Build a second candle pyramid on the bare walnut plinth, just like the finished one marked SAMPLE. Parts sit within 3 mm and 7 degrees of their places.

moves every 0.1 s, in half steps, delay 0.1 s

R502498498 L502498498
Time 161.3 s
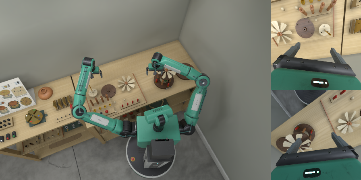C563 R537819450500600500400500496110e621781412 L410824444500600500400500495110e395801358

R502496498 L502496498
R502492498e498494502 L504490497e501492504
R504484497e498486502 L504480497e501482504
R504474497e498476502 L504472497e501474504
R504466497e498470502 L502466498e501468504
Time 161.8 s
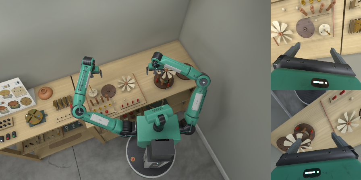C563 R537816450500600500400500495110e621778412 L410820444500600500400500495110e396798358

R502460498e496464503 L502460498e501460504
R502454498e496460503 L502454498e503456504
R502448498e494458503 L504446497e503454506
R504446497e494458501 L504444497e503454506
R504452497e496460503 L502450498e503456506
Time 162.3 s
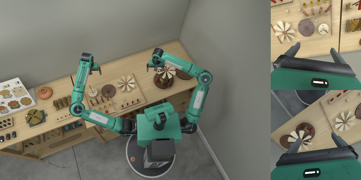C563 R537804450500600500400500495110e620767411 L410808444500600500400500495110e396786358

R502458498e496460503 L502456498e501458504
R502458498e496460503 L502458498e501458504
R502456498e496460503 L504456497e501458504
R504458497e498460502 L504458497e501458504
R504458497e498460502 L504456497e501456504
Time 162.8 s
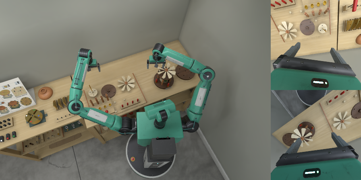C563 R537793450501600500400501495110e620755411 L410797444500600500400500495110e396775358

R504456497e496460503 L502454498e503456504
R502456498e496460503 L502454498e503456504
R502458498e497460505 L502458498e501458504
R502456498e497460505 L504456497e501456504
R504456497e498460502 L504456497e501458504
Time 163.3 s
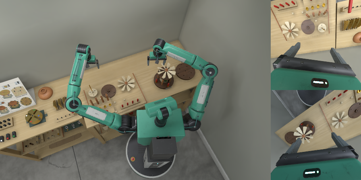C563 R537781450501600500400501495110e620744412 L410786444500600500400500495110e396764358

R504458497e498460502 L504456497e501458504
R504456497e496460503 L502454498e501458506
R502456498e496460503 L502456498e501458504
R502456498e496460503 L504454497e503456504
R504458497e496460503 L504456497e501456504
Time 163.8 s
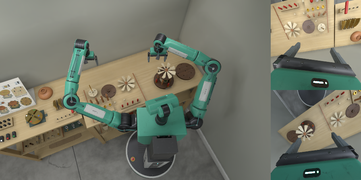C563 R537770450500600500400500495110e620733411 L410774444500600500400500495110e396752358

R504456497e498460502 L504454497e501456504
R504456497e496460503 L504456497e501458504
R502458498e496460503 L502458498e501458504
R502456498e496460503 L502456498e501458504
R504456497e497460505 L502454498e501456504
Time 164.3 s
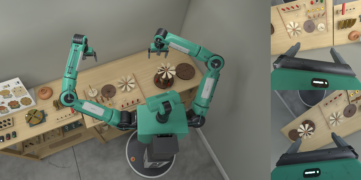C563 R537759450500600500400500495110e620722411 L410763444500600500400500495110e396741358

R504456497e499458504 L504454497e501456504
R504456497e496458503 L504454497e501454504
R504454497e496458503 L504454497e503456504
R504454497e496460503 L504454497e503456504
R502458498e496460503 L504456497e501458504
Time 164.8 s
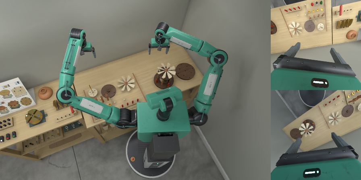C563 R537747450501600500400501495110e620710411 L410752444500600500400500495110e396730358

R502462498e499460504 L504460497e501460504
R504466497e499462504 L502466498e498460502
R504474497e501470504 L502474498e498470502
R504482497e499482504 L504480497e501480504
hold
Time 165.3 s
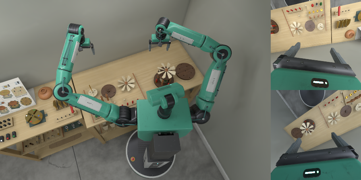C563 R537740450501600500400501495110e621701412 L410744444500600500400500495110e395721358

hold
hold
hold
hold
L503496495 B500500501
B499501507
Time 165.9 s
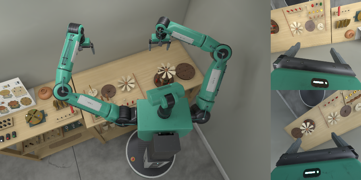C563 R537740450500600500400500495110e621701412 L410744444500600500400500495110e395721358

B498502517
B497503529
B496504539
B495505549
B493506558
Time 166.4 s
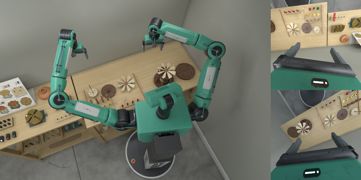C563 R521740447500600500401500484110e608701418 L395744426500600500401500484110e391721339

B492507565
B492507572
B492507576
B491508580
B491508581
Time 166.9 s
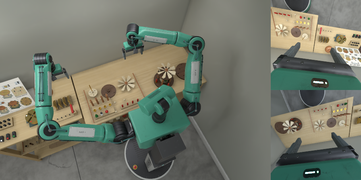C563 R486740432500600500409501458110e578701428 L370744380501600500409500458110e389721294

B491508581
B491508578
R506498499 B491508576
B492507571
B493506564
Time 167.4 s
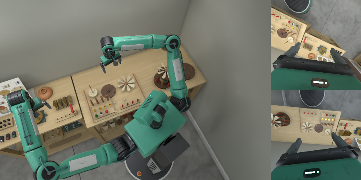C563 R455740407500600501424501435110e545701429 L359744324501600500424501434110e401721247

B494506556
B495505547
B496504537
B497503527
B498502516
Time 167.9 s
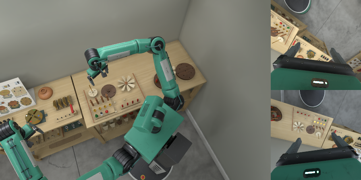C563 R441740389500600501436501423110e526701426 L359744292500600500436501423110e413721223

hold
hold
hold
hold
hold
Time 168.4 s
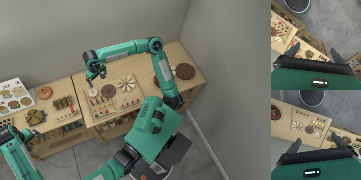C563 R440740389500600500437500423110e524701425 L359744290500600500437500423110e414721222

R504500499500502500460
R505508503500504502460
R503538508503508504460
R502572512503512504460
R502596512503516504500e500518520
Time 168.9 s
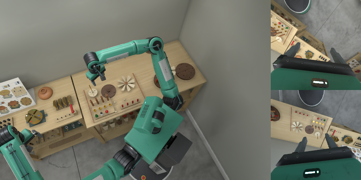C563 R440748390499600502432501426045e525703428 L359744290500600500437500423110e414721222

R502604512505518505500e499516516
R504604509505518505500e493518518
R504606509505518505500e487522517
R502606512505520505500e484522513
R502608512505520505500e477522510
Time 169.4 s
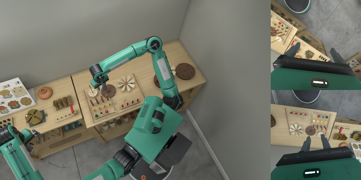C563 R439776393496600507421501439038e524707432 L359744290500600500437500423110e414721222

R502606512505518505500e475522507
R502606512505518503500e470522504 L504498501
R504606511505518503500e464526501
R502604512507518505500e461526497
R502606512507518505500e456530494
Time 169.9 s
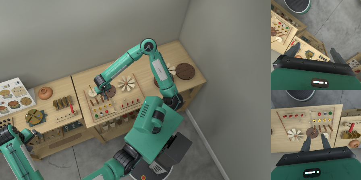C563 R439805396494599513411500454038e516713433 L359744290500600500437500423110e414721222

R504606511505518503500e452532493
R504606511505518503500e447534489
R504606511507518503500e446544492
R504608511507518503500e449572511
R502606512507518503500e457598532
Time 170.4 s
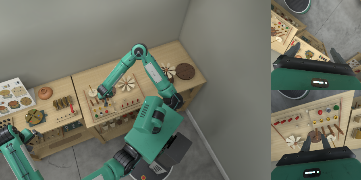C563 R439834399494598519405501469038e503725432 L359744290500600500437500423110e414721222

R503608514507518503500e462610536
R505606513507518503500e464608525
R504600509507518503500e472610524
R503586506507516503500e476592513
R503564506e482562503
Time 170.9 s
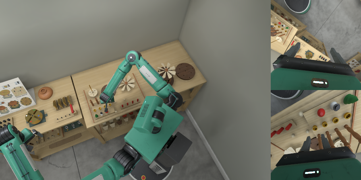C563 R439862402497597525401500485038e495752439 L359744290500600500437500423110e414721222

R504538501e493544505
R504516499e499528506
R504504501e501514504
hold
hold
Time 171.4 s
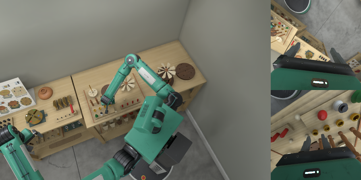C563 R439867402496597526401500486038e494758440 L359744290500600500437500423110e414721221

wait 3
R506498499
hold
R504498501500502500500
hold
R502498500
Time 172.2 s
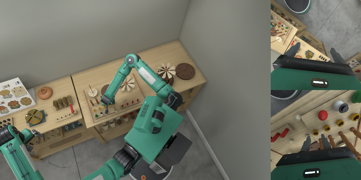C563 R439867402497597526401500487038e494758440 L359744290500600500437500423110e414721222

R502500500
R502516502
R505532503
R504538501e497544505
R502532502e504552511
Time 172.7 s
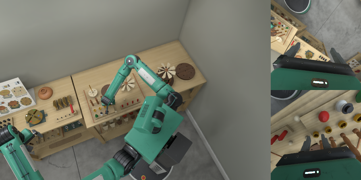C563 R439872402497597526401500487038e494763440 L359744290500600500437500423110e414721222

R502518500e503538508
R502504500
R502498500
R504498499500500500477
hold
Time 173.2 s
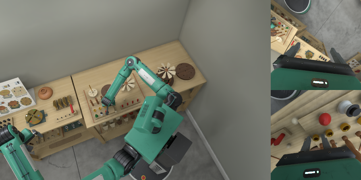C563 R439875402497597526401500487037e494767441 L359744290500600500437500423110e414721222

hold
hold
hold
hold
R502486502
R502470502
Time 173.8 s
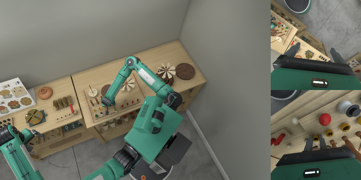C563 R439874402497597526401500487023e494766442 L359744290500600500437500423110e414721222

R502444502
R504422501
R507404503
R512394508
R519394517500502500500
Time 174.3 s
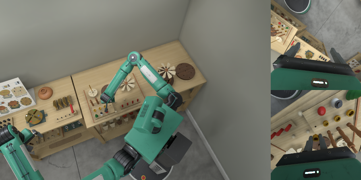C563 R440853403496597526401500487023e501753444 L359744290500600500437500423110e414721222

R529400527500504500500e552436519
R550414548500508500500e573442529
R572430568500510500500e595456541
R591450583500512500500e613472548
R598468590500512500500e621484547
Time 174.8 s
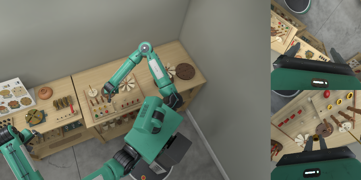C563 R455833417497597526400499494023e523740454 L359744290501600500437500423110e414721222

R600478591500512498500e624496542
R600480591500512498500e629502535
R602482587502514498500e634520532
R605484586502514498500e644544528
R606484588500512500500e648556517
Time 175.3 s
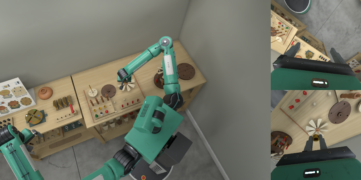C563 R481827440501597526400500505023e560743463 L359744290501600500437500423110e414721222

R608482588500512500500e647562505
R609482585502514498500
R609484584502514498500
R607486582502514498500
R608490578502514498500
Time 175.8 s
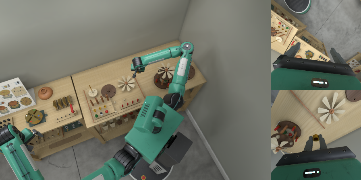C563 R509823463504597525401500517023e598758460 L360744290500600500437500423110e414721222

R612494579502512500500
R614498577500512500500
R617498574500514498500
R617498574502514498500
R619498570502514498500
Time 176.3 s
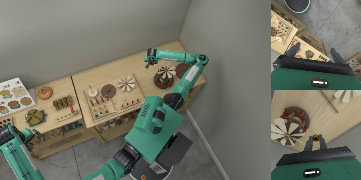C563 R538822483506597524404499528023e625776446 L360744290500600500437500423110e414721222

R620500565502512498500
R621500563502512498500e547550448
R623502561502514498500e543544449
R624514554502514498500e538540450
R623530548502512498500e534534451
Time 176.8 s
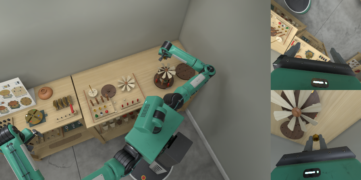C563 R569824499510597523408500539023e638789432 L360744291500600500437500423110e414721222

R620548543502512498500e532530451
R616560535502512498500e527524456
R617564529502512498500e523528457
R617564525502512500500e521526458
R617564519500512500500e519518460
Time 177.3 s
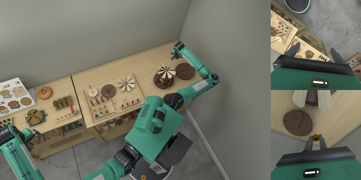C563 R599839508512597522412500548023e645797419 L360744291500600500437500423110e414721222

R618564513500510498500e517516462
R617562505502510498500e515518463
R610560500502510498500e514516465
R604556493502510498500e512514467
R599554488502510498500e511514470
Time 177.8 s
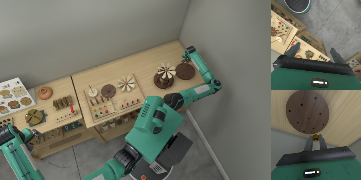C563 R628856510515597521417500556023e649802409 L360744291500600500437500423110e414721222

R588552484500508500500e508516468
R572552483500506500500e504514479
R546544487e501512486
R521530492502502500500
R505514495
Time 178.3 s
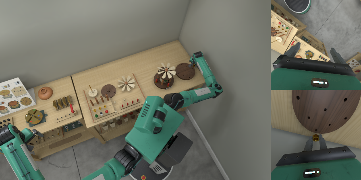C563 R644869507515597520420500560023e650805404 L360743291500600500437500423110e414721222

hold
hold
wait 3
R498498498
hold
hold
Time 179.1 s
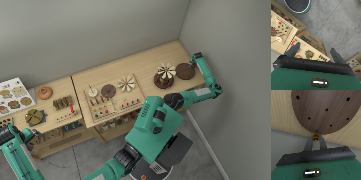C563 R644870507516597521420500560023e650805404 L360744291500600500437500423110e414721222

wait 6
R500498498
R498504498
R498508500
R498508500
R498508500
R498508498
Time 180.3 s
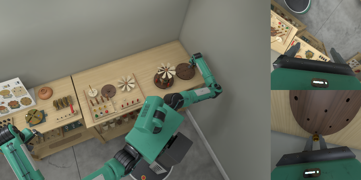C563 R643872507516597521420500560023e650806405 L360744291500600500437500423110e414721222

R498510498
R500510498
R502508498e496508503
R502508498e496508503
R502508498e497506505
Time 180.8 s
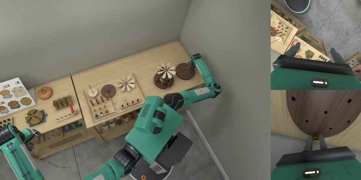C563 R643875507516597521420500560023e649807405 L360744291500600500437500423110e414721222

R500508498500500500500e497504505
R500506498
hold
hold
R500498498
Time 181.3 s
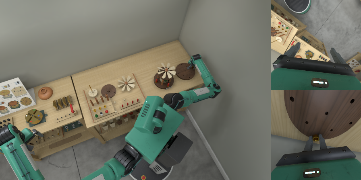C563 R643877507516597520420500560023e649807405 L360744291500600500437500423110e414721222

hold
R500498498500500500515
hold
R502498498
hold
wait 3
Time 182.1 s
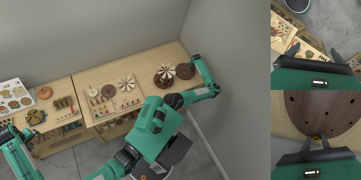C563 R643877507516597520420500560038e649807405 L360744291500600500437500423110e414721222

R500474498
R498446498e508486497
R487422498e508484497
R473410495e506482501
R446412494500498500500e505480503
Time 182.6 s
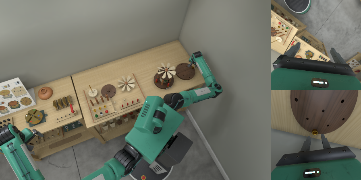C563 R640862507516597520420500560038e650804405 L360743291500600500437500423110e414721222

R423422490e500482512
R406428485500498500500e497486517
R399430480500496500500e496486521
R393432473e493488526
R388432468498496500500e489488530
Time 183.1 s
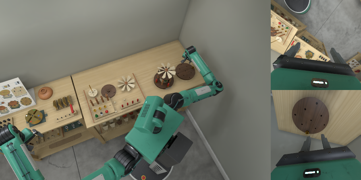C563 R616843503516596521419500558038e650800408 L360744291500600500437500423110e414721222

R386430464498496502500e485482539
R385430462498496502500e482482544
R386434458500496500500e482466548
R386442454500496500500e478454555
R381458449498496500500e474458558
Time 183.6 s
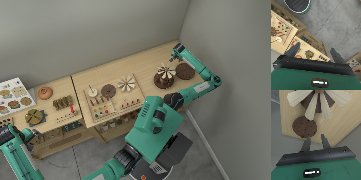C563 R586826492515596522417501555038e646793420 L360744291500600500437500423110e414721222

R376470446498496502500e463466564
R375482442498496502500e457464567
R375488440500496502500e446456573
R377494437500496500500e439452576
R376498435498496502500
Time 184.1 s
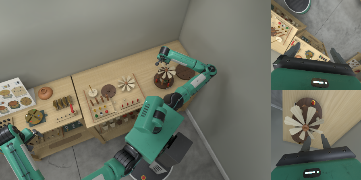C563 R554821477514596523415501552038e634782437 L360744291500600500437500423110e414721222

R378500433498496502500
R379500431498496502500
R379498431500494502500
R379500429e377436570
R381506428498496500500e365434562
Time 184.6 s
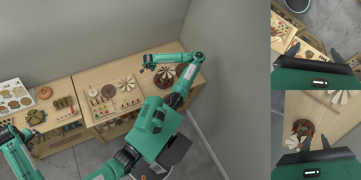C563 R522821460513596523413500549038e607767457 L360744291500600500437500423110e414721222

R383510428498496500500e357442551
R383514426498496502500e346458539
R383516426498496502500e344464527
R383518426500496502500e340472515
R385518426500496502500e340484503
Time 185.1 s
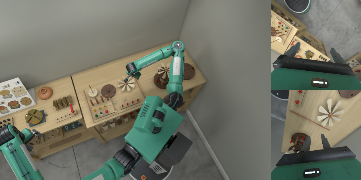C563 R491825441513596523411501546038e567755466 L359744290500600500437500423110e414721222

R386518423498496502500e346490492
R386518423498494502500e348494479
R386518423e352500468
R386518423500496502500
R388518421500496502500
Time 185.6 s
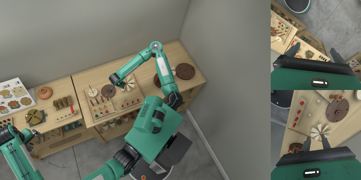C563 R461830421512596524409501542038e528754460 L359744290500600500437500423110e414721221

R388518421498496502500
R390524425498496502500
R397534428500496502500e390528433
R413550439500496502500e407532436
R434568453
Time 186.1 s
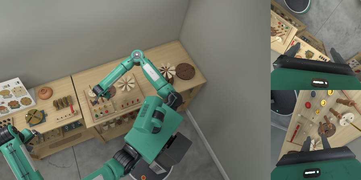C563 R433838402511596524408501539038e498760444 L359744290500600500437500423110e414721221

R462590472
R484604489
R498606500500498502500
R502596502
R502570500
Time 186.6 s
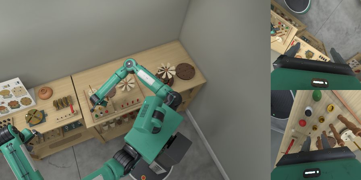C563 R428864398511596524408501538038e490776438 L359744290500600500437500423110e414721222

R502542500
R502518500
hold
hold
hold
hold
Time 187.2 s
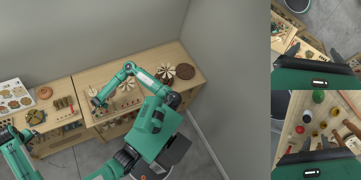C563 R428870398510596524407500538038e490779437 L359744290500600500437500423110e414721221

hold
hold
R504498501
hold
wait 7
R504510497
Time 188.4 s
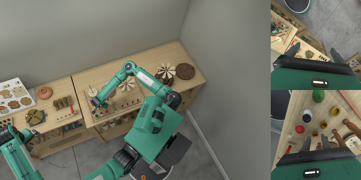C563 R428870398510596524407500538038e490779437 L359744290500600500437500423110e414721221

R505520495500500502500
R504524497
R502520500
hold
R504502499
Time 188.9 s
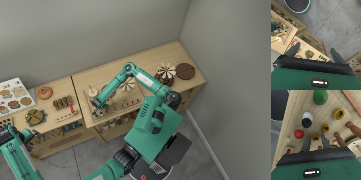C563 R428875398510596524408500538038e489783436 L359744290500600500437500423110e414721221

hold
R504498501498500500478
hold
hold
hold
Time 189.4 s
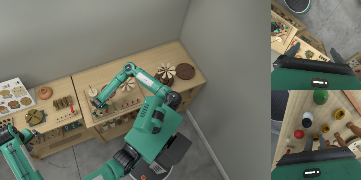C563 R428875398510597524407500538023e490783437 L359744290500600500437500423110e414721221

hold
R502498500500500500492
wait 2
R504484499
R504468499
R504442501
R505422503
R512402508
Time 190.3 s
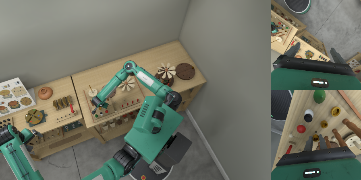C563 R429864398509597524407500538023e491776439 L359744290500600500437500423110e414721221

R523392514e524434522
R537394522e538430530
R553402531
R578420547
R598438557
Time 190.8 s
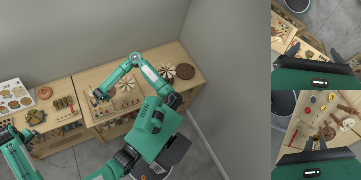C563 R440839405509597524407499538023e504759449 L359744290501600500437500423110e414721222

R612458565
R618472568
R621480569e625486550
R620482567e630490541
R620482567e638496533
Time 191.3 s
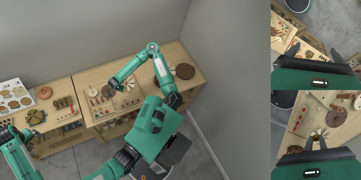C563 R470831422509597524407499538023e537754463 L359744290500600500437500423110e414721221

R622484567e647502524
R624482566e657506514
R624482565
R623482563
R625484562
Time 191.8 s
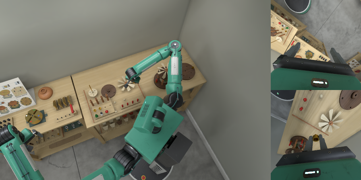C563 R501826439509597524407499538023e579757465 L360744290500600500437500423110e414721222

R625484562
R625484560
R625482558
R626482556
R628482554
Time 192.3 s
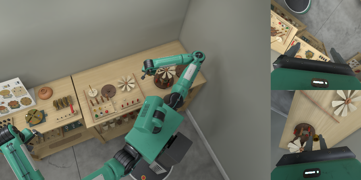C563 R533822455508597524407499538023e622774448 L360744290500600500437500423110e414721222

R628484554e602580404
R628490554e587574400
R630498551e580544396
R633500547e578502392
R634502544e566482396
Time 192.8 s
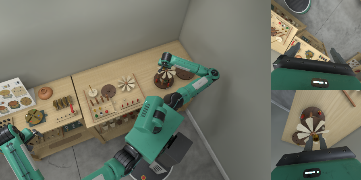C563 R566820468508597523407499538023e646787421 L360744291500600500437500423110e414721222

R634508540e558480398
R631522537e544492406
R628538533e535506412
R621554528e526508422
R607576519e518510434
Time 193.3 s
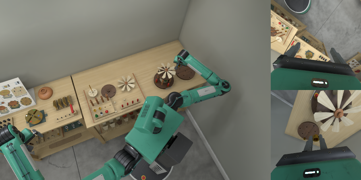C563 R599828477509597524407499538023e657787396 L360744290500600500437500423110e414721222

R594594513e512514445
R585602509e508514456
R580600505e505518462
R576596502e502520469
R571590499e500518478
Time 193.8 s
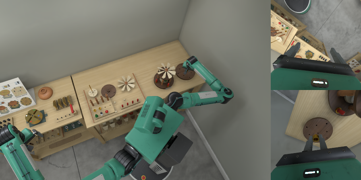C563 R621853480509597524407499538023e659791385 L360744291500600500437500423110e414721222

R564586496e500518480
R552578496e498520488
R532560496e497516496
R513538495e498512498
R502518498
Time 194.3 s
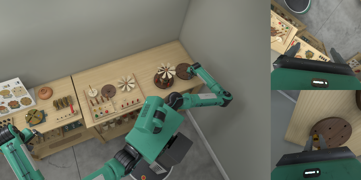C563 R632872480509597524407499538023e659795382 L360744291500600500437500423110e414721222

hold
hold
R502498498
hold
hold
hold
R499498496
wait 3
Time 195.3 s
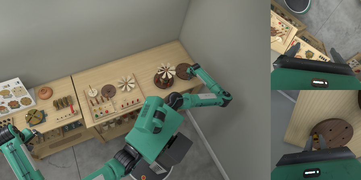C563 R632873480509597524407499538023e659795382 L360744291500600500437500423110e414721222

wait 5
R502502498
R500506498
R500508498
R500508498
R502510498
R502510498
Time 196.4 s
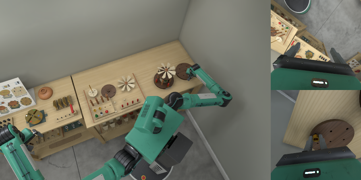C563 R632875480509597524407499538023e658796383 L360744291500600500437500423110e414721222

R502510498
R502508498
R502508498
Re498508500
hold
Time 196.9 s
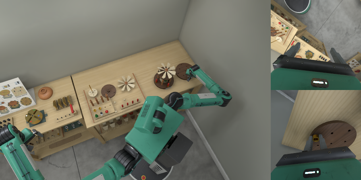C563 R632877480509597524407499538023e658797383 L360744291500600500437500423110e414721222

hold
hold
R500502498500500500515
hold
hold
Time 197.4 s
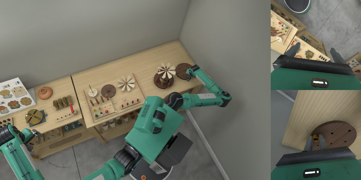C563 R632878480509597524408499538038e658797383 L360744290500600500437500423110e414721222

R502498500
hold
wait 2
R500474498
R500448498e505484493
R489422498e506478491
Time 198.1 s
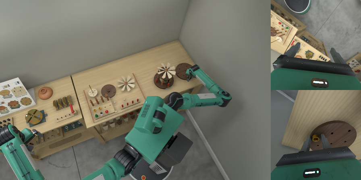C563 R631874480509597524407499538038e659795382 L360744291500600500437500423110e414721222

R477406496e505476495
R462400493e504472501
R450400491e503476508
R435402490e501478518
R426400487e499480527
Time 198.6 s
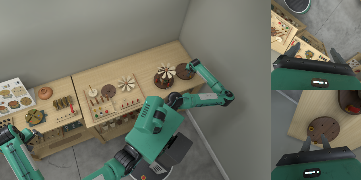C563 R622849478509597524407500538038e660789383 L360744290500600500437500423110e414721222

R420400486e496482535
R414404483e493484548
R398420478e487490561
R383440475e483490574
R375462472e472486591
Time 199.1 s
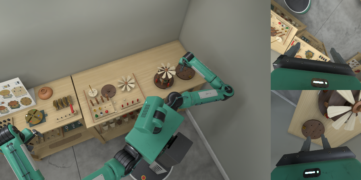C563 R598826474510596524407500538038e657785397 L360743290500600500437500423110e414720222

R372482467e465486598
R369492465e458482603
R371498463e445480610
R371500461e430478617
R370498459
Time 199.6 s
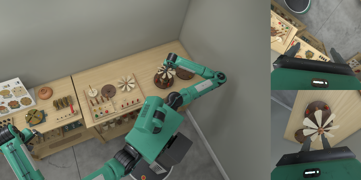C563 R564822465510596524408500538038e644780425 L360743291500600500437500423110e414721222

R372500457
R372500455
R373500452
R373498452
R375498450e355472584
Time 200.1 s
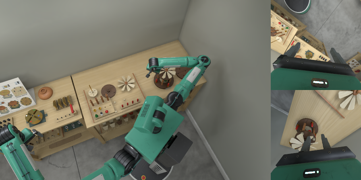C563 R530822453510597524407500538038e613772454 L360744291500600500437500423110e414721222

R376498448e346470569
R378502445
R378508443
R379512441
R381514441
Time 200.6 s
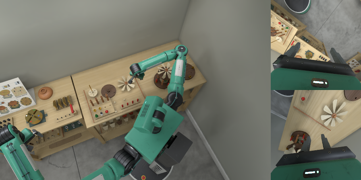C563 R497823439510596524408500538038e571767468 L359744290500600500437500423110e414721222

R383516440e347496498
R383518438e349498485
R383516438e357500476
R384516436
R386516436
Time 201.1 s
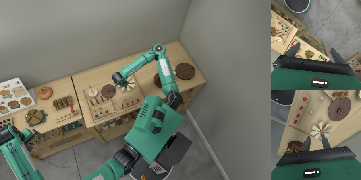C563 R465828423510597524408500538038e531767463 L359744290500600500437500423110e414721222

R388516433
R388516433
R390518431
R392524431
R398534433
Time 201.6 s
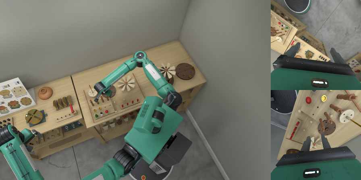C563 R435833404511597524408501538038e499771446 L359744290500600500437500423110e414721222

R417550446
R440568460
R468588480
R487602494
R498604502
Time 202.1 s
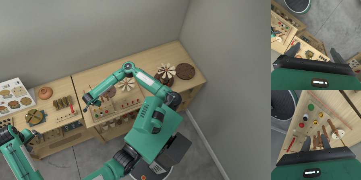C563 R417851392510597524408501538038e486783433 L359744290500600500437500423110e414721222

R503594504
R504570501
R504542501
R504518501
hold
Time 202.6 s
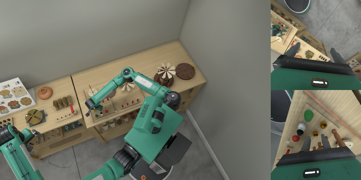C563 R417870393510597524407500538038e486792431 L359744290500600500437500423110e414721222

R502498502
hold
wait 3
R504496501
hold
hold
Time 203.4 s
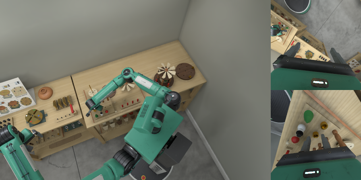C563 R417870393510597524407500538038e486792431 L359744290500600500437500423110e414721222

hold
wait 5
R504510501
R504520501
R504524499
R502518500
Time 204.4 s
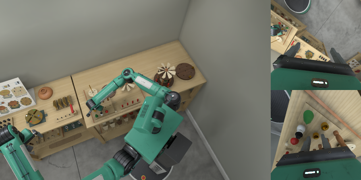C563 R417873393510597524407500538038e486794430 L359744290500600500437500423110e414721222

R504510499
hold
R502500502
R502500502502500500478
hold
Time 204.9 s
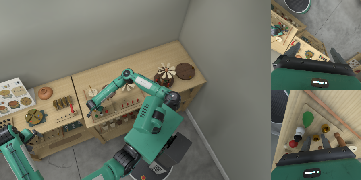C563 R417875393510597524407500538024e486794430 L359744290500600500437500423110e414721222

hold
hold
R504496499500500502492
hold
hold
R502498500
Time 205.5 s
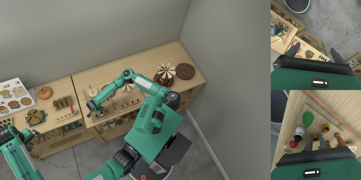C563 R417875393509596525407499538023e486794430 L359744290500600500437500423110e414721222

hold
R504496499
R504484499
R504468499
R504442501
R507420503
R512402508
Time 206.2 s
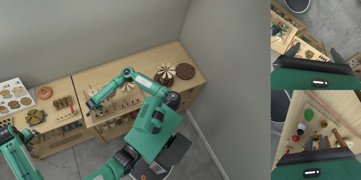C563 R418864393509596525407499538023e486788432 L359744290500600500437500423110e414721222

R521394512
R535394522
R551402531
R574418547
R594438560
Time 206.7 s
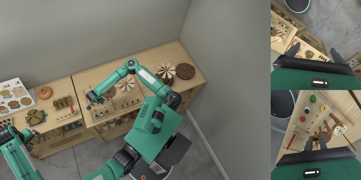C563 R428839400509596525407498538023e497774444 L359744290501600500437500423110e414721222

R610458567
R615472572
R617480574
R617482574
R617482572e629486547
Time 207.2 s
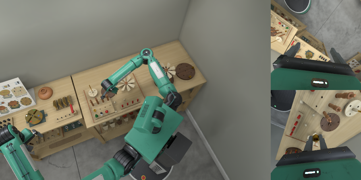C563 R457831418508596525407498538023e526769461 L359744290500600500437500423110e414721222

R617482572e638488540
R617482574e642490529
R617484574
R617482574
R619482573
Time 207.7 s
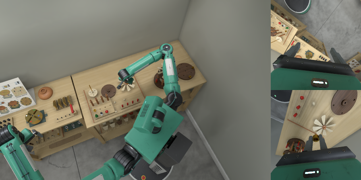C563 R487826438509596525407499538023e565767468 L359744290500600500437500423110e414721222

R617482572
R617482572
R617482574
R617482572
R617488572
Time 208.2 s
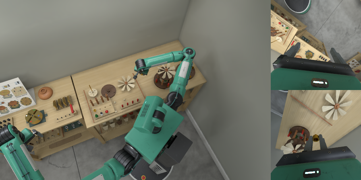C563 R518822457509597525407499538023e605771458 L360744290500600500437500423110e414721222

R617494572
R615498572
R615498570
R617498570e580524426 Le497498505
R617498570e566524431
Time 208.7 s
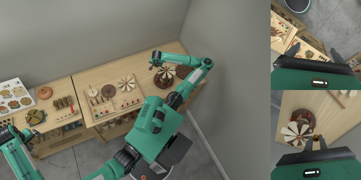C563 R548821476509597525407499538023e633777438 L360744290500600500437500423110e414721222

R615500570e553524437
R615502570
R615510570
R612522569e530510456
R605542564e522510465
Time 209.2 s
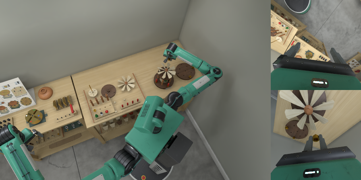C563 R579824495509597524407499538023e645781423 L360744290500600500437500423110e414721222

R599560561e516504475
R594572558e509504484
R592576556e504504491
R587576553
R580576550
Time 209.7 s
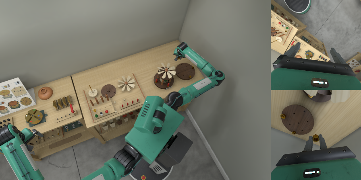C563 R604843511509597524407499538023e648782419 L360744291500600500437500423110e414721222

R562582539e491500516
R546588530e486506523
R528590519e486504521
R514586510e482502526
R507566503
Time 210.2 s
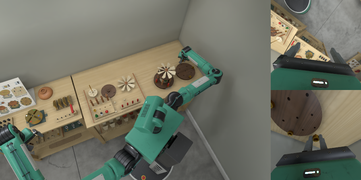C563 R615866519509597525407499538023e645782424 L360743291500600500437500423110e414721222

R502540500
R500518498
hold
hold
hold
hold
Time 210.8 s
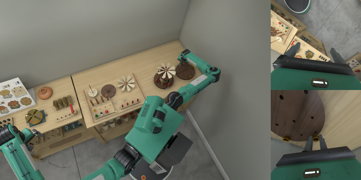C563 R616872519509596525408499538023e643782426 L360744291500600500437500423110e414721222

hold
R495496497
hold
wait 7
R500500498
R501504496
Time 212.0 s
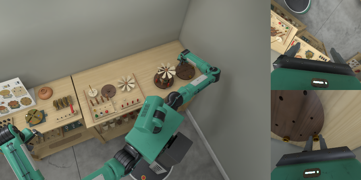C563 R615872519509596525407499538023e643782426 L360744291500600500437500423110e414721222

R503508495
R503510495
R502508498
R500508498
R500508498
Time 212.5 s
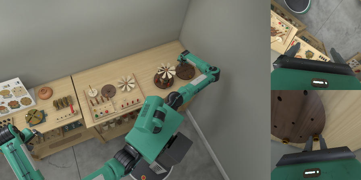C563 R615875519509596525407499538023e642782427 L360744291500600500437500423110e414721222

R499508496
R500508498
R500506498
R502502498498500500500
hold
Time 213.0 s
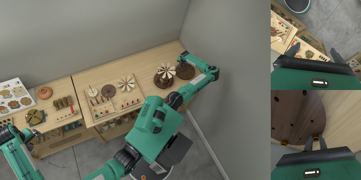C563 R615877518509597524407499538023e642781428 L360744291500600500437500423110e414721222

R502498498500500500500
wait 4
R502500498
hold
hold
R502500498500500500515
hold
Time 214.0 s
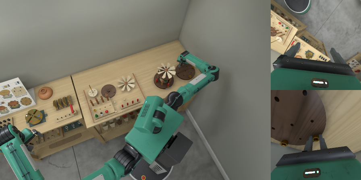C563 R615877518509597524407499538024e642781428 L360744291500600500437500423110e414721222

hold
hold
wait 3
R502472498
R500446498e516506477
R495418493e521508470
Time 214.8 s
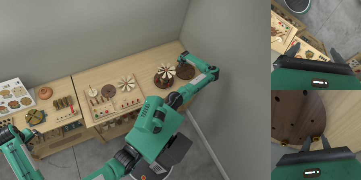C563 R616874518509597524407499538038e643782426 L360744291500600500437500423110e414721222

R486400490e519500472
R476394482e516496477
R465398476e514498477
R442408464e509500484
R424418453e505496493
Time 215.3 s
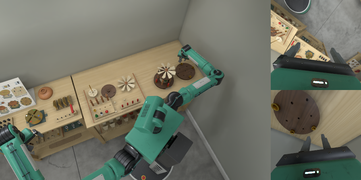C563 R609849514509596525407499538038e648782419 L360743291500600500437500423110e414720222

R413422445e500496502
R408422442e496496509
R401426439e489498518
R397434436e481496530
R392452433e475494539
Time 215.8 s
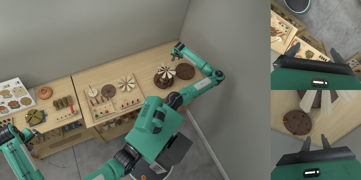C563 R586829500509596525407499538038e646781421 L360743291500600500437500423110e414721222

R389466429e468492547
R387476427
R385482428
R385490426
R385496426
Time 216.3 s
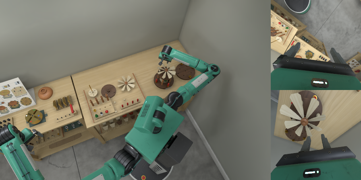C563 R556821482510596525407499538038e636777436 L360744291500600500437500423110e414721222

R385500426
R385500428
R385500428
R387500425e383474572
R387500425e370468567
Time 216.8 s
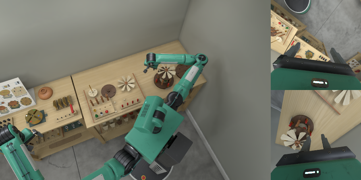C563 R526821463510596525408499538038e610771456 L360744291500600500437500423110e414721222

R387498427
R387500427
R387502427
R389508427
R389512429e350488512
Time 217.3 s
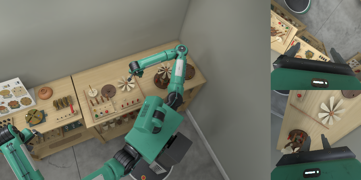C563 R495822444510596525407500538038e571766467 L359744290500600500437500423110e414721222

R389516429
R389516429
R391516429
R391516429
R390518431e368504457
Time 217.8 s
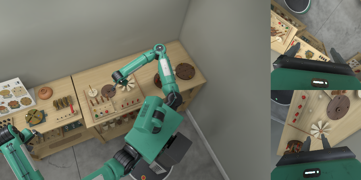C563 R465826425510596525408500538038e532766463 L359744290500600500437500423110e414721222

R390516431e372506448
R390516431
R390516431
R390518433
R390518433
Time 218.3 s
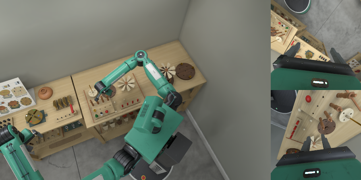C563 R435831406510596524408500538038e500769447 L359744290500600500437500423110e414721221

R392524435
R399532437
R418548450
R439566465
R469586485
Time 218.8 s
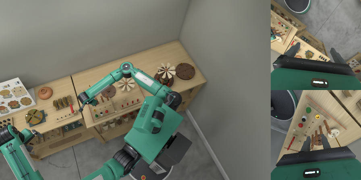C563 R409841389510596524408500538038e480777425 L359744290500600500437500423110e414721222

R492600499
R503602508
R505592505
R504566501
R502542502
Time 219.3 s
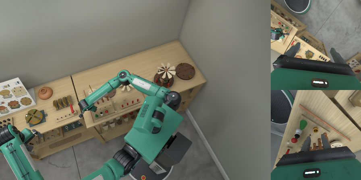C563 R406866388510597524408500538038e478790421 L359744290500600500437500423110e414721222

R502518502
hold
hold
hold
hold
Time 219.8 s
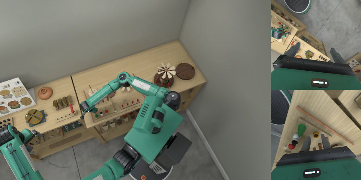C563 R406870388509597524407500538038e478791421 L359744290500600500437500423110e414721222

hold
R504498501
hold
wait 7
R502508502
R502520502
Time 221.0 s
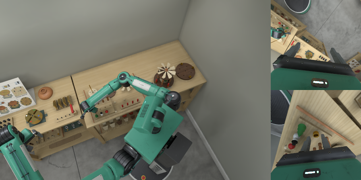C563 R406870388509597524407499538038e479792421 L359744290500600500437500423110e414721222

R502524502
R502518500
R504510499
hold
hold
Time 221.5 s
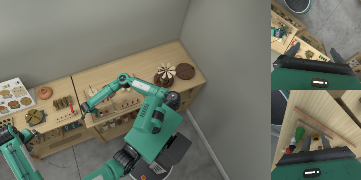C563 R406875388510597524407500538038e478794420 L359744290500600500437500423110e414721222

R502498502500500500478
hold
hold
hold
hold
R504498499500500502492
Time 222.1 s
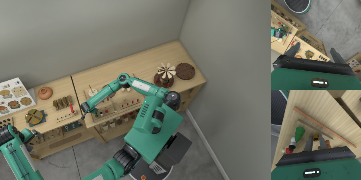C563 R406875388510597524407500538023e478794420 L359744290500600500437500423110e414721222

hold
hold
R502486500
R502468500
R502442500
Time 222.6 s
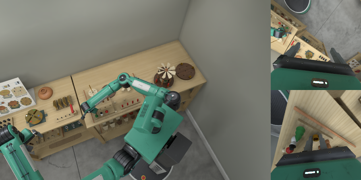C563 R406872388509597524407499538023e479792420 L359744290500600500437500423110e414721222

R504422501
R502402502
R506394501
R522396508500506498500
R540406521500512498500
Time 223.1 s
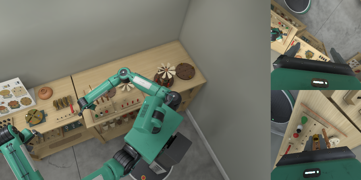C563 R408848389509597524408499539023e480779426 L359744290500600500437500423110e414721222

R570422536500520500500
R597440549500528500500
R613458558500534500500
R619472559500536498500
R623478561500536498500
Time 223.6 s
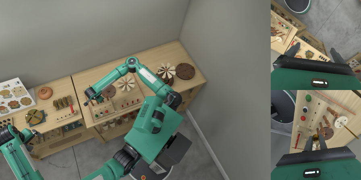C563 R432833401514597521420498561023e498771445 L360744290500600500437500423110e414721222

R623482561502536500500
R621482561502536500500
R623482563502536500500
R623482563502536500500
R623482563504538501500
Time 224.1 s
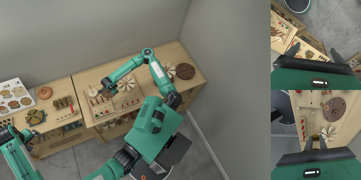C563 R463829417519597517444496583023e528769462 L359744290501600500437500423110e414721221

R621482563504538501500e631492535
R621484561505536503500e637492525
R621484561505536503500e641494515
R623482563505536503500e647500503
R621482563505536503500e653506494
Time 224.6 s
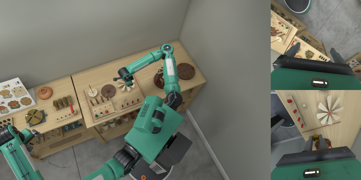C563 R494824434521597515474491596023e566767468 L359744290500600500437500423110e414721222

R621482563505536505500e655504479
R621484563505536505500
R621484561505536505500
R619482561503536506500
R619482561503536506500
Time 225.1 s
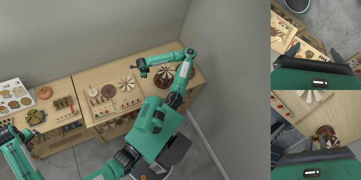C563 R525820450519597511507487599023e607771458 L360744290500600500437500423110e414721222

R619484561503536506500
R619488561503536506500
R619494561501536506500
R619498559499536504500e579524422
R621498559497536505500e566526427
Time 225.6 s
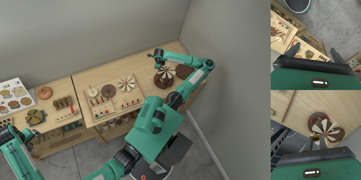C563 R556817466517598506539488591023e635777436 L360744290500600500437500423110e414721222

R619500559496534503500e555510435
R618508557494534501500e543484445
R616518556492534499500e534466455
R614530554489534498500e521464470 Le498496502
R607544551487532496500
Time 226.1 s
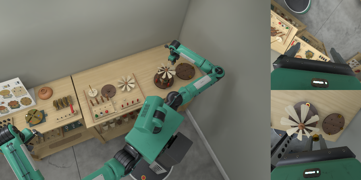C563 R587821482515599493566495575023e646773422 L360743290500600500437500423110e414721222

R585564539489526496500
R558582528493518497500
R540600519495512497500e492502514
R531610513495508497500e488506521
R524612508495506497500e481502528
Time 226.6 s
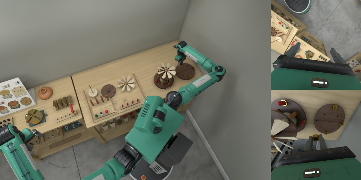C563 R602844490515597482578499563023e645772424 L360744291500600500437500423110e414721222

R517608505498504498500e479500530
R509600502e479506530
R502588502
R502566498
R501540496
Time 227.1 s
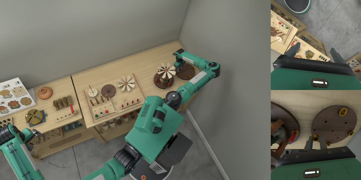C563 R605870491516597480579500562023e640773431 L360744291500600500437500423110e414721222

R502516498
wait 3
R500498498
hold
R497498496
R497498496
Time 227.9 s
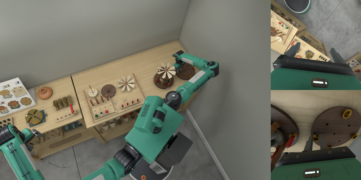C563 R605872491516597481579500562023e639773432 L360744291500600500437500423110e414721222

hold
R500498498
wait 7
R502500498
R501504496
R501508494
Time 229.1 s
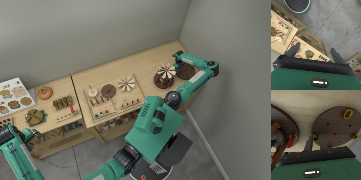C563 R604873490516597481579500562023e639773432 L360744291500600500437500423110e414721222

R501508494
R501508496
R502508498
R500508498
R500508498
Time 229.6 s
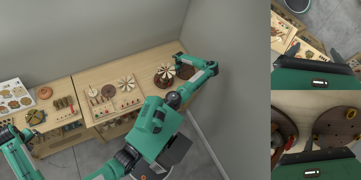C563 R604876490516597480579500561023e638773433 L360744291500600500437500423110e414721222

R500510500
hold
R502502498500500500500
R502500498
hold
R502500498500500500515
hold
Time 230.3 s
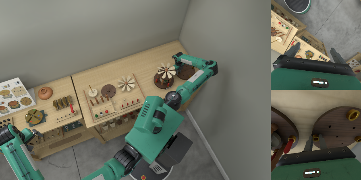C563 R604877490516597480579500562023e637773434 L360744291500600500437500423110e414721222

hold
hold
hold
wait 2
R500482498
R500460498
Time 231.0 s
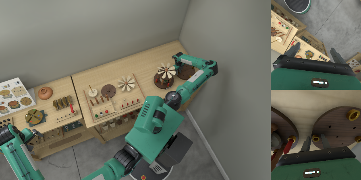C563 R604876490516597480579500562038e637773434 L360744291500600500437500423110e414721222

R502432498e524500473
R500406498e524498467
R497392496e524496467
R495390493498500500492e521500472
R490386492
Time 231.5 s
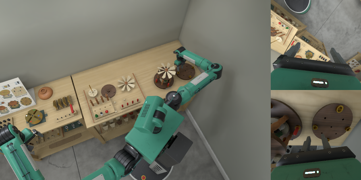C563 R604853489515597480579500562032e644772425 L360743290500600500437500423110e414721222

R488382490500498500500
R478388482500496500500
R464398470498494500500
R441418454498492500500
R419438438500488498500e493472507
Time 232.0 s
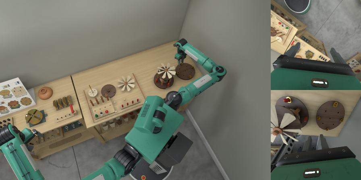C563 R596826483516597481576500565030e646771422 L360744291500600500437500423110e414721222

R403460426498486500500
R396480420498484500500
R393494418498484500500
R393502416498484500500
R395512418498486500500
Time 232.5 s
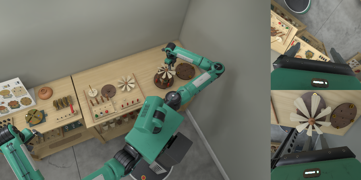C563 R569821463519597484566499575030e641768429 L360744290500600500437500423110e414721222

R396522420498486500500
R398534419498484500500
R398542421498484502500
R400546421498486502500
R402548423498486502500
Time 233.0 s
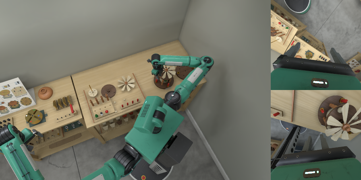C563 R543830443521597487556499583030e624773447 L360744290500600500437500423110e414721222

R404550422498486500500e388534574 Le498500502
R405550424500486500500
R408548430500486502500
R414550431498486502500
R421550435500488502500
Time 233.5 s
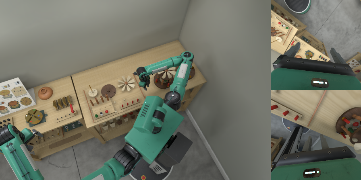C563 R518843424523597489544500590030e592784463 L359744290500600500437500423110e414721222

R426552441500490502500
R438558450498492500500e401538512
R457564463498494500500e427536503
R476558478500496502500
R494542491
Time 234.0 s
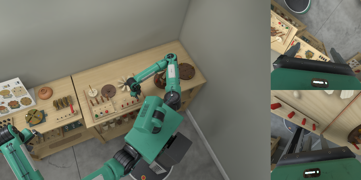C563 R503859413524597490538500592030e569795466 L359744290500600500437500423110e414721222

R502524500
hold
hold
hold
hold
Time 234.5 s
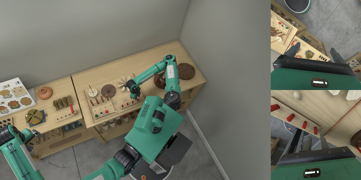C563 R503862413524597490538500592030e569796466 L359744290500600500437500423110e414721222

hold
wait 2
R504500499
R506500501
hold
hold
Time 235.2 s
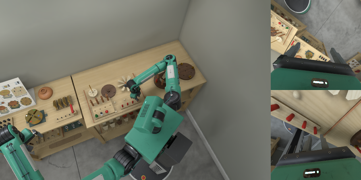C563 R503862413523597490538500592030e570796465 L359744290500600500437500423110e414721222

R502502500
R502522500
R504542499
R504546499
R502540500
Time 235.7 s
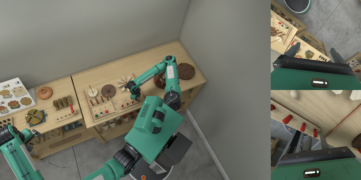C563 R503869413524597490538500592030e569799465 L359744290500600500437500423110e414721222

R502524500
hold
hold
R502498500500500500478
hold
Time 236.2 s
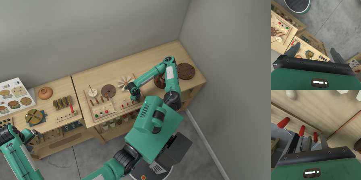C563 R503872413524597490538500592029e569800464 L359744290500600500437500423110e414721222

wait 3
R502498500500500500495
hold
hold
R502488500
R502472500
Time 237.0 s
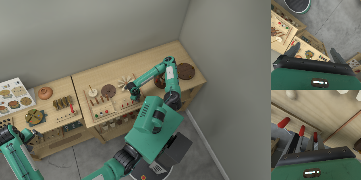C563 R503872413524597490538500592013e569800464 L359744290500600500437500423110e414721222

R502452500
R507438503
R523426512
R542422527
R562428539e583446497
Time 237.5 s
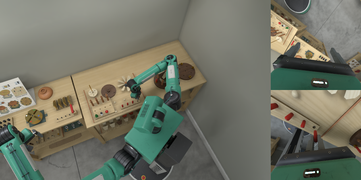C563 R506857415523597491538500593013e576792466 L359744290500600500437500423110e414721222

R576436549
R585440553
R590438559
R593436562
R595434562
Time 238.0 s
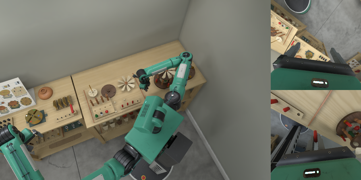C563 R527840429523597490538500592013e607779457 L360744290500600500437500423110e414721222

R597432561
R597434563
R597436563
R600440565e580490428
R604452568e572496426
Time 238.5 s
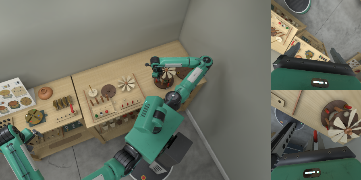C563 R552823446523597490538500593013e634771437 L360744290500600500437500423110e414721222

R606470570500500500500e563482425
R611486571e554456427
R613496573e539432434
R611504573
R609514573
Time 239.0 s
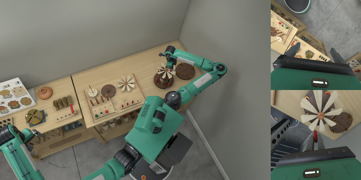C563 R581817464523597489538501592013e647761419 L360744290500600500437500423110e414721222

R605534570
R602552567e507492484
R601562565e503504495
R600566565
R595566564
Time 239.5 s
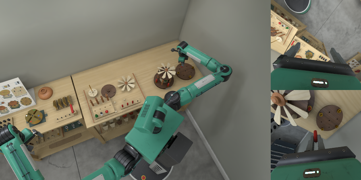C563 R608829483523597489538501592013e649759414 L360744291500600500437500423110e414721222

R593566562
R590566559504498497500e488516525
R586564555
R579564553
R574566547
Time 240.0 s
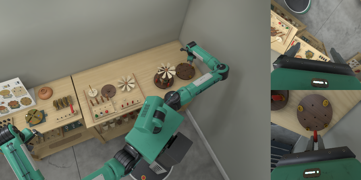C563 R632846498523597490538500593013e646762421 L360744291500600500437500423110e414721222

R558570538
R542568529
R521554516
R507538505
R500518498
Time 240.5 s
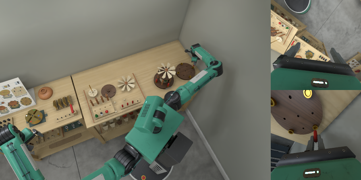C563 R644862507523597490538500593013e640766430 L360743291500600500437500423110e414721222

hold
hold
hold
hold
hold
R498498498
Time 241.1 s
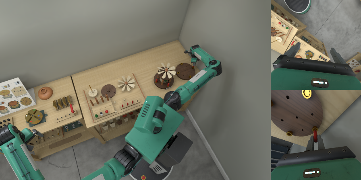C563 R643864506524597491538500593013e640766430 L360744291500600500437500423110e414721222

hold
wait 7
R499500496
R499504496
R502508498
R502508498
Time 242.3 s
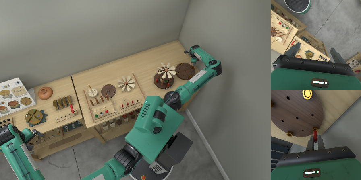C563 R643865506524597491538500593013e640767431 L360744291500600500437500423110e414721222

R502508498
R502508498500500498500
R502508498e499512504
R500508498e499512504
R500506498e497504505
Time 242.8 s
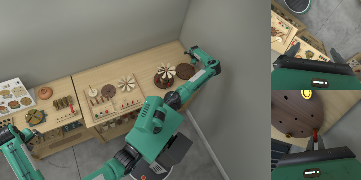C563 R643868506524596490538500593013e639768431 L360743291500600500437500423110e414721222

R502508498
R500506498
hold
hold
hold
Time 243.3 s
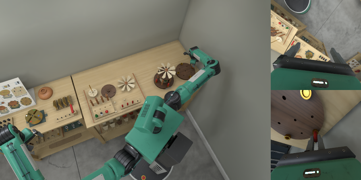C563 R643870506525596490538500593013e639768432 L360744291500600500437500423110e414721222

R500500498500500502517
hold
R500498498
hold
R502490498
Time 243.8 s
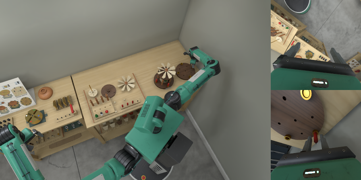C563 R643870507524597490538500593030e639768432 L360744291500600500437500423110e414721222

R502476498
R501460496
R500446498
R500444498
R500454498
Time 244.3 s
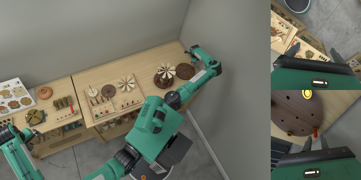C563 R643861506524597491538500593030e641766428 L360744291500600500437500423110e414721222

R502470498
R500486498
hold
hold
hold
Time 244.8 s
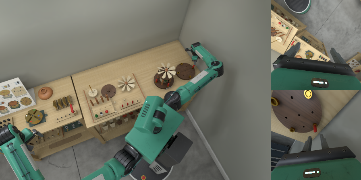C563 R643856507524597491538500593030e642765427 L360744291500600500437500423110e414721222

Re504512497
Re507524495
R502498498e509528492
Re510530488
Re508530490
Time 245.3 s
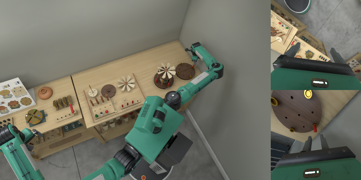C563 R643856507524597491537500593030e644770425 L360743291500600500437500423110e414721222

Re507530493
Re505532493 Le500502502
R500498498e504536491
Re503532493
Re502534491
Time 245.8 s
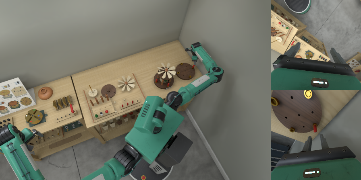C563 R643856507524597491537500593030e646779423 L360743291500600500437500423110e414721222

Re501534496
R501498496e501538494
R499498496e499542494
Re497538496
Re495542497
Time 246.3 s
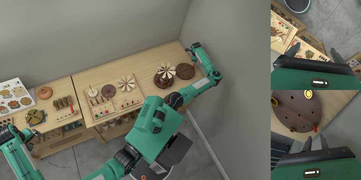C563 R643856506524597491537500593030e646789421 L360744291500600500437500423110e414721222

Re495536497
hold
hold
hold
R494474499
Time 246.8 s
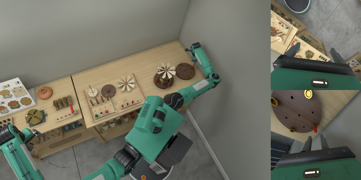C563 R643856506524597491537500593030e645793420 L360744291500600500437500423110e414721222

R482450503e498492509
R455436508e491490518
R427434513e483484532
R405438514e479478539
R396448507e479468539
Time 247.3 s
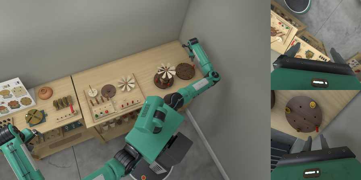C563 R629841509524597491537499593030e643790425 L360744291500600500437500423110e414721222

R387452496
R381452485
R378454476
R376458466
R376464454e472488534
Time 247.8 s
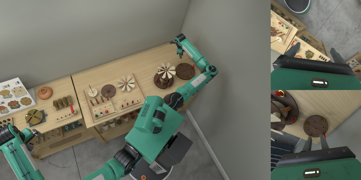C563 R597829505525597491537499593030e637783434 L360744291500600500437500423110e414721222

R376468446e470488534
R380476437498500502500e471484532
R383484428e469480532
R386492422
R387498417
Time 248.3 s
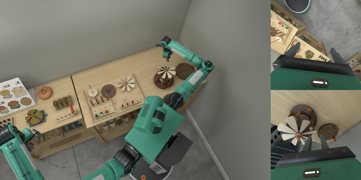C563 R566824489525597491537499593030e629779442 L360744291500600500437500423110e414721222

R393506414
R396512411
R399518407
R403520402
R406526401e427466544
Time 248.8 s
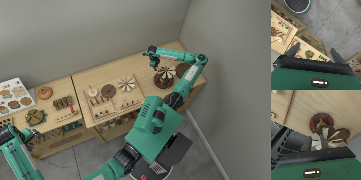C563 R538828465525596491537499593030e616772452 L360744291500600500437500423110e414721222

R408530401e417464546
R410534399e401466545
R412536396e394472544
R414534398e385478540
R418538397e372484534
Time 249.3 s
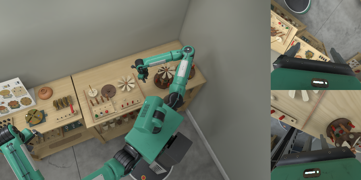C563 R515837439525596491537499593030e590764464 L359743291500600500437500423110e414721222

R425544400e371494526
R430544405e371504518
R435546410e374510509
R440548416e376516501
R453558431
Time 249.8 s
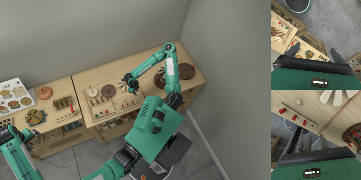C563 R497849414525596491537499593030e556765468 L359744290500600500437500423110e414721222

R467566451
R483558477
R497540494
R502520502
hold
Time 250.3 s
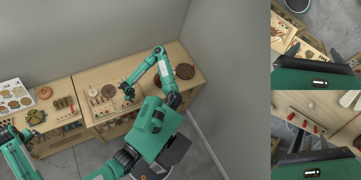C563 R492861408525596490537500593030e545772467 L359744290500600500437500423110e414721222

hold
R502498500
hold
hold
hold
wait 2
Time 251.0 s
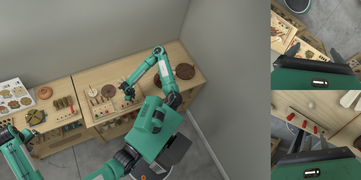C563 R492861408524597490537500593030e545772467 L359744290500600500437500423110e414721222

R504500501
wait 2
R504498499
hold
R502502500
R500522500
R500542500
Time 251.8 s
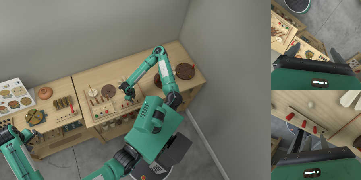C563 R492862408524597490537500593030e545773467 L359744290500600500437500423110e414721222

R502548500e483522497
R502542500
R502524500
hold
R504500499
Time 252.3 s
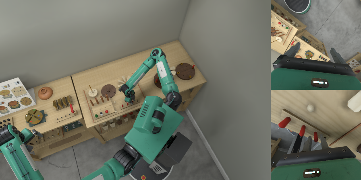C563 R492872408524596490537500593030e543777466 L359744290500600500437500423110e414721222

R504500499500500502478
hold
R502498500
hold
hold
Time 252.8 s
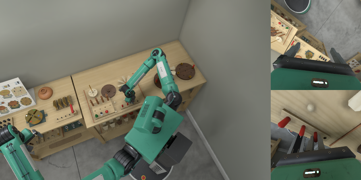C563 R492872408524597490537500593013e543777466 L359744290500600500437500423110e414721222

R502498500500500500495
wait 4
R502488500
R502472500
R502454500
R503440504
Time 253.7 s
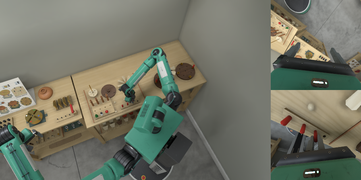C563 R492867408524597490537500593013e544775467 L359744290500600500437500423110e414721222

R508428523
R518422543e554456504
R527432568e574458505
R534448585
R539464599
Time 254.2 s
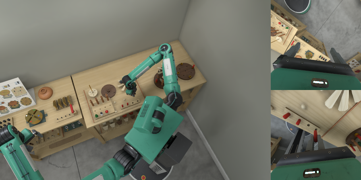C563 R496849421523597490537501593013e561765468 L359744290500600500437500423110e414721221

R542476606
R547486613
R552492618e577502488
R557496620e575502486
R558496615
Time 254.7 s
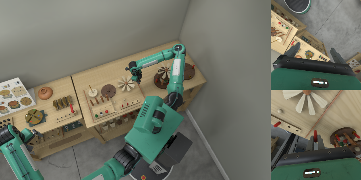C563 R509846451523597490537501593013e585765465 L360744290500600500437500423110e414721222

R564498614
R568502614
R569500611
R573500609
R580498603e534504486
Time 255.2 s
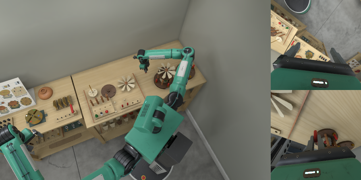C563 R526846481523597489537501593013e600769461 L360744290500600500437500423110e414721222

R587498598
R594498590
R601500583
R609498571
R616498558
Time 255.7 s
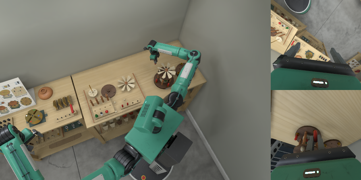C563 R551846505523597490537501593013e612772455 L360744291500600500437500423110e414721222

R623498538
R628498521
R631498502
R629498484e570532438
R626498465e574538429
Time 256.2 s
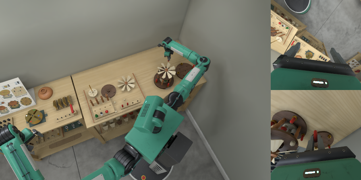C563 R585846509523597490537500593013e630778442 L360743291500600500437500423110e414721222

R620498453e571540422
R615502442e568538414
R608508433e561530413
R601514428e555524413
R593516430e547524412
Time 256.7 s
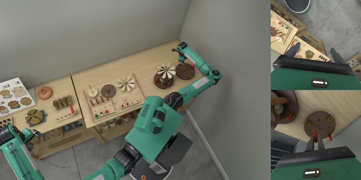C563 R615848494523597491537500593013e648788418 L360744290500600500437500423110e414721222

R583524432e539520415
R573536434e532512423
R557552445e522512441
R538558462498500500500e512510463
R521552480e503510485
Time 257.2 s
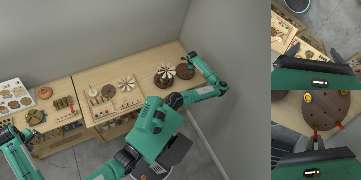C563 R632859480523597490537501593013e655792400 L360743290500600500437500423110e414721222

R507536493
R500516498
R500504498
R502498498
hold
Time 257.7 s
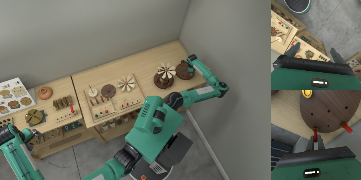C563 R633864479523597490537501593013e655792400 L360744291500600500437500423110e414721222

hold
hold
R500498498
R498498498
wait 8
R502500498
R502504498
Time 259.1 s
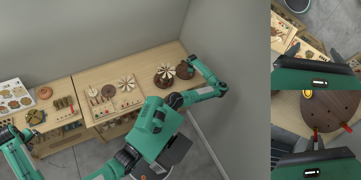C563 R632864479523597490537501593013e655792400 L360744291500600500437500423110e414721222

R502508498
R502508498502500500500
R502508498
R500508498
R500508498
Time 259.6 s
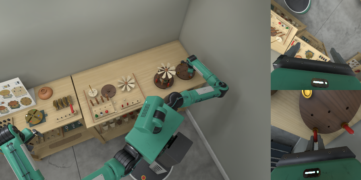C563 R633867479523597490537500593013e655792400 L360744291500600500437500423110e414721222

R500508500
R502508498
R502508498
R502508498
hold
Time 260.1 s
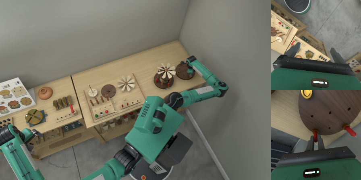C563 R633869479523597490537500593013e655793401 L360744291500600500437500423110e414721222

R500498498500500500500
hold
hold
hold
hold
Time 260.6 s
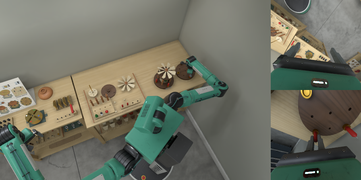C563 R632869479524597490537500593013e655793401 L360744291500600500437500423110e414721222

R502498498500500500517
hold
hold
hold
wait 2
R500486498e500504498
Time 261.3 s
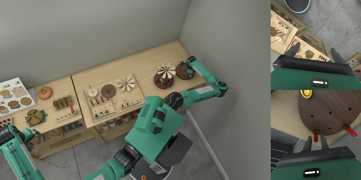C563 R633869479524597490537500593030e655792401 L360744291500600500437500423110e414721222

R500462498e503498493
R500432498e504494491
R496408499e506486491
R476402500505500503500e503490495
R448412504511500504500e502490500
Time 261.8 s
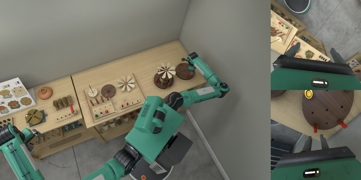C563 R630851479523597492537499593030e656791399 L360744290500600500437500423110e414721222

R423420504515500505500e500472512
R408424499515500505500e499466518
R401426490513500506500e497456525
R395428483511500506500e492456532
R387434472507500505500e486458543
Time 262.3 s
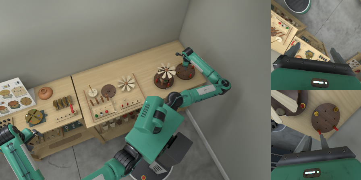C563 R606831478518598504537489592030e655782403 L360744291500600500437500423110e414721222

R380446465e476460559
R376464458e470466569
R375478450
R376490444496502499500
R377502437493500497500
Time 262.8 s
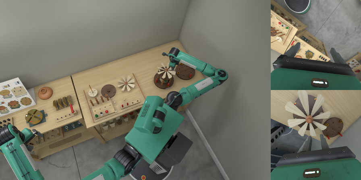C563 R574823466518598505538489592030e647774421 L360744291500600500437500423110e414721222

R380512435491500498500e430500594
R384522432491500498500
R385528430491500498500
R387532429491500498500
R389534427492500499500
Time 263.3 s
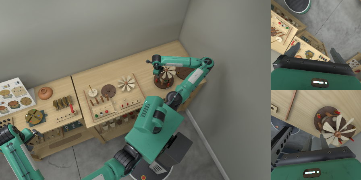C563 R543829448521598498537494593030e624774447 L360744291500600500437500423110e414721222

R388536425492500499500e373504583
R390534423492500499500e361504575
R390534423494502499500e353506564
R392536422496502499500e351514552
R394534420496500499500e346520539
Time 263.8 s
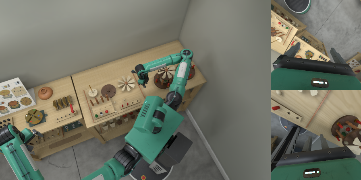C563 R513838428523597492538498593030e588776465 L359744290500600500437500423110e414721222

R398534421e348522524
R403534426e355526511
R408538432e370526502
R414544432e374528491
R428552442e393536483
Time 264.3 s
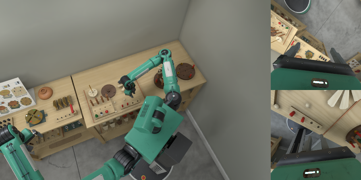C563 R488848409524597491538499593030e550783467 L359744290500600500437500423110e414721222

R448562459e427554481
R469562475
R488550492
R500530500
R504512501
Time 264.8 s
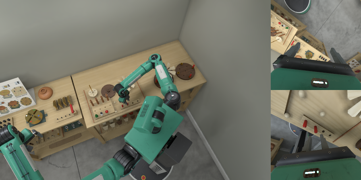C563 R480861403524597491538499593030e539793464 L359744290500600500437500423110e414721222

R502502502
hold
hold
hold
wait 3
R506500501
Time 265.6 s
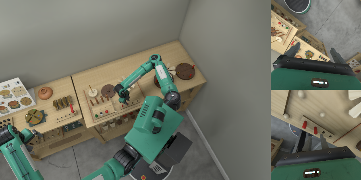C563 R480862403524597491538500593030e540793464 L359744290500600500437500423110e414721222

hold
hold
hold
R502520502
R504542501
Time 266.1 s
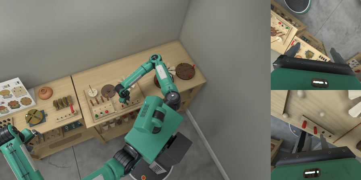C563 R480862403523597491538500593030e540793464 L359744290500600500437500423110e414721222

R504550501
R504542499498500500500
R502524500
hold
hold
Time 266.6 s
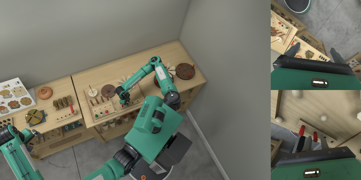C563 R480872403524597490538500593030e540798463 L359744290500600500437500423110e414721222

R502498502500500500478
hold
hold
hold
hold
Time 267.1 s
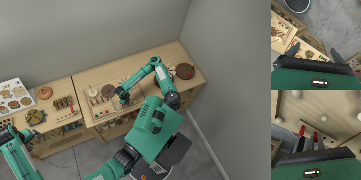C563 R480872403524597490538500593013e540798463 L359744290500600500437500423110e414721222

R504498499500500500495
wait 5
R502486500
R502472502
R502452502
R505438505
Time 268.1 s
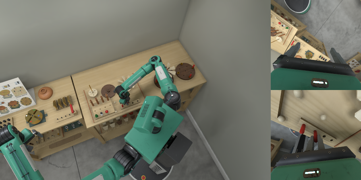C563 R481867403524597490538500593013e541796463 L359744290500600500437500423110e414721222

R510424523
R519422547500502500500
R528430572500504500500
R537446589500504500500e576454514
R543454598500504500500e585460511
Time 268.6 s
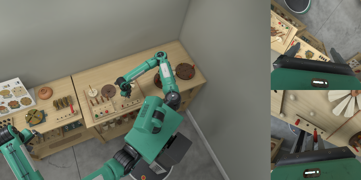C563 R486849417523597490540500592013e554784467 L359744290500600500437500423110e414721222

R548454603500504500500
R557458607500504500500
R563462610502506500500
R567464612502506500500
R571466609500504498500
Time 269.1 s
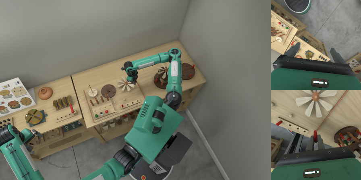C563 R500838446522597489544500590013e580778466 L360744290500600500437500423110e414721222

R577466606500504498500
R580464601502506500500
R585464598502506500500e569484479
R589464593500504500500e565484476
R592464589500504500500
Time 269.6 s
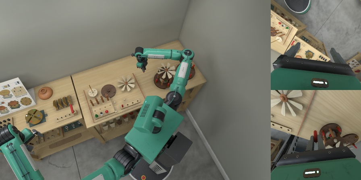C563 R521829473522597487548501588013e601774460 L360744290500600500437500423110e414721222

R597464584502506500500
R602464579502506498500
R603466574502504498500
R609472571500504500500
R612482567500506500500
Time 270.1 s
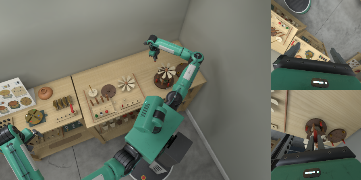C563 R548820494521597486552501585013e616773453 L360744291500600500437500423110e414721222

R617504560
R618524553502504498500
R614544546502506500500
R611558540
R608566535502504500500e527504479
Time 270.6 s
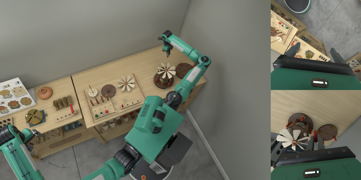C563 R578828509520597485556502583013e626773445 L360744291500600500437500423110e414721222

R607570531502504498500e521506484
R602570526502504500500e516504489
R593568521502504500500e511500492
R590568516e505502495 Le498498500
R586566515502502500500
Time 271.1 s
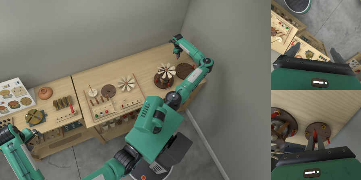C563 R605848516521597484559501581013e630774441 L360743291500600500437500423110e414721222

R571566511502504500500
R552564507
R527550501
R510534498
R500516498
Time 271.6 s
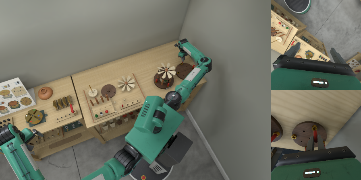C563 R616863518520597484560501580013e628775443 L360744291500600500437500423110e414721222

hold
hold
hold
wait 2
R497496496
R497496494
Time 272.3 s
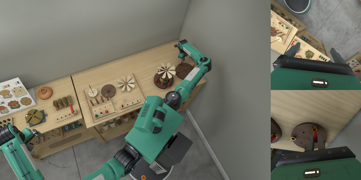C563 R616864518520597484560500580013e628775443 L360744291500600500437500423110e414721222

hold
hold
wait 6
R500500498
R502504498
R501508496500500498500
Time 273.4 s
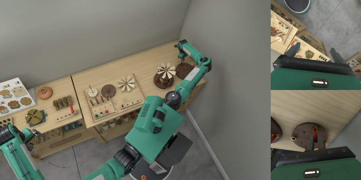C563 R616864518520597484560501580013e628775443 L360744291500600500437500423110e414721222

R501508496
R500508498
R500506498
R500506498
R502508498
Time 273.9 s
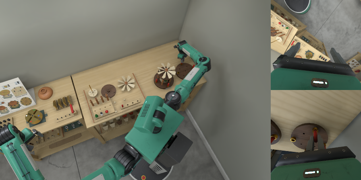C563 R616867517521596484560500580013e627775444 L360744291500600500437500423110e414721222

R502508498
R502508498
R500508498
R500506498
hold
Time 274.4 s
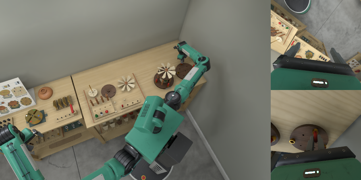C563 R616869517521596484560500580013e626776445 L360744291500600500437500423110e414721222

hold
R500498498502500500517
hold
hold
hold
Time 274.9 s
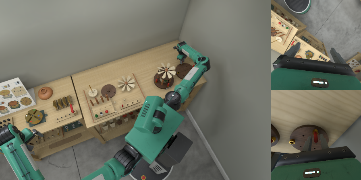C563 R616870517521596484560500580030e626776445 L360744291500600500437500423110e414721222

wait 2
R502496498
R502478498
R500454498
R497428496
R495408495
R476406490498502500500
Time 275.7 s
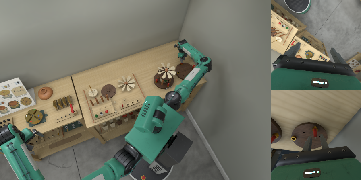C563 R616859517521596485560499580030e630774441 L360743291500600500437500423110e414721222

R448416485
R425426479500502500500e502504500
R414432473500504500500e499506504
R408434464e495504507
R402436455498504500500e490500510
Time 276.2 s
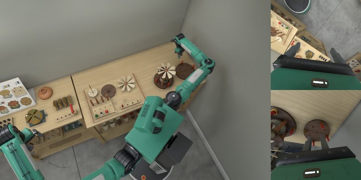C563 R599838513521597484562500578030e632774440 L360744291500600500437500423110e414721222

R398442446498506500500e488500512
R393450440e483500515
R392466435500504500500e479500518
R391482427500506500500e477500520
R392492422498506502500
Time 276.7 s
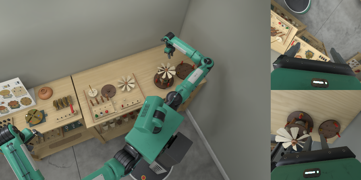C563 R572826498520597484565499576030e628774443 L360744291500600500437500423110e414721222

R391498418498506502500
R395504416
R397508415498504500500
R398512413498506500500
R400514411498506502500
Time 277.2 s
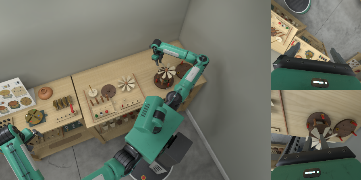C563 R544826477520597483569499573030e618774451 L360744290500600500437500423110e414721222

R404516408498506502500e440498538 Le498500502
R405518406498506502500
R405518406
R407522405498504500500
R408526407498506500500
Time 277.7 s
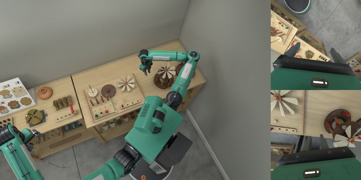C563 R519831453518597482572500570030e600775461 L360744290500600500437500423110e414721222

R411530407500506502500e400508533
R413532404500506502500e391508528
R415532406e388516523
R417534405498504500500e381518516
R417534404498506502500
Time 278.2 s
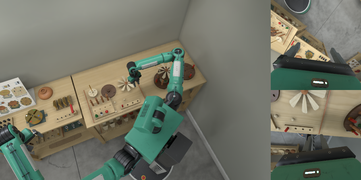C563 R495839429517597481575499566030e571778468 L360744290500600500437500423110e414721222

R420532409500506502500
R425530412500504502500
R432534419500504502500
R439540424500504502500
R452552440498504500500
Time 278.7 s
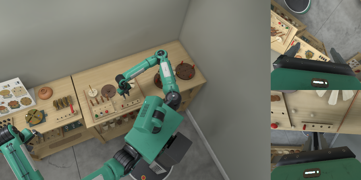C563 R475848406516597481578499563030e542786465 L359744290500600500437500423110e414721221

R468562457
R484556479500502502500e469526487
R497540492
R502520500
hold
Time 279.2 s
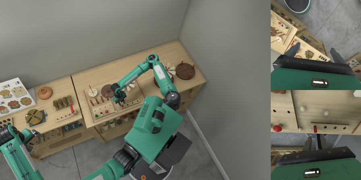C563 R468861398516597480579500561030e534792463 L359744290500600500437500423110e414721221

hold
hold
hold
hold
R504498501
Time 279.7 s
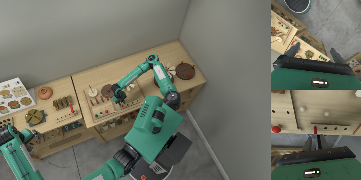C563 R468862398515597480579500561030e534792463 L359744290500600500437500423110e414721221

hold
hold
R507500503
hold
hold
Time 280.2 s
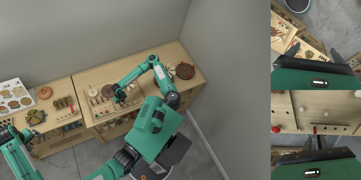C563 R469862398515597480579500561030e535792463 L359744290500600500437500423110e414721221

hold
R502522500
R502544502
R502550502
R500540502
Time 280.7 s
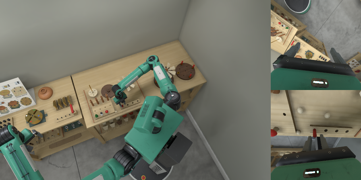C563 R469869398516597480579500561030e535796462 L359744290500600500437500423110e414721221

R502524500
hold
hold
R502498500500500500478
hold
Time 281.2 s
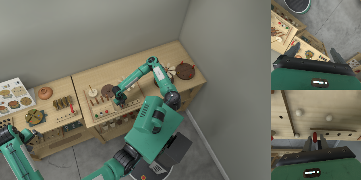C563 R469872398516597480579500561022e534797461 L359744290500600500437500423110e414721221

hold
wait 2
R504498501500500500495
hold
hold
R504486501
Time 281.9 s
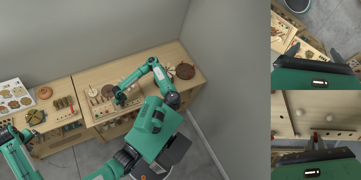C563 R469872398515597479579500561013e535797461 L359744290500600500437500423110e414721221

R504470501
R504452501
R507438505
R520426519
R537422536
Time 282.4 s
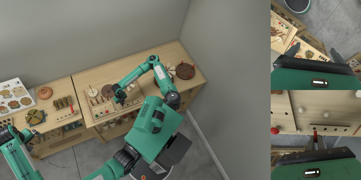C563 R470859400515597480579500561013e537791464 L359744290500600500437500423110e414721221

R556430551e571454521
R571444562e591460520
R579450573500500500500e611464516
R584452578502500502500
R588450579504500501500
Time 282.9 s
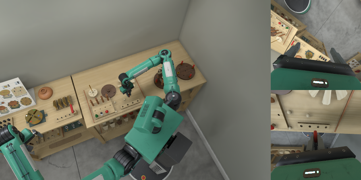C563 R488844417514597480579501561013e564781468 L359744290500600500437500423110e414721222

R590450581506500501500
R593450583506500501500
R593450584509498502500
R593452586511500502500
R593454586511500504500
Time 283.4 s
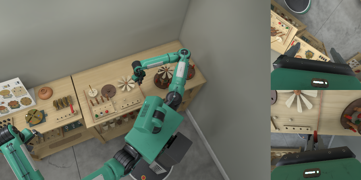C563 R512831439512598487579499561013e598775462 L360744290500600500437500423110e414721222

R597460586513500504500
R599464585515500505500
R599464585515500505500
R599464583515500505500
R601466583515500505500
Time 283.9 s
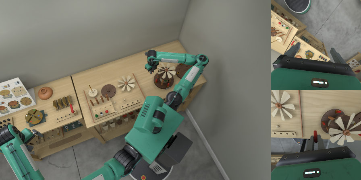C563 R538821462506600499579496561013e626774445 L360744290500600500437500423110e414721222

R602466581515500503500e570510436 Le498498502
R606470578513500502500
R608476576509500502500
R611486571
R614496566500500498500e533508457
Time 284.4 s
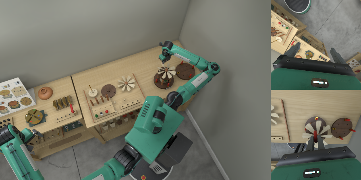C563 R566814482503600507579493561013e641776429 L360744290500600500437500423110e414721222

R614514556493500495500e524508467
R612534546486500492500e514502479
R597560531484500491500e510496486
R578582516484500493500e505492493
R562598503484500493500e500496498
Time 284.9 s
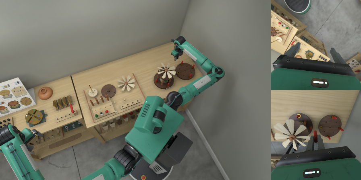C563 R592827493508600496579496561013e646776423 L360744291500600500437500423110e414721222

R552604494484500493500e497496505
R545604490486500492500e492498510
R540602484487500494500
R530594484489500496500
R521584484491500496500
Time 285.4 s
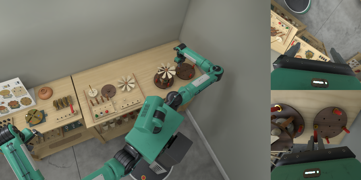C563 R603854491514597482579500562013e644775425 L360744291500600500437500423110e414721222

R512562490495500497500
R505538493
R501516496500500500500
hold
R502498498
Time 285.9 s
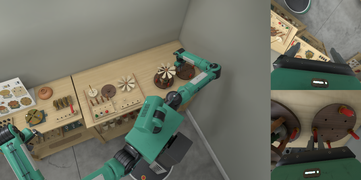C563 R605864490515597479579501562013e642774428 L360744291500600500437500423110e414721222

hold
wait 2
R497498496
R495498497
hold
hold
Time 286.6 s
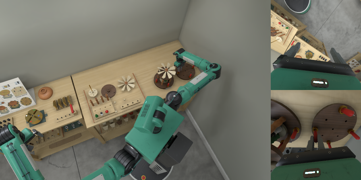C563 R604864490515597480579500562013e642774429 L360744291500600500437500423110e414721222

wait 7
R502502498
R502508498500500498500
R502510498
R502508498
R502506498e496506503
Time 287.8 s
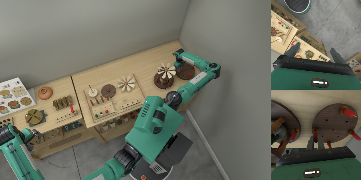C563 R604866490516596479579500562013e641774430 L360744291500600500437500423110e414721222

R502506498e496506503
R500508498e494506501
R500508498
R500508498
R502506498
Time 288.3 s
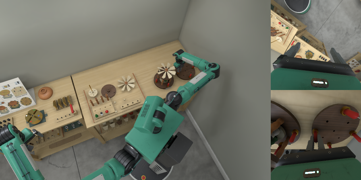C563 R604869490516596479579500561013e640775430 L360743291500600500437500423110e414721222

R502504498
hold
hold
R500498498500500500517
hold
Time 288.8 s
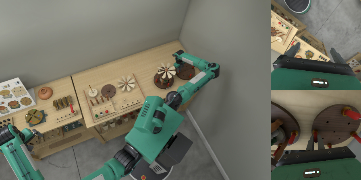C563 R604870490516596479579500562015e640775430 L360744291500600500437500423110e414721222

hold
R502498498
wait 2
R502474498
R500446498
R498418498
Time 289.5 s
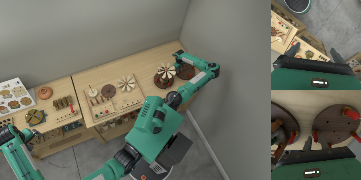C563 R604866490516596479579500562030e642775429 L360744291500600500437500423110e414721222

R495400497e518504474
R491390494500498500500
R483390495500496502496
R474392493
R463396488500496500500
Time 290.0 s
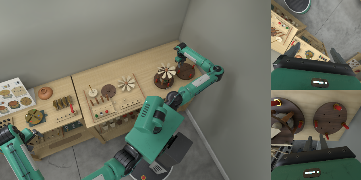C563 R602840489516597480578500563026e645774423 L360744290500600500437500423110e414721222

R438406481500490500500
R410420474500486502500
R388444468503484504500
R380464465503482504500
R375474464503482504500
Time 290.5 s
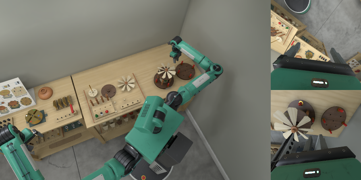C563 R580820483516597484571500571026e640773431 L360744291500600500437500423110e414721222

R373480464503482504500
R371486463503482504500
R373490463501482504500
R371494463501482506500
R371498463503480506500
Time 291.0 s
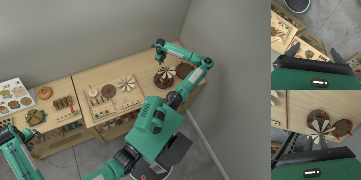C563 R547816474516598489558500582026e622773448 L360744291500600500437500423110e414721222

R373500463503480506500e404496563 Le500500502
R373498463503482506500
R371496463503482506500
R373500463501482506500
R373500463501482506500
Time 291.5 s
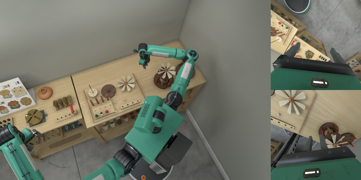C563 R512815465514599494542499591026e594772463 L360744290500600500437500423110e414721222

R373500463501482506500
R373498463501480506500e376496523
R373498463501480506500e372490513
R373498463503482506500
R373498464503482506500
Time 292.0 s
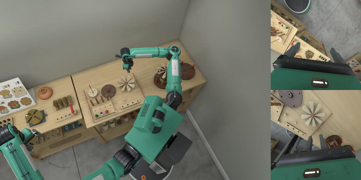C563 R478816455511599497526500597026e561771468 L360744290500600500437500423110e414721222

R371498463501482508500
R373500463501480508500
R375498464501482506500
R375498464501482506500
R376500466501482506500
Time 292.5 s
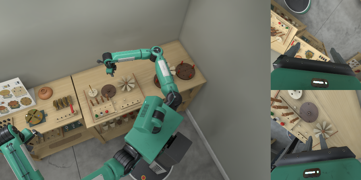C563 R443815445506600499510500600026e528771462 L359744290500600500437500423110e414721222

R376500466501482508500
R382504469501482506500
R391510471501482506500
R400524474499484506500
R410540476499486506500
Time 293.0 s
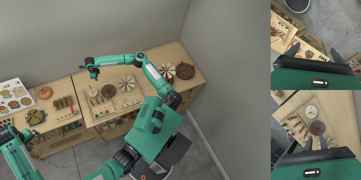C563 R411817436502600500493500600026e500771447 L359744290500600500437500423110e414721222

R432556482501490506500
R455562490503494504500
R482554499
R499536504500498502500
R507518505
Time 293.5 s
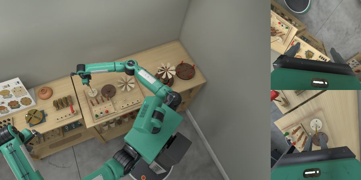C563 R397831432500600500486500599026e491778438 L359744290500600500437500423110e414721222

hold
hold
hold
hold
hold
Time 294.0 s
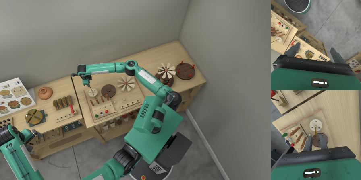C563 R397833432500600500486500599026e491778438 L359744290500600500437500423110e414721222

hold
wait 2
R506498501
hold
R506498501
hold
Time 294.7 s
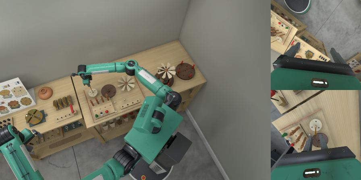C563 R397833432500600500486500599026e491778439 L359744290500600500437500423110e414721222

R504498499
R504500499
R502518498
R500540498
R500564498
R502578500
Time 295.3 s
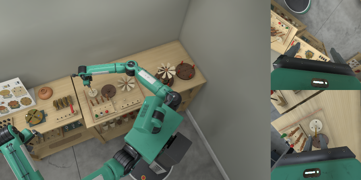C563 R397838432500600500486500599026e491782438 L359744290500600500437500423110e414721222

R504568499
R504548501
R504522499
hold
hold
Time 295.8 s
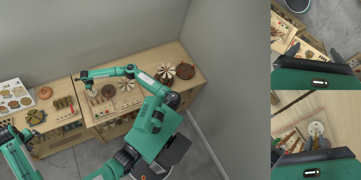C563 R397852432500600500486500599026e490788437 L359744290500600500437500423110e414721222

R502498502500500502474
hold
R504498501500500500500
R504498499
hold
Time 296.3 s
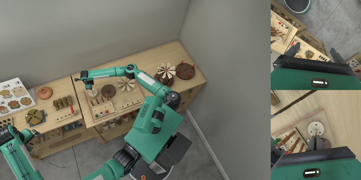C563 R397852432499600500486500599006e491788437 L359744290500600500437500423110e414721222

hold
R504484499
R504470499
R504450499
R507438503
R523424514
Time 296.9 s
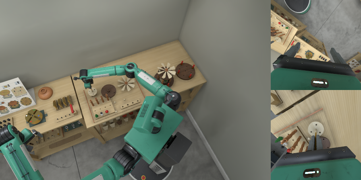C563 R397843432500600500486500599005e491784438 L359744290500600500437500423110e414721222

R544420527
R567430543
R583444552
R594456560
R603464562
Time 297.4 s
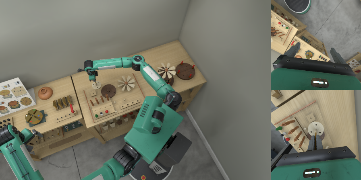C563 R414827443499600501486499599005e508776452 L359744290500600500437500423110e414721222

R609466563
R612464565
R616466568
R618472568
R620478567e613492528
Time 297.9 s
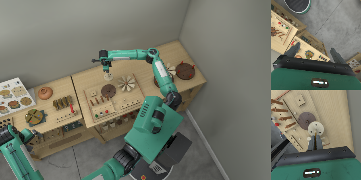C563 R443818460499600501486499599005e537773465 L359744290501600500437500423110e414721221

R620482565e610492520
R621482563e612494514
R621482561e611496506
R621480559
R622480557
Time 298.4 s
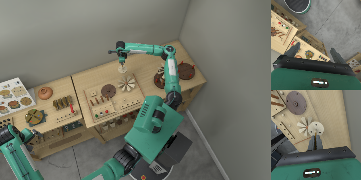C563 R475814477499600501486499599005e568771468 L360744290500600500437500423110e414721221

R622478557
R624480554
R625480550
R625482548
R624480546
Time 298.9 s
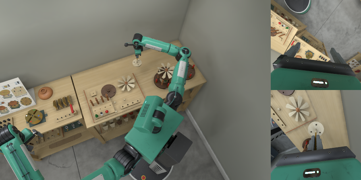C563 R507809492499600501486499599005e595772463 L360744290500600500437500423110e414721222

R626480544
R627480539
R629480535
R630480531
R629480529
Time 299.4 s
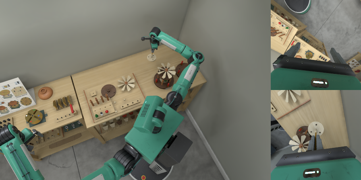C563 R541805502499600500486499599005e617773452 L360744291500600500437500423110e414721222

R631482525
R632486518
R632496512e558510451
R632510508e556514449 Le499502504
R626534501e555510443
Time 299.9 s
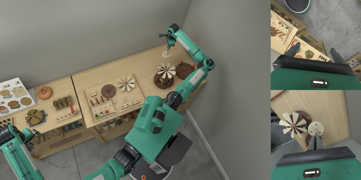C563 R576804508499600501486499599005e633775438 L360744291500600500437500423110e414722222

R617552495e550508440
R612570487
R607574484
R602574477
R595572474e535510445 Le498498502
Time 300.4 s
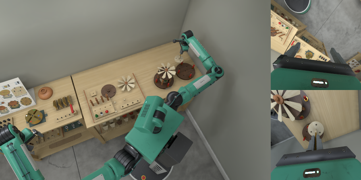C563 R605822505499600500486499599005e647776422 L360744291500600500437500423110e414721222

R582574473e528512452
R570578473e523512457
R556580473
R543576478
R526558485
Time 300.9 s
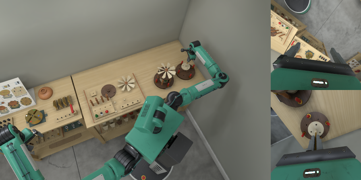C563 R622844499499600500486499599005e652778411 L360743291500600500437500423110e413721222

R513536492
R503514495
hold
hold
hold
R500498498
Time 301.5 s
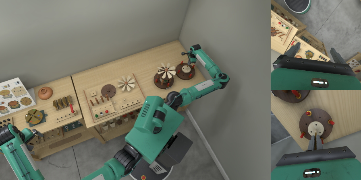C563 R624849498499600500486499599005e653778410 L360744291500600500437500423110e413721222

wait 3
R502496498
hold
hold
R500502498
R500506500
R498508500e498508502
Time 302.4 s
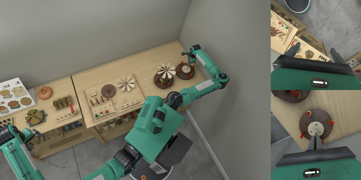C563 R624850498499600500486500599005e652778411 L360744291500600500437500423110e413721222

R500508498
R502508498
R502506498
R500508498
R500508498
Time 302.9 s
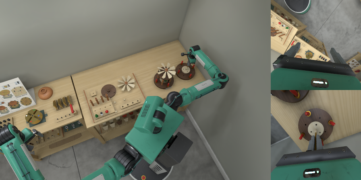C563 R623853499499600500486500599005e652779411 L360743291500600500437500423110e414721222

R502508498
R502508498
hold
R500500498
hold
hold
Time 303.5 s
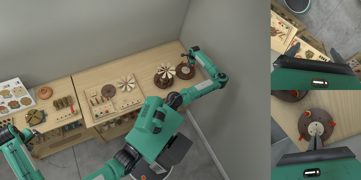C563 R623854499499600500486500599005e652779412 L360744290500600500437500423110e414721222

R500502498500500500521
hold
hold
R502498498
hold
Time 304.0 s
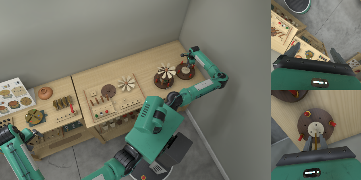C563 R623855499500600500486500599026e652779412 L360744291500600500437500423110e414721222

hold
hold
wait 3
R498498498
R497498496
hold
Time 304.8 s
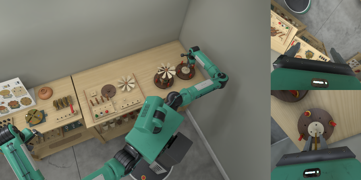C563 R623855499499600500486500599026e652779412 L360744291500600500437500423110e414721222

hold
R500494498
R500474498
R502448498e503500493
R502418498e504498491
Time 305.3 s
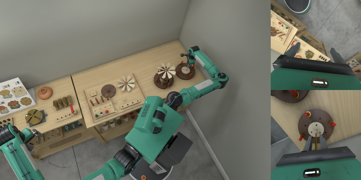C563 R623852498500600500486500599026e652779411 L360744291500600500437500423110e413721222

R498400498e504490491
R491394494e500488502
R476398492500498498512e499488504
R452414482500496498500e497492507
R426432473499494496500e494492513
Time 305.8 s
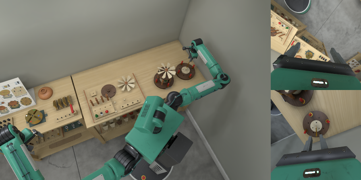C563 R620826497500600501485499599039e653777410 L360744291500600500437500423110e413721222

R406450467501492496500e490492522
R395466462501490494500e487496527
R388482458501488494500e482498534
R382498455501488494500e479494540
R379510449501488496500e472494546
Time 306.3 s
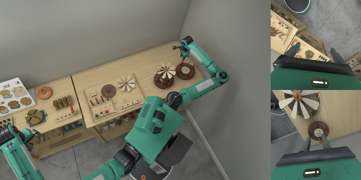C563 R594817488506600502477499597038e649775417 L360743291500600500437500423110e413721222

R378516447501488496500e465498553
R378516447501488496500e459496563
R378516445501488494500e448496571
R380516445501488494500e439496576
R382516443501488496500e429498578
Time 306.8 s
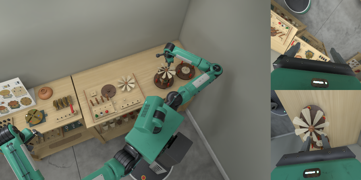C563 R561821474511599505466499594038e637774434 L360744290500600500437500423110e414721222

R383516440501488496500
R383516440501488496500
R383516438503488495500
R385516438503488495500
R386516436503488495500e369506571
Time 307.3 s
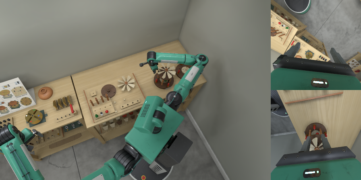C563 R530826459516598509456499590038e611775455 L360744291500600500437500423110e414721222

R386516434503488495500e359504563
R388514431503486495500e351502552
R388514431503488495500
R390516431503488495500
R391516429501488496500
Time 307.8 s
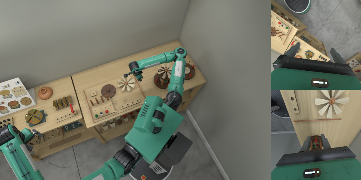C563 R499830442520597514446499584038e571776468 L359744290500600500437500423110e414721222

R393516426503488495500e343490501
R393514426503488495500e343478486
R393514426504488497500e346466472 Le497496505
R394516424504488497500e355474462
R396514424506488497500e358490449 Le501498508
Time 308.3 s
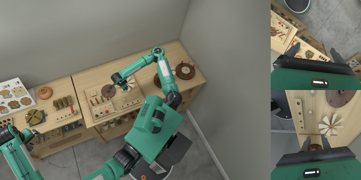C563 R470835422523595519437500578038e530771463 L359744290500600500437500423110e414722222

R398514423505488495500e365508442
R398514421504488497500e369486429 Le496492503
R400520421504486497500e380482421
R400516421504486497500e386496411
R402514421504488497500
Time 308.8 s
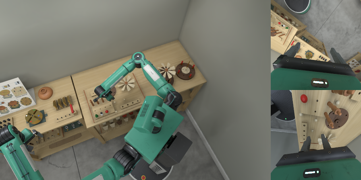C563 R442839401525593526429500570038e496769443 L359744290500600500437500423110e414721221

R409522423504490499500
R415526428504490499500
R424534433504488499500
R431542437504490499500
R446554451504492499500
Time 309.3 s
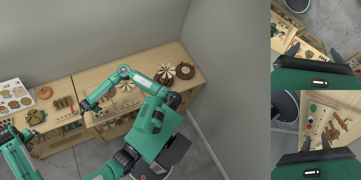C563 R418846381525591532422500563038e475776417 L359744290500600500437500423110e414721222

R464562468502494500500
R483554487
R498538500
R503518506
hold
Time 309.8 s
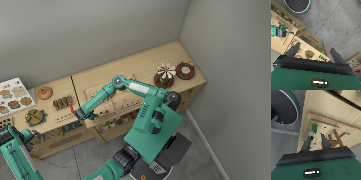C563 R411859375525591534420500560038e471783408 L359744290500600500437500423110e414721222

hold
hold
R504500499
hold
R506500501
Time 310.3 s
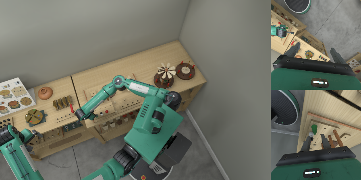C563 R411860375525591534420499560038e471784409 L359744290500600500437500423110e414721222

hold
R506498501
hold
hold
hold
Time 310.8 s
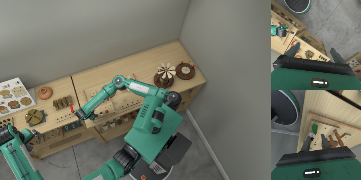C563 R412860375525591534420499560038e471784409 L359744290500600500437500423110e414721222

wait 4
R504512501
R504526501
R504540501
R502544502
R502538500
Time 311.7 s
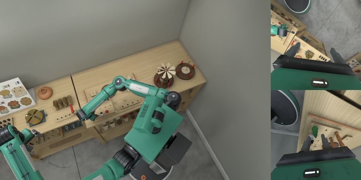C563 R412866375525591534420500560038e471788408 L359744290500600500437500423110e414721222

R504526499
R504512499
hold
hold
R502498502500500500476
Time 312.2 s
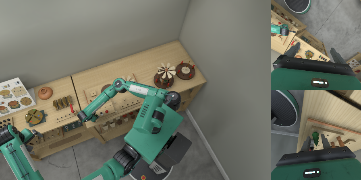C563 R412871375525591534420500560038e471790407 L359744290500600500437500423110e414721222

hold
hold
hold
hold
R504498499500500500493
R504498499500500500504
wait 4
R504484499
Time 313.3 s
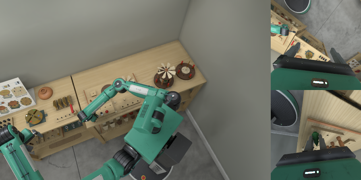C563 R412871375525591534420499560021e471790406 L359744290500600500437500423110e414721222

R504468501
R504442501
R507420505
R519408517
R538408532500498500500
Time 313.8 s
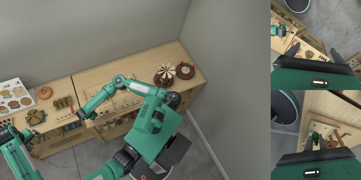C563 R413856377525591534420499560021e472781412 L359744290500600500437500423110e414721222

R558422550500496500500
R577438563500494498500
R591454573500494498500
R598460577500494498500
R602464579502492498500e583456586
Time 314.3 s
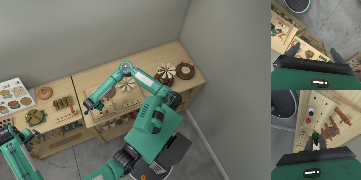C563 R433840393522591535417499556021e488768435 L359744290500600500437500423110e414721222

R604464580502492498500e587436575
R608464580500492500500e599440573
R610464579500494498500e609458571
R612470579500494498500e614472564
R614474578500492498500
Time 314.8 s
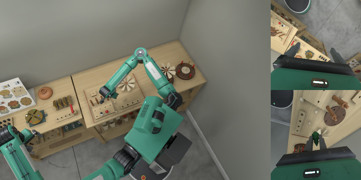C563 R461831414520591537413499549021e515755455 L359744290500600500437500423110e414721222

R616480576500492498500
R616482576500492498500
R617482574502492500500
R619482572502492500500
R619482570500492498500e663506513
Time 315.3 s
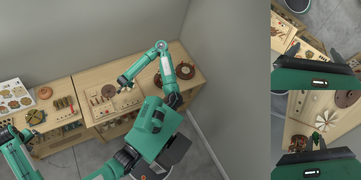C563 R491826433517591539409498542021e554754466 L359744290501600500437500423110e414721222

R621482571500492498500e670514497
R620482567502492500500e678528483
R622482565502494500500e679544467
R621482563500494498500e674562449
R623482563500492498500
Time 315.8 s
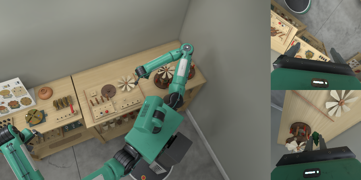C563 R522821451514591539407499536021e602763459 L360744290500600500437500423110e414721222

R625482562502492498500
R625480560502492498500
R625480558502492500500
R626482556502492500500
R628488554500492498500
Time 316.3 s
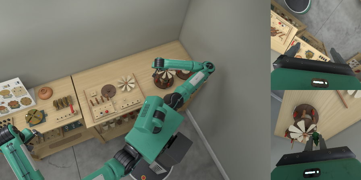C563 R554817466510591541404498528021e639786431 L360744290500600500437500423110e414721222

R628494552500492498500e573538387
R630502551502494498500e561530389
R629512549502494498500e548532396
R626528546502492500500e535530402
R622546543502492500500e528524409
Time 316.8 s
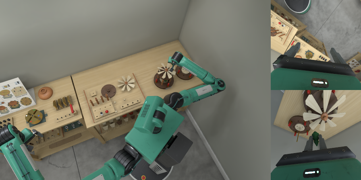C563 R587819480508591541402499521021e653796403 L360744290500600500437500423110e414721222

R611566538502494500500e522518421
R602584532502494500500e514516432
R593594528500494498500e508520446
R586594525500494498500e505518458
R577592522502496500500
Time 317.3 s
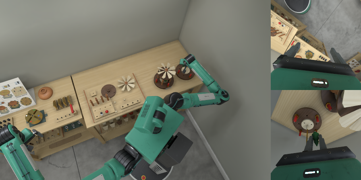C563 R612841488506591542401499515021e657801386 L360744290500600500437500423110e414721222

R568590518502496500500e507484482
R560586515e510460498
R549578511500496500500e508458509
R532562506e505464515
R514542501e505468513
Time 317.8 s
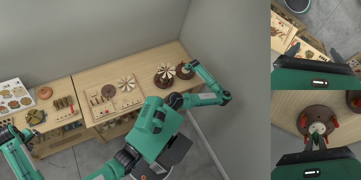C563 R626862492504591542401499512021e659793385 L360744291500600500437500423110e414721222

R504520499e502478512
hold
hold
hold
hold
R500498498
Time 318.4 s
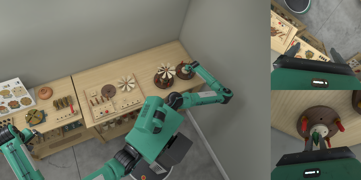C563 R626865493504591542401499512021e659791386 L360744290500600500437500423110e414721222

R498496498
hold
R500498498
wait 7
R502500498
R502504500500500502500
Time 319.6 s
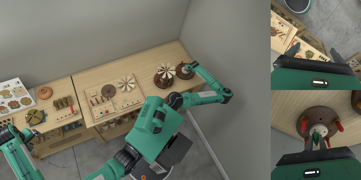C563 R626865493504591542401499512021e659791387 L360744291500600500437500423110e414721222

R502508502503500504500
R502510500503500504500
R502510498
R502508498
R500508500
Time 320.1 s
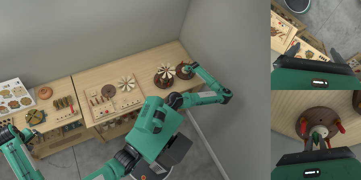C563 R626867493502590543401497512021e659792386 L360744290500600500437500423110e414721222

R500508500
R502508498
R502504498
hold
hold
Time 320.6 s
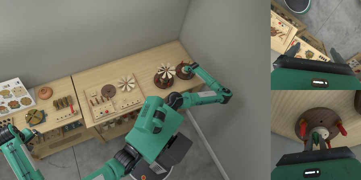C563 R626869493502590543401497512021e659792387 L360744290500600500437500423110e414721222

hold
R500500498500500502517
hold
R502498498500500500500
hold
hold
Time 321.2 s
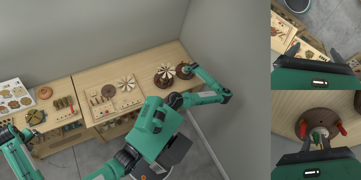C563 R626869493502590543401496512038e659792387 L360744291500600500437500423110e414721222

hold
R502492500e500504498
R502470500e502498491
R497446496e504486491
R489424494500502500500e505478493
R476412490500506500500e504476497
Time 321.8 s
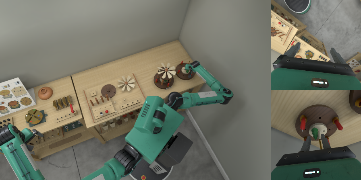C563 R625859493502590543401497513038e659790385 L360744291500600500437500423110e414721222

R457410488500508500500e502480502
R442412482500510500500e500484510
R431414480500512500500e499484518
R427416477500512500500e497486527
R418416475500514500500e493486540
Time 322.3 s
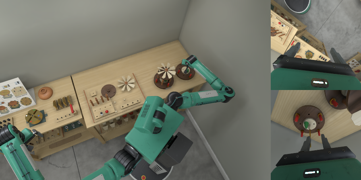C563 R609836488507590543403497522038e659785388 L360744290500600500437500423110e414721222

R409422470498516500500e488490555
R396438464498518500500e479488575
R387456460500518500500e473486586
R382472457500520500500e462486601
R379486453500522500500e450482613
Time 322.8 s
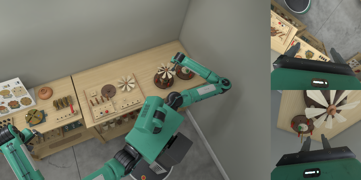C563 R582821478514590541407497538038e653782408 L360744291500600500437500423110e414721222

R379500451500522500500e435478622
R379510449498520500500e421480624
R380514447498520500500e404476628
R382514445500520500500e387474625
R384518442500520500500e371478617
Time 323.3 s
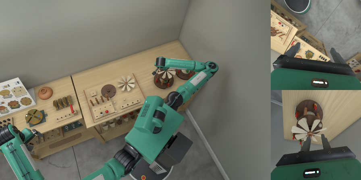C563 R550824465522590537416498555038e631776441 L360744291500600500437500423110e414721222

R383516440498522500500e357478608
R385516438498522500500e345480594
R387516438500522502500e337484577
R387516438500520502500e336492561
R386516434498520500500e333488545
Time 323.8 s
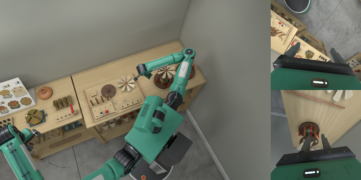C563 R519828449529590532429498570038e590771464 L359744291500600500437500423110e414721222

R388516431498520500500e332466529
R388514431500522502500e331448511
R392514431500522502500e336448494
R393516428498520502500e348476483
R393516426498520502500e355502474
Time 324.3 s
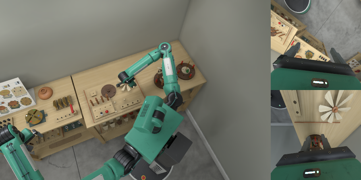C563 R489833431535590526444498583038e546762466 L359744290500600500437500423110e414721222

R393518426498522502500e364514466
R395518426498522502500e372518459
R396516424498520502500e379524451
R396516422498520502500e384524444
R398520421498520500500e391524437
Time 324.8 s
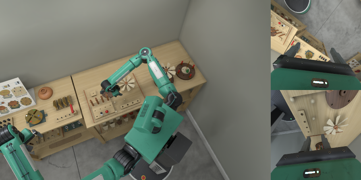C563 R460837410539590518461499592038e512766454 L359744290500600500437500423110e414721221

R402524423498520502500e398530431
R407530424500520502500
R411530427500518502500
R416532430498516502500
R422538433498516502500
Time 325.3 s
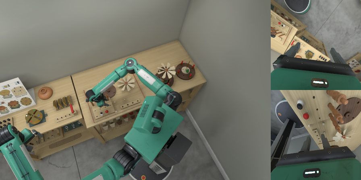C563 R435845390542590510478499597038e487774435 L359744290500600500437500423110e414721221

R434546441498514502500
R454560458498510502500
R473562476500506502500
R491552494500504502500
R498534502
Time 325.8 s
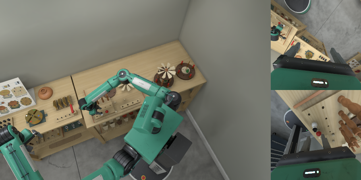C563 R423859379542590507486499599038e478784421 L359744290500600500437500423110e414721222

R503516504
hold
hold
hold
hold
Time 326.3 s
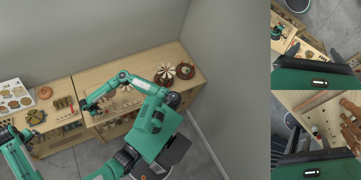C563 R423862380542591506486499599038e478786421 L359744290500600500437500423110e414721222

hold
R505498503
R507498503
hold
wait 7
R504512497
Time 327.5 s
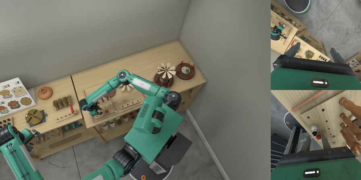C563 R423862380542591506486499599038e478786422 L359744290500600500437500423110e414721222

R503528495
R504544497
R502552500
R504544501
R504530501
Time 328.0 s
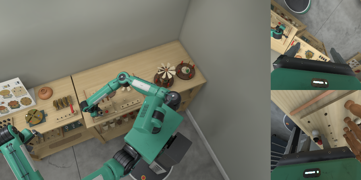C563 R423871380542590506487499599038e478792419 L359744290500600500437500423110e414721222

hold
R502502500
R502498500
R504500499500500500479
hold
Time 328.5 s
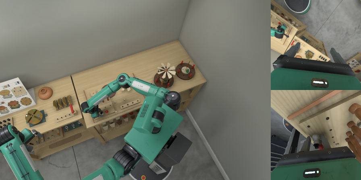C563 R423874380542591506486500599038e478793418 L359744290500600500437500423110e414721222

hold
hold
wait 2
R502484500
R502468502
R502444502
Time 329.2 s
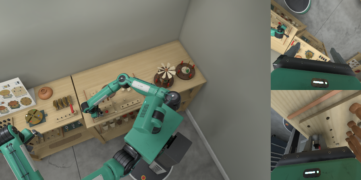C563 R423873379542591506486499599024e478792419 L359744290500600500437500423110e414721222

R505426505
R518416521
R532416543
R543420559
R554428571
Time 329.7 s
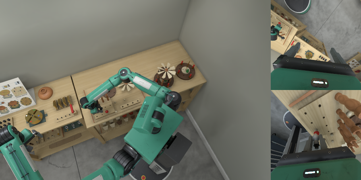C563 R427853386541591506486499599024e484779431 L359744290500600500437500423110e414721222

R562434580
R567438585
R572446592
R577458600e588468567
R582470603e593472562
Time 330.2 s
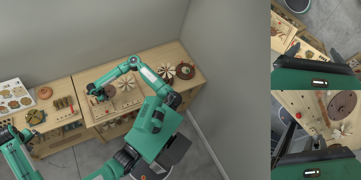C563 R444837408541591506486499599024e505769450 L359744290501600500437500423110e414721221

R584478602
R586482602
R588482600
R590482599500500500500
R592482599
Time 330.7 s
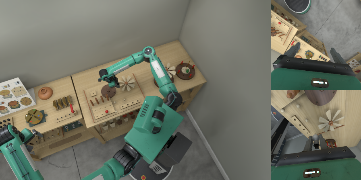C563 R466832435541591506486500599024e533765463 L359744290500600500437500423110e414721221

R593488597500506500500e604492523
R592494593500514498500e603496518
R594496590500526498500e602502512
R598498588502534500500e599508506
R599498585502538500500e596506501
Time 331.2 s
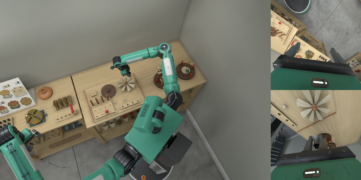C563 R490830460542591500500500600024e562764468 L359744290500600500437500423110e414721221

R601498583500538500500
R602498581500538500500
R604500578500538500500
R605498574502538498500
R609498571502538498500
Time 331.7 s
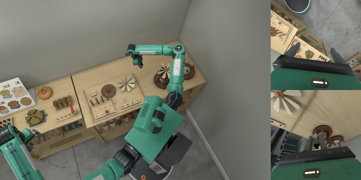C563 R517830482539591485535501594024e587768465 L360744290500600500437500423110e414721222

R610498567500538500500
R611498563500536500500
R615498558500536500500
R615498552502538500500
R619498547502538498500
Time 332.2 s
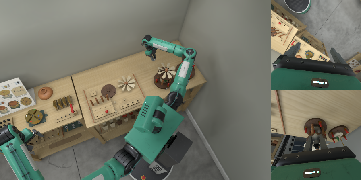C563 R546830499531591472565501576024e605771458 L360744291500600500437500423110e414721222

R622500543500538498500
R622506534500538500500
R623518528502538500500
R619534519502534498500
R616546511500534498500
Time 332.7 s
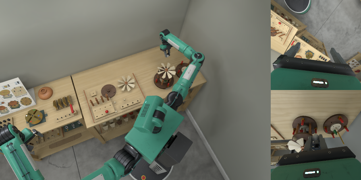C563 R578833509520591463587501548024e618774451 L360744291500600500437500423110e414721222

R613556504500534500500
R611560496502532500500
R606558489502530500500
R601556483502530500500e524508477
R596554480502530500500e523508480
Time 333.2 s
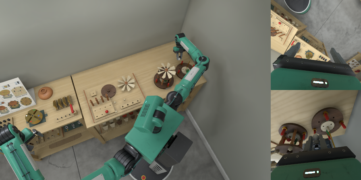C563 R607849510508590458598501520024e626776445 L360743291500600500437500423110e414721222

R589552475502528500500e521508480
R577554476502522500500e510506486
R559556479502518500500
R532546488
R513534494
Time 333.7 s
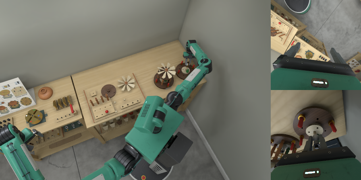C563 R627864504499591458600501499024e629777442 L360743291500600500437500423110e414721222

R502516498500500500500
hold
hold
hold
hold
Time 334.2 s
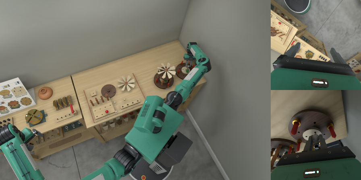C563 R628868504499591458600501498024e628777444 L360744291500600500437500423110e414721222

R499498496
R495498495
R495496495
hold
hold
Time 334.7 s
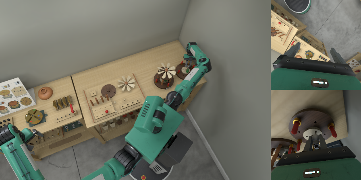C563 R627868504499591458600501499024e628777443 L360744291500600500437500423110e414721222

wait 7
R501500496
R501504496
R503508495
R503508495502500500500
R501508496
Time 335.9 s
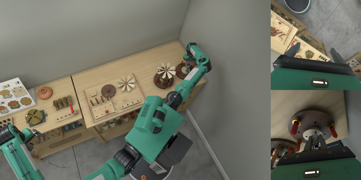C563 R627869503499591458600501499024e628777443 L360744291500600500437500423110e414721222

R502508498
R500506498
R500506498
R500508498
R500506498
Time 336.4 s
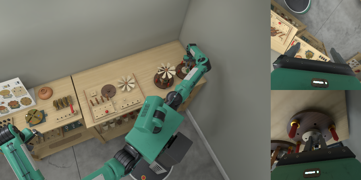C563 R627872503499591458600501499024e626777445 L360744291500600500437500423110e414721222

hold
hold
hold
R502498498
R502498498500500500514
hold
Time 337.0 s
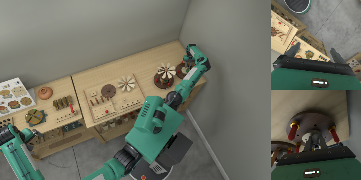C563 R627873503499591458600501499028e626777445 L360744291500600500437500423110e414721222

hold
hold
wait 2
R499488496
R499466496
R498440498e525490481
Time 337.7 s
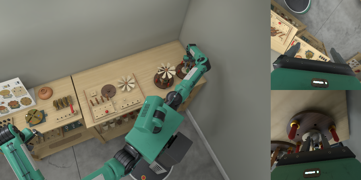C563 R627870503499591458600500499038e628777443 L360744291500600500437500423110e414721222

R493418505
R478410514
R452418527
R427430534
R408442529
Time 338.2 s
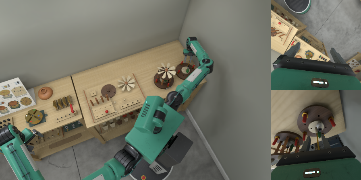C563 R618850509499591459600501499038e629775442 L360743290500600500437500423110e414720222

R399448515
R388450498
R385448481
R382446467
R380448457
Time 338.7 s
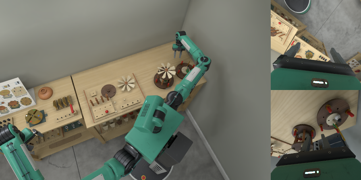C563 R589836508499591459600500499038e626774445 L360744291500600500437500423110e414721222

R383452449
R384456442
R384460436
R386468432498498502500
R387482425498494502500
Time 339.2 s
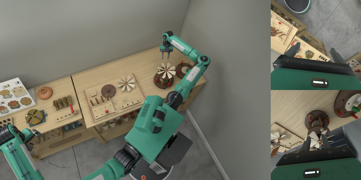C563 R559825493500591459600500500038e623774447 L360744291500600500437500423110e414720222

R390494423498486500500
R392502420498472500500
R393508418498462502500
R397514417498458502500
R399516415498458500500e418494542 Le499500504
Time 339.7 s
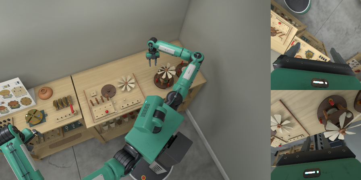C563 R530826472511591460597500526038e610773456 L360744291500600500437500423110e414720222

R401516415498458500500e408490541
R403516414500460502500e399492539
R403518414500460502500
R402516412500458500500
R404516412498458500500
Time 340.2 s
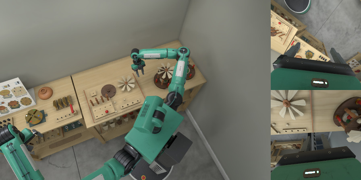C563 R504831450525591467580500560038e583772466 L360744290500600500437500423110e414721222

R404516412498458500500
R406516412500460502500e363502507
R406516410500460502500e355502496
R408516411500458502500e353504485
R408520411500458500500e353510474
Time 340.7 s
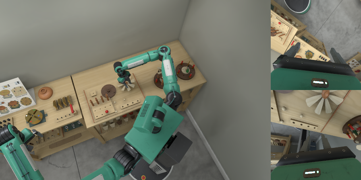C563 R478836426536591479551499586038e546773467 L359744290500600500437500423110e414721222

R409524413500460500500e355512464
R410528411498460502500
R413532412498460502500
R413532414500462502500
R418532420500464502500
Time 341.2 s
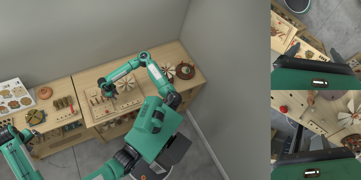C563 R453844403542590493516500599038e509777453 L359744290500600500437500423110e414721222

R423532425500464502500
R430538430500466502500
R438548438500472502500
R457560457500480502500
R475562476500488502500
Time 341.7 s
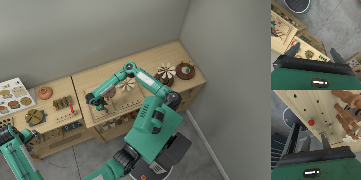C563 R435856385542590505488499599038e487785434 L359744290500600500437500423110e414721222

R491552494
R500534500
R504514501
hold
hold
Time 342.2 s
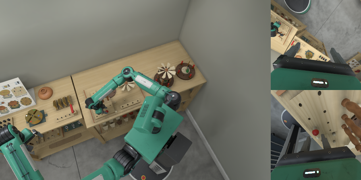C563 R434864384542591506486499599038e486789431 L359744290500600500437500423110e414721222

R502498502
hold
R505500503
R507500505
hold
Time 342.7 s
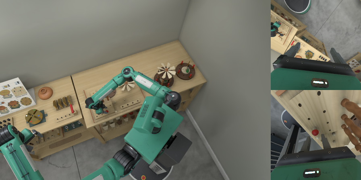C563 R434864385542591506487499599038e486789432 L359744290500600500437500423110e414721222

hold
hold
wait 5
R504514497
R504530497
R504536497
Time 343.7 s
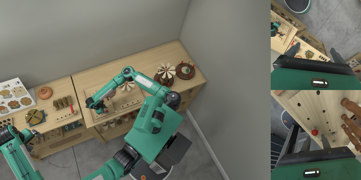C563 R435866384542591506487499599038e486791431 L359744290500600500437500423110e414721222

R502530500
R504516499
R502504502
hold
R504498501498500500481
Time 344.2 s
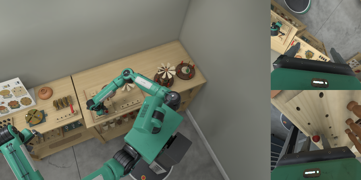C563 R434871384542591506487499599038e486793430 L359744290500600500437500423110e414721222

R504498499
hold
hold
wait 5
R502498498
hold
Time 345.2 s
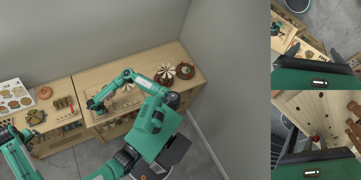C563 R434871384542591506486500599026e486793430 L359744290500600500437500423110e414721222

hold
R504486499
R504468499
R504444501
R510426508
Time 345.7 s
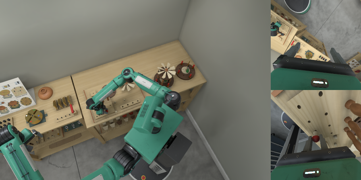C563 R435865384541591506486500599026e486790432 L359744290500600500437500423110e414721222

R524420530
R542424553500502500500
R556440573500504500500
R566454583500504498500
R572470590500504498500
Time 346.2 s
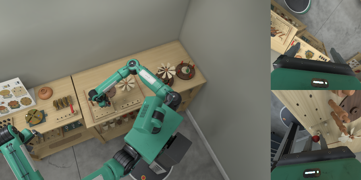C563 R446848398541591505488500599026e499779446 L359744290500600500437500423110e414721222

R577478598e589476563
R584482602500504498500e596476559
R586482604
R586482604500504500500
R588480604502504500500
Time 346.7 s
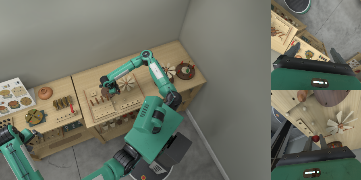C563 R467843425541591503492500600026e527774462 L359744290500600500437500423110e414721221

R590480601502504500500
R590480599500504498500
R590482599500504498500
R590482599500504500500e601486510
R594480599500504500500e602484503
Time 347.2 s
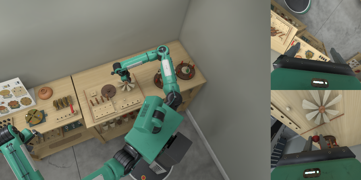C563 R490839452542591501496500600026e557770468 L359744290500600500437500423110e414721221

R595480596502504500500
R597482594502504500500
R596480592500504500500
R598482590500504500500
R600482587502504500500e580494481
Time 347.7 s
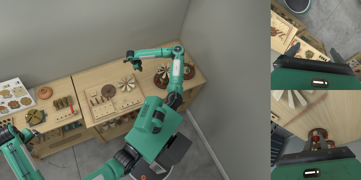C563 R515834477541591500499501600026e584770466 L360744290500600500437500423110e414721222

R603480585502504498500
R605480582502504498500
R606486580500504500500
R610494577500504500500
R615504570502504500500
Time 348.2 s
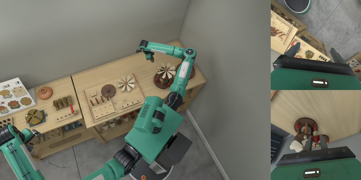C563 R543831499541591498504501600026e603771459 L360744290500600500437500423110e414722222

R618512564502504500500e552506474
R618522555
R621528547502502500500
R624534534502504498500
R626532521502504500500
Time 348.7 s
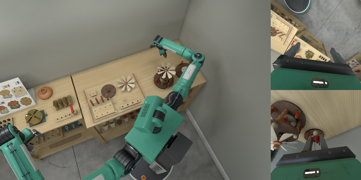C563 R575837514542591497507500600026e618774451 L360744291500600500437500423110e414721222

R629532503500504500500
R627532485500504500500
R614534467
R601538453502504500500e560512440
R587542443e556516439
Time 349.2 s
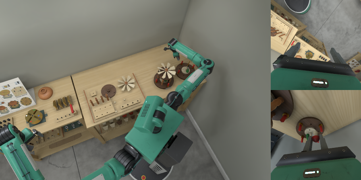C563 R606847509541591496510500599026e635777436 L360743291500600500437500423110e414721222

R572548440500504500500e547512445
R550560452e528506464
R529566468e508498490
R510556486e495498507
R501538496e492504510
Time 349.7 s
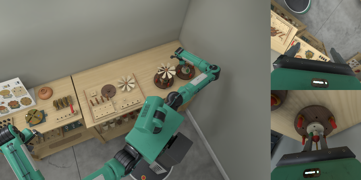C563 R618863499542591495512500599026e641779429 L360744290500600500437500423110e414721222

R500516498e495500507
Re497496505
R503498495
hold
hold
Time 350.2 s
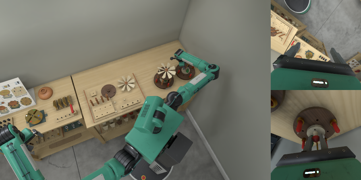C563 R618865499541591495512500599026e641778429 L360743290500600500437500423110e414721222

hold
R498498498
hold
hold
R500498498
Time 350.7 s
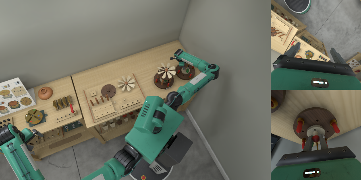C563 R617865499541591495512500599026e641778430 L360744291500600500437500423110e414721222

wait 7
R502500498
R504504497
R504508497
R502508498
R502508498
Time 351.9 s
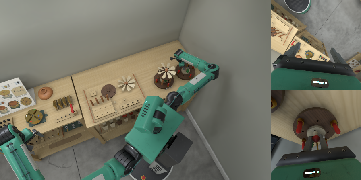C563 R618867499541591495512500599026e640778430 L360744291500600500437500423110e414721222

R502508498
R500508498
R500508498
R500506498
hold
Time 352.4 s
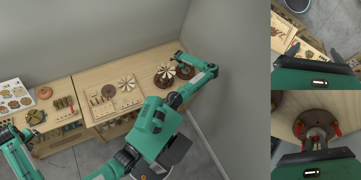C563 R618870499541591495512500599026e639778431 L360744291500600500437500423110e414721222

hold
R502498498500500502513
hold
hold
R500498498
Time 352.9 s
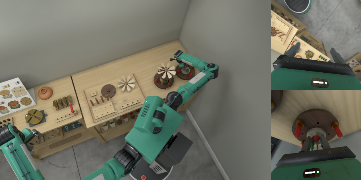C563 R618870499541591495512500599039e640778431 L360744291500600500437500423110e414721222

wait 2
R500496498
R502476498
R502452498e513504483
R500424498e518508476
R500402498e518504476
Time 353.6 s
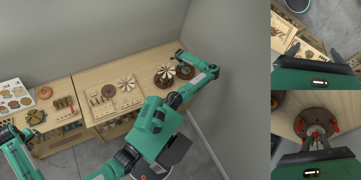C563 R618861499541591495512500599039e642779428 L360744291500600500437500423110e414721222

R500390498e514504479
R497390496500500498495e510502486
R473398499500500500500e498500502
R445410500498500502500
R412426496499500504500e474484537
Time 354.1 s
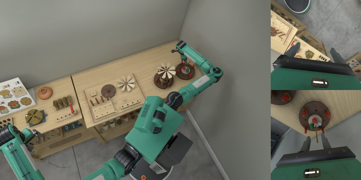C563 R612834499540592496512500599039e644779426 L360744290500600500437500423110e414721222

R388446490501500506500
R374464481501500508500
R371476473499500508500
R371486465499500508500
R371492461501500508500
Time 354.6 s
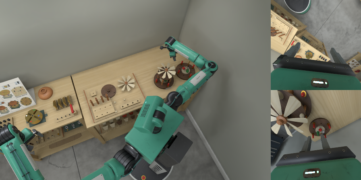C563 R580824494534594496512500599034e634776438 L360744291500600500437500423110e414721222

R372496457502502510500
R373498452500502510500
R377500450499500508500
R376500446499500508500
R378500443502500510500
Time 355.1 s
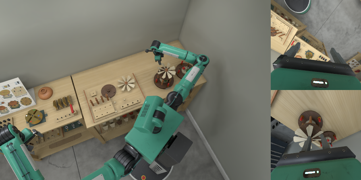C563 R546824482527596497512500599034e618774451 L360744291500600500437500423110e414721222

R379500441502500510500e425484544 Le498500502
R380500437500500510500e417480544
R380496437500500510500e412484543
R382500436500500510500e403486538
R382500434502500510500
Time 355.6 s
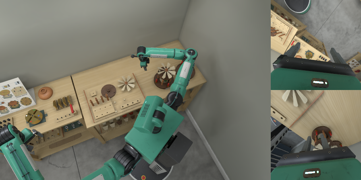C563 R514824466520598498512500599034e596770462 L360744290500600500437500423110e414721222

R384500434502500510500
R386498432499500508500
R385500430499500508500
R385498430502500510500e384488511
R389498429502500510500
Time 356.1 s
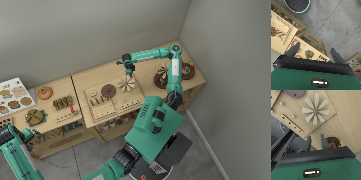C563 R483824448513599499512500599034e567767468 L359744290500600500437500423110e414721222

R389498429502500510500
R389500427500500510500
R391500429500500510500
R398504431502500510500e388498476
R404512434501500508500e395510473
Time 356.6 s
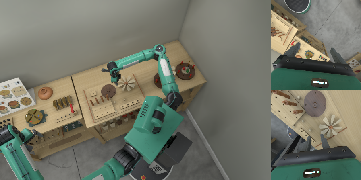C563 R454825429505600500512500599034e537767465 L359744290500600500437500423110e414721222

R411524439501500508500e405526471
R421538446501500508500e415532469
R439554458e438532475
R460564471501500506500
R481558487
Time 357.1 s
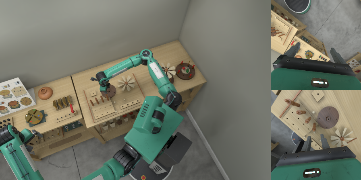C563 R434836415501600501512499599034e517774458 L359744290501600500437500423110e414721222

R498538498
R505520503
hold
hold
hold
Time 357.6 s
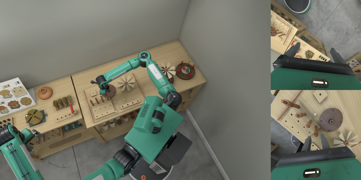C563 R433842415500600501512499599034e516777457 L359744290500600500437500423110e414721222

hold
hold
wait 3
R506498501
hold
hold
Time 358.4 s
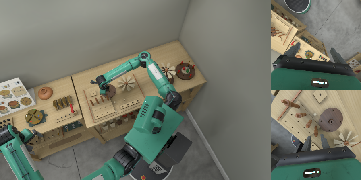C563 R434842415500600501512499599034e517777457 L359744290500600500437500423110e414721222

hold
R504512499
R504526499
R504540501
R504544501
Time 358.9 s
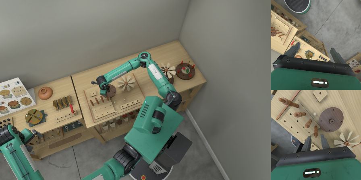C563 R434846415500600501512499599034e517780457 L359744290500600500437500423110e414721222

R504538499
R502526500498500500500
R502512500
R504504501500500500500
hold
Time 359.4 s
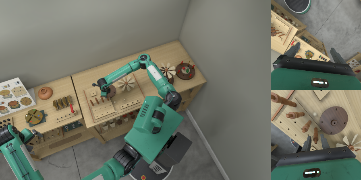C563 R434853415500600500512500599034e516783457 L359744290500600500437500423110e414721222

R504498499500500500475
hold
hold
hold
hold
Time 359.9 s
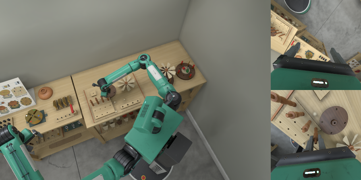C563 R434853415500600500512500599017e516783457 L359744290500600500437500423110e414721222

hold
R502486502
R502470502
R502452502
R506440501
R524426508
R548422518
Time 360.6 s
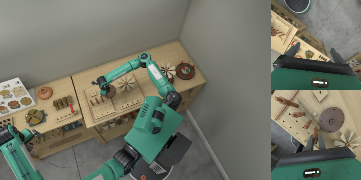C563 R435843415500600500512500599017e519777458 L359744290500600500437500423110e414721222

R572430527
R587444533e581468530
R601456538e595472529
R607460541
R614462542
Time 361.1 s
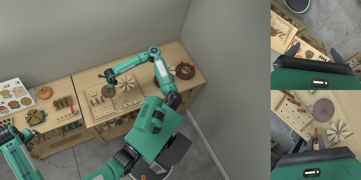C563 R455827424499600500512500599017e542769466 L359744290500600500437500423110e414721221

R620464545
R623464546
R623466546
R623466546502500500500
R623466546
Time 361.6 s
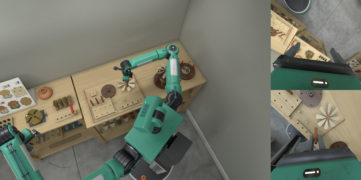C563 R486818435499600500512500599017e578768467 L360744290500600500437500423110e414721222

R621466547504500499500
R621464547504500501500
R621464547507500503500
R621464547509500502500
R621466547508500501500
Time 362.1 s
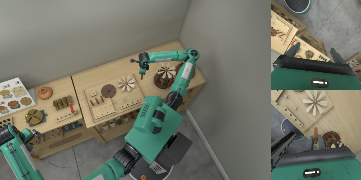C563 R518809448497600505512495599017e614771454 L360744290500600500437500423110e414721222

R621466549509500502500
R621464549509500502500e598532417
R623464548509500502500e582540418
R621468547509500502500e571538420
R621472547507500503500e568516414
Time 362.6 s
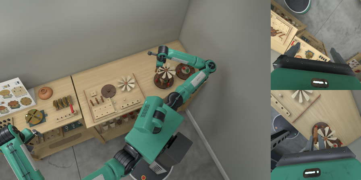C563 R549800461493599513512488599017e639780431 L360743290500600500437500423110e414721222

R623484546e566488408
R624494546e563458403
R624506544e551458411
R624516542497500496500
R619534541491500494500
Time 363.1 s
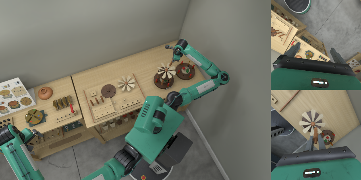C563 R581799473493599514512487598017e654774408 L360744290500600500437500423110e414721222

R615550540486500492500e513494469
R612560536482500493500e507498482
R610564535482502493500e503498493
R608568535491502494500e503500493
R604570536497500496500
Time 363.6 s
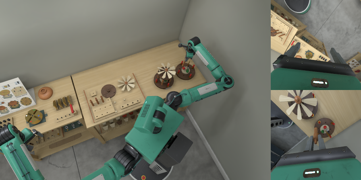C563 R611813483498600500512500599017e656773402 L360744291500600500437500423110e414721222

R598570533
R587572531
R572580525e499516504 Le500500502
R555588520e498522509 Le500500502
R533590512e496518511
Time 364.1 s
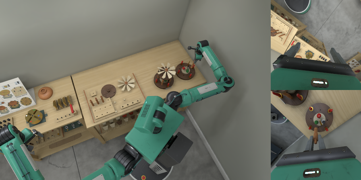C563 R634833492499600499512501599017e656775402 L360744291500600500437500423110e414721222

R517584505e496516511 Le500502500
R508562501e497512507
R502538498e498508502
R499518496
hold
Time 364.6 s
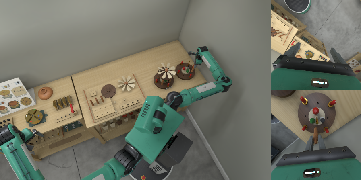C563 R638850493499600499512501599017e656778403 L360743291500600500437500423110e414721222

hold
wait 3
R498498498
R497498496
hold
hold
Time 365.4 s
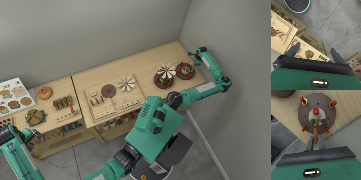C563 R637851493499600500512501599017e656778403 L360744291500600500437500423110e414721222

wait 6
R502500498
R504504497500500498500
R504506497
R504508497
R502508498502500500500
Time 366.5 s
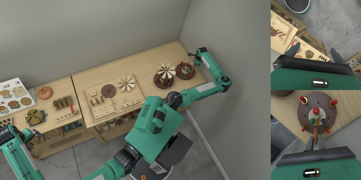C563 R638852493500600499512501599017e655778404 L360744291500600500437500423110e414721222

R502508498
R502508498
R502508498
R500506498
R500506498
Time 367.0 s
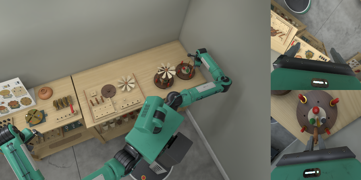C563 R638855493500600500512500599017e655778404 L360744291500600500437500423110e414721222

R500506498
hold
hold
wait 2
R502500498500500500517
hold
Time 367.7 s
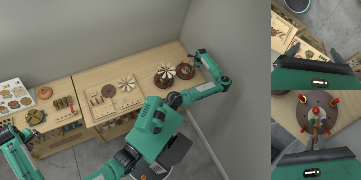C563 R638856493500600500512500599025e655778404 L360744291500600500437500423110e414721222

hold
hold
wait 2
R500474498e501500496
R500446498e503498493
R500418498e504486491
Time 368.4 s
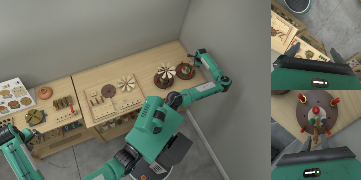C563 R638853493500600500512500599034e656778403 L360743291500600500437500423110e414721222

R495404495e504480491
R471404487e504480491
R445416478e504484491
R421436468e503492495
R408452462e502496500
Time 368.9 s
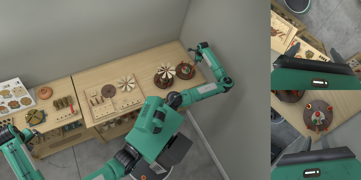C563 R630830490500600500512500599034e657774401 L360743291500600500437500423110e414721222

R395466458e499498506
R386476454e496500513
R379486451498500502500e492500524
R375492450e488500535
R375496450e484500544
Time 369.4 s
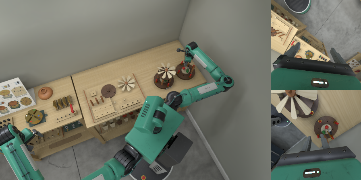C563 R600823479500600500512500599034e655774405 L360744290500600500437500423110e414721222

R375500450e477498551
R373500450e467498565
R373500450e461500574
R373500450e452502582
R375498450e443500586
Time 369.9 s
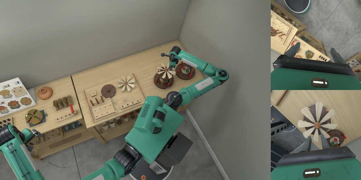C563 R567823466501600500512500599034e646773422 L360744290500600500437500423110e414721222

R375498450e430500594
R377500450e418502597
R375500450
R375498450
R375498450
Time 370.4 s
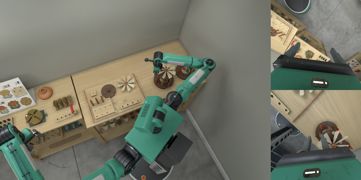C563 R534823453500600500512500599034e623774447 L360744291500600500437500423110e414721222

R377500452
R377500452
R377498450e357498561
R377498450e353496550
R377498450e352496536
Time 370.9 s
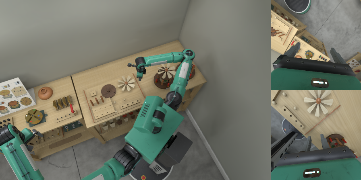C563 R500823440500600500512500599034e586774465 L360744291500600500437500423110e414721222

R379500449
R377498452
R379498451
R379498451
R379502453e366498480
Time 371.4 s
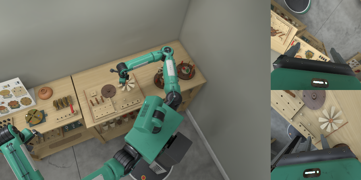C563 R467823427501600500512500599034e547774467 L359744290500600500437500423110e414721221

R381508453
R386512456
R395518458
R402528463
R413540467
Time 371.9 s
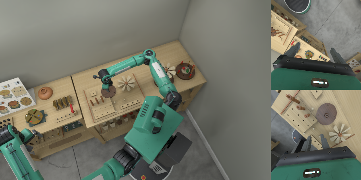C563 R436826415501600500512500599034e516776457 L359744290500600500437500423110e414721221

R434556476
R459564485
R483554497
R498538502502500502500
R503518504
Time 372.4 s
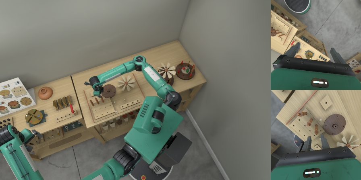C563 R423840410501600500512500599034e507783451 L359744290500600500437500423110e414721221

hold
hold
R504498499
hold
hold
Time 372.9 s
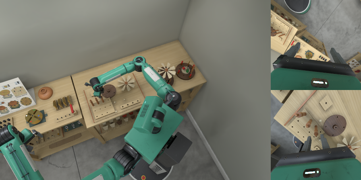C563 R423842410500600500512500599034e507783451 L359744290500600500437500423110e414721221

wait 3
R506500501
hold
hold
R504498501
hold
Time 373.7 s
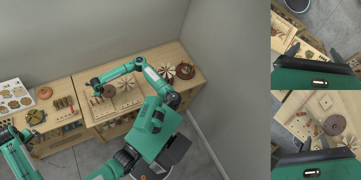C563 R423842410500600500512500599034e507783451 L359744290500600500437500423110e414721221

R502500502
R500520502
R500544500
R502552500
R502544502
R502526502
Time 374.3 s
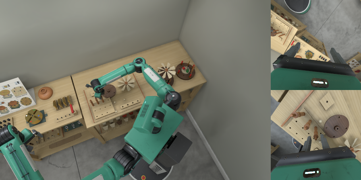C563 R423851410500600500512500599034e507788450 L359744290500600500437500423110e414721221

R502510500
hold
R504498499500500502475
hold
hold
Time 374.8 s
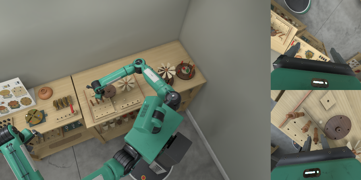C563 R423853410499600501512500599017e507789450 L359744290500600500437500423110e414721221

hold
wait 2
R502486502
R502470502
R502450502
R507436503500500500500
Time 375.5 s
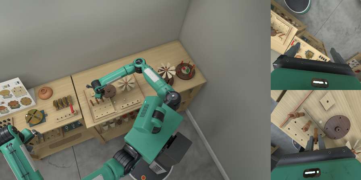C563 R423849411499600500512500599017e507786451 L359744290500600500437500423110e414721221

R520424519
R536422540
R552432562
R564448573e570472538
R576464581e583478540 Le497500505
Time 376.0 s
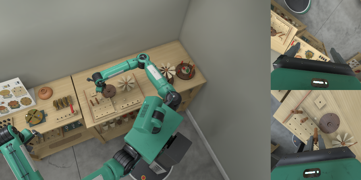C563 R431831420499600500512500599017e519777459 L359744290500600500437500423110e414721221

R582472589e592482538
R590480591
R595482594
R598482592
R602482589
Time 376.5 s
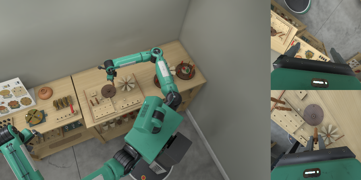C563 R453825444499600500512500599017e547774467 L359744290501600500437500423110e414722222

R605488586
R607494584
R609498582e607498496
R610498577e606494489
R613498575
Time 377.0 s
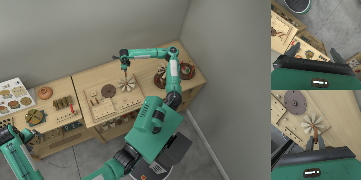C563 R481823467499600500512500599017e577774467 L360744290500600500437500423110e414721221

R615500572
R616498568
R618498564500500500500
R621498561
R624500556
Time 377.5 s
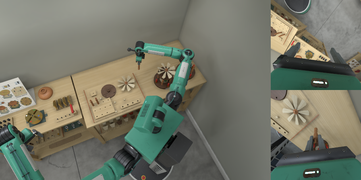C563 R511823485499600500512500599017e604774459 L360744290500600500437500423110e414721222

R624498552
R625498550
R626498546
R628498541
R629498537
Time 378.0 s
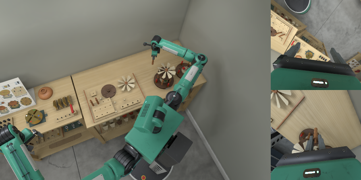C563 R544824499499600500512500599017e625773446 L360744291500600500437500423110e414721222

R631498535e552502454
R630498531e549504456
R631496529e545504457
R631496525e541500458
R634500520e535500459
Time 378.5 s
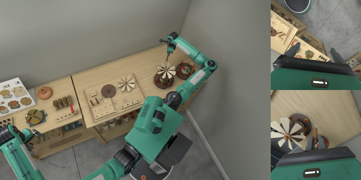C563 R579824508499600500512500599017e638774433 L360743291500600500437500423110e414721222

R633500514e532500462
R632504512e528500464
R624518510e523500469
R613534506e518500476
R594556503e515502481
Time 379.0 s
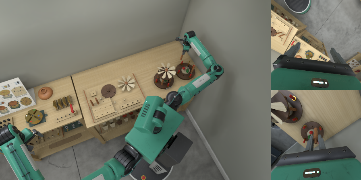C563 R613827512499600500512500599017e645774424 L360744291500600500437500423110e414721222

R578574502e508502488
R557582500e504502497
R540578497e500506502
R522560498
R508538497
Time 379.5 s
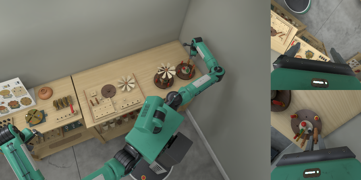C563 R629847513499600500512500599017e646775423 L360744291500600500437500423110e414722222

R501516496
hold
hold
hold
hold
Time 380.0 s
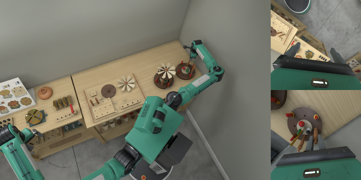C563 R630851513499600500512500599017e645775423 L360744291500600500437500423110e414721222

hold
R498498498
R495496497
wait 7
R500498498
R502500498
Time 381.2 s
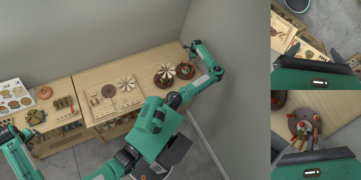C563 R629850513499600500512500599017e645775423 L360744291500600500437500423110e414721222

R501504496
R503506495
R503506495
R501508496
R500508498
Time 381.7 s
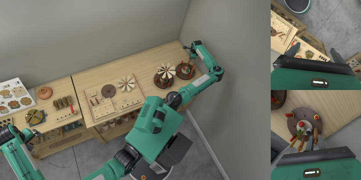C563 R629853513499600500512500599017e645775423 L360744291500600500437500423110e414721222

R500508498
R502506498
R502506498
R500508498
R500508498
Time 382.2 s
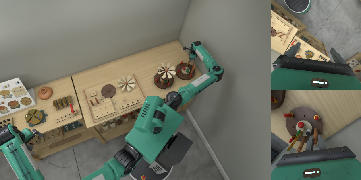C563 R629855513499600500512500599017e645775424 L360744291500600500437500423110e414721222

hold
hold
R502498498
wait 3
R500498498500500500517
hold
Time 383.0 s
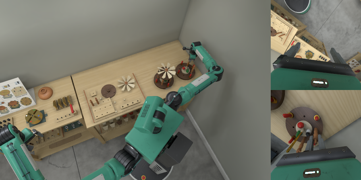C563 R629856513499600500512500599031e645775424 L360744291500600500437500423110e414721222

hold
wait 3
R502490498
R502470498
R499446496
R497418496
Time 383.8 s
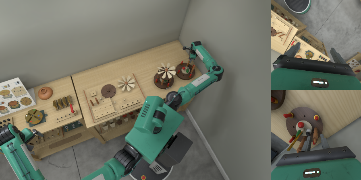C563 R629852513499600500512500599034e646774423 L360744291500600500437500423110e414721222

R487404496e506496491
R462406495e502500498
R434420494
R413440490
R397458482
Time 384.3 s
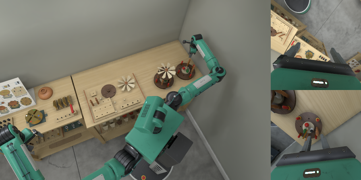C563 R619830512499600500512500599034e646772423 L360743291500600500437500423110e414721222

R385474474
R380486467e484504523
R375492462e481508528
R372496459e477506531
R374498454e472502536
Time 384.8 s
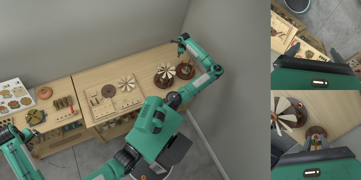C563 R588825504499600500512500599034e641773429 L360743291500600500437500423110e414721222

R377500450e468502538
R376498448e463504543
R376498446
R378498443
R380498443
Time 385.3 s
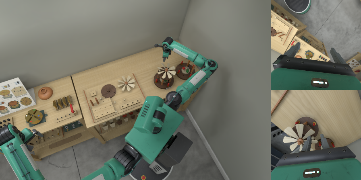C563 R555825491500600500512500599034e631774440 L360744291500600500437500423110e414722222

R381498441
R381498439
R382498436
R382498434
R384498434e402502555
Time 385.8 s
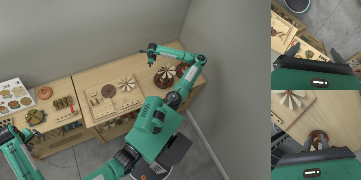C563 R523825475500600500512500599034e612776455 L360744291500600500437500423110e414722222

R384498434e398498552
R384498432
R388498431
R388496431
R387498429
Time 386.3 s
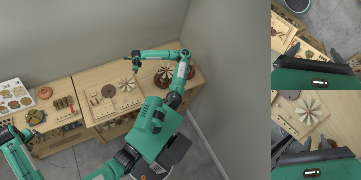C563 R492825458500600500512500599034e582776466 L359744290500600500437500423110e414722222

R387498429e371498516
R387498427
R389498427
R391500427
R391498427
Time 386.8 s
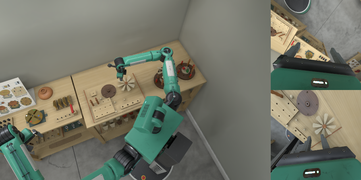C563 R462825439500600500512500599034e547777467 L359744290500600500437500423110e414722222

R391498427
R393498426
R395500428e379496453
R402504431e391494449
R409512438
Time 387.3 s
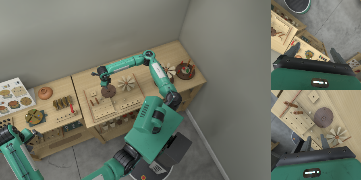C563 R432825419500600500512500599034e515776456 L359744290500600500437500423110e414721222

R414526441
R425542449
R446556463
R470562479
R488552492
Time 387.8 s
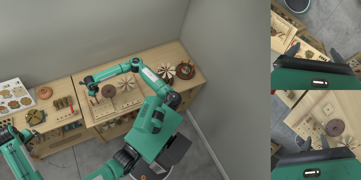C563 R413835406500600500512500599034e497782444 L359744290500600500437500423110e414721221

R500532500
R504514501
hold
hold
hold
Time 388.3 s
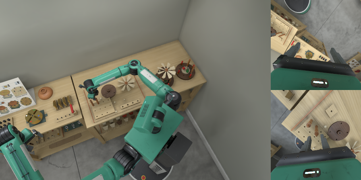C563 R411841405499600500512500599034e497784444 L359744290500600500437500423110e414721221

hold
R507498503
hold
R507500503
hold
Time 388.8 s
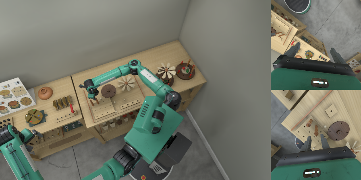C563 R412841405499600500512500599034e498784444 L359744290500600500437500423110e414721221

hold
hold
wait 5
R500510500
R500526502
R502540502
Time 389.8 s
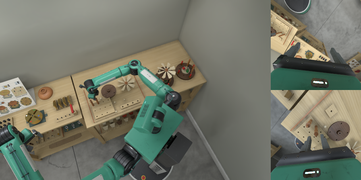C563 R412844406499600500512500599034e497786444 L359744290500600500437500423110e414721221

R502544502
R502538500
R504526499
R504514499
hold
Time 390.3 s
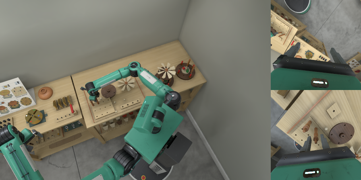C563 R412853406499600500512500599034e498790443 L359744290500600500437500423110e414721221

hold
R502496500500500500475
hold
hold
hold
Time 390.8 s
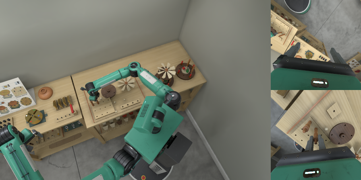C563 R411853406500600500512500599017e497790443 L359744290500600500437500423110e414721221

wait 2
R504486499
R504470499
R502450502
R507438505
R520424519
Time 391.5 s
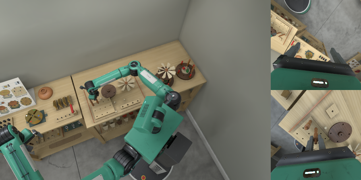C563 R412844406499600500512500599017e498786444 L359744290500600500437500423110e414721221

R537420536
R555430557
R570446570
R580458579
R586466582
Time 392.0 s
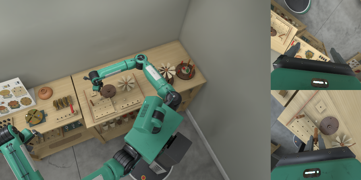C563 R426828421499600500512500599017e514778456 L359744290500600500437500423110e414721221

R591466585
R595464586
R598464588
R600464587
R601464585
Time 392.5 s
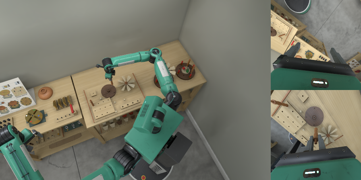C563 R451819444499600500512500599017e542774466 L359744290501600500437500423110e414721221

R601466583
R603472583
R607478582
R610482577e603490495
R612482577
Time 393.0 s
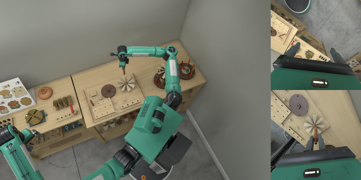C563 R478812466499600500512500599017e571772468 L359744290500600500437500423110e414722222

R612480575
R613480571
R616482566
R618482564
R619482559
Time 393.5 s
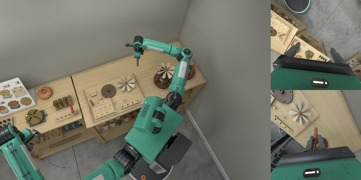C563 R508808484499600500512500599017e597773462 L360744290500600500437500423110e414722222

R622480555
R625480548
R626482544
R627482536
R629482529
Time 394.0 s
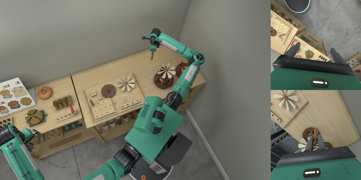C563 R541803497499600500512500599017e618774451 L360744291500600500437500423110e414722222

R632482520
R633488514
R631504504500500500500
R629522494e565510433 Le498498502
R621544484e562514428
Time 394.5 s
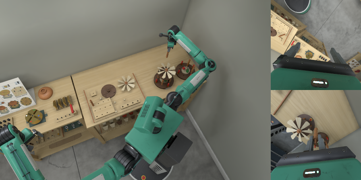C563 R576804501499600500512500599017e637775435 L360744291500600500437500423110e414722222

R614562477e559512424
R609574472e556506420
R601576465e550510420
R594574460
R586572458
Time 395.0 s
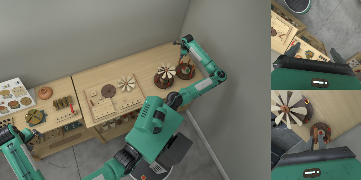C563 R603823493499600500512500599017e651778414 L360743291500600500437500423110e414721222

R574578458e529510436
R560582462e522512445
R542584474e512508467
R525578483e507508480
R513560492e501506496
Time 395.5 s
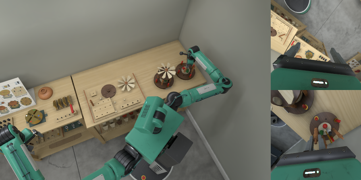C563 R617845486499600500512500599017e656780401 L360743290500600500437500423110e414721222

R505540495e500504500
R501518496e500504500
hold
hold
hold
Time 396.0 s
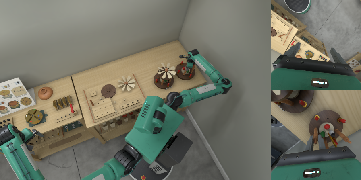C563 R618850485499600500512500599017e656781401 L360744291500600500437500423110e414722222

hold
R500498500
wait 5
R502500498
R503504495
R503508495498500500500
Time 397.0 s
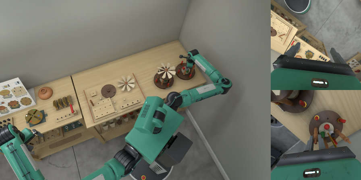C563 R618851485499600500512500599017e656781401 L360744291500600500437500423110e414722222

R501508496
R502508498
R502508498
R502508498
R500508498
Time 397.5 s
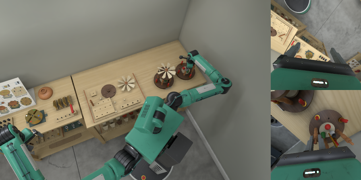C563 R618853485499600499512501599017e656781402 L360744291500600500437500423110e414722222

R500508498
R500508498
R502506498
hold
R502500498
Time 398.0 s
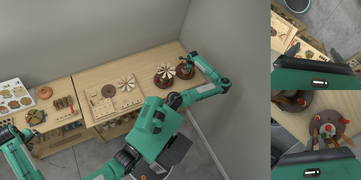C563 R618855485499600499512501599017e656781402 L360744291500600500437500423110e414722222

hold
hold
R502500498500500500517
hold
hold
hold
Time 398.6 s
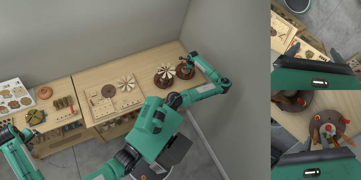C563 R618856485499600499512501599034e656781402 L360744291500600500437500423110e414722222

hold
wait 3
R499498496
hold
hold
hold
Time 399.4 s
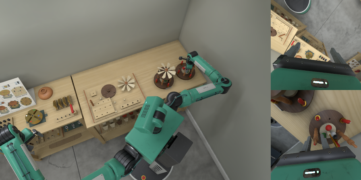C563 R618856485499600499512501599034e656781402 L360744291500600500437500423110e414722222

R500474498e501502496
R500446498e501498496
R498420498e503494493
R493406495e502488498
R469406485e502488498
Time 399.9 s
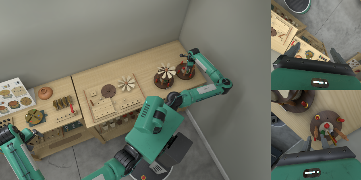C563 R617841484499600499512501599034e657780400 L360744291500600500437500423110e414722222

R443416476e498488509
R419436468e495496515
R406454463e491496526
R393468459e486498535
R383480452e480500546
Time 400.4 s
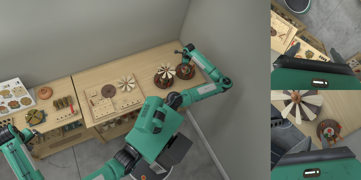C563 R595825476499600499512501599034e655778405 L360744290500600500437500423110e414722222

R377484452500500500500e476496555
R377492450e469494565
R375494450e461492574
R375498450e450496582
R373500450e441494590
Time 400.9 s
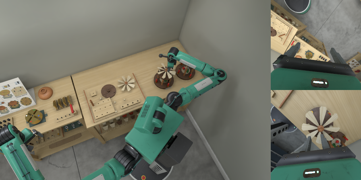C563 R562823463500600500512500599034e646777423 L360744290500600500437500423110e414721222

R375500450e428490595
R375500450e415490599
R375498450
R375498450
R375498450
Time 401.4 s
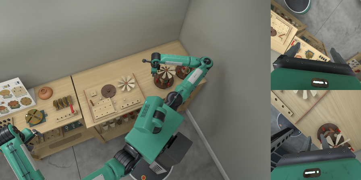C563 R529823450500600500512500599034e622774448 L360744291500600500437500423110e414721222

R374498448
R375498450e358490569
R375500450e352488558
R377498450
R377498450
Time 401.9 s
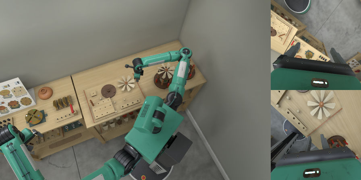C563 R495823437500600499512501599034e584772466 L359744290500600500437500423110e414722222

R377498450
R377500450
R377500452e355490494
R377498452502500502500e357492484
R377496452e359496473
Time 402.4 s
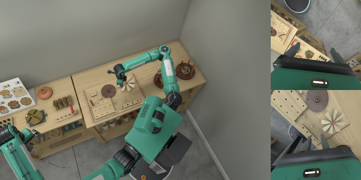C563 R462823424500600500512500599034e545771467 L359744290500600500437500423110e414722222

R377498454e372498467
R377500454
R378504456
R380506455
R386510458
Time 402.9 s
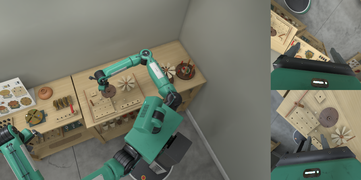C563 R429824411501600500512500599034e511771454 L359744290500600500437500423110e414722222

R393516461
R400528466
R411540470
R433556478
R457564488
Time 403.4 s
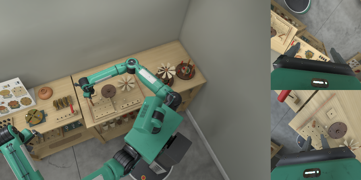C563 R403833401501600500512500599034e489776437 L359744290500600500437500423110e414722222

R479554498
R497536505
R503518504
R505506503
hold
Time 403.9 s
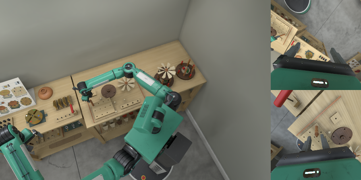C563 R400842400500600500512500599034e487780435 L360744290500600500437500423110e414722222

hold
hold
hold
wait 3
R506498501
hold
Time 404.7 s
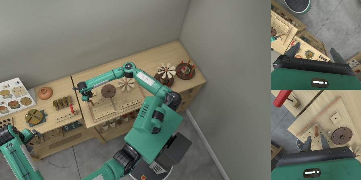C563 R400842401500600500512500599034e488781435 L359744290500600500437500423110e414722222

hold
hold
R505510503
R507524503
R507540503
R504544501
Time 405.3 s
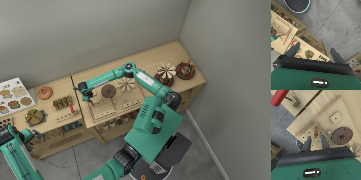C563 R401846401500600500512500599034e488783435 L359744290500600500437500423110e414722222

R502538502
R502526500
R504512499
hold
hold
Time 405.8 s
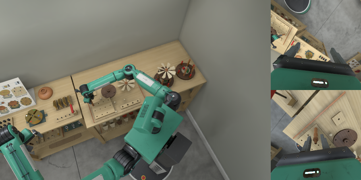C563 R401853401500600500512500599034e488786435 L359744290500600500437500423110e414722222

R502498500500500500475
R502498500
hold
hold
hold
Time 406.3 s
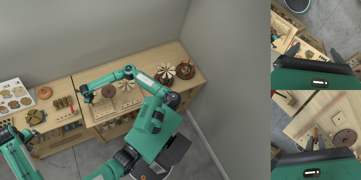C563 R401853401500600500512500599017e488786434 L359744290500600500437500423110e414722222

hold
R504484501
R504470501
R502452500
R505438503
R519426517
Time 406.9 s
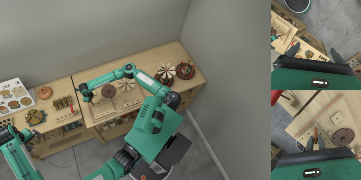C563 R401844401500600500512500599017e488782435 L359744290500600500437500423110e414722222

R539422535
R559430554
R571446566
R583464572
R590476577
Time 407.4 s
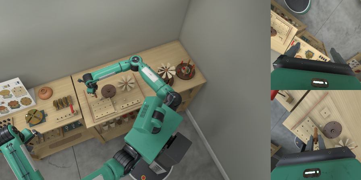C563 R416829415499600500512500599017e504774450 L359744290500600500437500423110e414722222

R595484582e594490558
R600490587e599490553
R604496587
R605498586
R605496586
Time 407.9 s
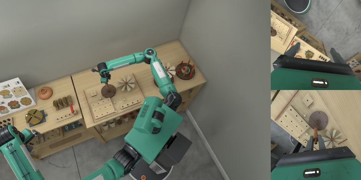C563 R442827438499600500512500599017e532772464 L359744290500600500437500423110e414722222

R607498584
R606500580
R608500580e610502512
R610500579e607498505
R610498577e608500498
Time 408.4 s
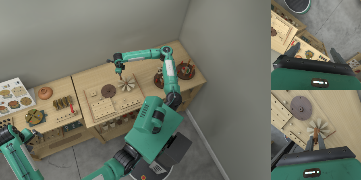C563 R469827460499600500512500599017e563773468 L359743290500600500437500423110e414721222

R612500577e606506492
R612498575e601502485
R613498571e594498481
R614498568
R616496566
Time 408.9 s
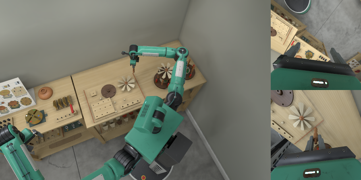C563 R499827479499600500512500599017e592773464 L360744290500600500437500423110e414722222

R618498564
R619498561
R620498557
R622498553
R623498548
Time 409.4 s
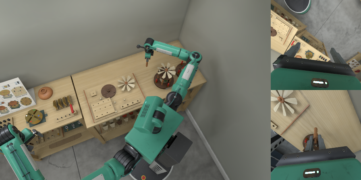C563 R530827496499600500512500599017e614775453 L360744290500600500437500423110e414722222

R624498544
R627498539
R629504535
R629510529
R628520519
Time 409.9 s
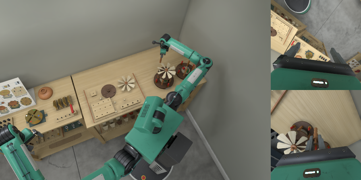C563 R564828506499600500512500599017e631775441 L360744291500600500437500423110e414722222

R628526513e548504450 Le498498502
R623530504e543506449
R615530497e538504454
R608534490e534502455
R601538485e531502458
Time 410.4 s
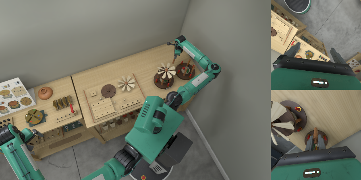C563 R596837508499600500512500599017e643776427 L360744291500600500437500423110e414722222

R584548482e526500463
R566554482e517500472
R536546487e508502486
R515532495
R502516498
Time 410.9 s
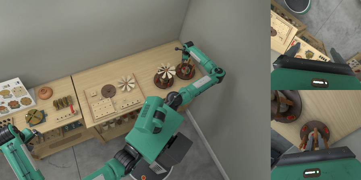C563 R610849505499600500512500599017e647776421 L360743291500600500437500423110e414721222

R500506498
R500498498
hold
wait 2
R499498496
R497498494
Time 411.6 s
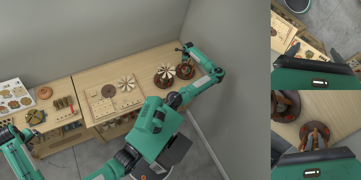C563 R610850505499600500512500599017e647776421 L360744291500600500437500423110e414721222

hold
hold
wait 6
R502500498
R504504497500500498500
R504506497
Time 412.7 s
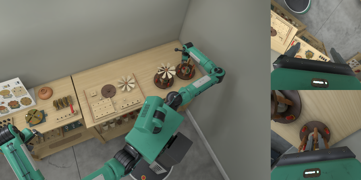C563 R609851504500600500512500599017e647776421 L360744291500600500437500423110e414721222

R504508497
R504508497
R502508498
R500508498
R500508498
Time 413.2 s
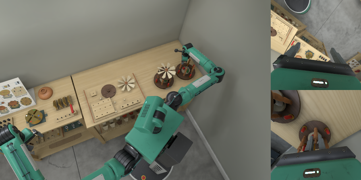C563 R610853504500600500512500599017e646776422 L360744291500600500437500423110e414721222

R502508498
R502506498
R502506498
R502506498
hold
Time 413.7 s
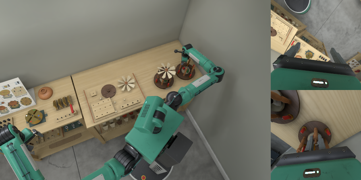C563 R610856504500600500512500599017e646775422 L360744291500600500437500423110e414721222

hold
R500498498500500500517
hold
hold
R502498498
hold
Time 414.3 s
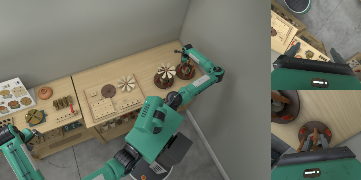C563 R610856504500600500512500599034e646775422 L360744291500600500437500423110e414721222

hold
R500492498
R500472498
R499446496e506502491
R493420493e510500486
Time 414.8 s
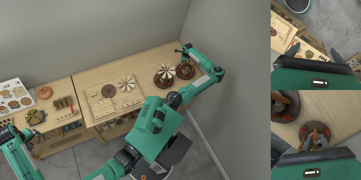C563 R610850504500600500512500599034e647775421 L360744291500600500437500423110e414721222

R480406490e506500491
R452410482e502496500
R428422475500500500512e496500509
R411438468e489500518
R402450463e484500525
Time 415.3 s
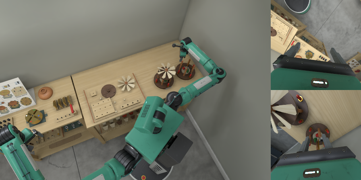C563 R596829499500600500512500599046e647775421 L360744291500600500437500423110e414722222

R391464459e480500532
R382476455e473500540
R377486452e464500549
R375492452
R373500452
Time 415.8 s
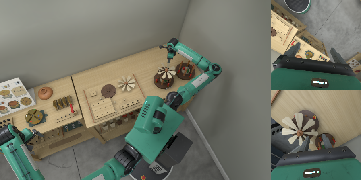C563 R565823488501600500512500599046e639775432 L360744291500600500437500423110e414722222

R373510452
R377522454
R379530453
R379534453
R379534453
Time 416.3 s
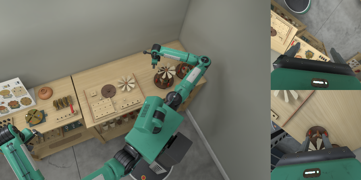C563 R531829476501600500512500599046e620775449 L360744291500600500437500423110e414722222

R379532453e401506561
R377532452e393504559
R379534453e386508552
R379534453e380512545
R379532453e379512537
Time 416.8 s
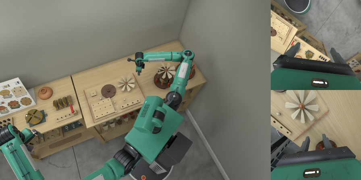C563 R499839464501600500512500599046e592777464 L360744290500600500437500423110e414722222

R379532453
R381534453500500502500
R380534455
R382532455
R382534455
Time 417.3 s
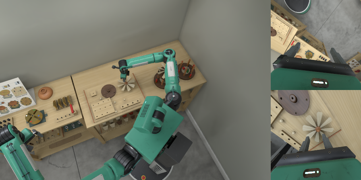C563 R466848452501600500512500599046e558782468 L359744290500600500437500423110e414722222

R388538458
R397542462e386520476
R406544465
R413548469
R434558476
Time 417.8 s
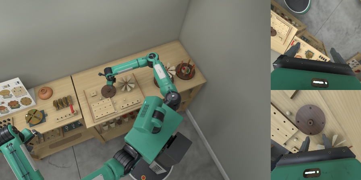C563 R439860441501600500512500599046e528789461 L359744290500600500437500423110e414722222

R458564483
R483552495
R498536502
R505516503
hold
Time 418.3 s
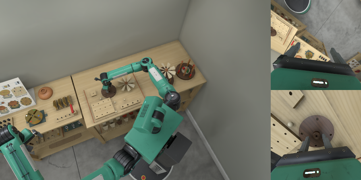C563 R433872439500600500512500599046e522795458 L359744290500600500437500423110e414722222

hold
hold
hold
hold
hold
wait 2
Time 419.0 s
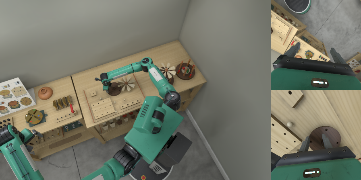C563 R433872439500600500512500599046e522795458 L359744290500600500437500423110e414722222

R504498501
hold
hold
R504496501
R509484502
R518472507
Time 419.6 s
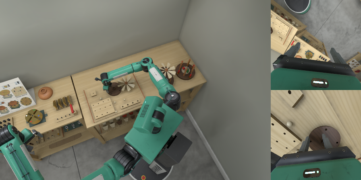C563 R433871440500600500512500599046e523795458 L359744290500600500437500423110e414722222

R538474517
R553486525
R554502527
R542514521
R527522511
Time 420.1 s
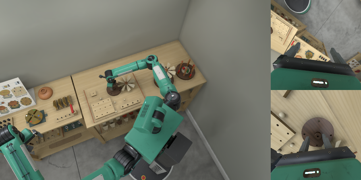C563 R444869445500600500512500599046e534793462 L360744290500600500437500423110e414722222

R511522504
hold
R502502500
hold
hold
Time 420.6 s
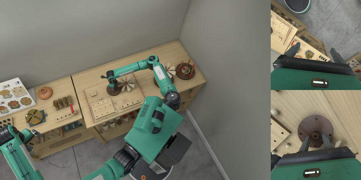C563 R445872446500600500512500599046e535794462 L359744290500600500437500423110e414722222

hold
hold
R500510498
R500522498
R502526498
R502520500
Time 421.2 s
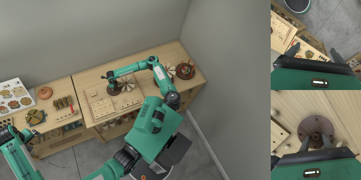C563 R445875445500600500512500599046e534796462 L359744290500600500437500423110e414722222

R504510499
hold
R502498500
R502498500500500502474
hold
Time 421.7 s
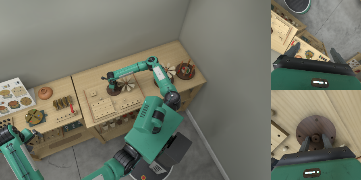C563 R445877445500600500512500599046e534797462 L359744290500600500437500423110e414722222

hold
hold
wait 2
R496490501
R488484502
R478486504
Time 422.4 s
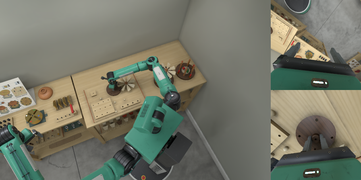C563 R444876446499600500512500599029e533796461 L359744290500600500437500423110e414722222

R474494503
R472498503
R470498504
R471496505
R472494503
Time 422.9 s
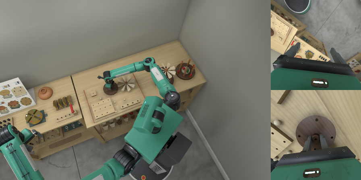C563 R435875447500600500512500599029e526797459 L359744290500600500437500423110e414722222

R478486504
R484470503
R494440501
R506416501
R532410508
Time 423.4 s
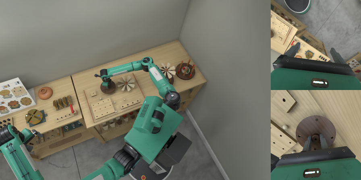C563 R432864447499600500512500599029e524792459 L359744290500600500437500423110e414722222

R560418517e552454527
R584432523
R600444526
R611452528
R618450531
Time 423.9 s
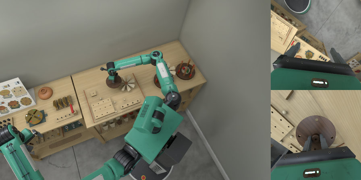C563 R453847453499600500512500599029e546782467 L359744290500600500437500423110e414722222

R622448532
R624448532500502498500
R624454532
R626460534
R628464533
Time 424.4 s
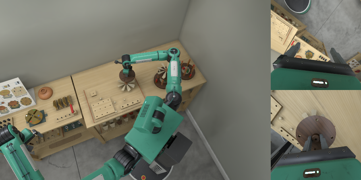C563 R485835462499600501513500599029e579777467 L360744290500600500437500423110e414722222

R630464533
R630464533
R631464535
R628464533500502500500
R628466533
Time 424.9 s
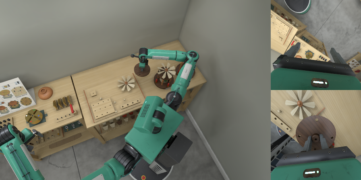C563 R519825471499600501513500599029e611775455 L360744290500600500437500423110e414722222

R628468533
R628472533
R628476533e579504434
R630480533e571510432 Le499502504
R630482533500502498500e563508431
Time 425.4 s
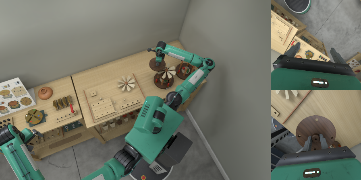C563 R552819480499600500514500599029e635775436 L360744290500600500437500423110e414722222

R628482533e553508435
R630482531e548508438
R628484531e542506441
R628490531e533504449
R628496533e527502456
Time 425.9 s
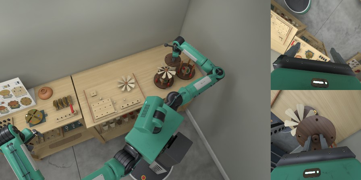C563 R586816489499600500515500599029e648777420 L360744290500600500437500423110e414722222

R622500532500502500500e523502459
R615506529e517504468
R609520527
R600534522
R579548518
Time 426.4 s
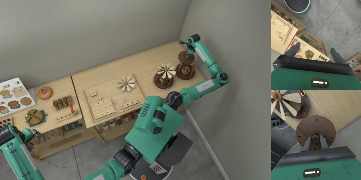C563 R616820497498600500515501599029e652777412 L360744291500600500437500423110e413721222

R556558514e503508493
R528552507
R508536501
R500516498
R499502496
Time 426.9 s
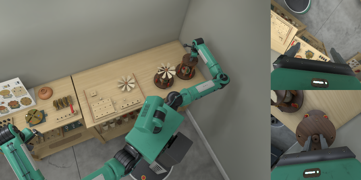C563 R624832499499600500515500599029e653778410 L360744291500600500437500423110e413721222

hold
hold
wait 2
R497496496
hold
hold
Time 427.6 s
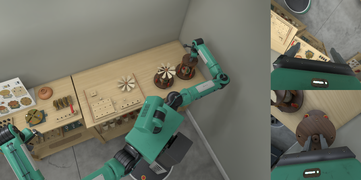C563 R623832499499600500515500599029e653778410 L360744291500600500437500423110e413721222

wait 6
R499500496
R501504496
R503508495
R504508497
R502508498
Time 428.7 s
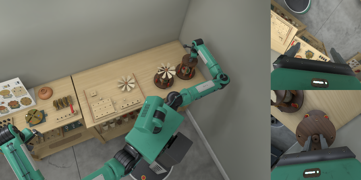C563 R624833499499600500515500599029e653778410 L360744291500600500437500423110e413721222

R500508498
R499508496
R500508498
R502508498
R502508498
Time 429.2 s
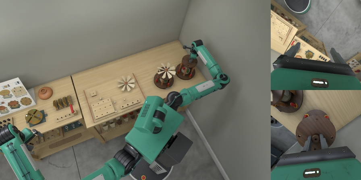C563 R624836499499600500515500599029e653778410 L360744291500600500437500423110e413721222

R501508496
R499508496e500506500
R500508498e500506500
R500508498e498508502
R502508498e498504502
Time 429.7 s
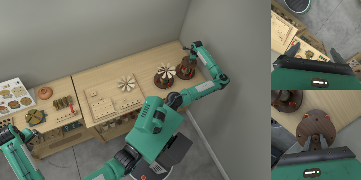C563 R624839499499600500515500599029e653780410 L360744291500600500437500423110e414722222

R502508498
R502510498
R500508498
R500508498
R502508498
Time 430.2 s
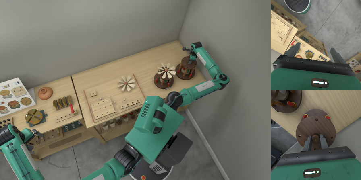C563 R624842499499600500515500599029e653780410 L360744291500600500437500423110e413721222

R502508498
R502508498
R499508496
R499508496
R502508498
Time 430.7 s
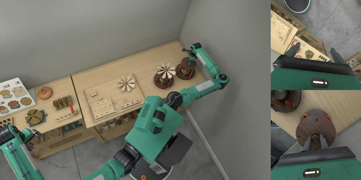C563 R623845498499600500515500599029e653780410 L360744291500600500437500423110e413721222

R502508498
R500508498
R500508498
R502508498
hold
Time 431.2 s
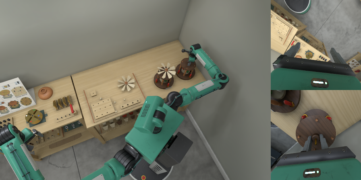C563 R623848499499600500515500599029e652780411 L360744291500600500437500423110e413721222

hold
hold
R502498500
hold
hold
hold
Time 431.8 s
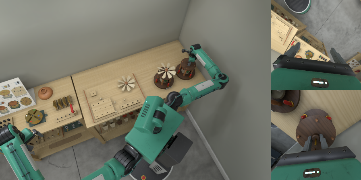C563 R624848499499600500515500599029e652780411 L360744291500600500437500423110e413721222

R501500496500500500517
hold
hold
R500498500
hold
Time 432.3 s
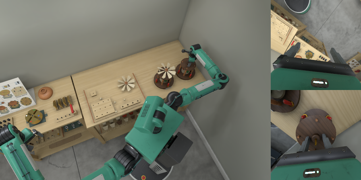C563 R624848499499600500515500599046e652780411 L360744291500600500437500423110e413721222

hold
R501494496
R501476496
R499454496
R495428495e502494498
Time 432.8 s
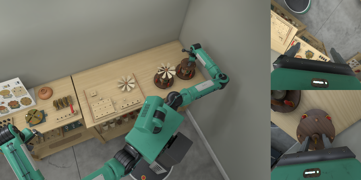C563 R624844499499600500515500599046e653779410 L360744291500600500437500423110e413721222

R488408492e502494498
R466408480e502492498
R439422467500500500487e502492498
R416440454e500498500
R404458445e497500507
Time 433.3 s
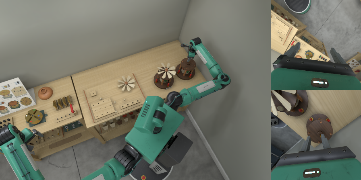C563 R612823492499600501515499599033e653777409 L360744291500600500437500423110e413721222

R393476440e496502509
R384490436e491498518
R380496435e485498529
R380504433e481500538
R380508433e474496547
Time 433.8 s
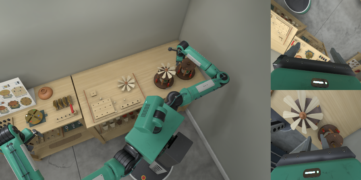C563 R582820476500600501515499599033e651777414 L360744290500600500437500423110e413721222

R380514435498498500500e468494557
R380518435e459494567
R380518435e449492575
R382522432e440490580
R382526432500498502500e427490587
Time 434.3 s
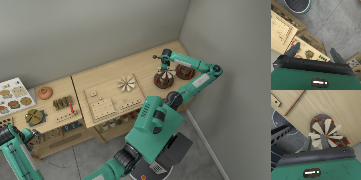C563 R550824459500600500515500599033e639775432 L360744291500600500437500423110e413721222

R382536436e415494589
R385544438
R389550437
R389552437
R389552437e364508576
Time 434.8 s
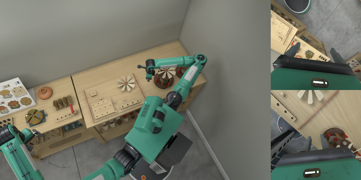C563 R520836443500600501514499599033e612775455 L360744291500600500437500423110e413721222

R391552437e359510565
R391554439500498502500e351518552
R394560442e355530539
R400562445e358532524
R407560446
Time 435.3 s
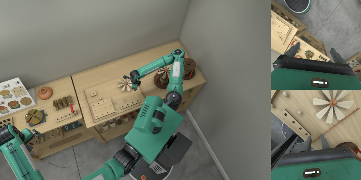C563 R492851428500600500513500599033e574781467 L359744290500600500437500423110e414721222

R411558449
R418560454
R434564463500498500500
R454568474
R477558488
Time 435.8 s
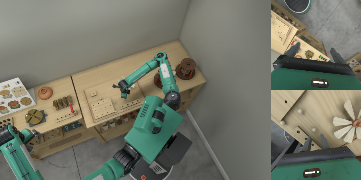C563 R472868417501600500512500599033e548792466 L359744290500600500437500423110e414721222

R495540497
R502520502
hold
hold
hold
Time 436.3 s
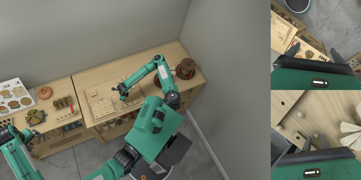C563 R471873416500600500512500599033e547795465 L360744290500600500437500423110e414721222

hold
hold
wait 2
R504500501
R507500503
hold
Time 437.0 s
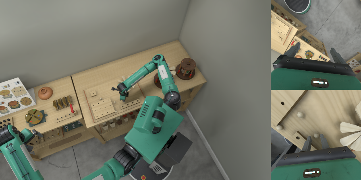C563 R471874417500600500512500599033e547795465 L359744290500600500437500423110e414721222

hold
hold
R502512502
R504524501e496504499
R504528501
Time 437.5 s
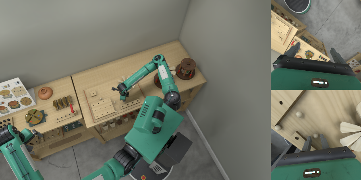C563 R472876417500600500512500599033e547795465 L359744290500600500437500423110e414721222

R502522502500500502500
R502514500
R504504499
hold
R504500499500500500478
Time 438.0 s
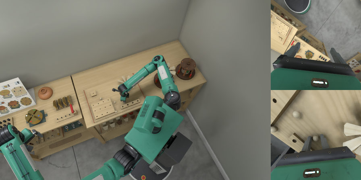C563 R472880417500600500512500599033e547797464 L359744290500600500437500423110e414721222

R502500500
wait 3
R502498500500500500492
hold
hold
R502478500
R504456501
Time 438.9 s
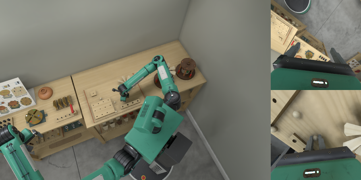C563 R472879417500600500512500599018e547796465 L359744290500600500437500423110e414721222

R511432504
R520418509
R544418520
R569428532
R587438539
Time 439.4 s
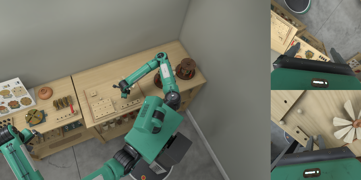C563 R478861420499600501512500599018e559786467 L359744290501600500437500423110e414721222

R593442540e612460500
R600446545e622460490
R608448547
R613450548
R613450550
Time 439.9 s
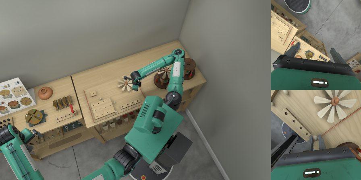C563 R504846432499600500512500599018e595777463 L359744290500600500437500423110e414721222

R611450551
R611450551
R613450550
R613450550
R613450550
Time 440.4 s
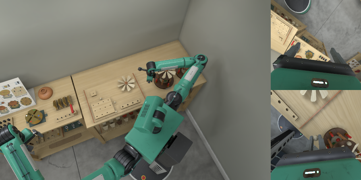C563 R533833445499600500512500599018e630774442 L360744290500600500437500423110e414721222

R613456550e585510409 Le498498502
R615464552e575514409
R618474553e565514411
R620484553e552508417
R620492553e545504423
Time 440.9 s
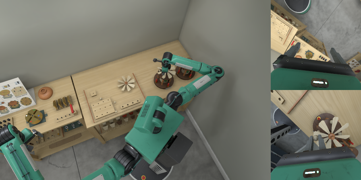C563 R563824459499600500512500599018e649777417 L360744290500600500437500423110e413721222

R620498553e536502430
R622500553e528504440
R622504553e518504454
R620508553e513502463
R618512553e509500474
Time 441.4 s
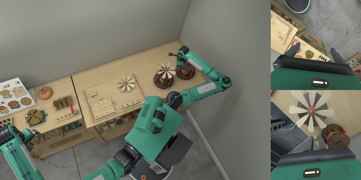C563 R595824473499600500512500599018e656778402 L360744290500600500437500423110e413721222

R618516553e505498485
R613516550e504500489
R606516547e500496500
R599526543e499498504
R590536538e496506511
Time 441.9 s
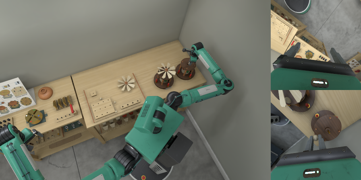C563 R624829486499600500512500599018e657778399 L360743291500600500437500423110e413721222

R571550532e495508515
R551560523e495508515
R529552513e496512511
R509534504
R500516500
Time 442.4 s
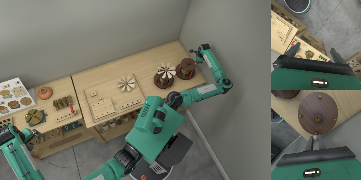C563 R639842493499600500512500599018e656780401 L360743291500600500437500423110e413721222

hold
hold
hold
R500500498
hold
hold
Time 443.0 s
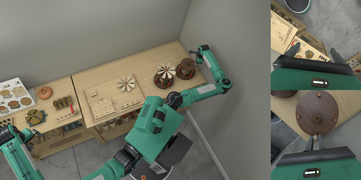C563 R638843493500600500512500599018e656780401 L360744291500600500437500423110e413721222

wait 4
R500500498
R498504498
R497506496
R497508496
R500510498
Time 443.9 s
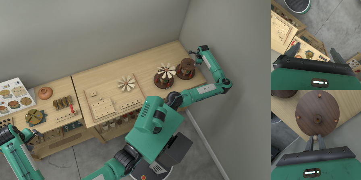C563 R638845493500600500512500599018e656780402 L360744291500600500437500423110e413721222

R502510498
R502510498
R502510498
R500510498
hold
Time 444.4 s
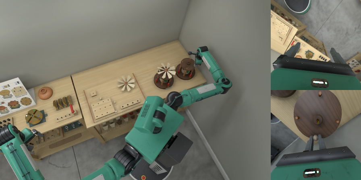C563 R638848493500600501512500599018e656781402 L360744291500600500437500423110e413721222

hold
hold
R502502498500500500515
hold
hold
hold
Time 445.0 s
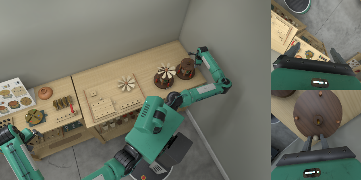C563 R638849493500600500512500599033e656781402 L360744291500600500437500423110e413721222

hold
hold
R502488498
R502466498
R495440497e502492498
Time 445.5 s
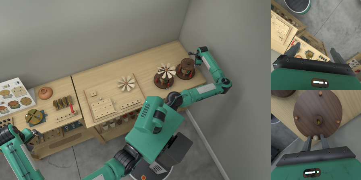C563 R638847493500600500512500599033e656780402 L360744291500600500437500423110e413721222

R486418492e502494498
R469410485
R444420474
R420438464e503490493
R402456455e500496500
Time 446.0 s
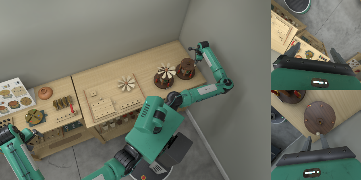C563 R629827489500600501512499599033e657777400 L360744291500600500437500423110e413721222

R391472451e499500504
R385486448e496504511
R380496445e492502522
R376498446498500502500e488496533
R374500444e482500544
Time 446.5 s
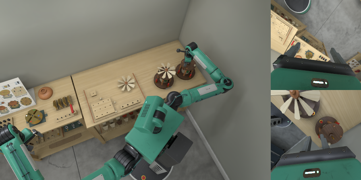C563 R599822476500600501512499599033e656777403 L360744290500600500437500423110e413721222

R374500444e477502553
R376502444e471498562
R376504444e463494574
R376508444e452490582
R376516444e441496590
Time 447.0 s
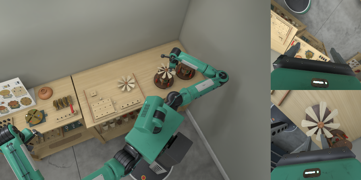C563 R567823462500600501512499599033e647776421 L360744290500600500437500423110e413722222

R376518444
R378528443
R380532445
R380534445
R380534445
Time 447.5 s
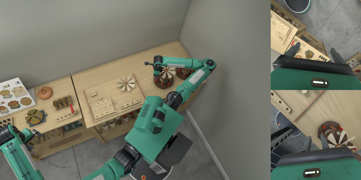C563 R534829448500600500512500599033e624774447 L360744290500600500437500423110e413721222

R380536445
R380536447e353508576
R382538447e349508563
R384542446e348514548
R387548448e350524534
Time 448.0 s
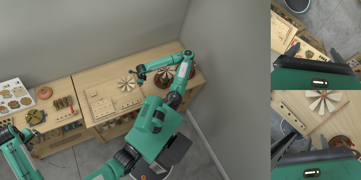C563 R502839434500600500512500599033e586777465 L359744291500600500437500423110e414721222

R385550448e349526522
R387552450
R389550451
R396546452
R400546455
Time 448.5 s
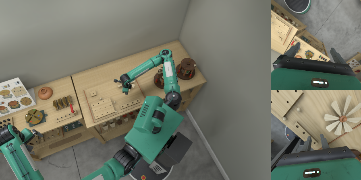C563 R472853420500600500512500599033e548785467 L359744290500600500437500423110e414721222

R405546459
R416552463e405528471
R438560473
R463562485
R485552495
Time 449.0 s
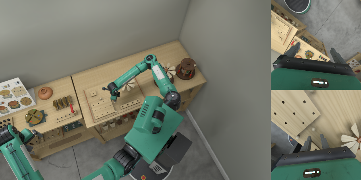C563 R451867410500600500512500599033e527793460 L359744290500600500437500423110e414722222

R498534500
hold
R503502504
hold
hold
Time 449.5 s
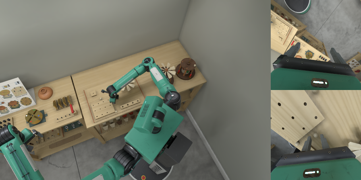C563 R449873410500600500512500599033e526796459 L359744290500600500437500423110e414721222

hold
hold
R504512499
R504526497
R502532498
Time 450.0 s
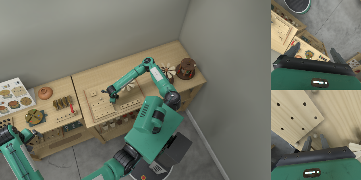C563 R449876410500600500512500599033e526797459 L359744290500600500437500423110e414721222

R502526498
R502514500
hold
hold
R504498499500500500478
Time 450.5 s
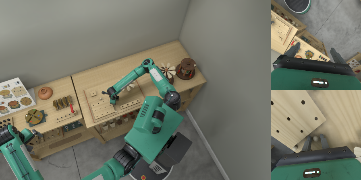C563 R449879410499600500512500599033e526799458 L359744290500600500437500423110e414721222

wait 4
R502498500500500500492
hold
hold
hold
R502478502
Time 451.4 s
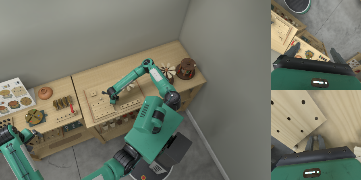C563 R449879410500600500512500599018e525799458 L359744290500600500437500423110e414721222

R504454501
R511428506
R525414514
R552418529
R575432541
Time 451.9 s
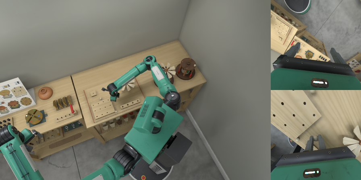C563 R455862413499600500512500599018e533791462 L359744290501600500437500423110e414721222

R591446550e597462529
R597452553e608462525
R604450558e619464517
R609448559e630466509
R611448561
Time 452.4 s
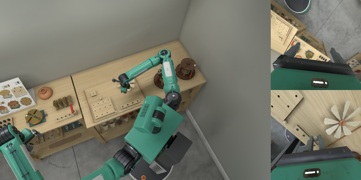C563 R480848427499600500512500599018e564781468 L359744290500600500437500423110e414721221

R611448563
R614452564
R616454564
R616460564
R616464564
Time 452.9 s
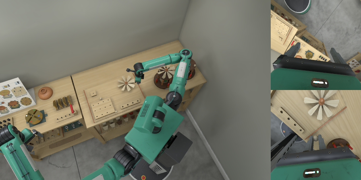C563 R510836444499600500512500599018e602775460 L360744290500600500437500423110e414721222

R616464564
R616464564
R616464564
R616464564e588504427
R617468562e574510427 Le499502504
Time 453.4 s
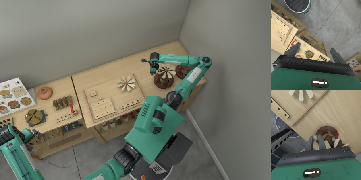C563 R540827461499600500512500599018e631774440 L360744290500600500437500423110e414721222

R618472564e564514429
R618480564
R618490566
R618496566
R620498565e528504456
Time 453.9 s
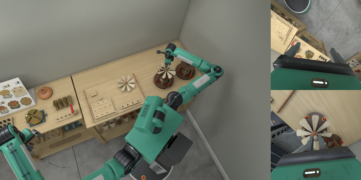C563 R571823479499600500512500599018e646776423 L360744290500600500437500423110e413721222

R620500565e522504465
R618502566e512504477
R618508564e509502484
R616512564e503498495
R613516560
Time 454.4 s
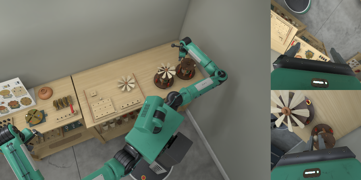C563 R602824496499600499512501599018e650776416 L360744290500600500437500423110e413722222

R604516558502502498500
R598526555e490500514
R591538550e488508521
R572554539
R552564529
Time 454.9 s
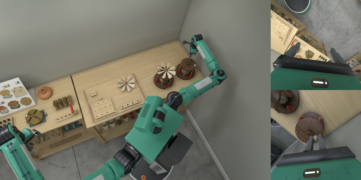C563 R627833510499600499513501599018e648777419 L360743291500600500437500423110e413721222

R527556515
R509538504
R498516498
hold
R500498498
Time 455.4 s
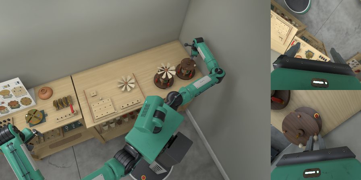C563 R630842512500600500513500599018e647777421 L360744291500600500437500423110e413721222

hold
hold
hold
R497496496
hold
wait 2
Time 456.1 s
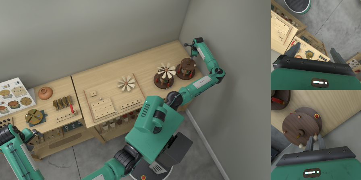C563 R630842512500600500513500599018e647777421 L360744291500600500437500423110e413721222

R500498498
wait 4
R500500498
R498504498
R496506499
R496508499
R498508498
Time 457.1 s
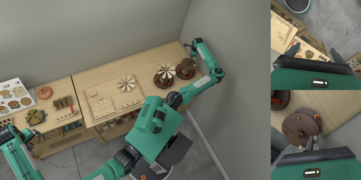C563 R629844512500600500513500599018e646777422 L360744291500600500437500423110e413721222

R500510498
R502510498
R502508498
R501508496
R501510496e499508504
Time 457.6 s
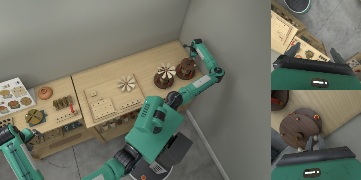C563 R629847512500600500513500599018e646777422 L360744291500600500437500423110e413721222

hold
R500502498
hold
hold
R502498498
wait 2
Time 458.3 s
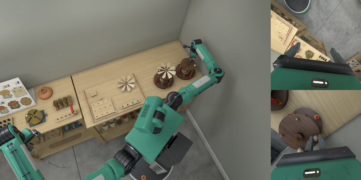C563 R629848512500600500513500599018e646777422 L360744291500600500437500423110e413722222

hold
R500498498500500500515
hold
hold
R502498498
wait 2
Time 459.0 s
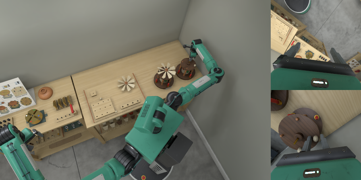C563 R629848513500600500513500599033e646777422 L360744291500600500437500423110e413722222

R500496498
R500478498
R499454496
R493428493
R479412488e505496493
R453414478e504498497
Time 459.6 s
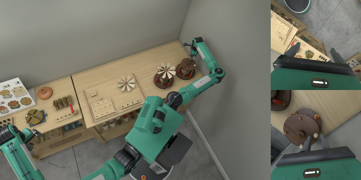C563 R628837512500600500513500599033e647776420 L360743291500600500437500423110e413722222

R427430469e503498495
R409450460
R398464456
R389480449e495502507
R382492445e492506512
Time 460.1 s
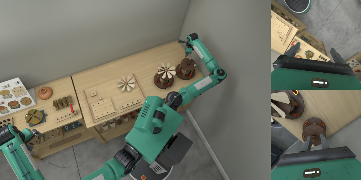C563 R606822503501600500513499599033e648775420 L360744291500600500437500423110e413722222

R379498439498500502500e489504518
R379498437e482500526
R380500435e478502533
R380500433e474498537
R384504432e469498542
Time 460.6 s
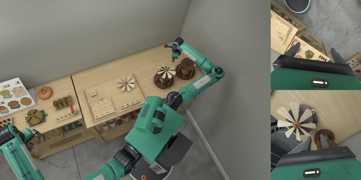C563 R575822487500600500513500599033e643776426 L360744291500600500437500423110e413722222

R383506430e462498550
R385512428
R387516427
R391524427
R392530424
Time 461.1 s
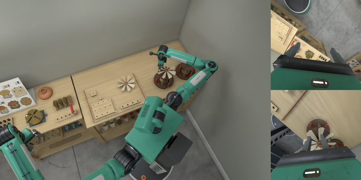C563 R544825469500600500513500599033e631775441 L360744291500600500437500423110e413722222

R394534424
R396534422
R398532419e399506568
R400532419e388504564
R401532417e378504557
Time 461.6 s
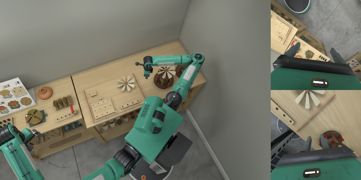C563 R516834448500600500513500599033e606776458 L360744291500600500437500423110e414722222

R403532416
R404534412
R406534412
R406532412
R408532411e353524507
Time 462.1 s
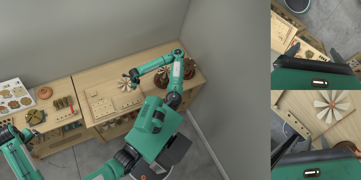C563 R490844426500600500513500599033e569781468 L359744290500600500437500423110e414722222

R412536409e355528494
R414540410e359528483
R421544413500498502500e369534473
R426544418
R431544423
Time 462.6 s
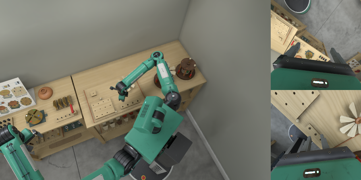C563 R467854402500600500512500599033e533789463 L359744290500600500437500423110e414722222

R438546428
R453556444
R468564461
R487556482
R497538496
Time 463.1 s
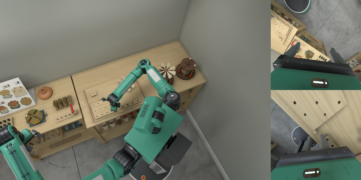C563 R453869387500600500512500599033e516800454 L359744290500600500437500423110e414722222

R502520502
hold
hold
hold
hold
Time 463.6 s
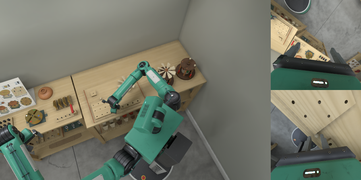C563 R453873387500600500512500599033e517801453 L359744290500600500437500423110e414722222

hold
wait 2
R504498501
R506498501
hold
hold
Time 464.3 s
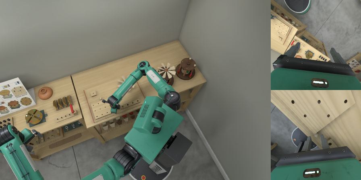C563 R454873387499600500512500599033e517801453 L359744290500600500437500423110e414722222

hold
R504514501
R507528503
R507530503e497510494
R502524502
R502514500
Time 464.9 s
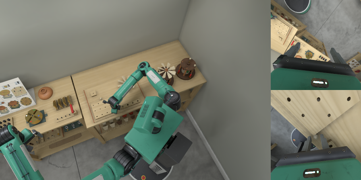C563 R454878387500600500512500599033e517803453 L359744290500600500437500423110e414722222

hold
hold
R502498502500500500478
hold
hold
R504498499
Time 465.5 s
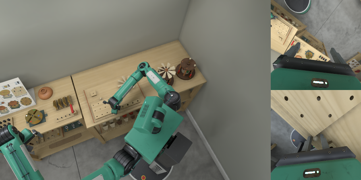C563 R454880388500600500512500599033e517804453 L359744290500600500437500423110e414722222

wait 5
R502498500500500500492
hold
hold
R502478500
R502454502
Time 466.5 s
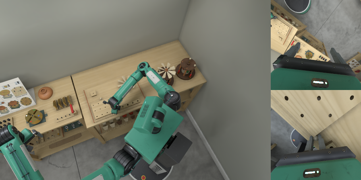C563 R454879387500600500512500599018e517803453 L359744290500600500437500423110e414722222

R510428508
R520414519500502500500
R539418537500504500500
R559430556500506500500
R574442570500508500500
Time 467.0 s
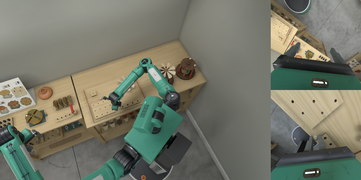C563 R459860393499600500514500599018e527792460 L359744290501600500437500423110e414722222

R579450577500510498500e607458539
R588452579500510498500e620458533
R595450582500510498500e637460525
R598452581500510500500e643464512
R601456583500510500500
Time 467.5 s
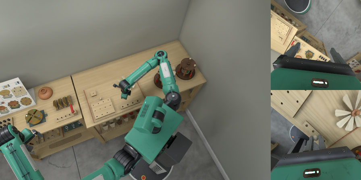C563 R482847414499600500523500597018e562782468 L359744290501600500437500423110e414722222

R605460582500510498500
R607462582502510498500
R608464578502510498500
R609464573500510500500
R611464573500510500500
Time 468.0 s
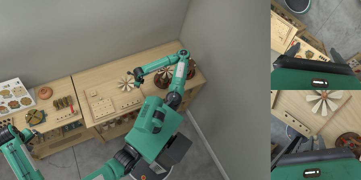C563 R509837435500600500532500595018e603777459 L360744290500600500437500423110e414722222

R613464571500510498500
R614464568500510498500
R614464564500510500500
R615466562502510500500e592502416
R619468559502510498500e580506418
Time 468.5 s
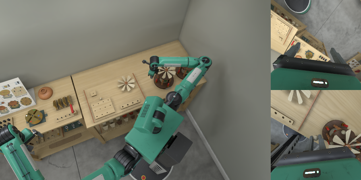C563 R539827453499600499540501592018e634775437 L360744290500600500437500423110e414722222

R621474559500512498500e569506420
R622482557500512498500e556506420
R626492554500510498500e551506423
R625498550502510500500e543502427
R627506548502510500500e538502430
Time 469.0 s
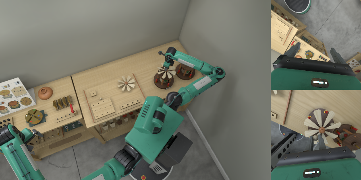C563 R571823468499600499549501587018e650776416 L360743290500600500437500423110e413722222

R626514544502510498500e528504442
R619520541500510498500e523500451
R612524536500510500500e515502461
R608530533502510500500e512500467
R601536528502508498500e509500474
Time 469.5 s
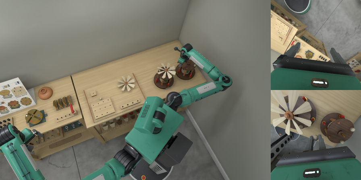C563 R603828480499600499557502582018e656777402 L360743291500600500437500423110e413722222

R583550521502506498500e505506483 Le500502500
R557558514502504500500e502506491
R532554506e501506496
R513538502e498508502
R502518498
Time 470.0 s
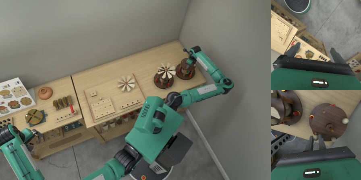C563 R619841484499600500560501580018e657779400 L360744291500600500437500423110e413722222

hold
hold
hold
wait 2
R500498498
R497498496
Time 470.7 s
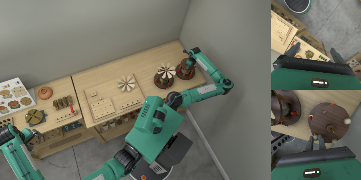C563 R619843484499600500560500580018e657779400 L360744291500600500437500423110e413722222

hold
hold
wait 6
R502500498
R500504500
R500508500
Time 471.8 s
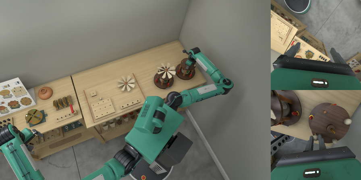C563 R618843484499600500560500580018e657779400 L360744291500600500437500423110e413722222

R500510498
R500510498
R500510498
R502510498
R502510498
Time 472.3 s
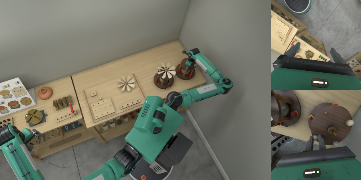C563 R618846484499600500560500580018e657779400 L360744291500600500437500423110e413722222

R502510498
R500506498
hold
hold
R502500498500500498515
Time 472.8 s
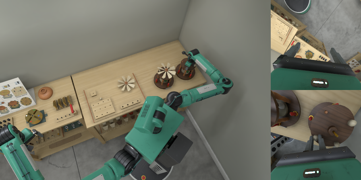C563 R618848484499600500560500580018e657779400 L360744290500600500437500423110e413722222

hold
R502500500500500500500
hold
R500498498
hold
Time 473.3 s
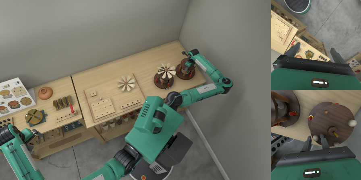C563 R618848484500600500560500580033e656778401 L360744291500600500437500423110e413722222

hold
R502482498
R502458498e503500493
R493432497e503498493
R482414493e502494498
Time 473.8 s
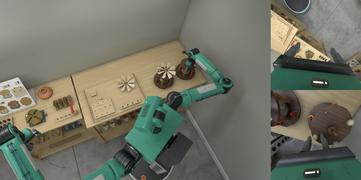C563 R618843484500600500560500580033e657778400 L360744291500600500437500423110e413722222

R461414487500502500500e498486509
R435428478e496492513
R413446471498504500500e492496524
R400462468e490496532
R391478463500504500500e481496542
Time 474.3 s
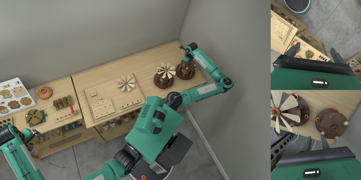C563 R602824479500600500562500578033e655776404 L360744290500600500437500423110e413722222

R383490461500504500500e480500548
R379496459500506502500e471498560
R377500460e464500570
R375502460498504500500e456498579
R377506460498504500500e447496585
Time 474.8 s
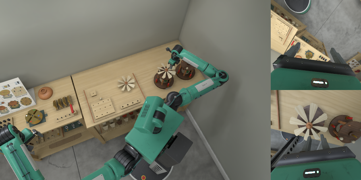C563 R570822469500600500565500576033e647776421 L360744290500600500437500423110e413722222

R377510460500504502500e439496587
R378516457500506502500
R379522459
R381528459500504500500
R381532459500504502500
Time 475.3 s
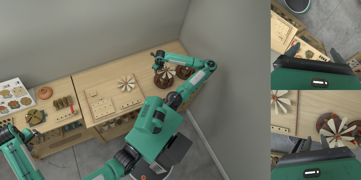C563 R538827459500600500568500573033e627775445 L360744290500600500437500423110e413722222

R381534461500504502500
R381532461500504502500
R381532459500506502500e370508565
R381532461e370504555
R381532461500504502500
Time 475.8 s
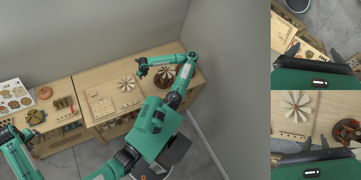C563 R506836448500600500572500570033e594777463 L360744291500600500437500423110e413722222

R383532461500504500500
R383532461500504500500
R381532461500504502500
R383532463500504502500
R383532461500504502500e368518492
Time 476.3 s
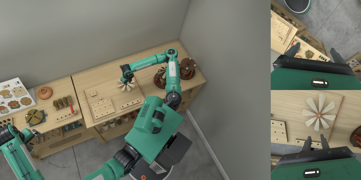C563 R473845438500600500574500567033e558782468 L359744290500600500437500423110e414722222

R381532461502506502500
R381532463
R384534465500504502500
R390530465500504502500
R395528469500504502500
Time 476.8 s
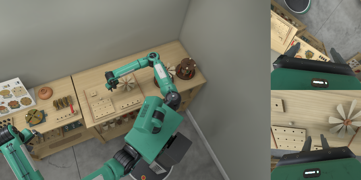C563 R442854428501600500577500564033e525788460 L359744290500600500437500423110e414722222

R401532472500504502500
R409542472500504502500
R429552479
R451562489
R477556498
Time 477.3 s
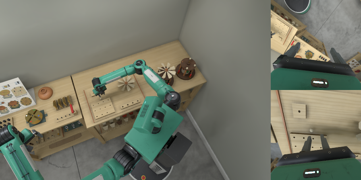C563 R418865420501600500579500562033e505796447 L359744290500600500437500423110e414722222

R494542503
R503522504
hold
R504498501500502502500
hold
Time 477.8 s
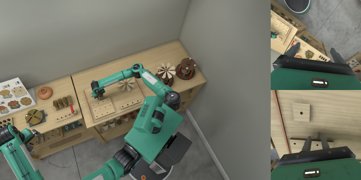C563 R416873420500600500579500562033e504799446 L359744290500600500437500423110e414722222

R502498502
hold
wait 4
R506498501
hold
R504498501
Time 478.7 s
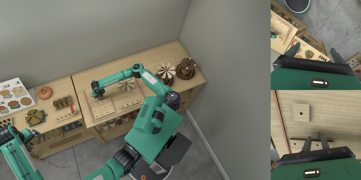C563 R416873420500600500579500561033e504799446 L359744290500600500437500423110e414722222

hold
hold
R502512500
R500524498
R502528498
R502522500
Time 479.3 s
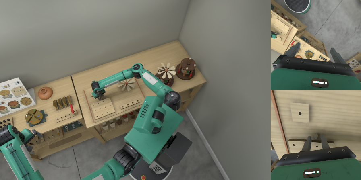C563 R416877420500600500579500561033e503801445 L359744290500600500437500423110e414722222

R504512501
hold
hold
R502498500500500500478
hold
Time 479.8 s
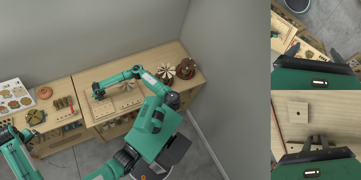C563 R416879420500600500579500561032e503802445 L359744290500600500437500423110e414722222

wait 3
R504498501500500500492
hold
R502498500
hold
hold
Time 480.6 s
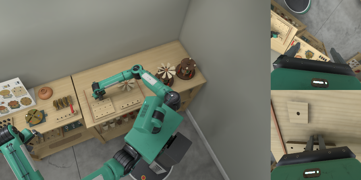C563 R416879420500600500579500561018e503802444 L359744290500600500437500423110e414722222

hold
R502478502
R504454501
R513426504
R526412509e517450527
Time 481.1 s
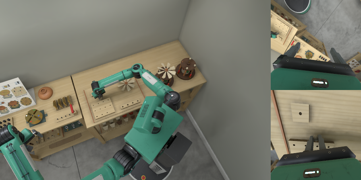C563 R416871420500600500579500561018e505798447 L359744290500600500437500423110e414722222

R553416523
R577430532
R597448541
R608458547
R617464550
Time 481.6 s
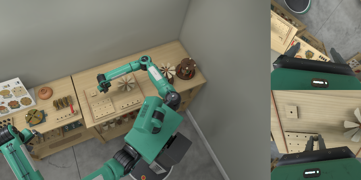C563 R436854429499600500579500561018e524787460 L359744290500600500437500423110e414722222

R621464551
R624464552
R624464552
R626464554
R626464554e633476506
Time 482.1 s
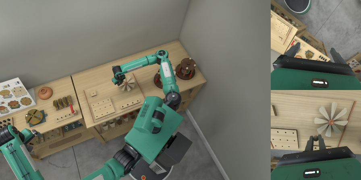C563 R468844443499600500579500561018e558782468 L359744290501600500437500423110e414722222

R626464554e633476496
R626464552e632478486
R626464552e630482476
R624462552e624486467
R624462552e623486459
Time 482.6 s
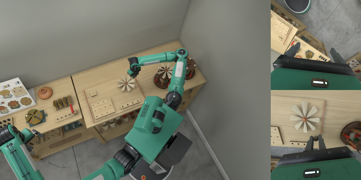C563 R501835457499600500579500561018e594777463 L360744290500600500437500423110e414722222

R624464552
R626464552
R624466552
R624470552
R626476552
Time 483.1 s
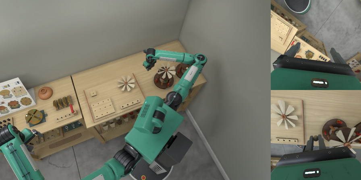C563 R533826471499600500579500561018e624774447 L360744290500600500437500423110e413722222

R628480552
R626482552e566504439
R626488552e555506443
R626496552e547504445
R626504552e542500450
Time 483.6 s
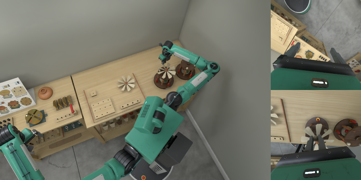C563 R566823485499600500579501561018e641775429 L360744290500600500437500423110e413722222

R624512552e534502455
R621516549e526500465
R614518546e519500472
R606526543e515500481
R597536541e510500488
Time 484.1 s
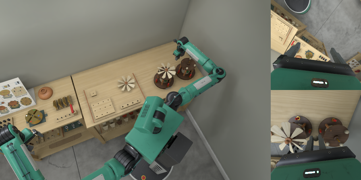C563 R597828498499600500579501561018e648775420 L360744291500600500437500423110e413722222

R581550532e505502495
R561560523e500504500 Le500500500
R533552512
R509536502
R500518498
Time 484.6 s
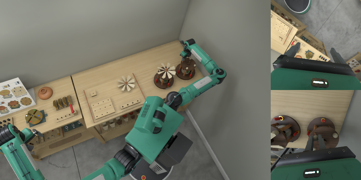C563 R610841504500600500579500561018e648776419 L360743291500600500437500423110e413722222

hold
hold
hold
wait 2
R497498496
hold
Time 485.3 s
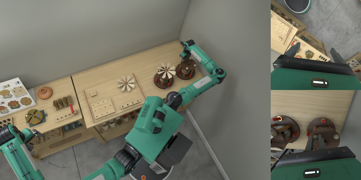C563 R610842504500600500579500561018e648775419 L360744291500600500437500423110e413722222

R499498496
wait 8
R500500498
R500504498
R500508498500500498500
R500510498
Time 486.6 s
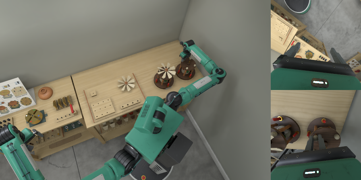C563 R610843504500600500579500561018e648775420 L360744291500600500437500423110e413722222

R500510498
R502510498
R502508498
R500508498
R500510498
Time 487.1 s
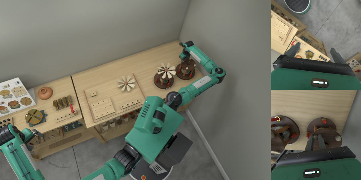C563 R610846504501600500579500561018e647775420 L360744291500600500437500423110e413722222

R500510498
R502506498
hold
hold
hold
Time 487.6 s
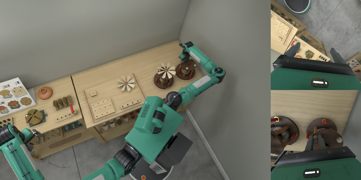C563 R609848504500600500579500561018e647775421 L360744290500600500437500423110e413722222

R502502498500500500515
hold
hold
hold
R500496498
hold
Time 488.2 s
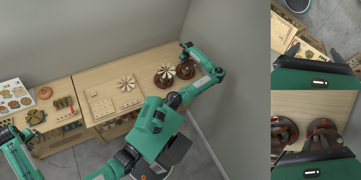C563 R610848504500600500579500561033e647775421 L360744291500600500437500423110e413722222

R500492498
R502472498
R499448496e503504493
R491424494e505504493
R478414490
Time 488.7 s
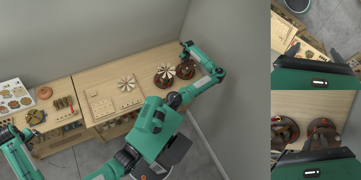C563 R609841504501600500579500561033e648776419 L360744291500600500437500423110e413722222

R452420480
R426434473
R406452467e488502523
R397468462e481506528
R389482460e476504535
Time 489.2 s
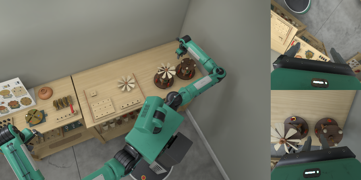C563 R592824498501600500579499561033e645775423 L360744291500600500437500423110e413722222

R382494457e469500542
R378504456e464498549
R378510456e457498553
R378514456
R378516456
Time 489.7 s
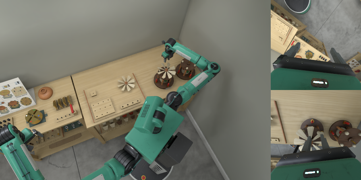C563 R560824487501600500579499561033e635775436 L360744291500600500437500423110e413722222

R378516456
R380518455
R380524455
R380532455500498502500
R384538458
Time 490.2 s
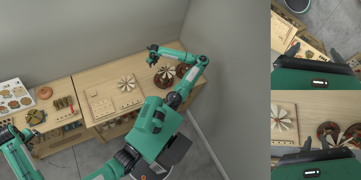C563 R527830475501600500579499561033e615775453 L360744291500600500437500423110e413722222

R388544458500500502500e402508553
R391548459e399504547
R391548459e390514541
R395544460e394518534
R402544463
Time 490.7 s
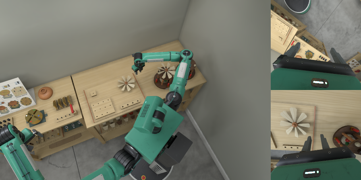C563 R497842465501600500579499561033e587779465 L360744290500600500437500423110e414722222

R406544467
R415548467
R436556475
R463560485
R484550493
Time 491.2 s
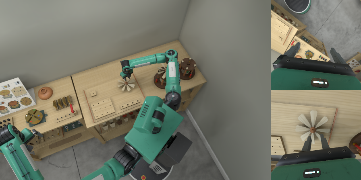C563 R475856457501600500579499561033e566785468 L359744290500600500437500423110e414722222

R498534498
R504514501
R504504499
hold
hold
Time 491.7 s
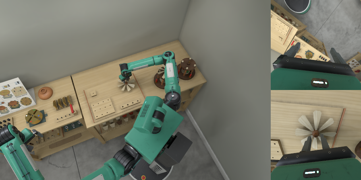C563 R474862457500600500579500561033e565788467 L360744290500600500437500423110e414722222

hold
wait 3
R504498501
hold
hold
R502500500
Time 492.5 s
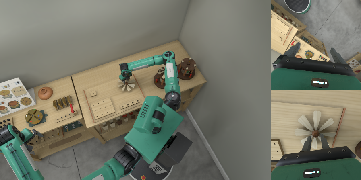C563 R475862457500600500579500561033e565787467 L359744290500600500437500423110e414722222

R502510500
R502520500
R502524500
R502520502
R502512500
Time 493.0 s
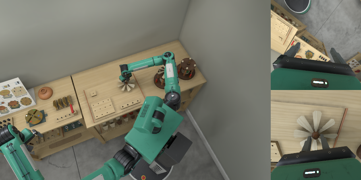C563 R475867457500600500579500561033e565789467 L359744290500600500437500423110e414722222

hold
hold
R502498500500500502475
hold
hold
hold
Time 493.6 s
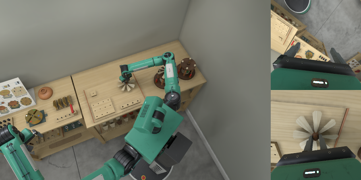C563 R474868457499600500579500561015e565790467 L359744290500600500437500423110e414722222

hold
hold
R504486499
R502472500
R502460500e498480502
R506452499
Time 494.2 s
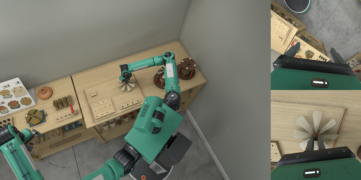C563 R474864457499600500579500561015e565788467 L359744290500600500437500423110e414722222

R515434503
R530422507
R554420514
R575428519
R586430523
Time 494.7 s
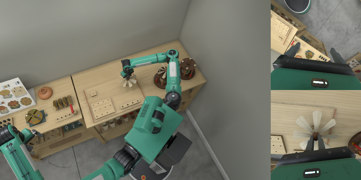C563 R483846459499600501579500561015e578780467 L359744290501600500437500423110e414722222

R590430524
R597430527
R603430528
R607430529
R609434529
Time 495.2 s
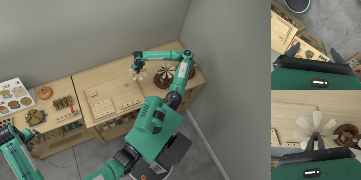C563 R508828466499600501579500561015e604775459 L360744290500600500437500423110e414722222

R615446529
R620458533
R624472534
R624478534
R626482532e573510434 Le499498504
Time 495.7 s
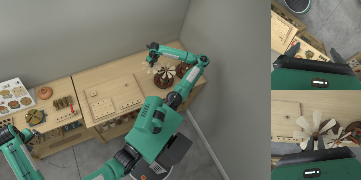C563 R539817475499600500579500561015e629774443 L360744290500600500437500423110e413722222

R626480534e565514435
R624480534e557512436
R624482534e550506440
R626486532e544508441
R626492532e537508446
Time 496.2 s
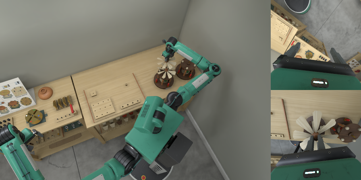C563 R572812484499600500579501561015e644777425 L360744291500600500437500423110e413722222

R624496532e534490451
R624498532e528482454
R617502529e522488463
R609508529e515498469
R603522528
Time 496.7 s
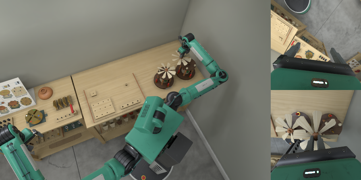C563 R604812493499600500579501561015e651775414 L360744291500600500437500423110e413722222

R594534525
R575552519
R551558511e504508491 Le500500500
R527550503
R508534501
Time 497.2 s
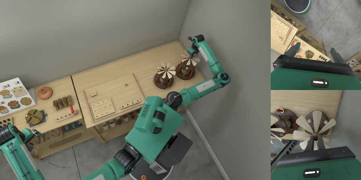C563 R623824499499600500579501561015e653776410 L360743291500600500437500423110e413722222

R500516498
hold
hold
hold
hold
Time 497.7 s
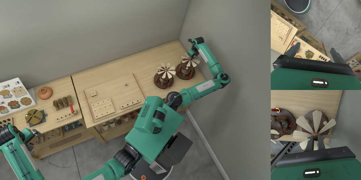C563 R624828499499600500579500561015e653776410 L360744291500600500437500423110e413722222

hold
hold
R499498496
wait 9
R501504496502502500500
R501508496502502498500
R501508496
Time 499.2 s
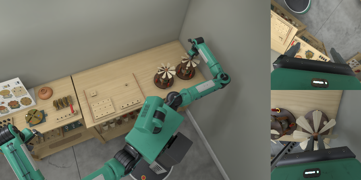C563 R624829498500600501579500561015e653776409 L360744291500600500437500423110e413722222

R500508498
R500508498
R502508498
R502508498
R502508498
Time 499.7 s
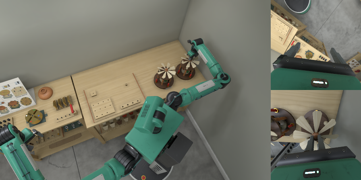C563 R624832498501600501579499561015e653776410 L360744291500600500437500423110e413722222

R500506498
R500506498
R502508498
R502508498
hold
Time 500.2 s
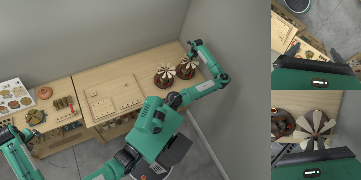C563 R624834499500600501579499561015e653776410 L360744291500600500437500423110e413722222

hold
R502498498500500500518
hold
hold
hold
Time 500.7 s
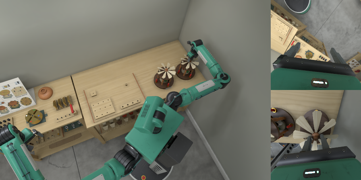C563 R624834499500600501579499561033e653776410 L360744291500600500437500423110e413722222

R500492498e498508502
R500472498
R499446494
R497420482
R490408465e509496482
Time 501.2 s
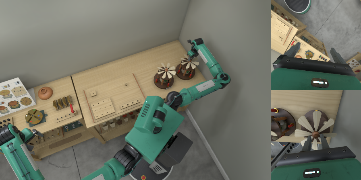C563 R623827498500600501580499561033e653775409 L360744291500600500437500423110e413721222

R480426435e517502460
R473454409e523484437
R470476394e526470422
R467488390e524480420
R468492392e519498425
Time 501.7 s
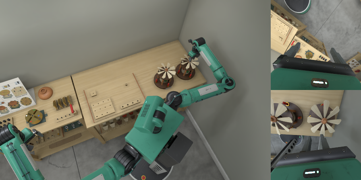C563 R617813478501600502579498561033e659772393 L360744290500600500437500423110e413722222

R470494402e514506434
R476496423498500502500
R484498448
R495500472
hold
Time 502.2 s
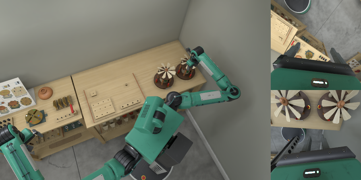C563 R611812458501600502579499561033e661772381 L360744290500600500437500423110e413722222

hold
hold
hold
hold
hold
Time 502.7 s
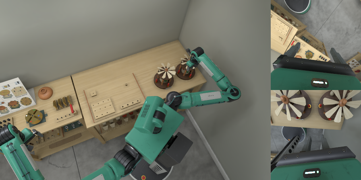C563 R611812458500600501579499561033e661772381 L360744291500600500437500423110e413722222

hold
hold
hold
hold
hold
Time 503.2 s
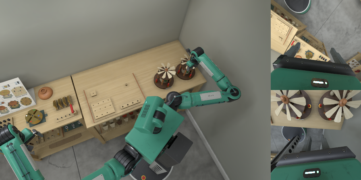C563 R611812458500600501579499561033e661772381 L360744291500600500437500423110e413721222

done
